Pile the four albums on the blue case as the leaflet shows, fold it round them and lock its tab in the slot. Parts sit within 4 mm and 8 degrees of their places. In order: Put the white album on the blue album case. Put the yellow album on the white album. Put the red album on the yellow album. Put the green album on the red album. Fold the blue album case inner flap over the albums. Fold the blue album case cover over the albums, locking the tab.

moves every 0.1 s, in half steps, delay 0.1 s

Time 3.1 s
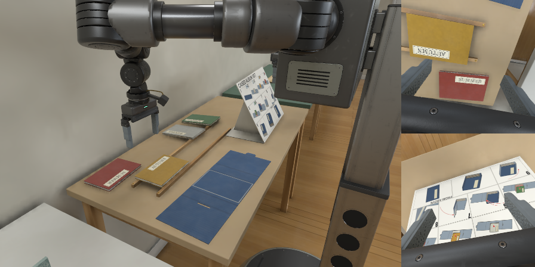C526 R596584565500600500447500415110e645485585 L456601443500600500447500415110e457510388

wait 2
R502500500500502500500
R502502500498504502500
R504504499498506502500
R506504497497508505500e522510496
R507506495495510505500
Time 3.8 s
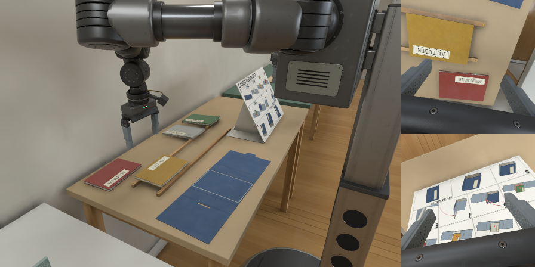C526 R596584565499600499445499417110e647487585 L456601443500600500447500415110e457510388

R505508493493510507500e533520494
R504512491493512507500e538528495
R502514487492514510500e539532493
R499518482490516510500e542542495
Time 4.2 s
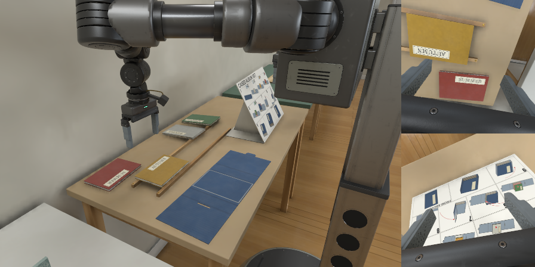C526 R597586564495600496440494421110e653490584 L456601444500600500447500415110e457510388

R496518478488516510500e537548493
R489522472484516513500e541556493
R481524465482516515500e539566491
R472526458480514516500e527574493
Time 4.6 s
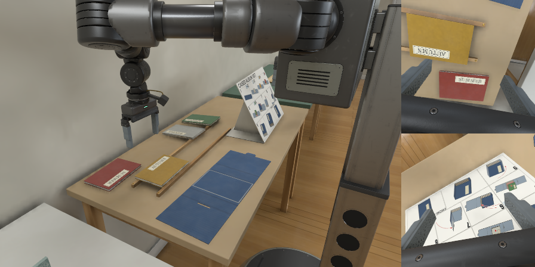C526 R596589560487598489432483429110e660499583 L456601444500600500447500415110e457510388

R465526451479512516500e518582497
R455526443477508516500
R444522435475506519500e499592496
R432518427475502521500e484580501
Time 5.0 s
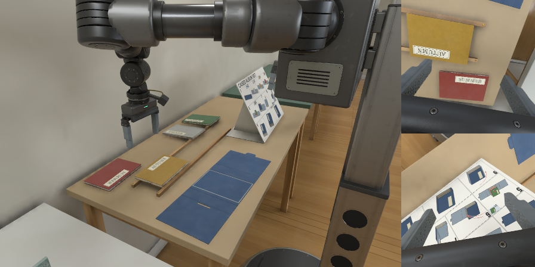C526 R590594551475594477429466438110e665516581 L456601444500600500447500415110e457509388

R427510422475498519500e464574504
R417506409473494519500e454592504
R414498408475490519500e436586505
R413492402475486519500e422578506
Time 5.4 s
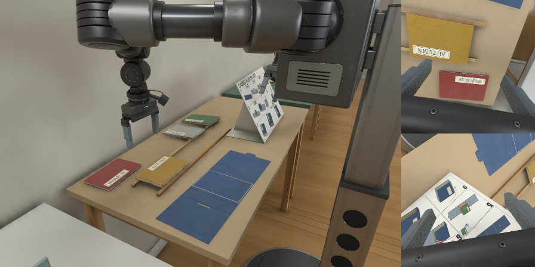C526 R576597536464585461435447445110e659533582 L456601444500600500447500415110e457510388

R415482397477480518500e408566508
R418476393481476518500e390558508
R424470392484472515500e377544508
R434466392488468512500e367528508
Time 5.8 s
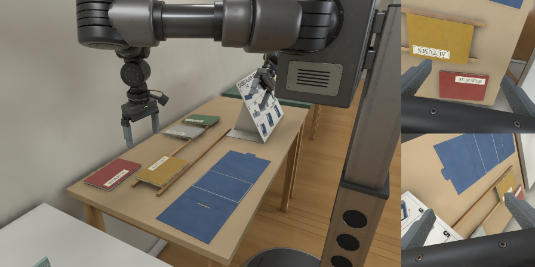C526 R560595517460573444449432447110e642547583 L456601444500600500447500415110e457510388

R444466394492466512500e363510504
R458468400498464511500e358492501
R469470406503462508500e356474499
R479476414507462507500e354458492
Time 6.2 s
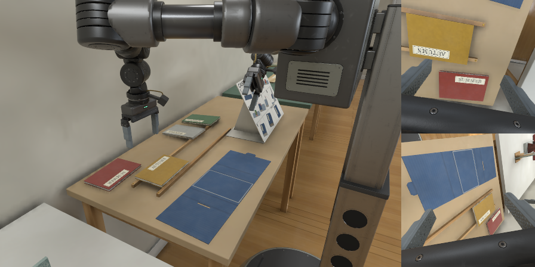C526 R548589497468567433467426442110e615550584 L456601444500600500447500415110e457510388

R487484427513462504500e361444486
R497490440517462503500e369430481
R504496455523464502500e376416478
R507504470527468501500e385408470
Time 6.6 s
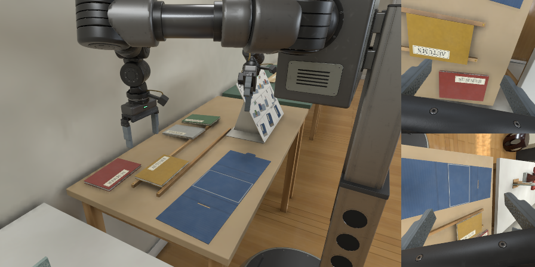C526 R545585482484571432486430430110e588540582 L456601444500600500447500415110e457509388

R507508484529470503500e396400464
R508512501531472501500e409398459
R508514513533476500500e419396454
R507514525535478500500e430396450
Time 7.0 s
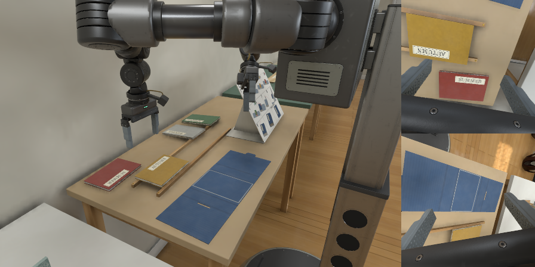C526 R547586478495583444503444417110e568522575 L456602443500600500447500415110e457510388

R504514536537482502500e438398446
R500512545537484502500e450406448
R497508549535486502500e458408445
R497506551533490502500e468416449
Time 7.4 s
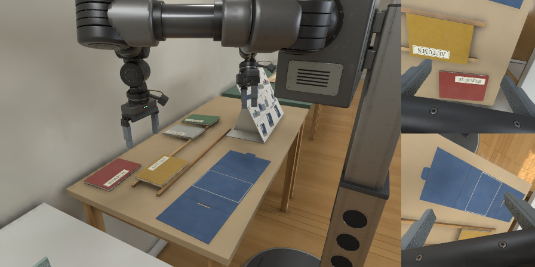C526 R547589484501594465514465407110e556503566 L456601444500600500447500415110e457509388

R495502552531492503500e472420448
R495500550529494501500e479432453
R492496548525496502500e486440458
R494496544521496502500e491450463
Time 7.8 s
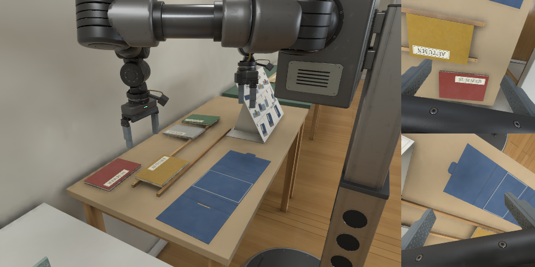C526 R546590494501599485520485403110e550488556 L456601444500600500447500415110e457509388

R495494538519496503500e492458469
R495494529514498501500e493468473
R496496521510500500500e496478480
R498498513506500501500
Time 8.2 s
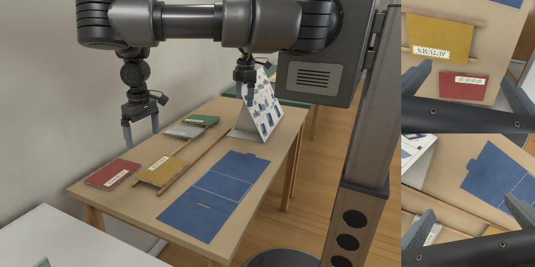C526 R545589501500600497522497403110e549479550 L456601444500600500447500415110e457510388

R499500506
hold
hold
hold
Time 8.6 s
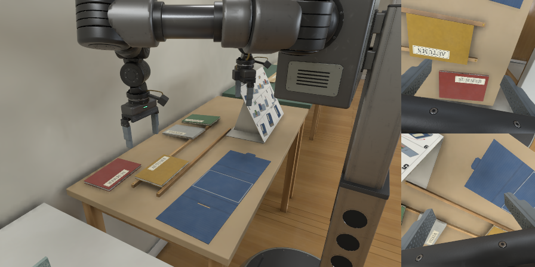C526 R545589503500600500522500403110e549478549 L456601444500600500447500415110e457510388

R493500507500486500496 L504500511502518500496
R484502515498468500488 L507498525504540499488
R474506525494446503500 L512498543506568499500
R467508532493430505491 L514498556508588499490
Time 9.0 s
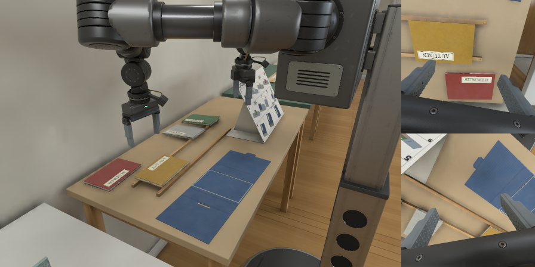C526 R543589505500600499535499406098e550478550 L456601446500600502434502425098e457510389

R462508535493424507500e530514545 L517498562510598498500e503488542
R460508536494420509492e529512539 L518498564510600500492e504486544
R457508534496418511500e526512534 L517498562513602502500e504486546
R459506534496420513492e529522539 L517498560513602504492e506490544
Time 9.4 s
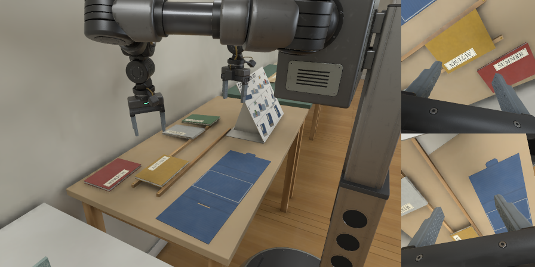C526 R535591511497600493576498435081e555481559 L460601458504600506402505480081e457508397

R460506536496420513500 L517498562513600506500e508490545
R460506536496420513492 L518496564514600508492e508488543
R460508536497420515500 L518498564516600507500e510488545
R460508536497420517491e526530534 L517496562516602509491
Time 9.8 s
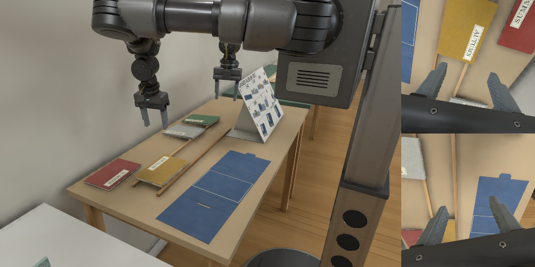C526 R528592518494599488598504483065e561485565 L463601470506599512411500546065e459506405

R459508534499420516500e524536532 L517498560516600511500
R460508536499420518492e521526525 L518496564519600513492
R458506538500420520500e512510512 L518498566519600513500
R456508538500422520492e513514514 L518498568519600515492
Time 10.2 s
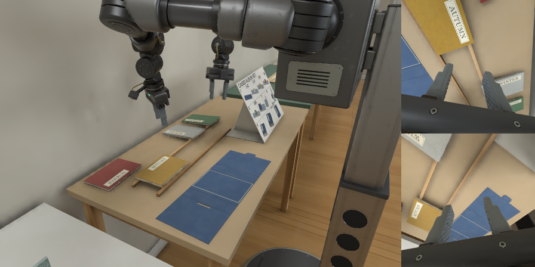C526 R520594525491598482592515535048e565490571 L466600482509598518459488590048e461503414

R449508544500424522500e511524514 L520496578521598517500
R440510551498426525496e514538520 L525496593525594516496
R432512561494438525500 L530496608524578512500
R427514566492452522500 L531496616524558508500
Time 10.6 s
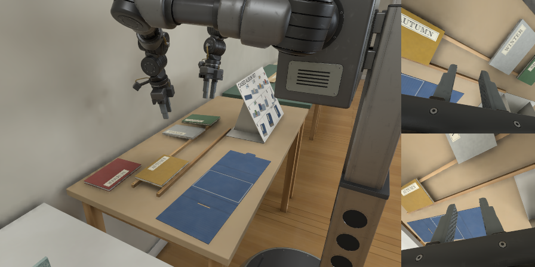C526 R509595534487596476561527574036e567494573 L470600498513596525522473594036e465501425

R423514569489470518500 L532494622523536502500
R425512566488484514500 L531494616520518498500
R437510554488494510500 L527496595515506495500
R454508539491500506500 L521496569511500496500
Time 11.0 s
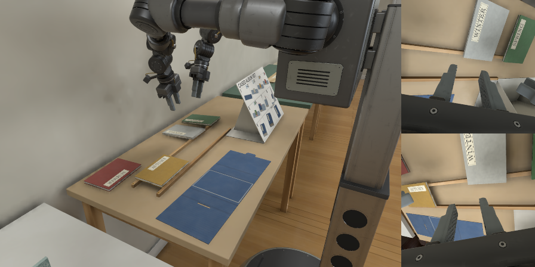C526 R495598547482592465543539581036e565501573 L477599521518592534543461582036e472506439

R477504520 L511498537
R491500506
R498498498500500502500
hold
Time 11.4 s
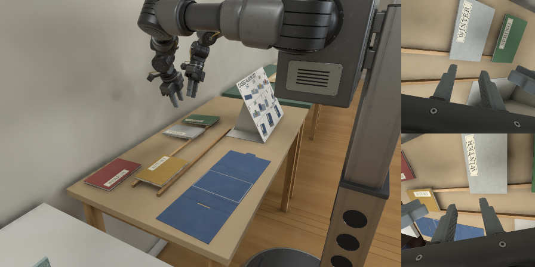C526 R491599551480591462543542580036e562505572 L478599528520591537542458580036e476509444

R500500500 L500500500
B504500497
B515500490
B527500482
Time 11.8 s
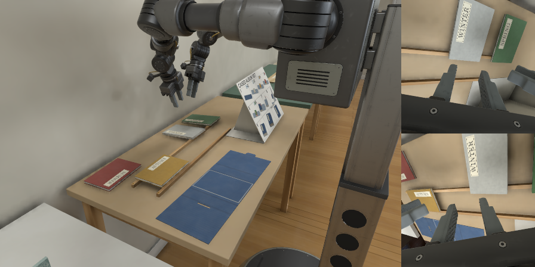C526 R491598552479590463543543580036e562505572 L478598528520591537542458580036e476509445

B530499480
B522500485
hold
hold
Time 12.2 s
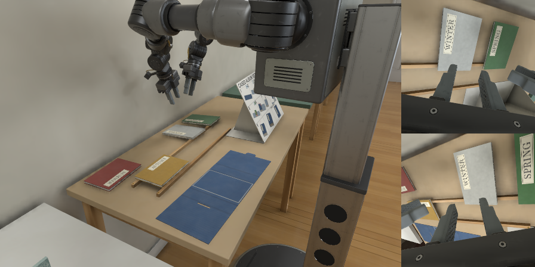C526 R486600564478590463547543577036e561505580 L473600542522591536546458578036e468509457

hold
hold
hold
hold
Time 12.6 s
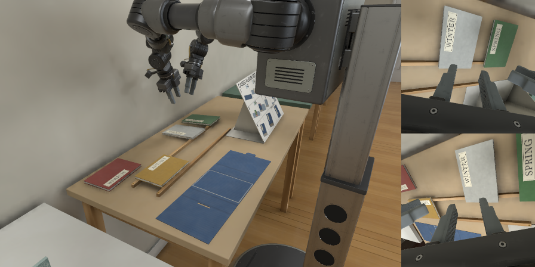C526 R489597561477590464546543578036e561504580 L475597538521591537546458578036e467508456

hold
hold
hold
hold
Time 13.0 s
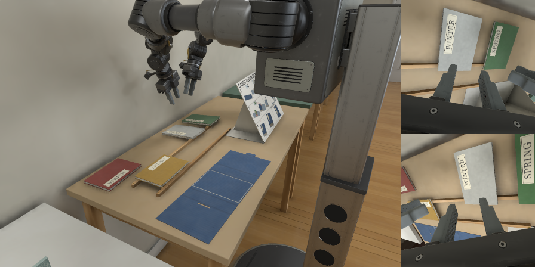C526 R487600563478590463547543577036e560505580 L473599540522591536546458578036e468509457

hold
R500504500 L500504500
R497518503e500514500 L497518503e500514500
R497534503e500530500 L496534501e500530500
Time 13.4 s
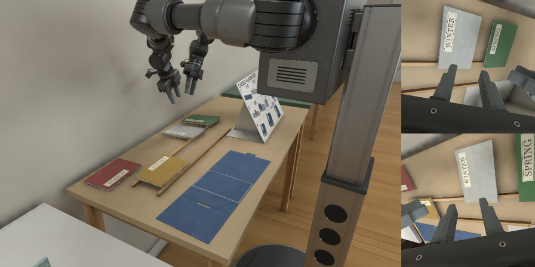C526 R488599562478590464546543578036e560505580 L474599540521591536546458578036e468509457

R500546500e500546500 L500546500e500546500
R501556498e498556500 L501556498e500556500
R501552498e498552500 L502552500e500552500
R500548500e500546500 L500548500e500546502
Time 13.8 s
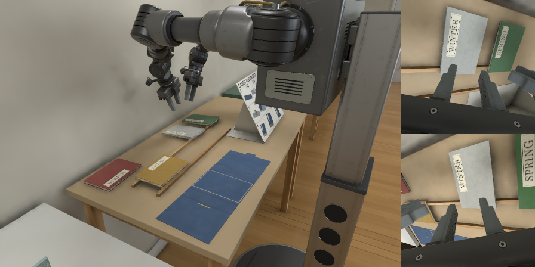C526 R488608562478590464546543578036e560513580 L474608540522591536546458578036e468517457

R500542500e500542500 L499542502e500542500
R500546500e500546500 L500546500e500546500
R502548500e500550500 L502548500e500548498
R500546500e500550500 L502546500e500550498
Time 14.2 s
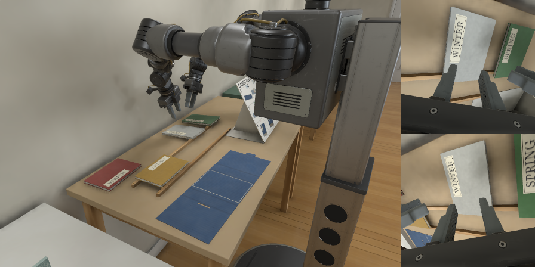C526 R488617562478590464546543578036e560522580 L474617540522591536546458578036e468526457

R500538500e502542501 L500538500e500542498
R500522500e502526501 L498522500e500526498
hold
hold
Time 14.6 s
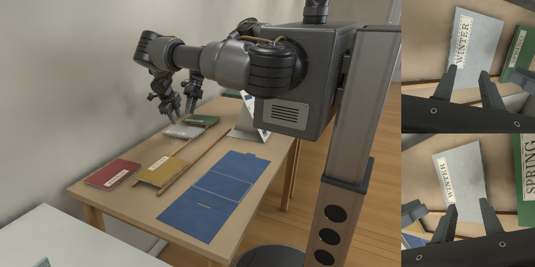C526 R487624562478590464546543578036e560530580 L474624540522591536546458578036e468534457

L501500498
hold
hold
R498524500497500495500 L500524500497500497500
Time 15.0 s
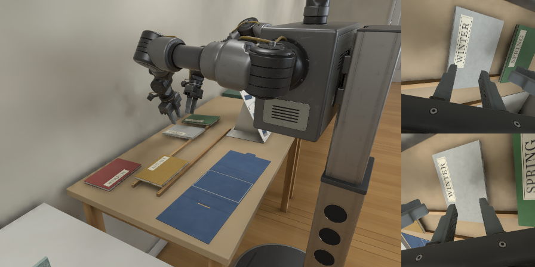C526 R488624562478590464546543578036e560530580 L474623540522591536546458578036e468534457

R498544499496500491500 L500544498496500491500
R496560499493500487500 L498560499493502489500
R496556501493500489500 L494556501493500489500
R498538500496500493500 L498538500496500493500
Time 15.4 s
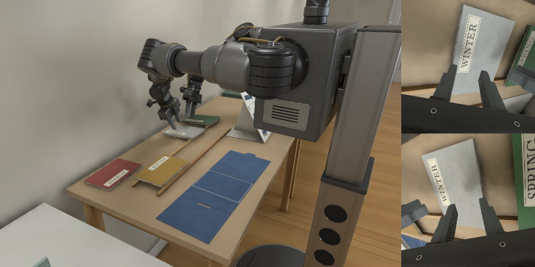C526 R487632562483590460549542576036e556535577 L474631540527590533544458579036e469540459

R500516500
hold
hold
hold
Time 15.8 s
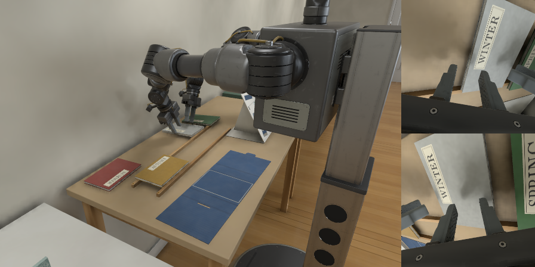C526 R487635562485590460550542576036e553540574 L474635540529590532543458580036e471544461

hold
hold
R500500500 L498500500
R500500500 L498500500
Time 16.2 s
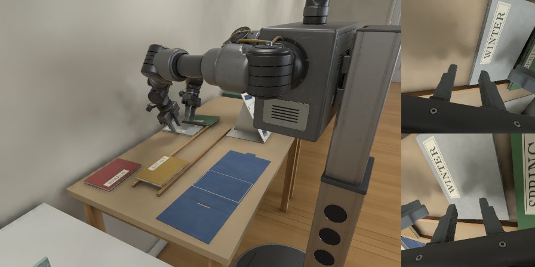C526 R487635562485590460550542576036e553539574 L474635540529590532543458580036e471544461

hold
hold
R498502509506498499504 L502502508504498501497
R495504515512494499514 L504504518510496500500
R492506527522490499500e479496480 L505508530518492500495
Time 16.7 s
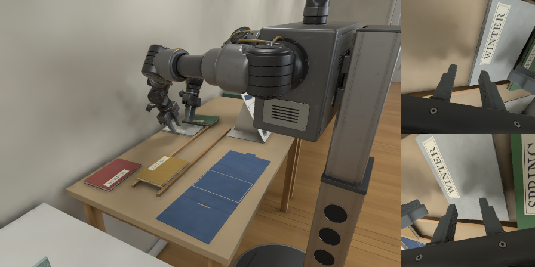C526 R487635563486591460550541576036e552539574 L473635540528590533543457580033e471544461

R494510534530488497517e476500477 L505510538523488501493
R493510530528490498500e479502478 L504510536523488501500
R497508523522492497500e482502484 L504504528518490500500
R499504513512496499500 L501502514
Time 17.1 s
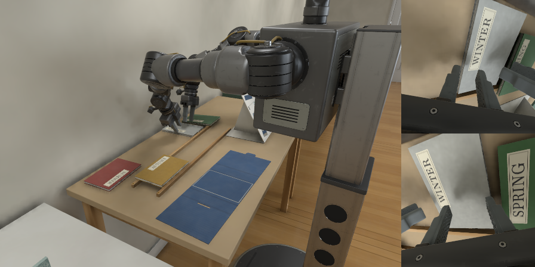C526 R485637569489596475544527585055e548539570 L474637547526585546538447576026e470549458

hold
hold
hold
hold
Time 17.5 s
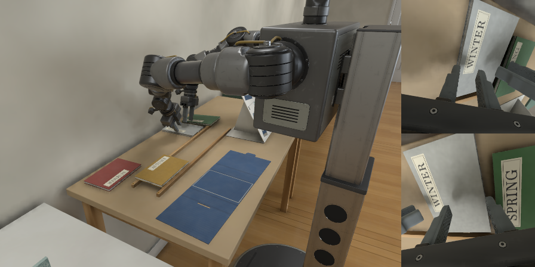C526 R485637570490597480543523587055e547539569 L475637548525583550536444575026e469551457

hold
hold
R501500498 L501500498
L503500497
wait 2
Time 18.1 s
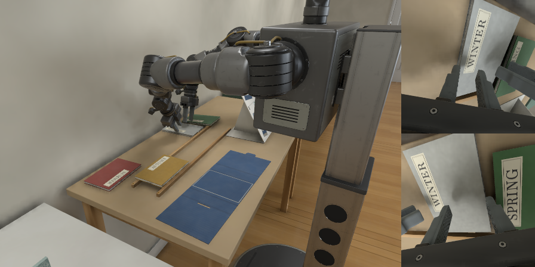C526 R485638570490597480543523587055e548539569 L475637548525583550536444575026e469551457

hold
R500506500 L500506500500500502500
R500512500 L500514500
R502524500e495524495 L500524500
R501528498500498500500e497528495 L500530502
R499526494498498500500e497530495 L503526505
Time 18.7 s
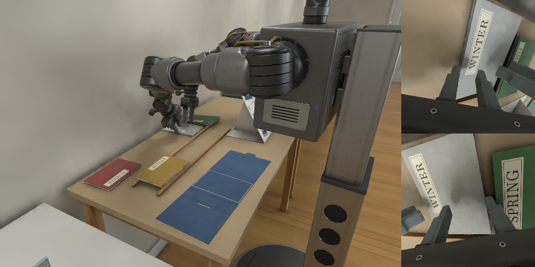C526 R485640570490597480543523587055e547541569 L475639548524583550537444574026e470552457

R495516489494500501500e499518496 L507518511
R492504485493500504500e502508501 L508504515
R494500483491500504500e505504503 L510500516
R494498485491500504500e505508505 L509500514
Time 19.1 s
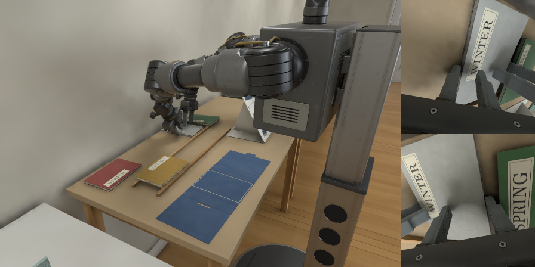C526 R485643569489597477542525587055e547545568 L476643550524583550537444575026e472555459

R492500483491500504500 L510500516
R492500483
hold
R492500483495498503507
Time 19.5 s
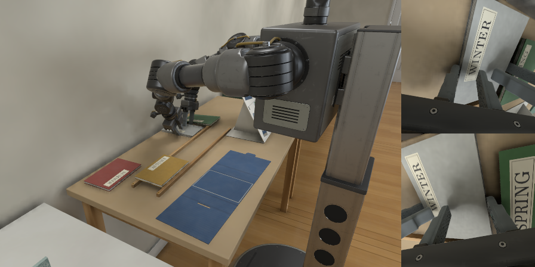C526 R485643568487596475543528586058e548546569 L476643550523584549537446576028e474555461

hold
hold
hold
hold
R492492483 L509492514
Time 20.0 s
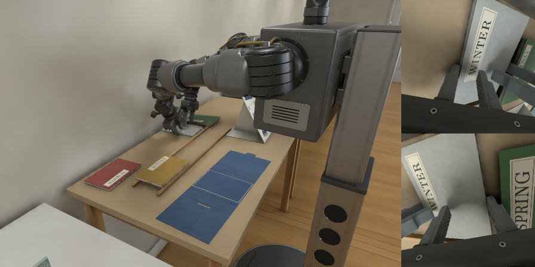C526 R485643568487596475542528586058e548546569 L476643550523584548537446576028e474555461

R492482483 L509482514
R492462483 L509462514506502499507
R494444481 L511442512
R498428474494500501500 L514424505
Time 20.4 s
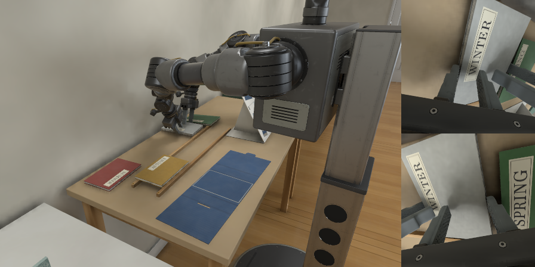C526 R484639568487596475543528586058e549543570 L476640550523585548537447576029e473553461

R504424464494502501500 L519420495505504497500
R514442447494506501500 L526438480505508497500
R523464433495508503500 L533460466507512496500
R530484419495510503500 L541480454505516497500e465476455
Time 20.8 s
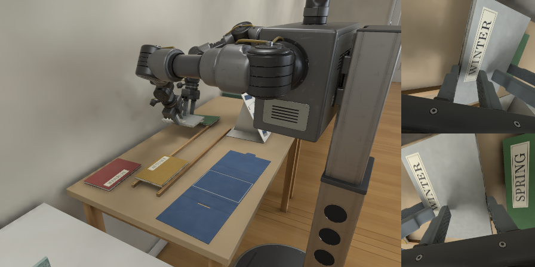C526 R487627564487596476546528584058e553534574 L478627546524585547539447575029e467543456

R533490412495512503500e535498527 L543488447505516497500e466482452
R535494405492514502500 L548492440505518497500e468484452
R538490401493516504500 L551490435507518496500
R543496393493516504500 L553494428505520497500
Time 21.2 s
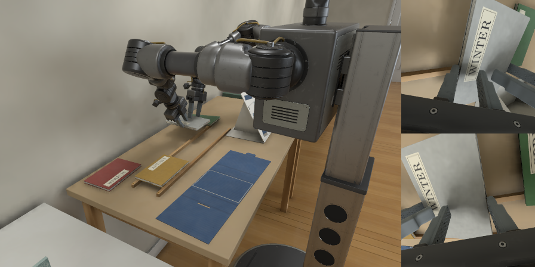C526 R495625550484596477554528580059e560532579 L484626533529585545547447570029e460538447

R544494391495518503500 L555492426505520497500
R545494387495518503500 L558490421505522495500
R547494384495518503500 L559492418505522495500
R546492382493520504500 L559492418505522495500
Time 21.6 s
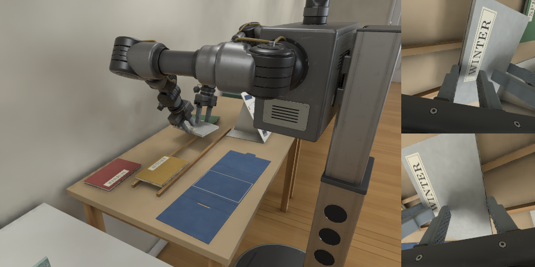C526 R505625532482596480563527572059e562534581 L492625517535584541555446564029e455536437

R547492384493520506500e468508477 L561492418505522495500e481492453
R547492384493520506500 L561492418505522495500
R545492385495520505500 L561492418505522495500
R545494385495520503500 L561494418505522495500
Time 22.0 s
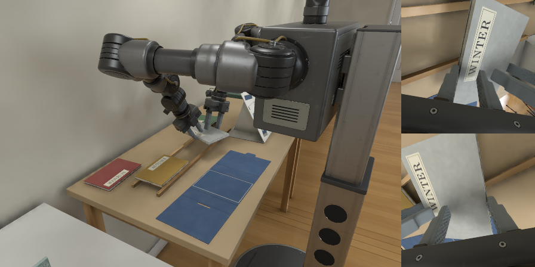C526 R515624513479596482573528563059e556535577 L501625499540584536564446556029e451533427

R543494387495520505500 L561492418505522495500
R539494396495518505500e424496413 L559492427505520495500
R532494408495516505500e430494410 L553492438505518495500
R521494429495512505500e446492428 L543494455503514495500
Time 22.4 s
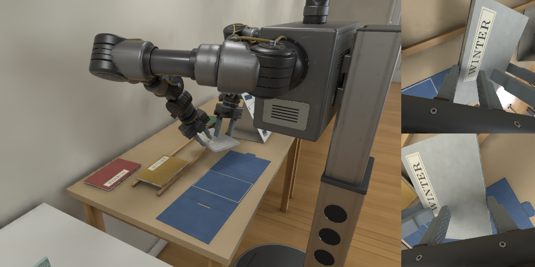C526 R525624494477596485580527553059e542534563 L509624483544584530570446547029e448532419

R509496451e468500450 L533496474503510493500
R498494474e487500478 L523496493
Re494508493 L519500504
R488494491496502507500
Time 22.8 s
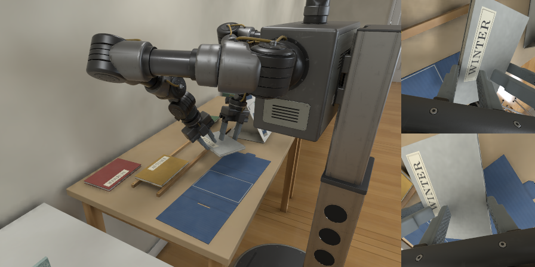C526 R529624487476596486582527550059e534533552 L512624477546584528573447543029e448532416

hold
hold
L516496507505500495500
hold
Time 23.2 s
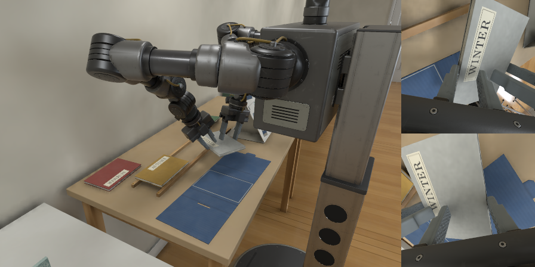C526 R529624487476596486583528549059e534533551 L512624477546585527573447543030e448532416

hold
hold
B500500504
B497500514
B494500530
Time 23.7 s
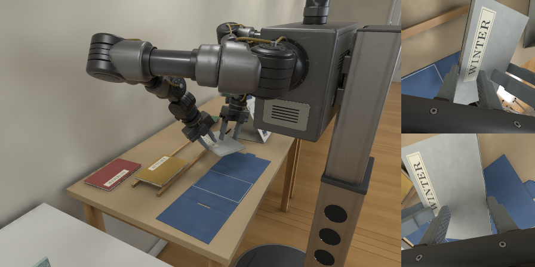C526 R529624487476596486582528550059e533533551 L512624476545585528572447544030e448532415

B490500546
R487496486 L515496503 B488499560
B485499570
B484499575
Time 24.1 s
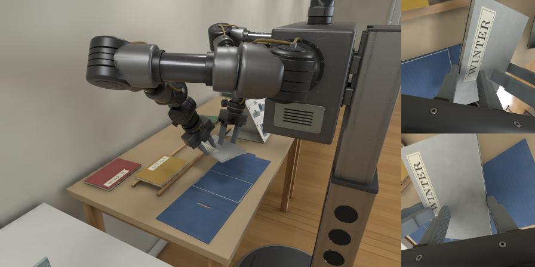C526 R527624476478596483575528560059e524533542 L511624463541585534566447553029e454532398

R489496489494500504500 B483499578
B484499577
B485499571
R489498487493500505500 B487499561
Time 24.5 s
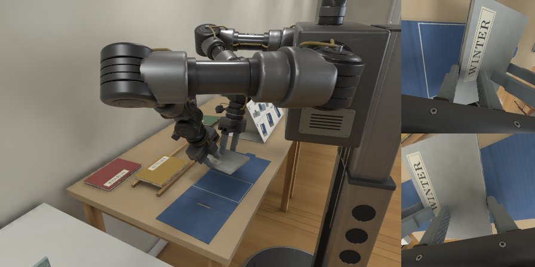C526 R526623458483596479560527575059e510533522 L514624442533585542553447566029e472532366

B490499548
R492498490 B493499533
B496500516
L508496518
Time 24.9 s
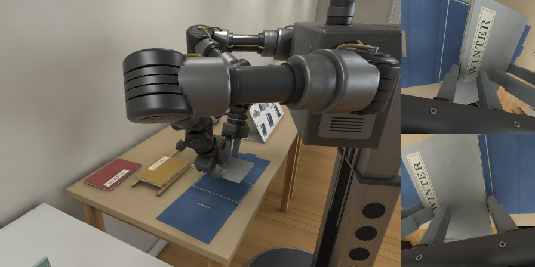C526 R528624447485596477550527582059e502533508 L517624430528584546545446572029e487532347

hold
hold
hold
hold
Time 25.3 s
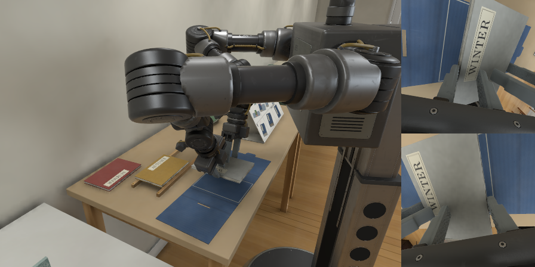C526 R528624447486596477550527582059e502533507 L517624431528585546545447572029e488532347

hold
hold
R493506488 L510508517
R493518488 L511520515
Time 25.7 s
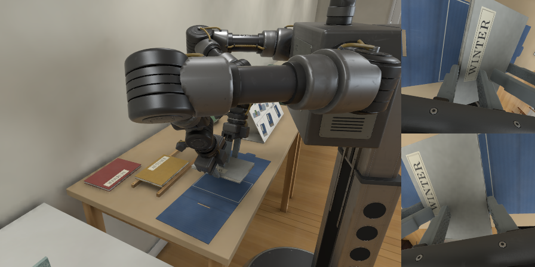C526 R528624447485596477550527582059e502533507 L517624431528585546545447572029e488532347

R493540488 L511540515506502500500
R493556488494502507500 L510554517
R495566488 L510564517
R495564488494500509500 L510562517508500500500
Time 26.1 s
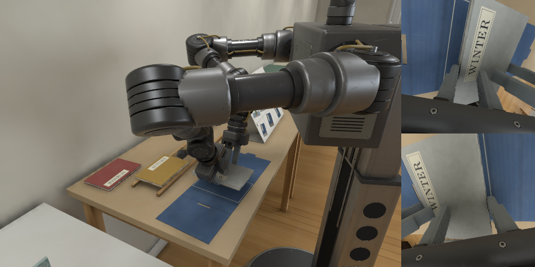C526 R528632448485596477550528582059e502540508 L518632431527585545546447571030e487538348

R493550488 L511550515
R495536488 L511534515
R493520486 L511520515
R493510486 L511510515
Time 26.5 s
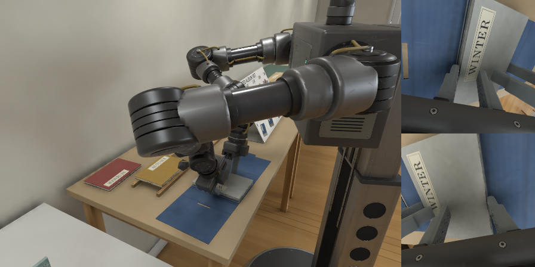C526 R528642448483596477550528582059e504552509 L518642431526585546546447571029e488547349

hold
hold
R494500490 L507500512
R499498496 L503498505
R503490505 L499490498e509512473
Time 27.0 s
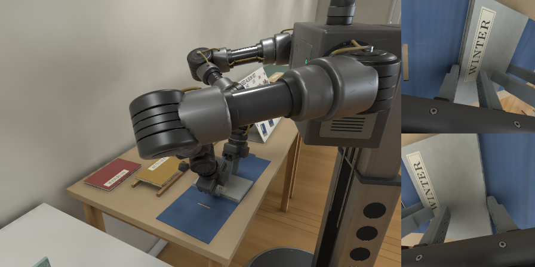C526 R528642448483596477550528582059e504554509 L518643431526585546546447571029e488548349

R508478510 L494478492e508498467
R505448512498500500500 L492448490501500496510e505472472
R499424512499500496500 L489424493499500498504e499442487
R472418520 L466418506494500499500
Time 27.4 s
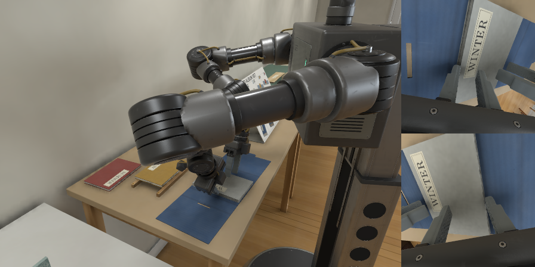C526 R529638449482595474549531581055e504550511 L517638430528583548546445570028e489547344

R445436531501500496500 L438436517491498502500
R416462545500498498500e520454602 L409460526486498505500
R399482551500496498500 L391480532485496509511
R394494554500496498500 L384492533485496509500e487466569
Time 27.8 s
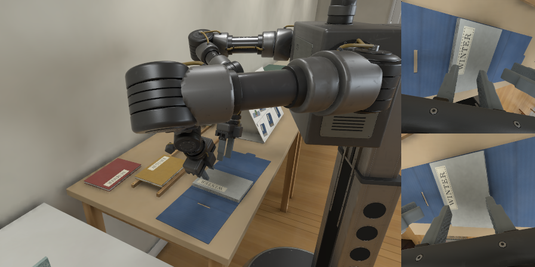C526 R520625455484595475550530581055e505537523 L506626432526586544545449573030e488535347

R394494554 L384494533485496509511e487464575
R396496552502498500500 L387494531485498509500
R396496552502496500500 L389496532485498511506
R394496552502496500500 L389496532485496511500
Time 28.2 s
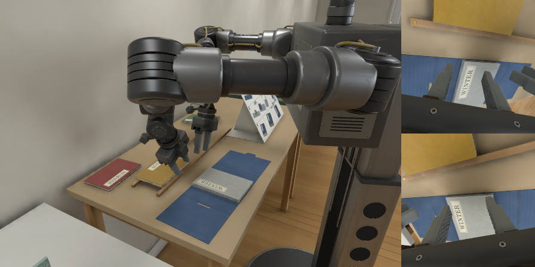C526 R500624465486596475548529583055e510535539 L484624438521591536546458578046e485529361

R399500551 L391502530485496509503
R410518545502498500500 L404518527485496509500
R429536536e497514497 L422538522488498507500
R457546522e496524493 L454548511
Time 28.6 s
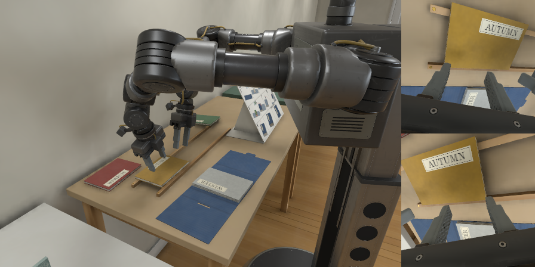C526 R481625475487596476547528584055e512535544 L464625444515595527547469583055e485528379

R479542509 L478546505
R496528501 L496530499500500502500
hold
R502502499500500500500
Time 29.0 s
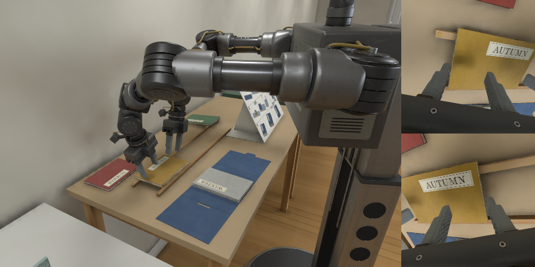C526 R475633478487596476546528584055e512539543 L458633446514596525547472584055e486535387

L502500500
R502500500
R502504500 L500506500
R502512499 L502514499500498500500
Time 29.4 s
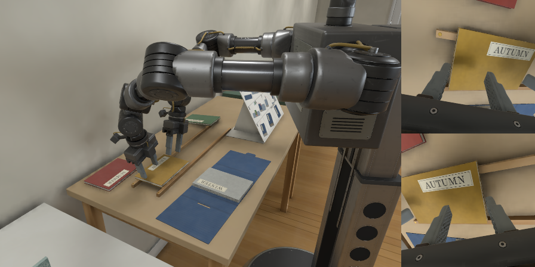C526 R475633478487596476546528584055e512540542 L458633446513596524547472584055e486535387

R502524499 L502524499
R502534499 L502534499
R499534498 L501532502
R494522492 L506522510
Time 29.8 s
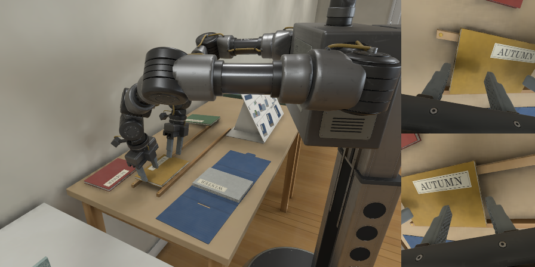C526 R475637477487596476546528584055e512543542 L458637446513596525546472584055e486538387

R491510485 L509510515
R492502482 L510504517
R494500484 L509500515
R493500486 L509500515
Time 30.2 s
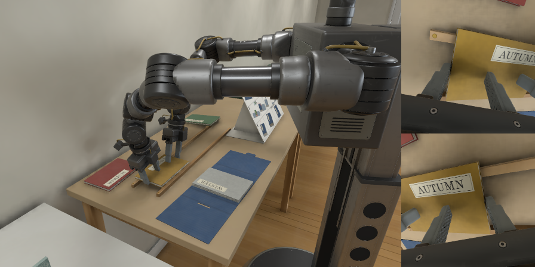C526 R474640476487596476546527584056e511545539 L459640448513596524546473584056e486540389

R493498486
R493498486
hold
hold
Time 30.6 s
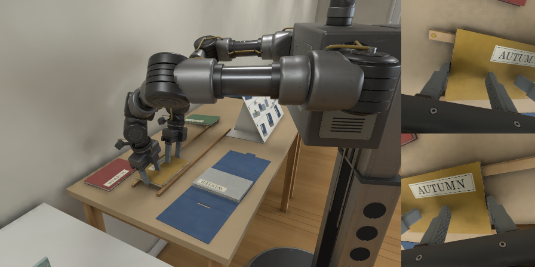C526 R474640475488597478547525585058e510545538 L459640448512597523546474585058e486540390

R493490486 L507492514
R493480486 L507480514
R493460486 L509460513
R495440486495498503507 L512444511505498497507
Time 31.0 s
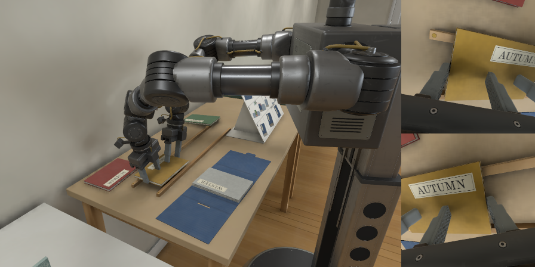C526 R474639475488597478547525585058e510544538 L459638448512597522546475585058e486539390

R498422483495490503500e500446506 L519428507505492497500
R499414479495482503500 L527418499505484497500
R500418475495472503500 L537420491505476497500
R502428469495466503500 L545430485505468497500e499450430
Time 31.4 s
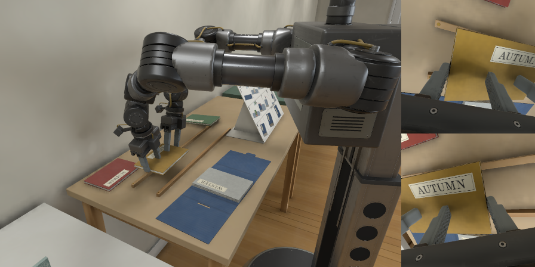C526 R474625474490597477540525588058e510535539 L461625446509597523539475588058e486530384

R502436466495460503500 L550436482505462497500
R503440464494456500500 L552440482507458498500
R503440462494454500500 L554442483507458498500
R504446460494454500500 L554446483507458498500
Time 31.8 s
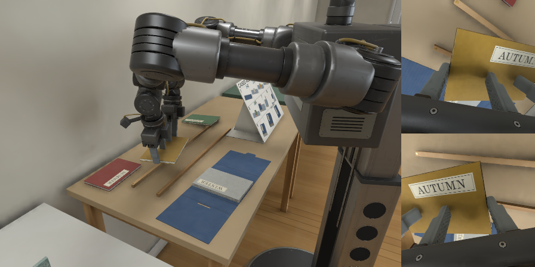C526 R475614471496597476516525596058e510526536 L470614440503597525515475596058e486521371

R507452456493456502500 L553452485507458498500
R507458454493454502500 L553458487506456500500
R507464454494454500500 L550464488506456500500
R508472452494454499500 L550472490506456500500e509476482
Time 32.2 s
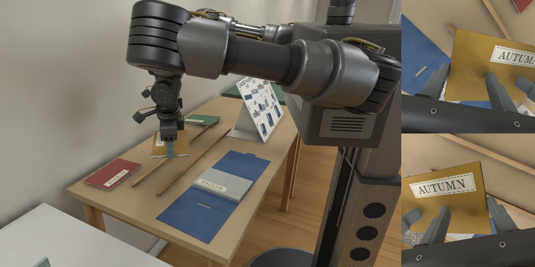C526 R476605465503597475488525596059e509519531 L479605435495597525488475596058e487516361

R510486451494454499500e491480452 L548484491506456500500e506482491
R511498449494454500500 L548494491506456501500
R513510448494454499500 L545506493506456501500
R515518448494454499500 L543516494506456501500
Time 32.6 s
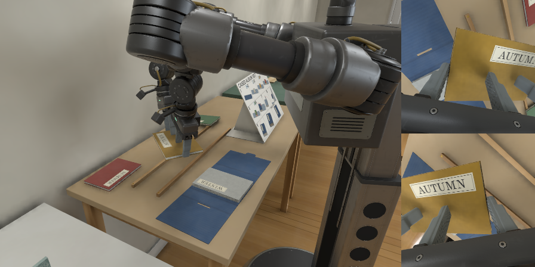C526 R477603459510597477461525589059e507514522 L489603431489597522460475588058e489512360

R516528446494454499500 L540526496506456501500
R518534445494454499500 L540532496505456503500
R520540445495454497500 L538536497505456503500
R522544444495454497500 L538540497505456503500
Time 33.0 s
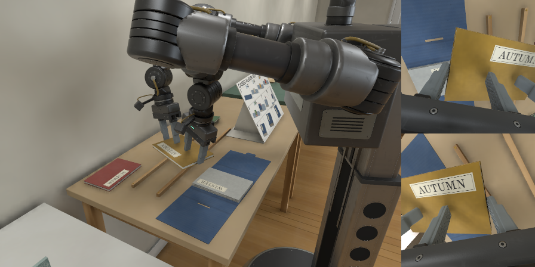C526 R478609451516597481437525574059e505516511 L498609428483597519437475573058e488514364

R524550444495454497500 L536544497503454503500
R526550445497456497500 L532546498503456503500
R528548447497458495500 L527546499503460505500
R526542453497464495500 L521540499503466505500e502524566
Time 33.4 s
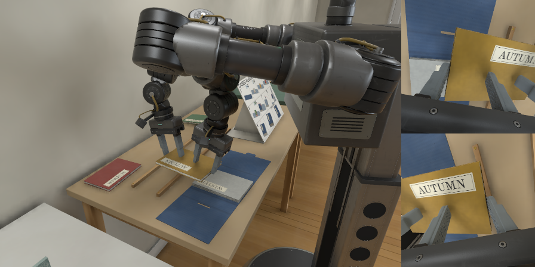C526 R480618443521597487419525553058e504520497 L506618426479597513418475552058e486519376

R524532463497472495500 L512528501503474505500
R521522474497482495500 L504518501503482505500
R517514484497490495500 L497508503
hold
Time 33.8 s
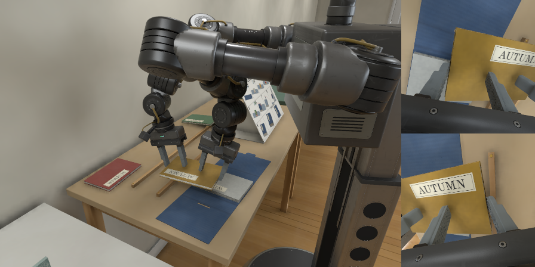C526 R482623437523597490411525539058e504524487 L510624425477597510411475539058e487523386

hold
R514500493
hold
B496500496
B483500485
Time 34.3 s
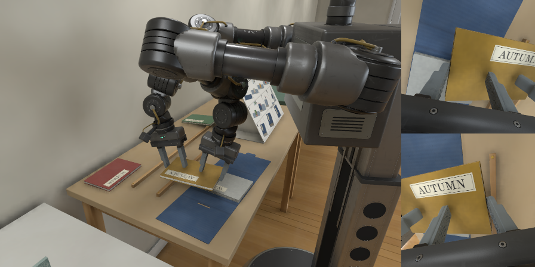C526 R482623437523597490411525539058e504524487 L510624425477597510411475539058e487523387

B467501471
L498494508 B456501461
R527494495 B452502457
B456501461
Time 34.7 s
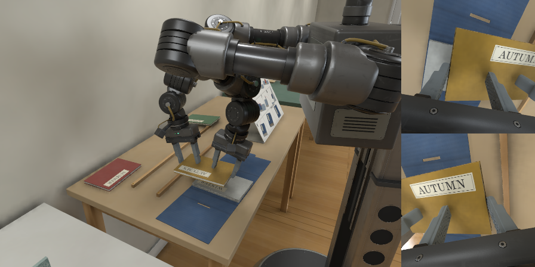C526 R496624446522597488415525546058e519524492 L524624431478597512415475546058e495523394

B468501472
B485500488
R499508488 L478504504
hold
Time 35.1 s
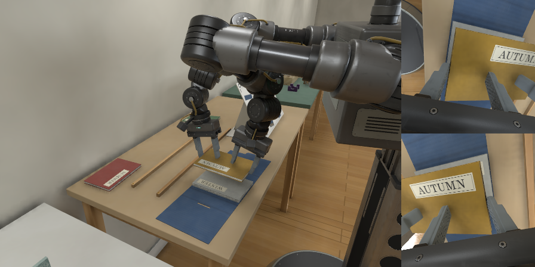C526 R509623451520597487418524552058e538524497 L536624435478597513418475552058e506523401

hold
L493494505
hold
hold
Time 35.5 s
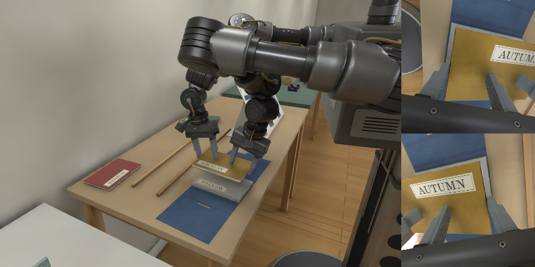C526 R509623451521597487418525552058e538524496 L535624435479597513418475552058e505523401

hold
hold
hold
R515510491 L491504507
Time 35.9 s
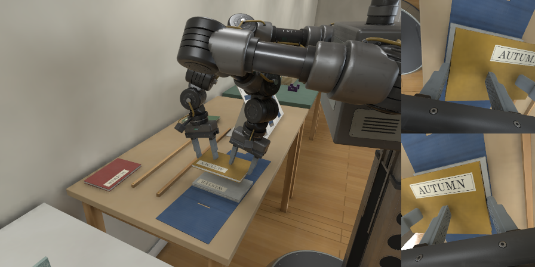C526 R508623451521597487418525552058e538524497 L535624435479597513418475552058e505523401

R513522491 L491514507
R513542491 L490534505
R511556491e496560496 L490550505502498504500
R513564491495498493500 L490558505
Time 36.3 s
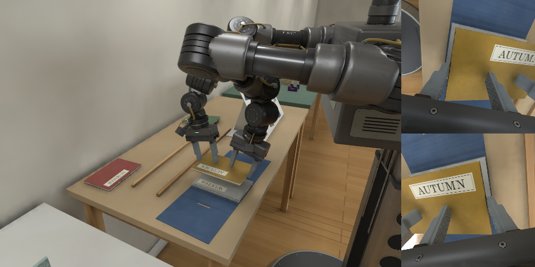C526 R509628451521597487418525552058e538527496 L535628435479597513418475552058e505527401

R513560491 L489556507
R513548493 L489544507
R515534491 L490532505
R513520491e500528498 L490518505
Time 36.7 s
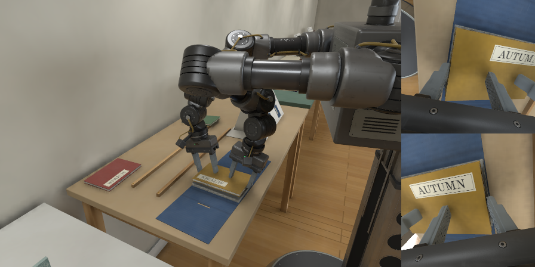C526 R509639451522597486418526551058e537537495 L535638435479597512418476552058e504537401

R513512491e500524500 L490510505
R513506491
hold
hold
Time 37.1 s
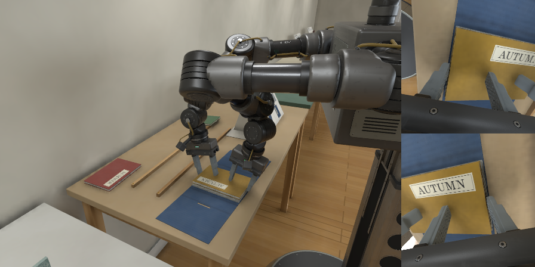C526 R509640451521597486418526551058e537541495 L535640435479597512418476552058e504540401

R509504495 L494498503
R504502498 L500496500
R496494502 L507490495
R489480507 L513478491
R485450511500504500500 L509448489502504502500
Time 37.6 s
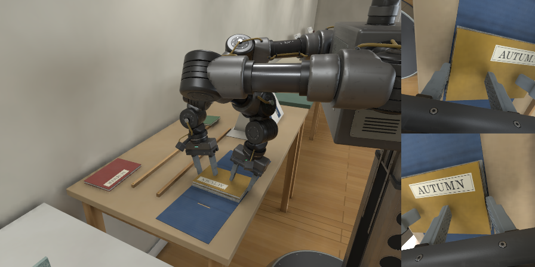C526 R508640451523596485418527551055e537541495 L535640434477596513418474551055e505540402

R485424509502508500500 L499424490502508502500
R479426510502518500500 L471428487500518502500
R469448513502530500500 L447452481500530500500e474452387
R461476515500540500500 L428478475500538498500e471488353
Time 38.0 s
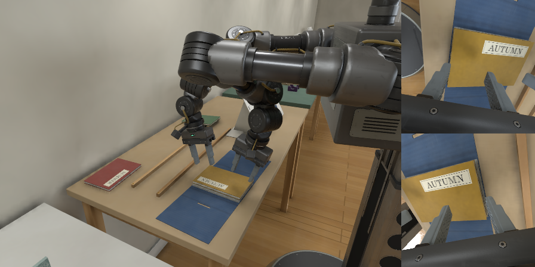C526 R505629453522596484421527555055e537533497 L535628433477596515422472555055e504529400

R457492514500542498500 L422492475500542498500e479502348
R461498515500542498500 L420496477500542500500e491512359
R463498513500542500500 L421496481500544500500
R465496513500542502500 L421496483502542500500
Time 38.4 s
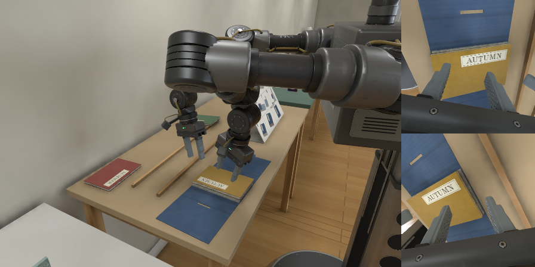C526 R497626456518596479439528574055e537534499 L521625428482596520438473574055e500528372

R465498511500542500500 L419496485502542500500
R465498509500542500500 L419498483500542500500
R465498505500542500500 L417496487500544502500
R467496505500540500500 L419496489500542502500
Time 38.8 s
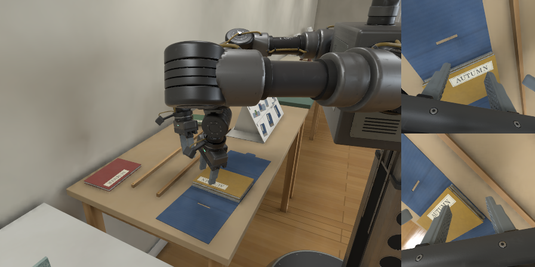C526 R491625458511596475462527588055e537537501 L505625425489596525461473588055e501530354

R470496503500540500500 L417496491502542502500e505492484
R468498501500542502500 L417498491500542500500
R468498499500542502500 L414496492500542500500
R468496497500542500500 L416496497500542500500
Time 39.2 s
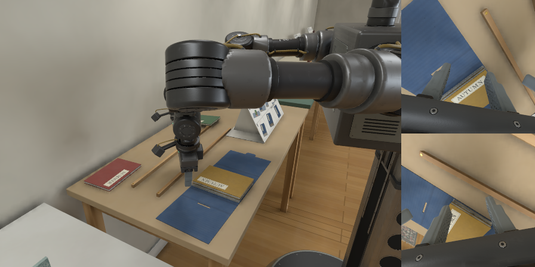C526 R484625458504596473487527595055e537539501 L489624423496596527487473595055e502529350

R468496495500542500500 L416496499500542500500
R468498493500542500500 L418498499500542500500
R468498493500540500500 L420498501500540502500
R471498491500538500500 L423498503500538502500
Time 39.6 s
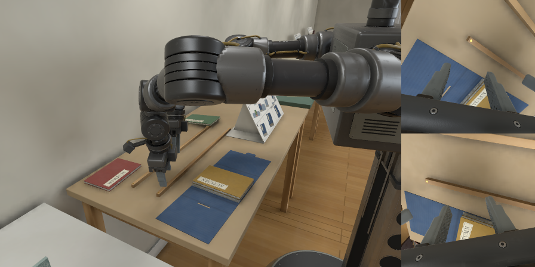C526 R478624458496596473514527595055e537541499 L473623422504596527514473595055e501528357

R473498490500534500500 L429498504500536502500
R479498492500528500500 L444498503500528500500
R484498495500520500500 L462498503500518500500
L480498502500510502500
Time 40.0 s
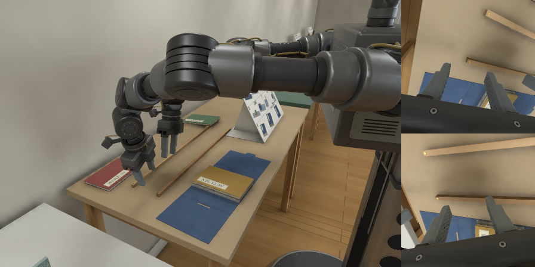C526 R473624456490596474536527589055e537543493 L459623423510596525536472589055e500529370

R498500498 L494498501500504502500
L500500500
hold
hold
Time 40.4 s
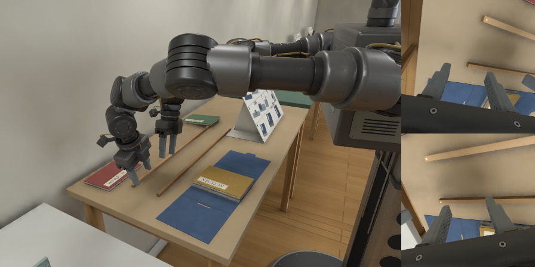C526 R472624456489596475540527587055e537543492 L457623423511596525540473587055e500530374

B500500495
B500500481
B500500463
R502500506 L502498506 B500500453
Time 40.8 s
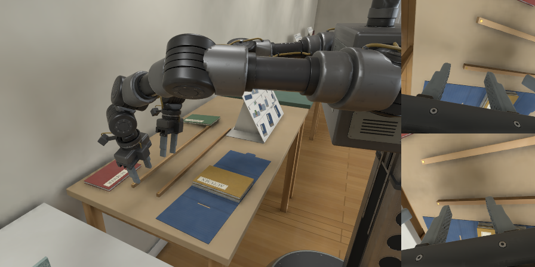C526 R473624460488596476543527586055e539543493 L457623428512596525543472586055e499530376

R502500508 L502498508 B500500457
B500500473
B503500491
R500498490502500500500 L500500490 B513500505
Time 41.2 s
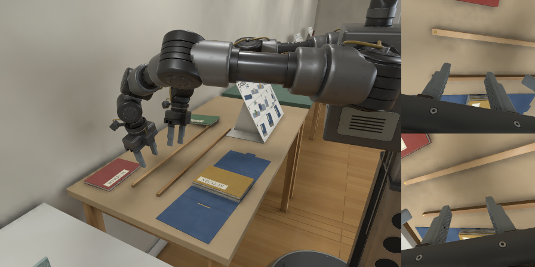C526 R477624478486596476551528581055e547543504 L458623448514596523551473581055e494530392

L498502492 B528500513
B542501519
B552501523
R494506502 L494506502 B557501524
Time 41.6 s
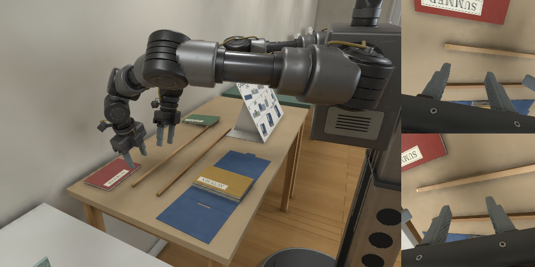C526 R464623476486596476548527583055e535543506 L446623445513596524548473583055e485530392

B557501522
B552501522
B544501518
L504496502 B532501513
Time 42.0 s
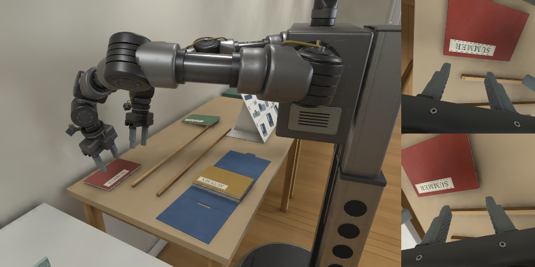C526 R440624474488596476543527586055e509543508 L423623442512596525543473586055e467530391

R504496502 L504496502 B516500506
hold
hold
hold
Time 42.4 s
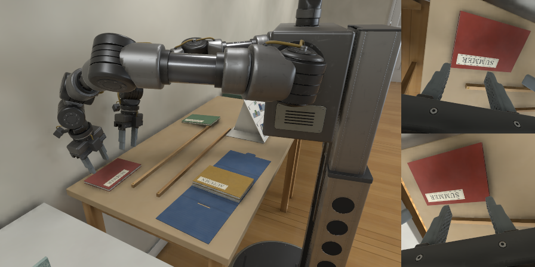C526 R433624474489596475541527587055e499543508 L417624441512596525541472587055e460530391

hold
hold
hold
hold
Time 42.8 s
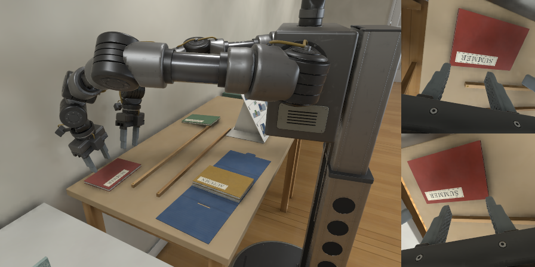C526 R433624474489596475542527587055e500543509 L418623441512596525541473587055e460530391

hold
R502508500 L504510500
R500524502500500502500 L502528502
R502548502 L502550502e496546504
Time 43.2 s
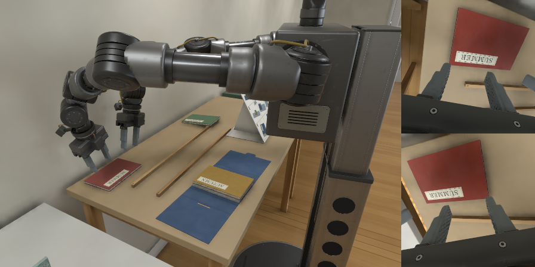C526 R434624474488596475541527587055e500543509 L419624441511596525541473587055e460530391

R502558502 L502560502500502500500e499554508
R504554502 L504554502e501544510
R504540500500502500500 L504540500
R502520500 L502518500
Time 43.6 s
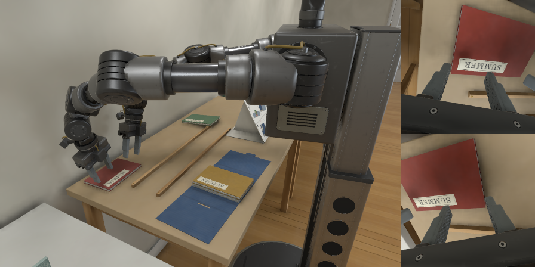C526 R434634474488596475541527587055e500550508 L419634442512596525542473586055e460539393

hold
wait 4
R500498502 L500498502
hold
hold
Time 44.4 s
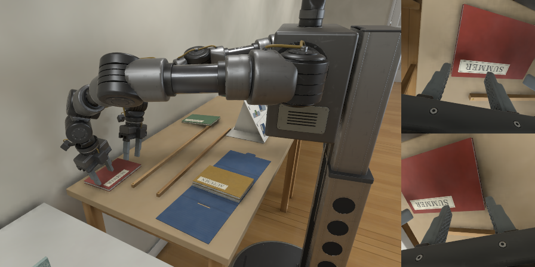C526 R435636474488596476542527587055e501551508 L419636442512596525542473586055e460540393

hold
R502508500e503502492 L500508500
R502518500 L502518500
R502530500 L502530500
R500536498 L502536500
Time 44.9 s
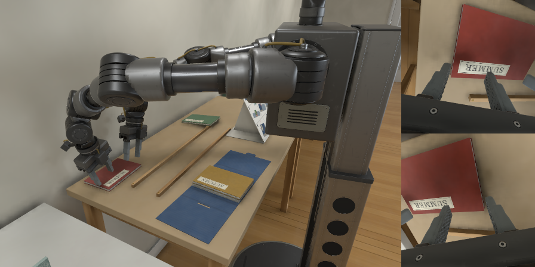C526 R435637474488596476542527586055e501552507 L419637442512596525542473586055e460541394

R496530494 L502528506
R493518487 L505516512
R491506483e507510462 L509506517
R493500481e506506470 L509500517
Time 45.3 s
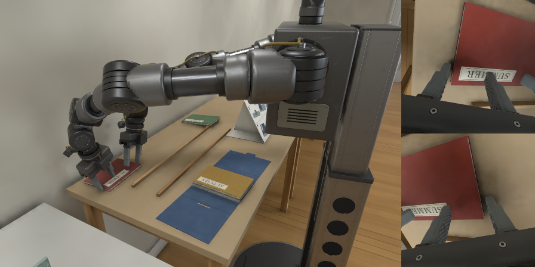C526 R434643474488596475542528586055e502556500 L420643443512596525542473586055e461545396

R493498485e505502482 L507500513
R493498485 L509498515
hold
L509498515
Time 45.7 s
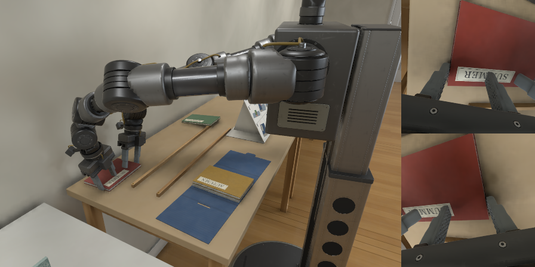C526 R433643472488597477543526587058e503557496 L420643444511597523542474587058e461545397

hold
hold
R497490486 L507490515
R497480486e492478522 L507480515
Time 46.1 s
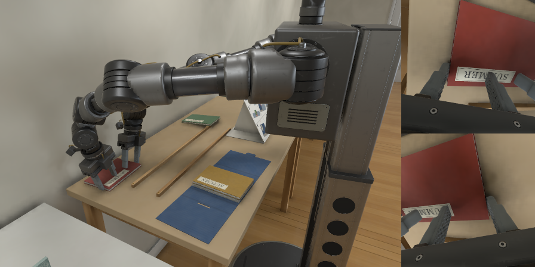C526 R433643472489597477543525587058e503557495 L420643444511597523542475587058e461545397

R497460488496498504507e485460537 L507462515506502498507
R497444488e485448545 L509446515
R501432486494500502500e487442547 L511434513
R507432484494504502500 L515432513504506496500
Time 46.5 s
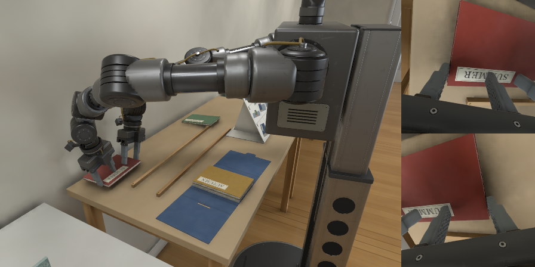C526 R433638472488597478542525587058e501551501 L420637444510597523542475587058e460540395

R515442481494508502500 L519444511504510496500
R523458482496512502500 L523460514504514496500
R530474478496516502500 L529478512504518496500
R536482476496518504500 L533486512504522498500
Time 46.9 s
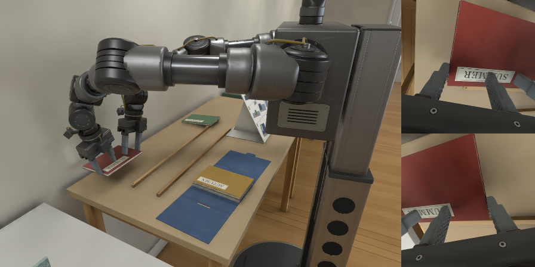C526 R436628471487597478547525585058e500542511 L422627444512597522546475585058e460532392

R542488475494522504500 L537492513506526498500
R548490473494524504500 L541494513506528496500
R554490472494530504500 L547496515504532496500
R560490468496534504500 L551498516504536496500
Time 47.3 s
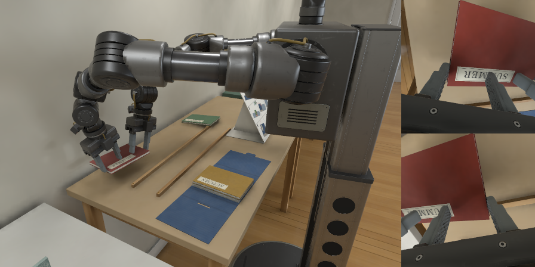C526 R445626469484597480558525577058e500541521 L427625444514597521558475578058e460529391

R562490468496538504500 L553496518504540496500
R563492466496542504500 L553496520504544494500e499498510
R559490466496544504500 L553496522504546494500
R554490468496544504500e499504490 L552498524504546494500
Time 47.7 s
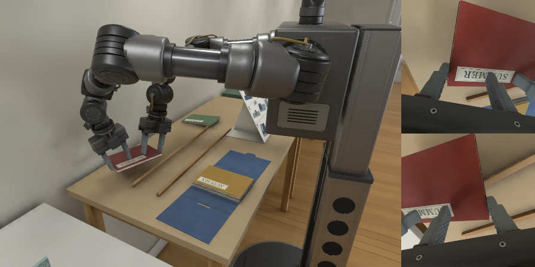C526 R458625465480597485575525561058e501543526 L434624445519597516575475562058e460527393

R548490469496544506500e496484478 L550496524502546496500
R544492471496544506500e494468470 L548498525502546494500e502502530
R538492473498544506500e493462461 L548498527502548494500
R530490474498544506500e495462452 L544498527502546494500
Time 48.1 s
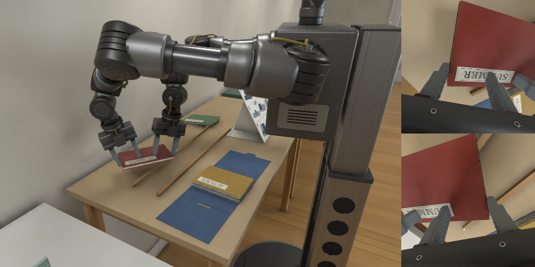C526 R470625460477597491590525537059e500541522 L441624448523597510590475537058e461525398

R526492478498544506500e496468450 L542498529502546494500
R520490479500544506500e498466448 L540498529500546494500e509502547
R513492483500546506500e500468444 L538498531500546494500e510508551
R509492485500544506500e502474446 L536498529500546494500
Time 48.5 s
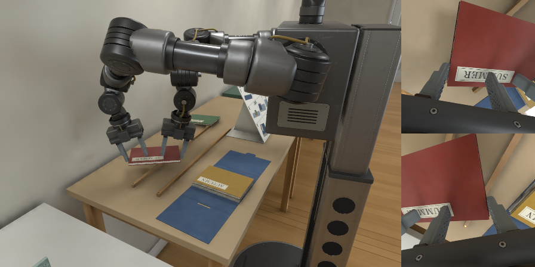C526 R477624456475597498596525510058e500534513 L447623453525597503596475510058e462524406

R501492488500540506500e503476456 L532498524501540492500
R497492490502536506500e505478458 L529500522499536492500
R492492495502526506500e504480468 L523500518498526494500
R490494499502518506500 L521502510498518494500e505510520
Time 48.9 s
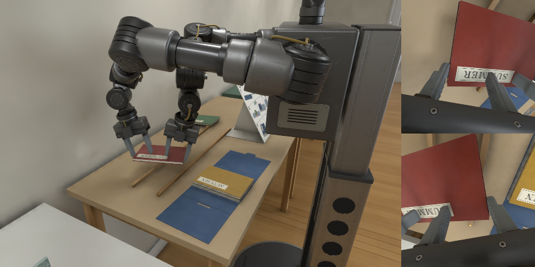C526 R480624453476597505596525484058e500530504 L450623458525597496595475484058e465524414

L516500503e500508506
Le498514502
hold
hold
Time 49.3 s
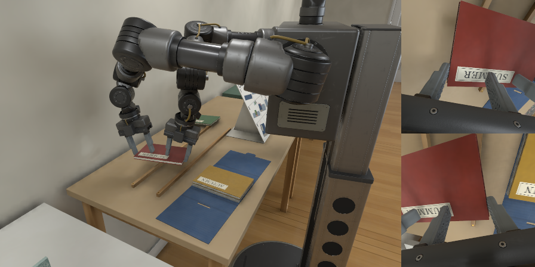C526 R481623452476597507594525477058e500529501 L451622460525597494594475476058e465525417

R488496505
B500500497
B500500488
B500500474
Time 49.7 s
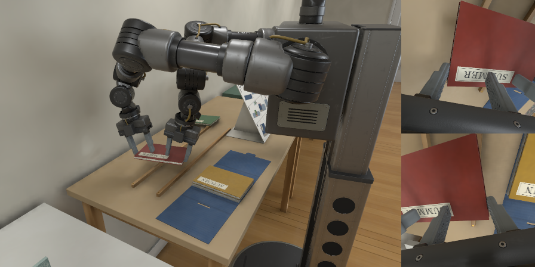C526 R481623453476597507594525476058e501529501 L451622460525597494594475476058e465525417

L514502501 B500500460
L514502503498502496500 B500500447
R488496510 B500500437
R488496510 L514500500 B500500430
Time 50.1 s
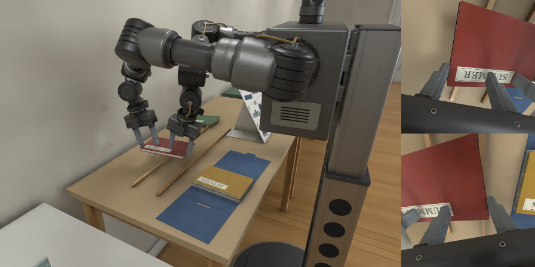C526 R483624466477597510590525465058e507529510 L454623478523597491590475464058e463525430

B500500425
R489494510503502508500 L514502496 B500500422
L513502495 B500500422
B500500423
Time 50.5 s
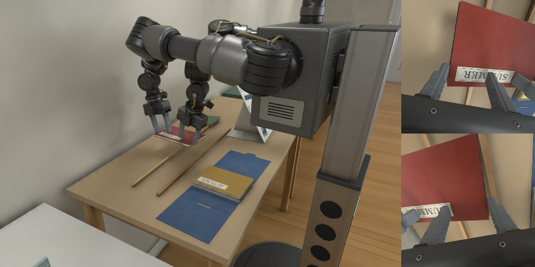C526 R490624490480597515580525446058e523529527 L465622507521597486580475445058e463525458

B500500429
B500500437
B500500447
L507502488 B500500459
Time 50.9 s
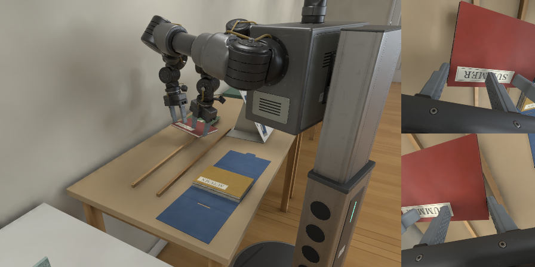C526 R502623509483597518568525431058e542529539 L480622531517597482568475431058e469525484

R489496508 B500500471
L506502487 B499500486
R489496509505500504500 L505502485 B495500497
B487500501
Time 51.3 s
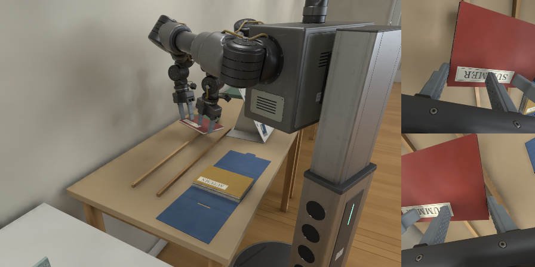C526 R506624515484597520562525426058e550529543 L487622538516597481562475426058e473525495

B474500501
R495492508505500504500 L512498486495500496500 B462500500
B452500500
B443500500
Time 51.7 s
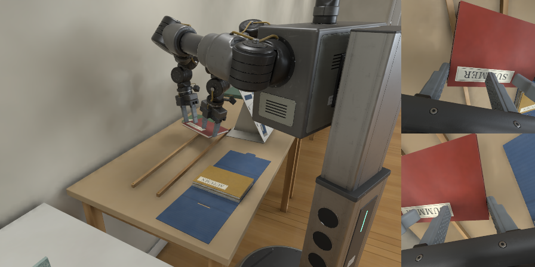C526 R513624505485597519563524427058e556529535 L493623528517597481563475426058e479525486

B436500500
B433500500
B433500500
B434500500
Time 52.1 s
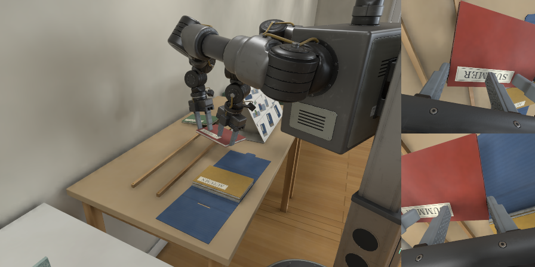C526 R529624483484597519563525427058e571529515 L509622506517597481563475426058e494525466

B438500500
B445500501
B455500501
B465500500
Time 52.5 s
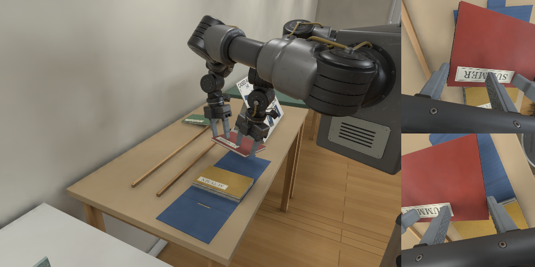C526 R544623463484597519563525427058e586529494 L524622486516597482563475426058e509525445

B477500500
hold
B498500509
B501500525
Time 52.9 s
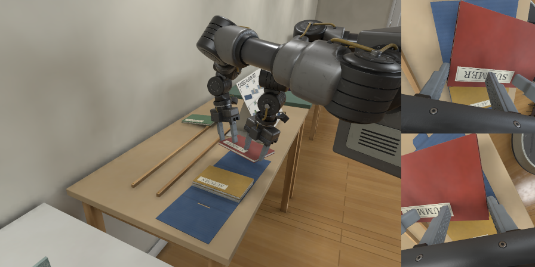C526 R549623456484597519563525427058e593529485 L529622480516597482563475426058e516525437

B500500544
R490494506 L506502483 B500500558
R490494503 B500500566
R490494507 B500500568
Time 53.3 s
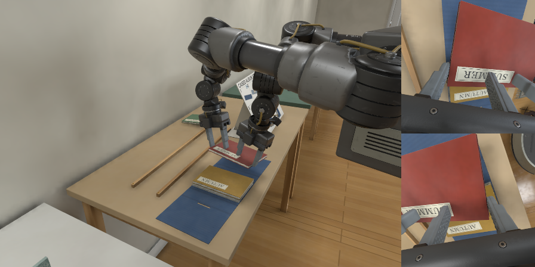C526 R540623445482597517572525436058e583529481 L517622465519597484572475435058e511525424

L510502492 B500500561
B500500550
B500500533
B500500515
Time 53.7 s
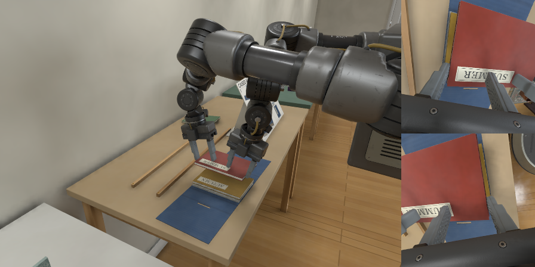C526 R532624428480597514582525448058e567529470 L506622445522597487582475448058e506525401

R491494514 L514502499
R491496514
hold
hold
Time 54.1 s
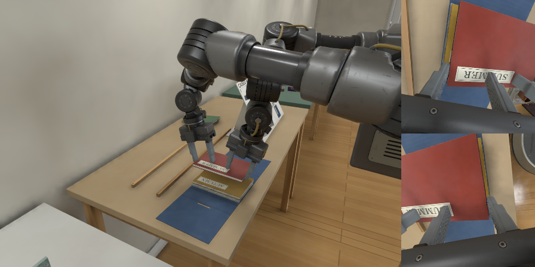C526 R531623428479597513583525449058e564529468 L505622444522597487582475449058e506525398

hold
hold
hold
R488500511 L511510495
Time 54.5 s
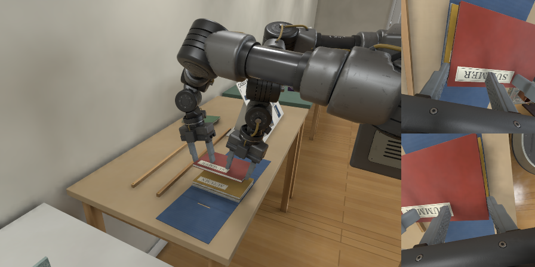C526 R531624427479597514583525449058e564529468 L505622444522597487582475449058e506525398

R488508511505500505500 L511522495499500494500
R486526511507502503500 L509540496500502492500
R484540512506502501500 L507552496502502489500
R484546512506502501500 L507556496
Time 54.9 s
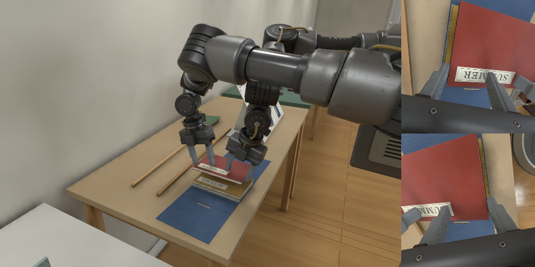C526 R531627428480597515583524449058e564531467 L505627444523597488582474449058e506527399

R484544512507502503500 L508552498500502492500
R486534511 L510540498
R490524511 L513530495
R490512509 L513518493e500528502
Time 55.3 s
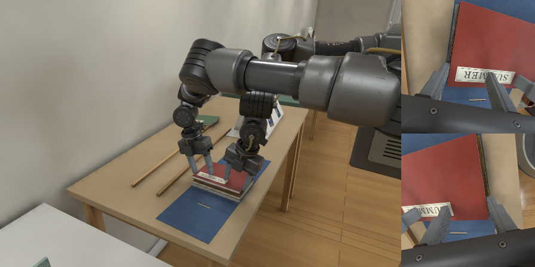C526 R530635428482597516583524449058e564538465 L504636445525596490581474448058e506535400

R490506509 L513512493
hold
hold
hold
R494496508 L507506496
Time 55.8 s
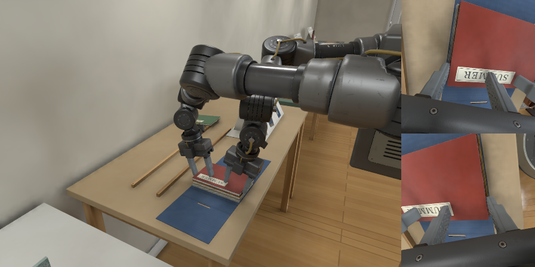C526 R530637428482597517583524449058e564539464 L505637445525596490581474447058e506538400

R499494504 L502504500
R506488499 L495496503
R513476495501498504500 L487480507496500499500
R514446499497496505500e503456520 L486448511497496503500e509490510
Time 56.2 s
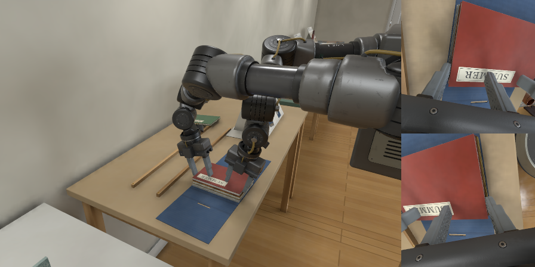C526 R531636428480596518582526449055e564539464 L504637445527596489580471448055e508539402

R513420511496490507500e510434543 L493418512495490503500e506448509
R511414538496478507500e518428570 L497414515494478501500
R514428558499466504496e529434588 L499424521494468501496
R512438575501460504500e538442602 L500438527498460499500
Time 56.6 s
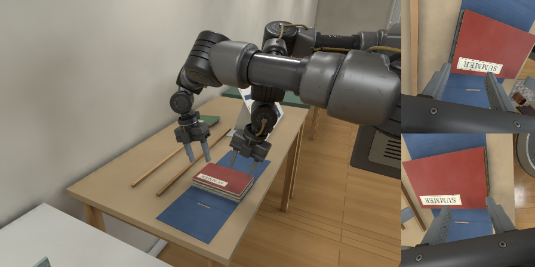C526 R534622432475596514586529457055e565529471 L502623448526596488585472456055e509531403

R510446578501458504495 L500446527497458497495
R508448578501458504500 L502450524499458494500
R508450576500458502500 L506450525499458496500
R508450576500460502500 L508450527499458496500e496478491
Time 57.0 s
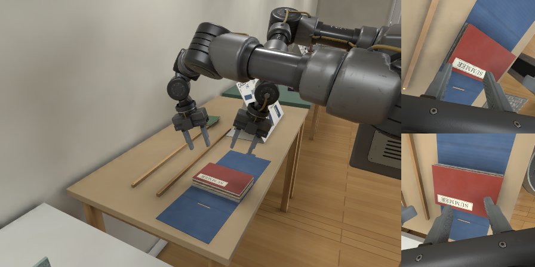C526 R536612447469595506593531482050e573519491 L502612453530595495593469482050e509527403

R506450577501460504497 L509450529499458496497e495472489
R502450578499458504500 L511450528501458496500e492474483
R499452576499458504500 L513450528501458496500e489472478
R497450575499458504500 L513450528501458496500
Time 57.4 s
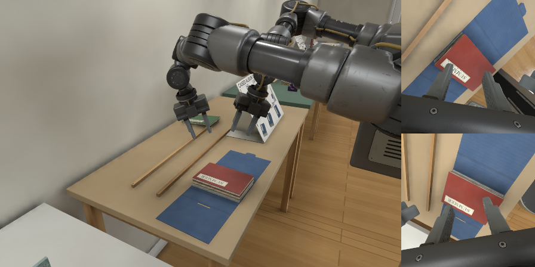C526 R537602461467594497594533508047e587513509 L504603458533594503594467508047e508522401

R497450573501458504497 L515450529501460496497
R497450573499458502500 L516448531501458498500
R495450573499458502500 L519450530501458496500e491478478
R492450572499458504500 L520450532501458496500e493476479
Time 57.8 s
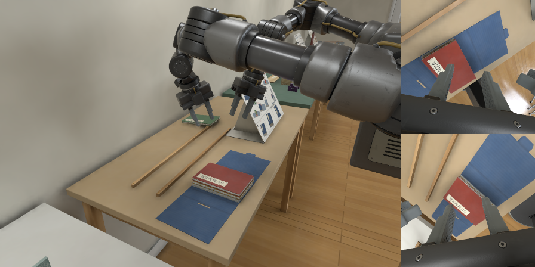C526 R536593475467594488587535533044e601510521 L507593464532594513587465534044e506518397

R492450570499456504497 L520450534503458495496
R491450566499458502500 L521450536503458497500
R489450566497458503500e529476508 L523450536503458497500
R488450564497458503500 L523452536501458498500
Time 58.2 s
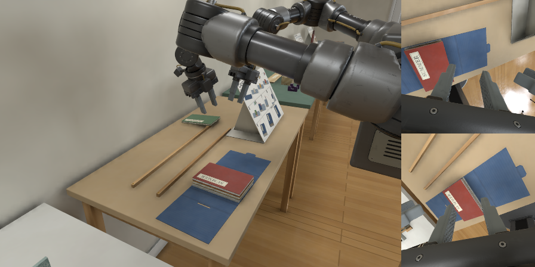C526 R534583489470593478574538556041e611507527 L511584471530593523574462556040e505514394

R488452564499458502497 L523450538503458497497
R488450562499458502500 L526450541503458497500
R487452560499458502500 L525450544503460497500
R487452559497458503500 L525452544503460497500
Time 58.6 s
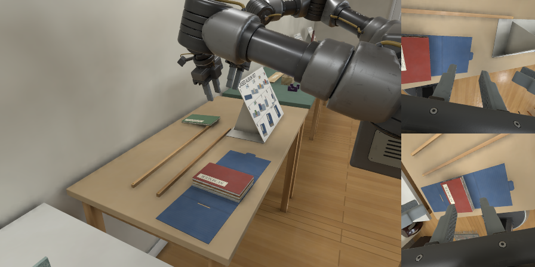C526 R532573501476592468555540573038e613502526 L516574478523592533555460573037e506512394

R488454554499460502500 L524454542503462497500
R490462544498468500500 L520462534502468500500e520476516
R492474529500478500497 L514472525502478500497e517480512
R495486514500488500500 L507486513502488500497
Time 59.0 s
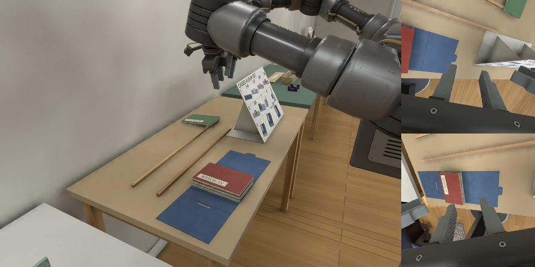C526 R530565511483591461536542583038e607496519 L520566486516591539536458583037e510509397

L503494505502496500497
hold
L500500500500500500500
hold
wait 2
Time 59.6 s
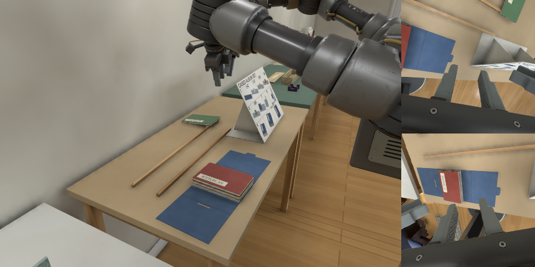C526 R530564512485591461533542585035e604495516 L520565487515591540533457584034e511507398

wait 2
B500500495
B500500485
B500500473
R505500503 L505500503 B500500462
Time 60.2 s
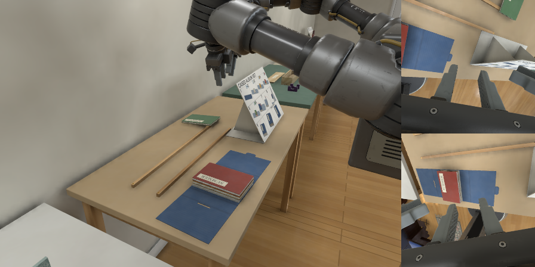C526 R532564514484591461535542584035e606495517 L522565490516590540535457583034e511507400

R505500505 B500500451
L505500503 B500500442
B500500435
B500500429
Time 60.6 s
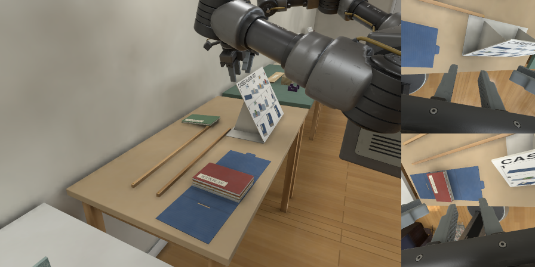C526 R553564528478591464547542578035e624495520 L539565505522590537547457577034e514507416

R502500499 B500500423
R504500500 L503500501 B500500421
B500500418
L503498501 B500500417
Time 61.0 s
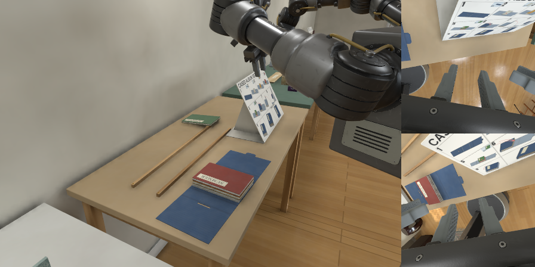C526 R587564543471591470563542566035e653495519 L568565523529591531563457565034e523507442

L502498499 B500500418
B500500420
B500500425
B500500432
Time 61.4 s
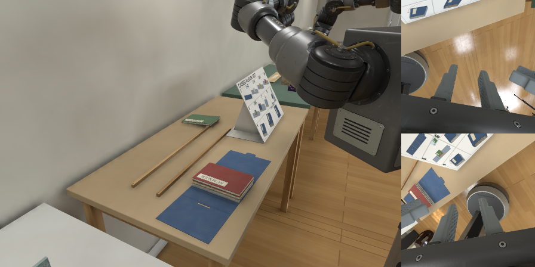C526 R625564550464591478576542549035e684495511 L602565535536591523576458549034e540507466

B500500439
B500500447
R496498499 L496500499 B500500456
B500500467
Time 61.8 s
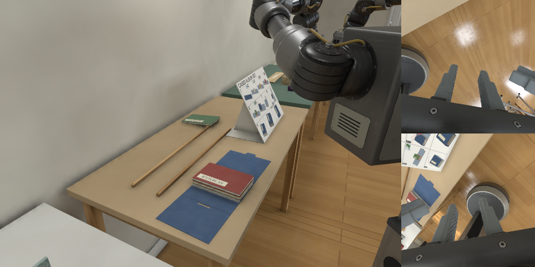C526 R653564549461591484584542535035e706495499 L628565538539591517584458535034e556507482

L496500500 B500500477
R496500500 B500500489
R494500499 L494498499 B503500501
B511500513
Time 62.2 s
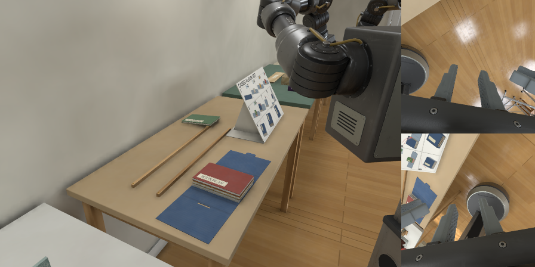C526 R662564548460591486585542530035e714495494 L637565538540591515585458530034e563507488

B521500526
B531501538
R495506509 L495506509 B541502549
R493504508 B549502557
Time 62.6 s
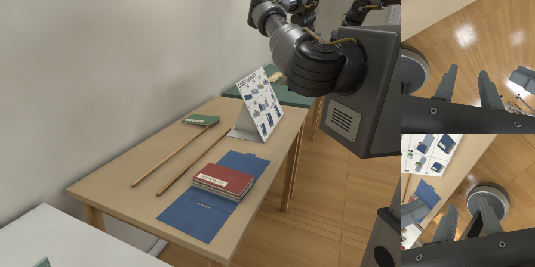C526 R647564558461591483583542538035e705495507 L623564547538591518583458537034e555507491

L493502503 B555503564
R496500499 B561504571
B565505576
R493500499 L494500500 B568505578
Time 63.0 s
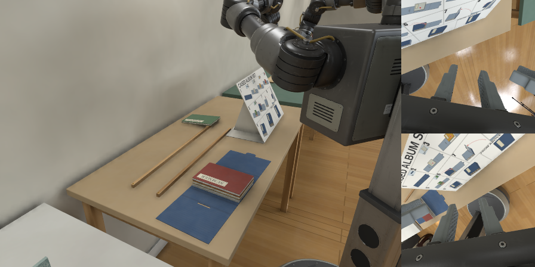C526 R609564581465591476574542553035e678495539 L587565566534591525574458552034e533507496

B568505578
B567505576
B564505575
B559504569
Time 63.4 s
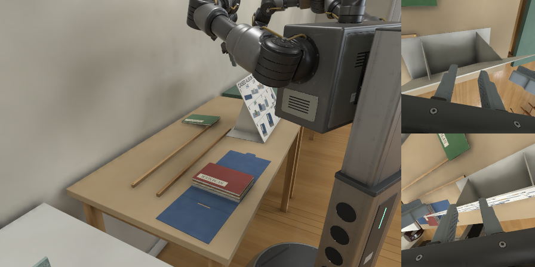C526 R559565598472591469560542568035e636495573 L541565578528591532560458568034e505507498

L501498494 B553503561
R503496498 B546503552
B537502543
R505496498 L505496498 B528501531
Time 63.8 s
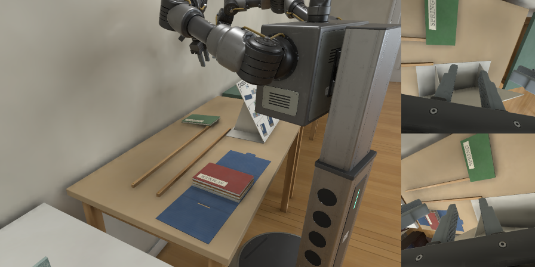C526 R519565603478591464547542577035e597495592 L505565580522590536547457577034e482507494

R507496497 B518501519
R510496498 B508501509
L509496501
R508496499
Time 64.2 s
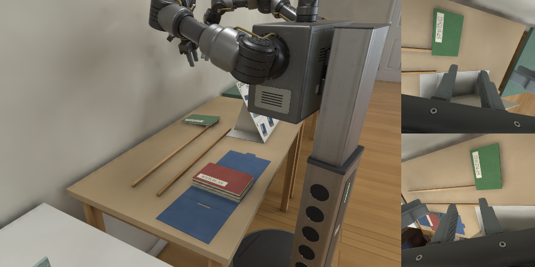C526 R508565603480591463544542579035e583495597 L495565580521590537544457579034e474507493

hold
hold
hold
hold
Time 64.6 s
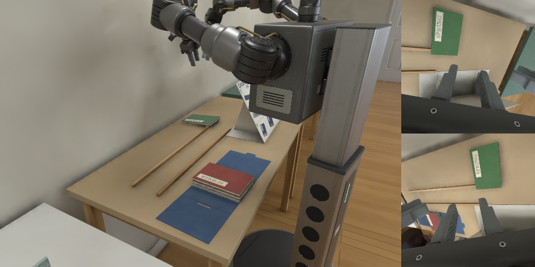C526 R509564603479591463544542579035e583495598 L496565580520591537544457579034e475507493

hold
hold
R502524499 L502524499 B500500500
R499552498 L499552498
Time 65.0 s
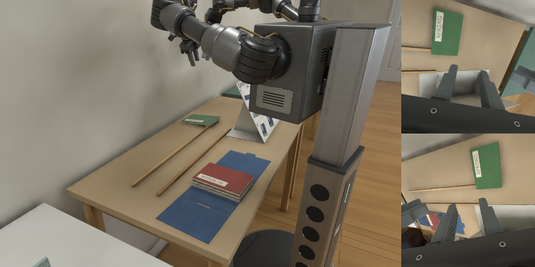C526 R509564603479591463544542580035e583495598 L496565580520590538544457579034e475507493

R499590498 L499590498
R499612498 L499612498
R501626497 L501626497
R503626497 L500626496
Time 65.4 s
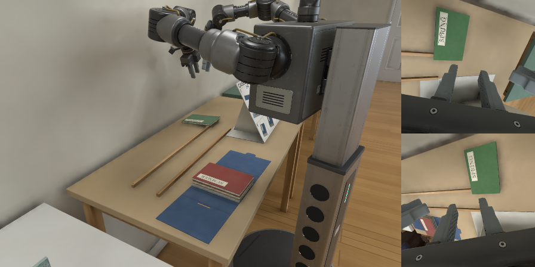C526 R509582602480591463544542580035e583503602 L496582579520591537544458579034e471517493

R503626497 L502628495
R500626496 L502626495
R501626497500500500500 L500626496
R501624497499500498500 L499624498499500498500
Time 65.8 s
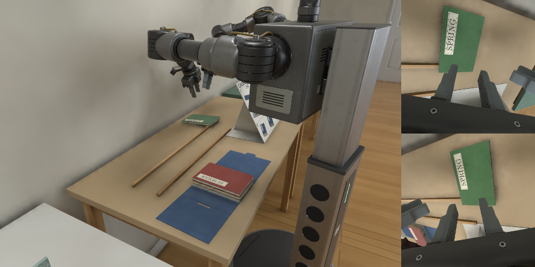C526 R509606602480591463544542579035e582518606 L497607579520591537544458579034e469533494

R499618498498500494500 L499618498498500494500
R497608499495500491500 L500606500496500491500
R498584501495500491500 L497584499494500490500
R498560501496500491500 L496560500495498491500
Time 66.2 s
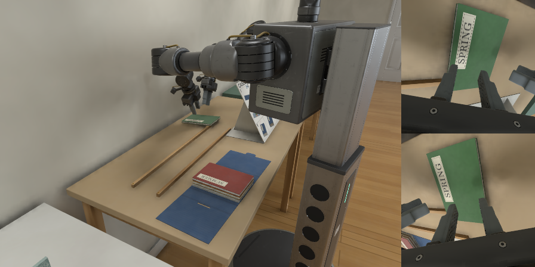C526 R509628602484590460545542578035e576534604 L496629579524590535542457580034e471548495

R498530501 L498532501
L502510499499500498500
R500500500
hold
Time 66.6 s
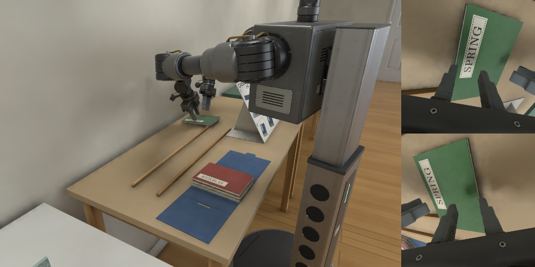C526 R509634602487590459547542578035e570541600 L496635578527590533541458581034e474553496

hold
R497510499 L498508501
R497522497498502501500 L497516499
R499534496 L499528498
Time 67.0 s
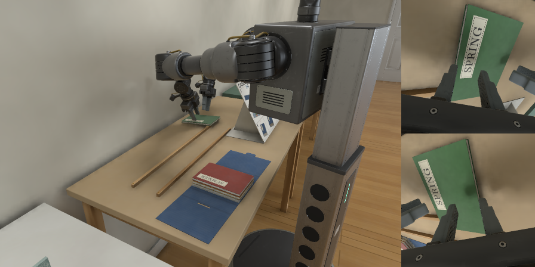C526 R508635602487590460547542578035e570541600 L496635578527590533541458581034e474553496

R500536496 L502532499
R499530492 L506530504
R495518487 L508518510
R492506484 L508506516
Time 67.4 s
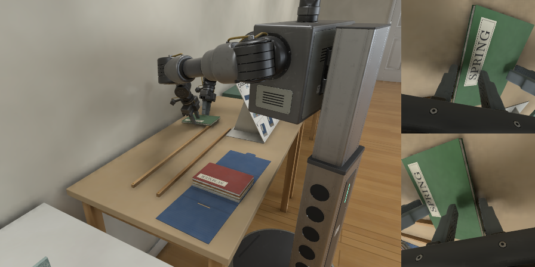C526 R508641600486590459547542577035e569546599 L496641579527590533541458581034e476557497

R491502482 L510500515
R492500486 L508500514
R492500484 L509498514502500499500
R492500484 L509498514
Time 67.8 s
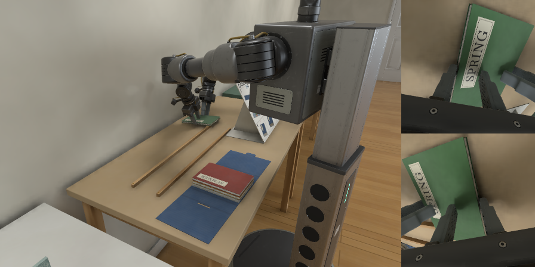C526 R507642599486591460548541578037e568547598 L497641580526591532541459582037e479557500

hold
R492500484496498501508
L509498514506500498508
hold
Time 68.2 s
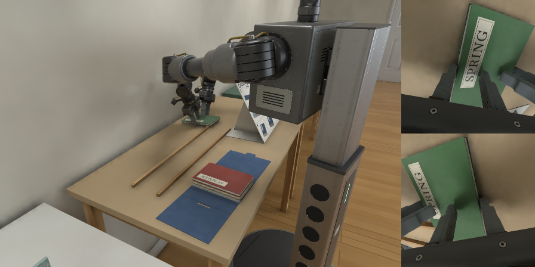C526 R507642599487591461548540578038e568546598 L497642580526591531541460582037e479557500

hold
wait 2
R492492486495498504500 L509490512
R492480486496498506500 L511480511506500500500
R494460485497500510500 L511460511508500503500
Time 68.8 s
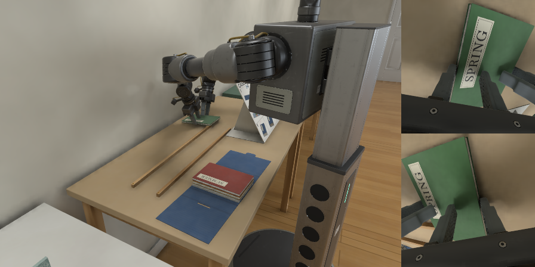C526 R507641599487591461548540578039e568546598 L497641581526591532541460582038e479557500

R493444481500500511500 L509442507510502505500e473464487
R490432469501504513500 L503428497511506506500
R483430451500508511500 L495428481511510506500
R474446420499516509500 L482446453510518503500
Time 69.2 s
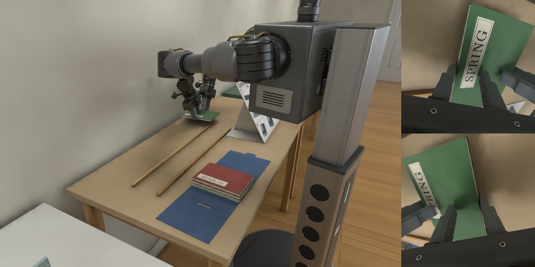C526 R507633598482592464547540579039e574539603 L497633580522592534544460581038e475550498

R464468396496522506500e510488509 L468468429506524500500
R457484377495526504500 L461484414505530496500
R456490373495528504500 L459490411505530496500
R457490375495528504500 L462490412505530496500
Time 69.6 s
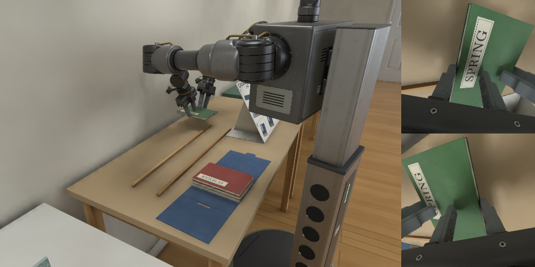C526 R503626583475592469557540572039e577535605 L490626566524592532555460573038e463545486

R457490375495528504500 L464490411505530496500
R457490375495528504500 L464490411505532496500
R457492377496528506500 L466492412505532496500
R458490385496526506500 L470494422503528497500e474478437
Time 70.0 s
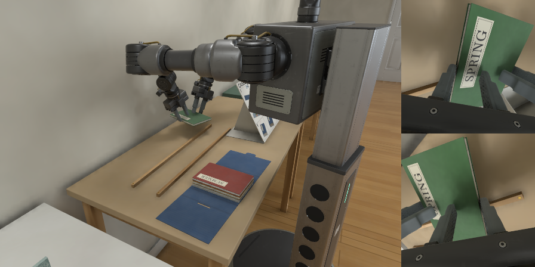C526 R496625562470592474570539560039e570537601 L480624548530591527568460561038e453542470

R462490401496522506500 L476494432502524495500e478484448
R469492424495516504500 L487494454502518495500e486492463
R476492447496510506500 L496496472502514495500e491500476
R482494469496506506500e487502488 L505498490e496500491
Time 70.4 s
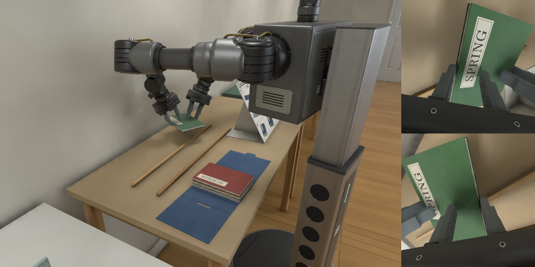C526 R491624545466592479578540549039e562539593 L473624533534591522577459550038e449538460

hold
hold
hold
R490496491
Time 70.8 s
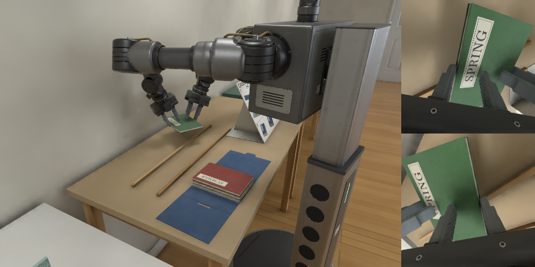C526 R490624542466592480579540547039e560539591 L472624531534592521578460548038e448538459

B498500502
B491500509
B479500520
R491492486 B466499533
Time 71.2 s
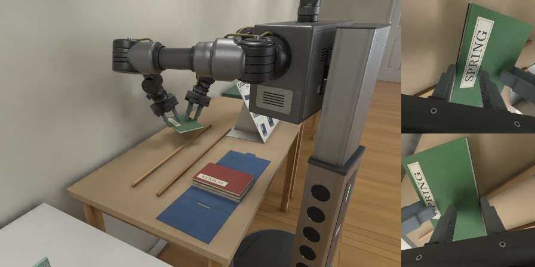C526 R490625541466592479579540547039e560539590 L472624530534592521578460548038e449538457

L518492498 B455498545
B446497555
R491492484 B439497559
L515498509 B434496563
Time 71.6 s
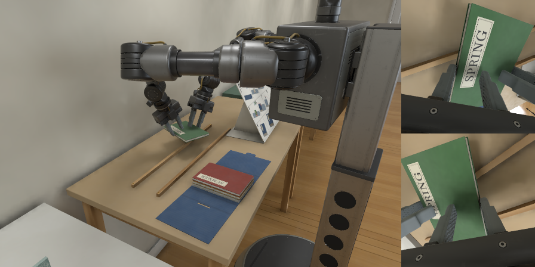C526 R495624516468592476573540556039e559539574 L479624503532592525572460557038e465538428

B433496564
B433496564
B437496559
B443497553
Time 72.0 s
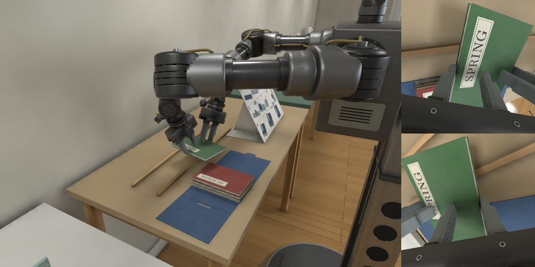C526 R509624480473592470561540568039e561539548 L495624464527592530560460569038e495538388

B452498544
B461498535
R490496493 B474499525
B487499512
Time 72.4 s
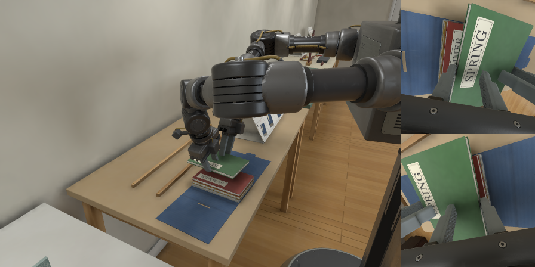C526 R525624455477592467551540576039e566539529 L513623437522592534550460577038e523538362

R491498493 L506502519
R488500495 L504502521
hold
hold
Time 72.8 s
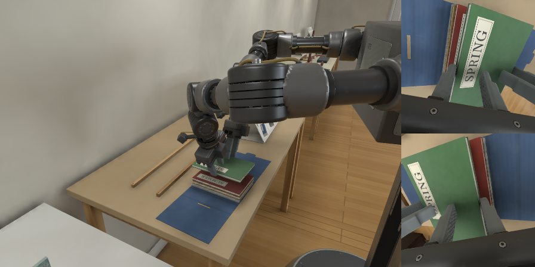C526 R527624452478592466549540577039e567539527 L516624434521592534548460578038e528538358

hold
hold
hold
hold
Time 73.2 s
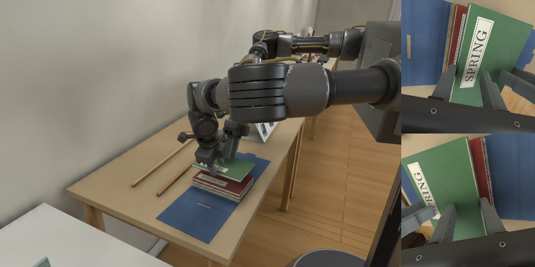C526 R527624452478592467549540577039e567539527 L516623434521592534548460578038e528538358

hold
hold
B500500500
hold
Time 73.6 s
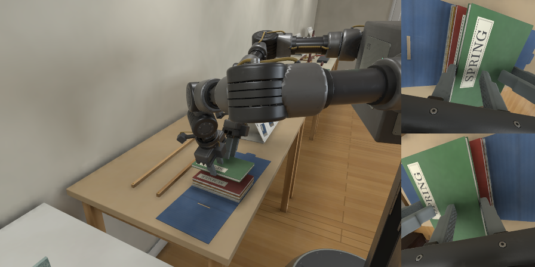C526 R527624452478592466549540577039e567539527 L516624434521592534548460578038e527538358

hold
R493502487 L509510513506502497500
R493512487496500502500 L509522513
R495528487498500502500 L511538513508500497500
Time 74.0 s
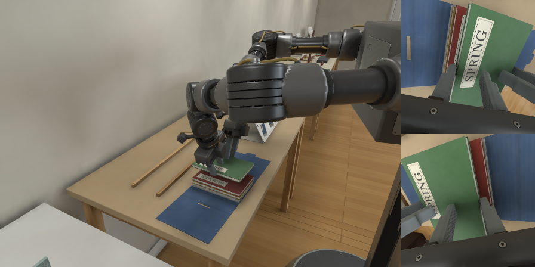C526 R527625452478592466549540577039e567539527 L516624434522592534548460578038e527538358

R493540487 L509546513508500497500
R495540487 L509544513
R493530487496500502500 L509534513
R495516487 L511520515
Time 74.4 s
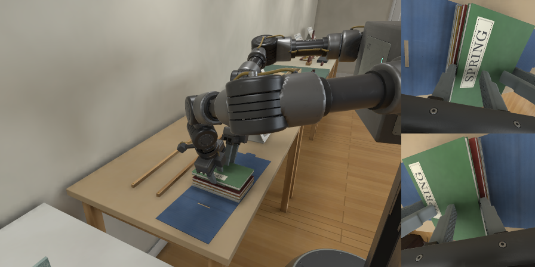C526 R527632452479592468550539578039e567544525 L516632434522591536548458577038e528544359

R495508487 L511510513
L509502513506502497500
hold
L509502513
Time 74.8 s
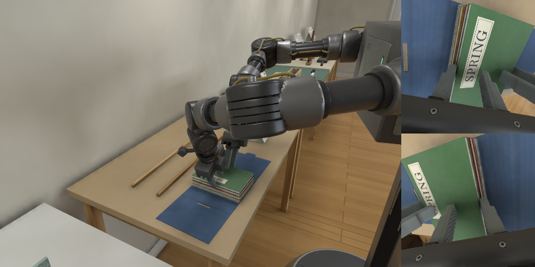C526 R527635452480593468550538578039e567546525 L516635434522591536548458577038e528545359

hold
hold
R497496492 L507502509
R500494496 L504500502
R506484505 L499490494
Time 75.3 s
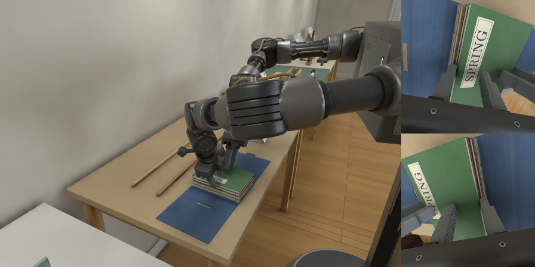C526 R527635452479592468550538578038e567546525 L516635434523590536548457577037e528545359

R511470513496500504500 L493474487502500500510
R519446528500498502510 L487446474496498504500
R530432541504498498503 L482428460489498507500
R548446565513496493500 L473442431483496510500
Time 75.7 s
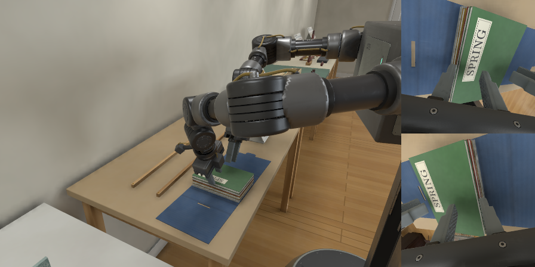C526 R529628455478591466549540577044e568543530 L514628431522591536548458577045e528543356

R563476589519494488495 L465472406479496512507
R572500606524492484500e523456549 L461498387474494513500
R573506612526492483503 L460504385474494513508e510470461
R572508616528494483500 L462506381474494513500e512472463
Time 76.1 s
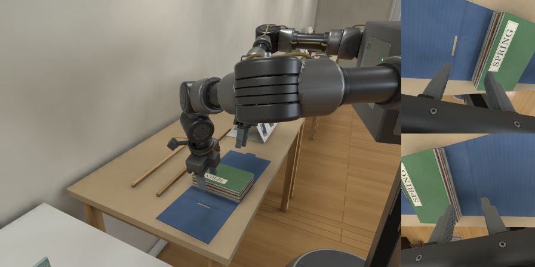C526 R541623472485596477548528583043e572534540 L507623413513596523548473583060e529534349

R571506614526494485500 L466506384474494513504
R556506596521494488500 L474506401477494512500
R541506573517496490500 L481506428483496508500
R522504540511498493500 L490504461489496505500
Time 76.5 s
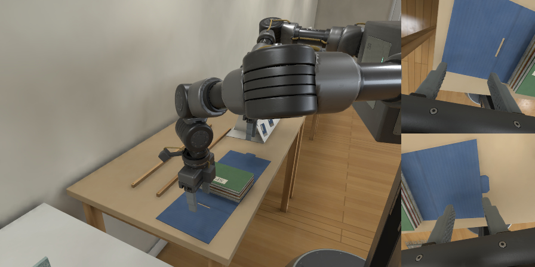C526 R553624491494599491546511588043e577528548 L501624392504600509546490588065e532530342

R510502519 L496502483
hold
hold
hold
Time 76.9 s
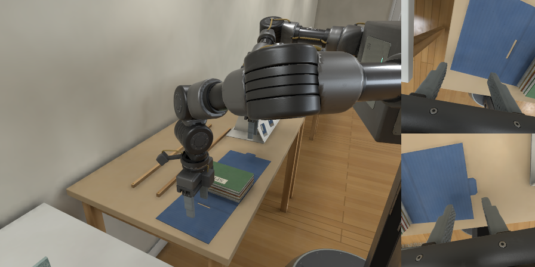C526 R555624495497600494546507588043e578527549 L500625389503600506545494589065e532529341

hold
R498542500502508500500 L502540498500510500500
R496582500502516500500 L504578496500520500500
R498600500500514498500 L504598496500518500500
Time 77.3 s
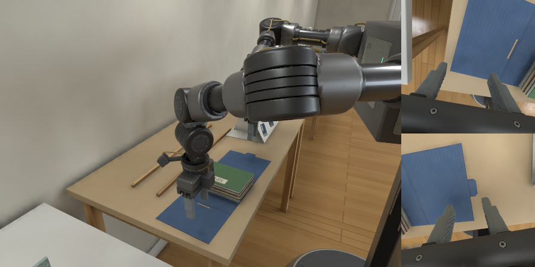C526 R555629495497600495549506587043e578529549 L501629389503600505549494587065e532530341

R496588502 L500586500
R500564502e497544492 L502562500
R502544498 L502542500
R500524498 L502524502
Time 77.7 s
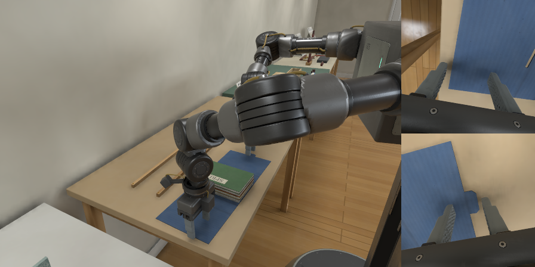C526 R554644495497600495553506585043e576542547 L501644389504600505554494584065e531541344

R499514494 L504514502
R493504491 L507506511
R489504485 L511504515
R490504483 L511504515
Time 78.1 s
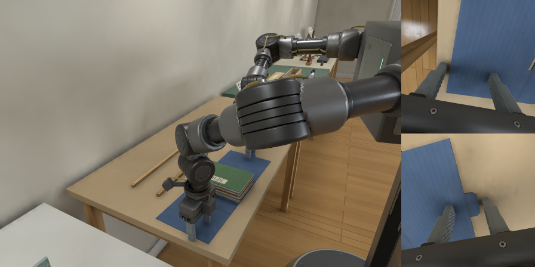C526 R554646495498600496553505585045e575544545 L502646389503600505554494584066e531543345

R491504487498500502500
hold
hold
R495498493498500502500 L501494506
R495494493502500500500 L503486506
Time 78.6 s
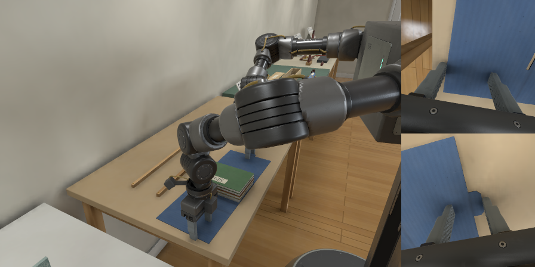C526 R554646494498600497553504585045e574544543 L502646390502600504554495584067e530543346

R495492493506500497500 L501490506
R497490492511500495500 L502500504
R498492496504500498500 L500506500
R502498502494500503500 L496506498
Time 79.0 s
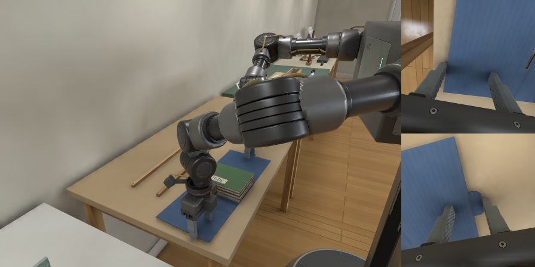C526 R554645494501600502553498585045e572543540 L502645390503600505553495584067e531542345

R504504504487500507500 L498504498
R502508502487500509500 L500504502
R498506496491500505500 L504504504
R495502491 L505502509
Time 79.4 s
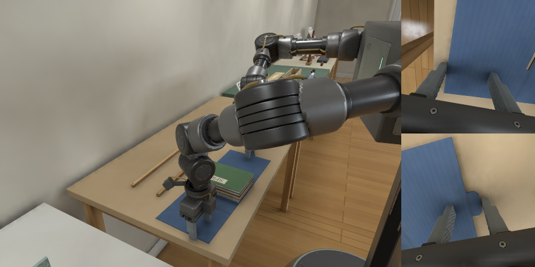C526 R554646494498600497553504585043e574544544 L502646390503600505554494584066e531543345

R493496491498500502500
R495490493
R493486491
R491488487 L504502504
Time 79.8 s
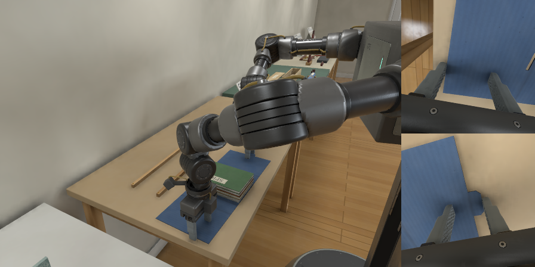C526 R554646494497600496553505585045e575544545 L502646390502600504554495584067e531543346

R490496483504500496500
R488500479511500493500
R487502474515500489500
R485502472515500491507 L503500506
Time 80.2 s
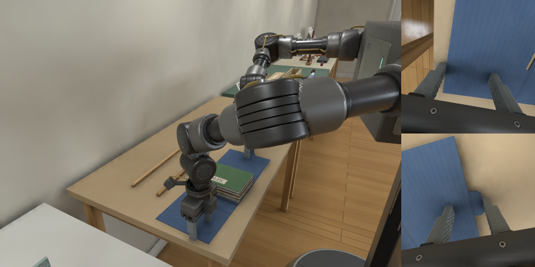C526 R553645493500600500553500585046e573543540 L502646390502600504553496584068e531543346

R485502472
R485508470
R491512485491500505500
R493508491485500509500
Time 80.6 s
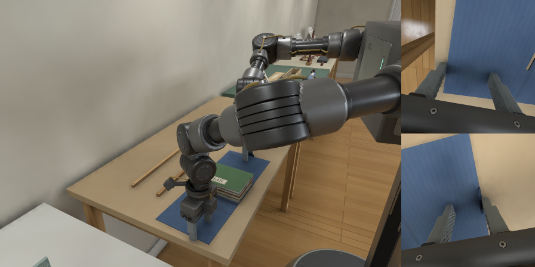C526 R551645488504600508553491584044e568543530 L502646390502600504553495584066e531543345

R496504496
R498500500493500505500
R503496506493500505500
R506490517489500507511e518488542
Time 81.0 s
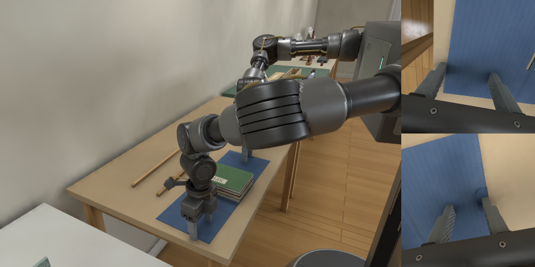C526 R550646487500600501553499585044e570544534 L502646390503600504553495584066e531543345

R495492534e521488546 Le498494504
R478496542494500503500e518492538 L501502506
R462506538e510498519
R457510528e502500502
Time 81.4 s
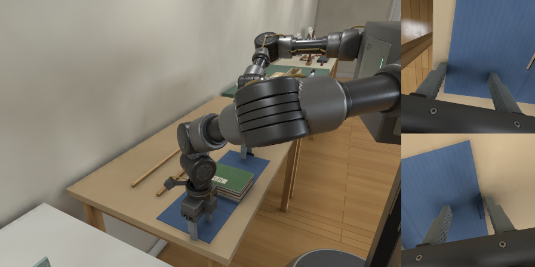C526 R549644492497600496553505585055e573543542 L502646390503600505553494584066e530542346

R468506515e497504494
hold
hold
R500500502
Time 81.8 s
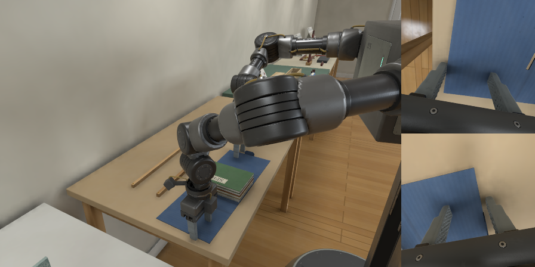C526 R543646496497600495553506585055e574543542 L502646390503600505553494584066e530542346

hold
R498502498
R497504494
R495506489
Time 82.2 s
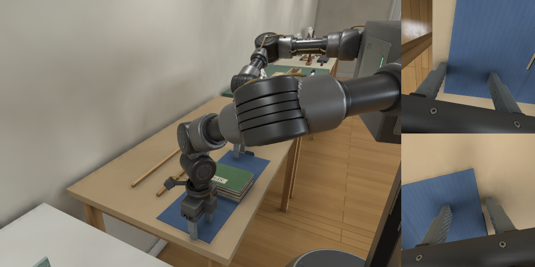C526 R543646496496600495553506585055e574543542 L502646390503600505553494584066e530542346

R493504487 L501502506
R491504485
R493502489 L501502508
R495498493
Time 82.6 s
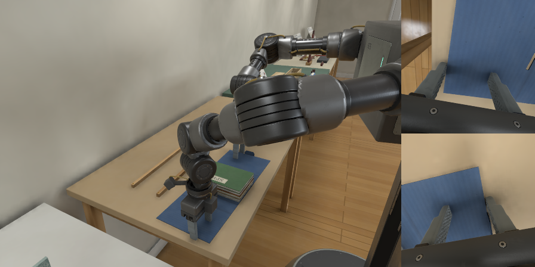C526 R542646495497600496553505585056e573544540 L503646390503600505553494584066e530542346

R496488496 L501502506
hold
R496496496
R498506498 L500502502
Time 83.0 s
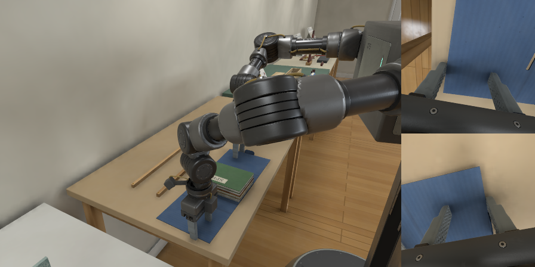C526 R542645494497600496553505585056e572543540 L503646391503600504553495584067e530542346

R502506504 L498502500
R504504504 L496502498
R502506504
R498506498 L500502502
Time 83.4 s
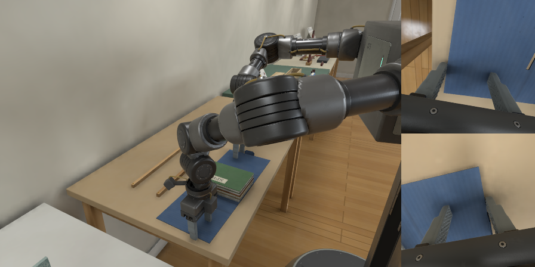C526 R542646495496600495553506585055e573543541 L502646390503600505553494584065e530542346

R495504493 L502502504
R493500491493500505500 L501498506509500495500
R495494493478500514500 L502492504521500488500
R496484498466500521500 L500482504532500479500
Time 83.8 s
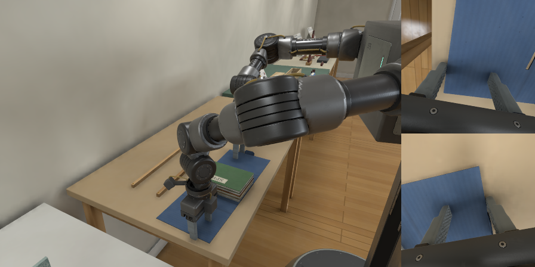C526 R542646494496600495553506585056e573544541 L502646390504600506553493584066e530542346

R498474498461500524500 L500472502539502476500
R498460498461500524500 L500458502539500476500
R496444496459500526500 L502442504540500478500
R495426489459500526500e576500580 L505426509540500478500
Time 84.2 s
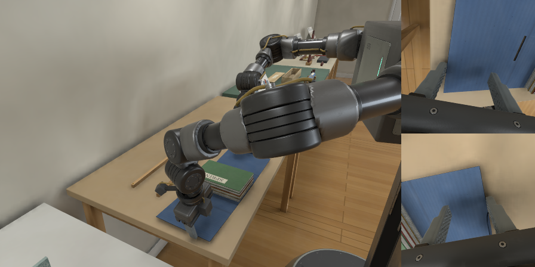C526 R542642495483595474550531581056e584546558 L502641390518594528550467580066e533543338

R492414483461500524500e569492567 L509414515539502476500
R486412476464500522500e557496550 L514410524536502478500
R479418470468500521500e541496534 L517416530532500479500
R476432463474500515491e517496514 L522432536524500484480
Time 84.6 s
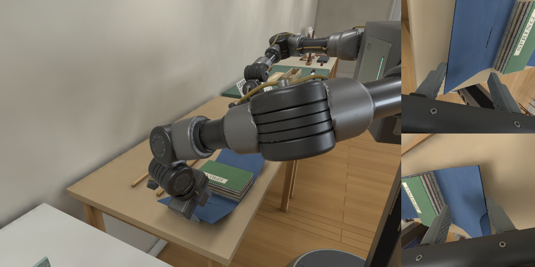C526 R540627492469582451543558569055e597545571 L504626393531581550544442568066e535540333

R474452457e487492491 L522458536513500491500
R479476466496500502473e480498484 L517484526504500496460
R491498487e491502493 L505504507502500500464
R503512506500500500467 L495512491500500500460
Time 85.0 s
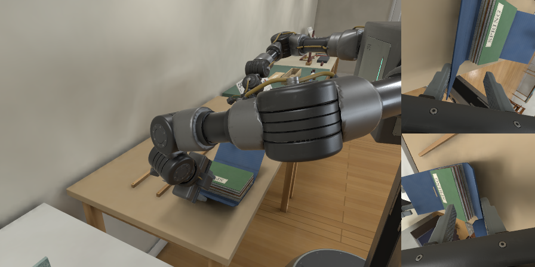C526 R536617485464574443539568562033e597544571 L508617399536573558539432562045e536539331

R510518517 L491516485500500500470
R510514515 L491512489
R505508509 L495508493
hold
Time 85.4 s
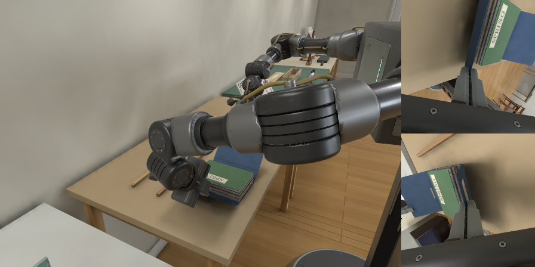C526 R537619487463573443539568562001e599546572 L506619397536573558539432561001e536540331

hold
hold
L509484513487500511500
L517470526472500519500
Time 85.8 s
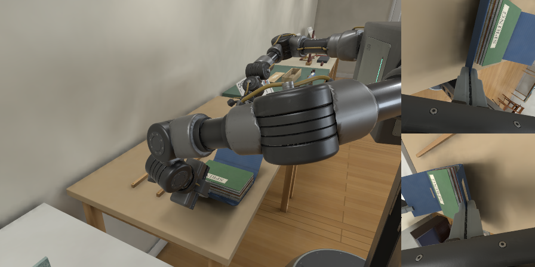C526 R537620487463573443539568562001e599546572 L506620397537573558539431561001e536541332

L524462537463502524500
L524466539463502524500
L522474536463502524500
L521482532463502524500
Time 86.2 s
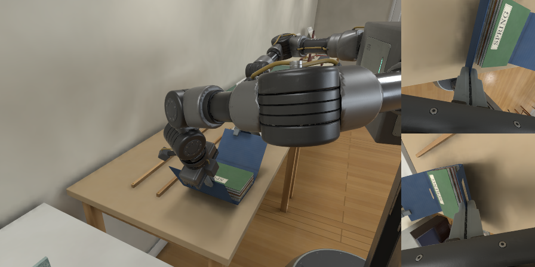C526 R537620487463573443539568562001e599546572 L510614403526587542546451574001e535533332

L519492528464502522500e480456562
L517500526464502522500
L517506526464502522500
L517510526466502521500
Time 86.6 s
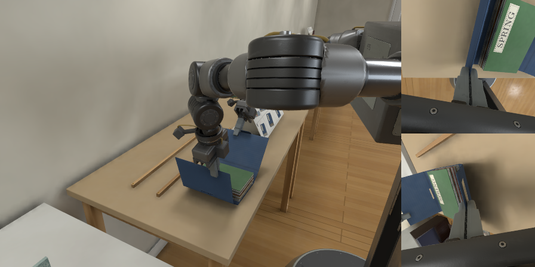C526 R537620487463573443539568562001e599546572 L513612408511597519551478583001e532525343

L514514520472502517500
L511516513478502514532e489486565
L505512507487502507500e495486546
L504504502e498492518
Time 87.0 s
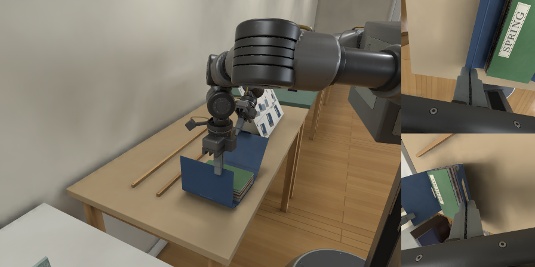C526 R537620487463573443538568562001e599546572 L516614412499600500553501585001e529522358

hold
L500500500500502500500
L500500500
L503500506502500498509
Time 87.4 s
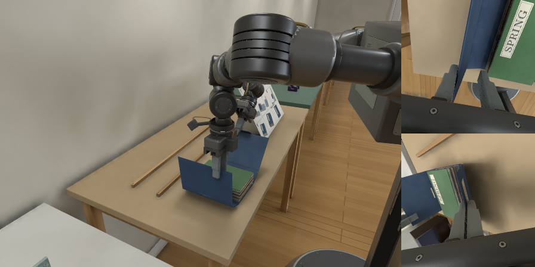C526 R537620487464573443539568562001e599546572 L516615413498600497553503584033e529521360

L519498530515500491500
L534496556528500483507
L542494563535500477500
L538492558539500476500
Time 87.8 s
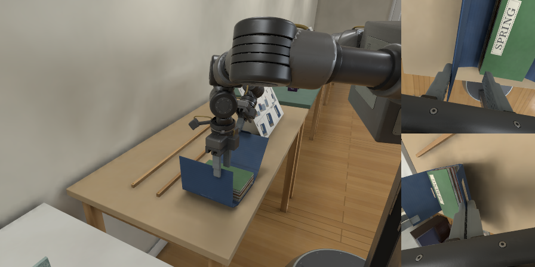C526 R537620487463573443538568562001e599546572 L519614418503600505553494584049e529522359

L531496547539500476500
L526502541538500478500
L522508536539500476500
L519514532539500476500
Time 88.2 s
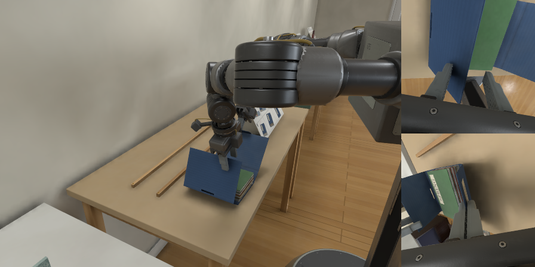C526 R537620487463573443539568562001e599546572 L526614428518594529550465579049e529530350

L517518528539500476500
L512524519538500478500
L503528506538500478500e516562461
L495536489536500478500e518558464
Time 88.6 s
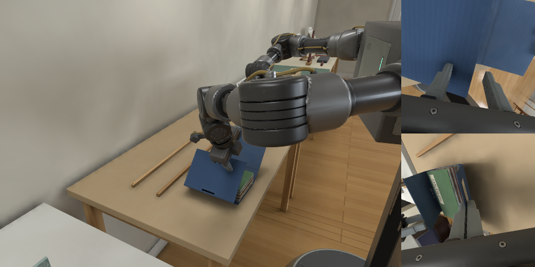C526 R537620487463573443539568562001e599546572 L529617433532580551543440567049e531541343

L480548464526500483500
L466562442513498491519
L464560444496498504500
L472554455481500512530
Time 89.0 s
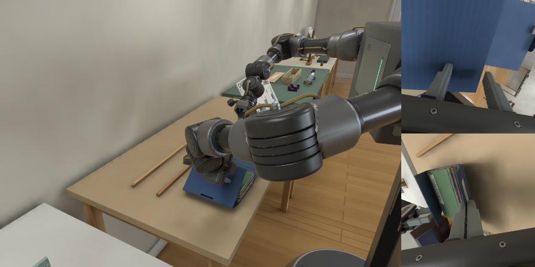C526 R537620487463573443539568562001e599546572 L525625428540565564535424555049e534551337

L472540457
L469536453489500507500
L478534462
R498498496502500498500 L491530485496500502500
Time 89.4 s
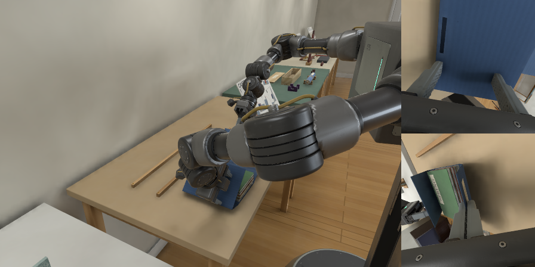C526 R537620487463573443538568562001e599546572 L520634418536573558539431561079e534551337

R491486485513500491500 L507518509
R485472472526500483500 L512506521498500502500
R478464462535500477500 L512496519493500505500
R476466457539500476500 L509490511489500507497
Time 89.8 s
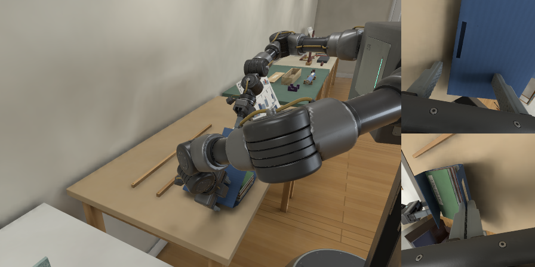C526 R536617485467579448542561567001e593541568 L520638418536574557540433562079e534553339

R478474460539500476500 L507486509483500512500
R479484466539500476500 L507488513476500514495
R483496472537500476500 L509492515472500517500
R483502472536500478500 L509494515472500517496
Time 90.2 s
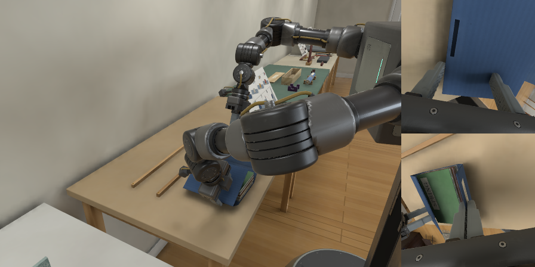C526 R531612478481593470549536580001e577526547 L521636420530582549544442569072e533549341

R483510474536502478500 L509494515472500517500
R483512472534502479500 L509496515474500515500
R486516478530502483500 L510496517476500516500
R490516483521500488500 L510498517478502514500
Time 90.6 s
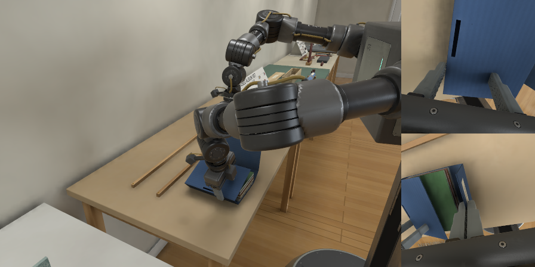C526 R528613473496600493553508585001e567521523 L523635423520592533549461578068e530544348

R495512491511500493500 L507498513485502509500
R498508496504502498500
hold
hold
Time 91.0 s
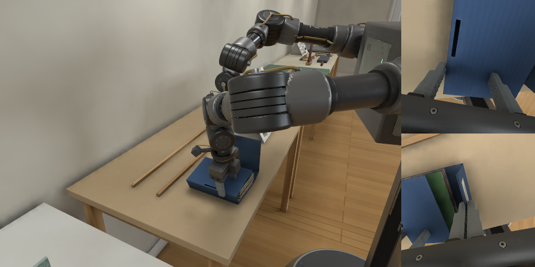C526 R527615471503600504552496585001e564522510 L524635425514596523552473581068e528541355

hold
hold
L502500502
L502502502
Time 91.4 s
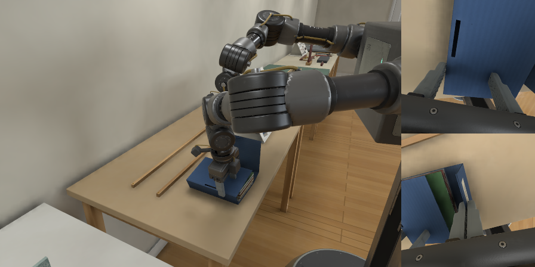C526 R527615471503600504553495585001e564522510 L524635425514596523552473581068e528541355

hold
hold
hold
R500500500500500502532
hold
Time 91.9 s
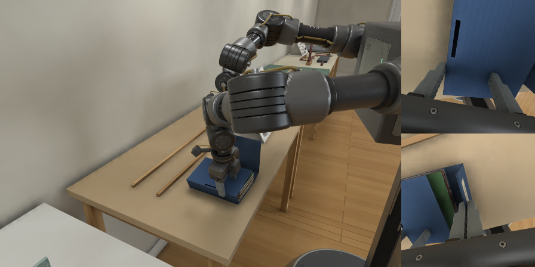C526 R527615471503600504553495585001e564522510 L524635425514596523552473581068e528541355

hold
hold
hold
hold
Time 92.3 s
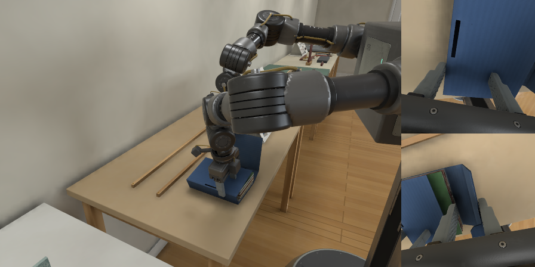C526 R527615471502600504552496585033e564522510 L524635425514596523552473581068e528541355

R496500496498502502509
R481496470485502509500e501498510
R466494444472500517507
R461490434464500522500
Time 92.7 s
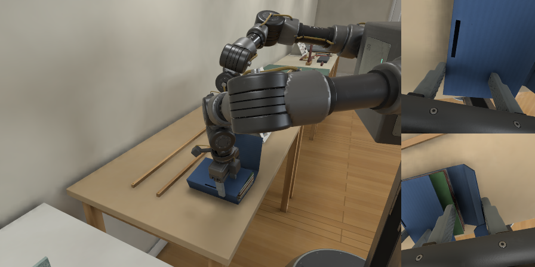C526 R526615470500600501553499585042e564522511 L524635425514596523552473581068e528541355

R464492442463500524500
R469494453461500524500
R474502459461500524500
R477508466461500524500
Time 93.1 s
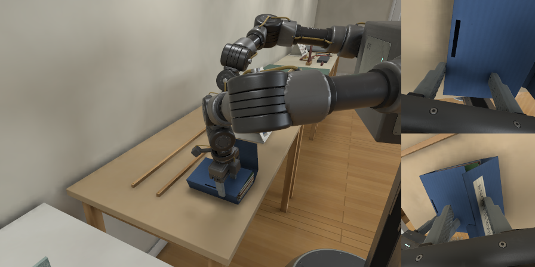C526 R519613458485596478551527582049e565525519 L524635425514596523552473581068e528541355

R479514468461500524500
R483518474461500524500
R488524481461500524500
R496530496461500524500
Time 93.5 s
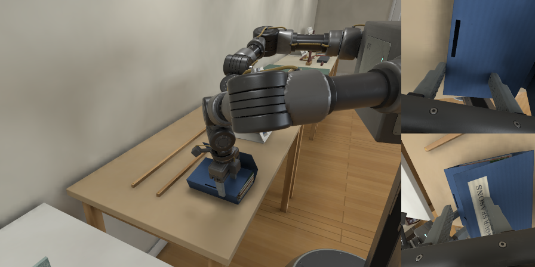C526 R515615452471584455545554572049e569537532 L524635425514596523552473581068e528541355

R509538509464500522500
R535550532472500517500e554580576
R558562546485500509519
R568562539504500496500
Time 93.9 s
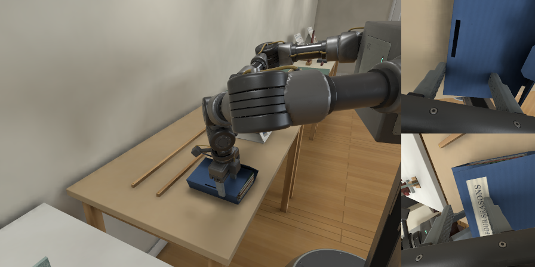C526 R516622453460567438536574557049e577553545 L524635425515596523552473581068e528541355

R568554523517500490527
R568540519515498491500
R572538525
R558534520498500500500
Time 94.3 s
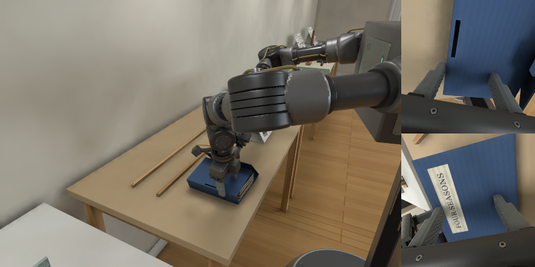C526 R529632459462572442538570561079e581557551 L524635425515596523552473581068e528541356

R536528504 L502498502502500500500
R512518485 L500496500511500495500
R495508475 L498494496521500488504
R488494477 L499492494528500481500
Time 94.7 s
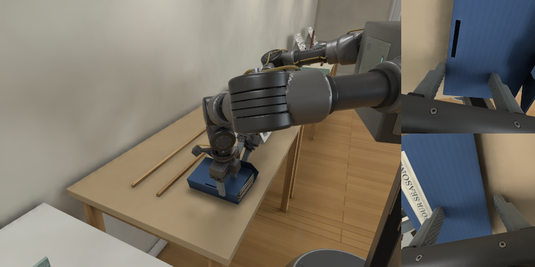C526 R537638461462571441538570560079e586562555 L524635426515596525552470580068e528541354

R490488483504500498495 L500488498533500477511
R495486491509500495500 L502484502534500477500
R495490493513500491489 L500484502536500478500
R497494494515500490500 L498486498536500478500
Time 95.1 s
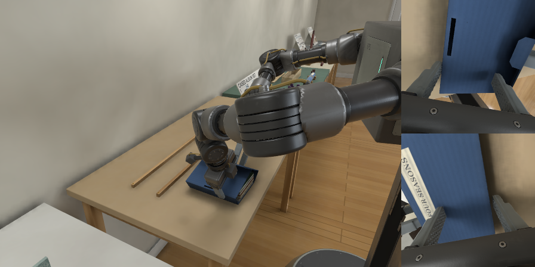C526 R535636457463573443539568562074e582561551 L524633425528586544546448572080e531546344

R495496491517500490493 L495488493536500478500
R495498491521500488500e461458450 L495490491532500481500
R493496491524500484493e456448439 L497492494526498485500
R493494489522500486500 L498494498515500491500
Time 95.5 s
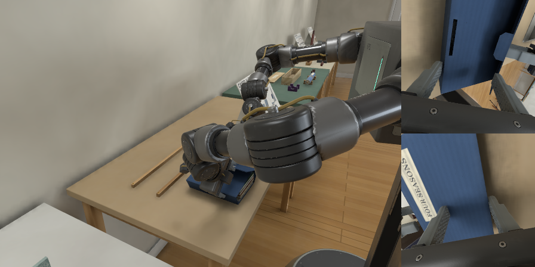C526 R535635456469581451543558569062e576554544 L523630424539569561537427558080e534552338

R493494489519500488500 L500498498
R493494487515500491500 L502502502493500505500
R491492487511500493500 L505504507483500510500e491476511
R493494487 L509506511474500515500
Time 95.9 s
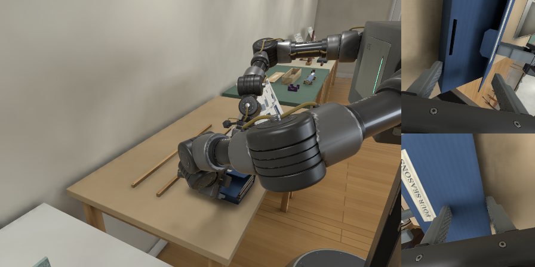C526 R533634454476589462547545576056e570547534 L523630423541564565535423554079e535553336

R493494489 L511508515468500519500
R495496493 L510510517464500522500
R497496494496500504500 L510508517464500522500
R496496496489500507500 L511508515466500523500
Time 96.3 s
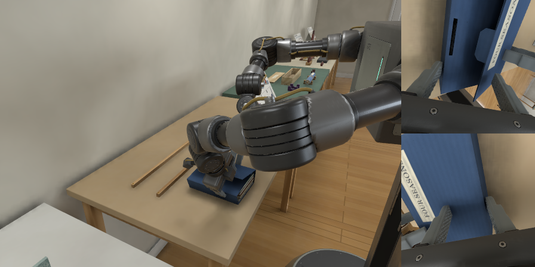C526 R532633452477591464548543577055e568545530 L525631426532580551543440568080e532547342

R498496496483500510500 L509508515468500521500
R496496496480500514500 L509508513470500519500
R498494498478500514500 L507508511472500517500
R498496498483500512500 L503508506478500514500
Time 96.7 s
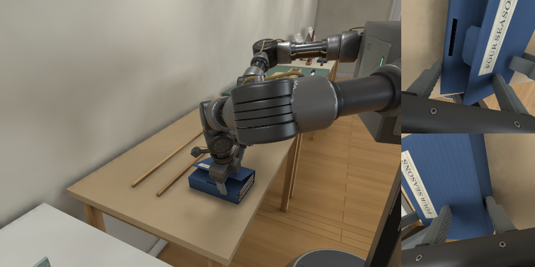C526 R531633451472585456545552573055e571549535 L526633428520593532550462578080e529543352

R500496498487500509500 L502504504487500509500
L502502502
hold
R500500498498500500500
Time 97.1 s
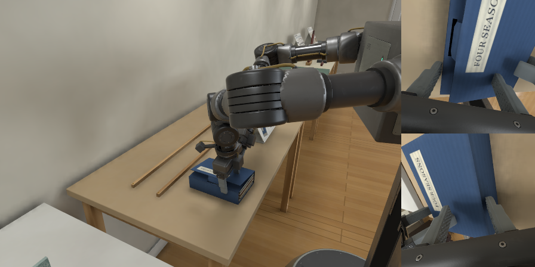C526 R531632451467579449542561568055e574553541 L527634429513597522552474582080e527541359

hold
hold
R500500498500498500500 L500500500498498500500
R500500498500496500500
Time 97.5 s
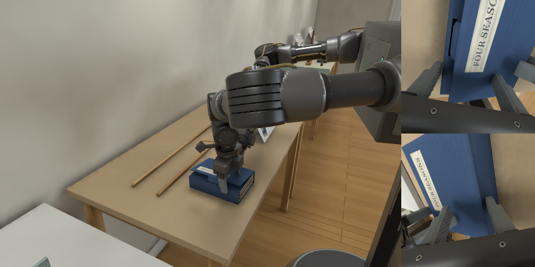C526 R531632451467579448542561567055e574553541 L527634429513597522552474582080e527541359

L500502500496498502500
L500502500493498505500
L500504502491498507500
L500504502489500507500
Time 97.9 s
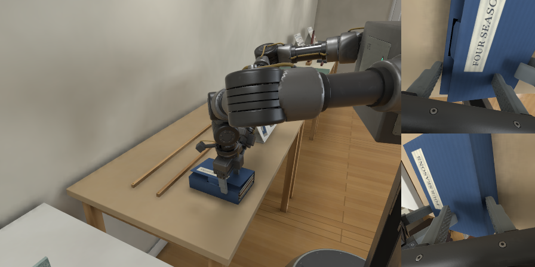C526 R531632451468579448541561568055e574553541 L527634429512597520551477583079e527540361

L500504502489500507500
L500504500489500505500
L502504500491500505500
L502504500494500503500
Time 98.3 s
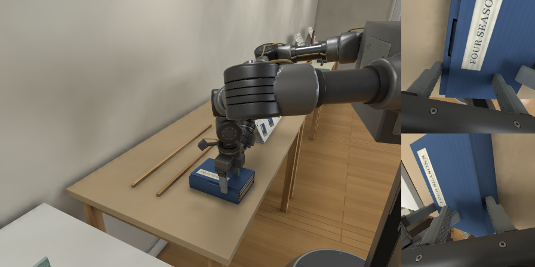C526 R531632451468579448541561568055e574553541 L527635430507599513551485584079e527539366

hold
hold
L502502500502500498500
L500500500509500495500
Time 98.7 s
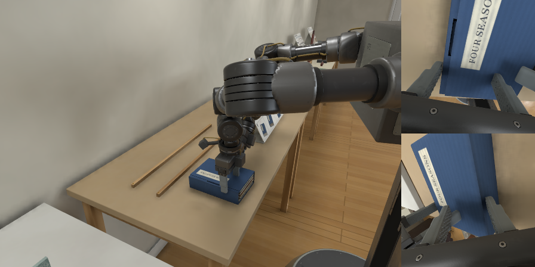C526 R531632450468579448541561568055e574553541 L527635429506599511552488585079e527539367

R502500502 L498498498515500491500
R504500504 L497494494517500490500
R504500504
L498496498504500496500
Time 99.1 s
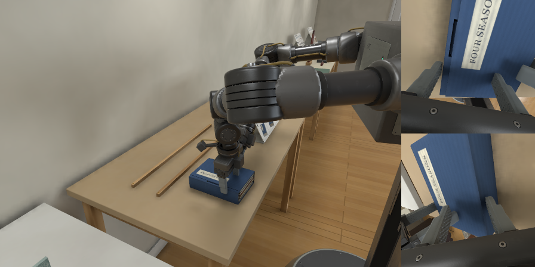C526 R531632451468579448541561568055e575553541 L526635429510598519551479583079e527540362

R502500502 L500498502
hold
hold
R503488506 L497488492
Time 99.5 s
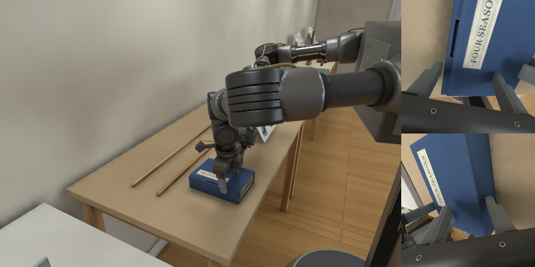C526 R532632451468579448541561568055e575553542 L526634429512597520551476583079e527541360

R509472513500500500511 L493474485500500500506
R510446519506500497500e507484515 L488448481e503458474
R512424519511500493533e490416501 L486426476502500500518e507446471
R514408524517500490500 L481410468e510436459
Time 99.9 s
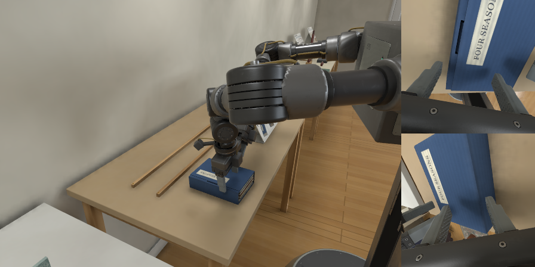C526 R533627453468580449541560568056e576551544 L525630427512597521551476583084e528537357

R517402528519500488540 L476406459502500498512
R525406533522500486500 L473410449
R524416537519500488500 L473420453
R515446530515500491500 L481448468
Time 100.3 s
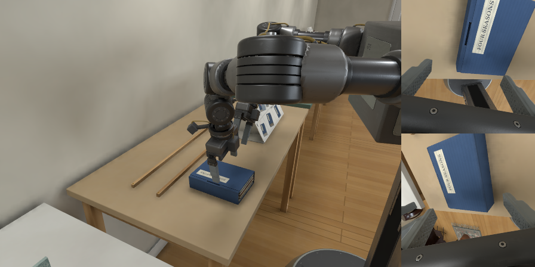C526 R536610458474587458545549574110e574530543 L521612419512597522550475583110e530525349

R507476513 L491476487
hold
hold
hold
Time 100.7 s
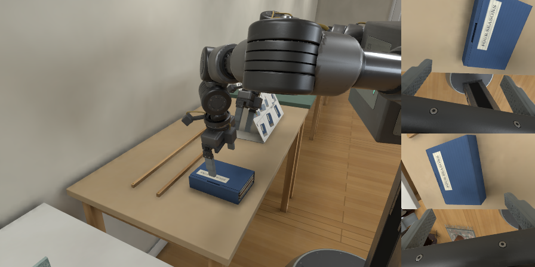C526 R538603462477590464547543577110e575522542 L518605415513597522550475583110e532521345

hold
R502500500
hold
hold
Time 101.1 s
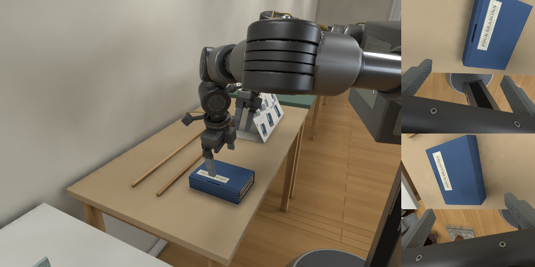C526 R538603462477591464547542577110e575521542 L518606415513597522550475583110e532521345

hold
R502500498
hold
hold
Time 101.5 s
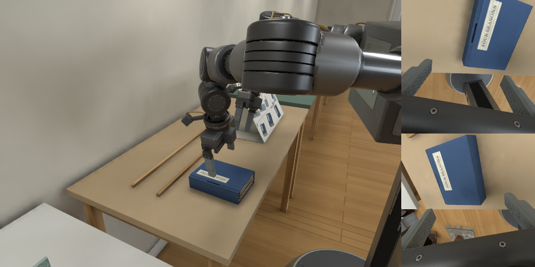C526 R538603462477591464547542577110e575522542 L518606415513597522550475583110e532521345

hold
hold
hold
hold
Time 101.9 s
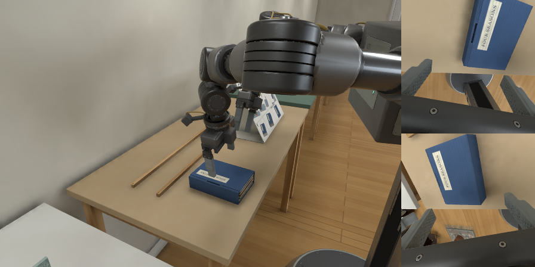C526 R538603462477591464547542577110e574522542 L518606415513597522550475583110e532521345

hold
hold
hold
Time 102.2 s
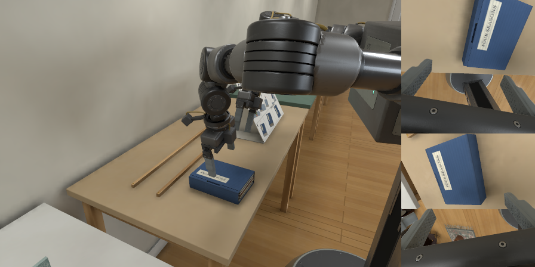C526 R538603462477591464547542577110e574522542 L518606415513597522550475583110e532521345

hold
L500500500
done
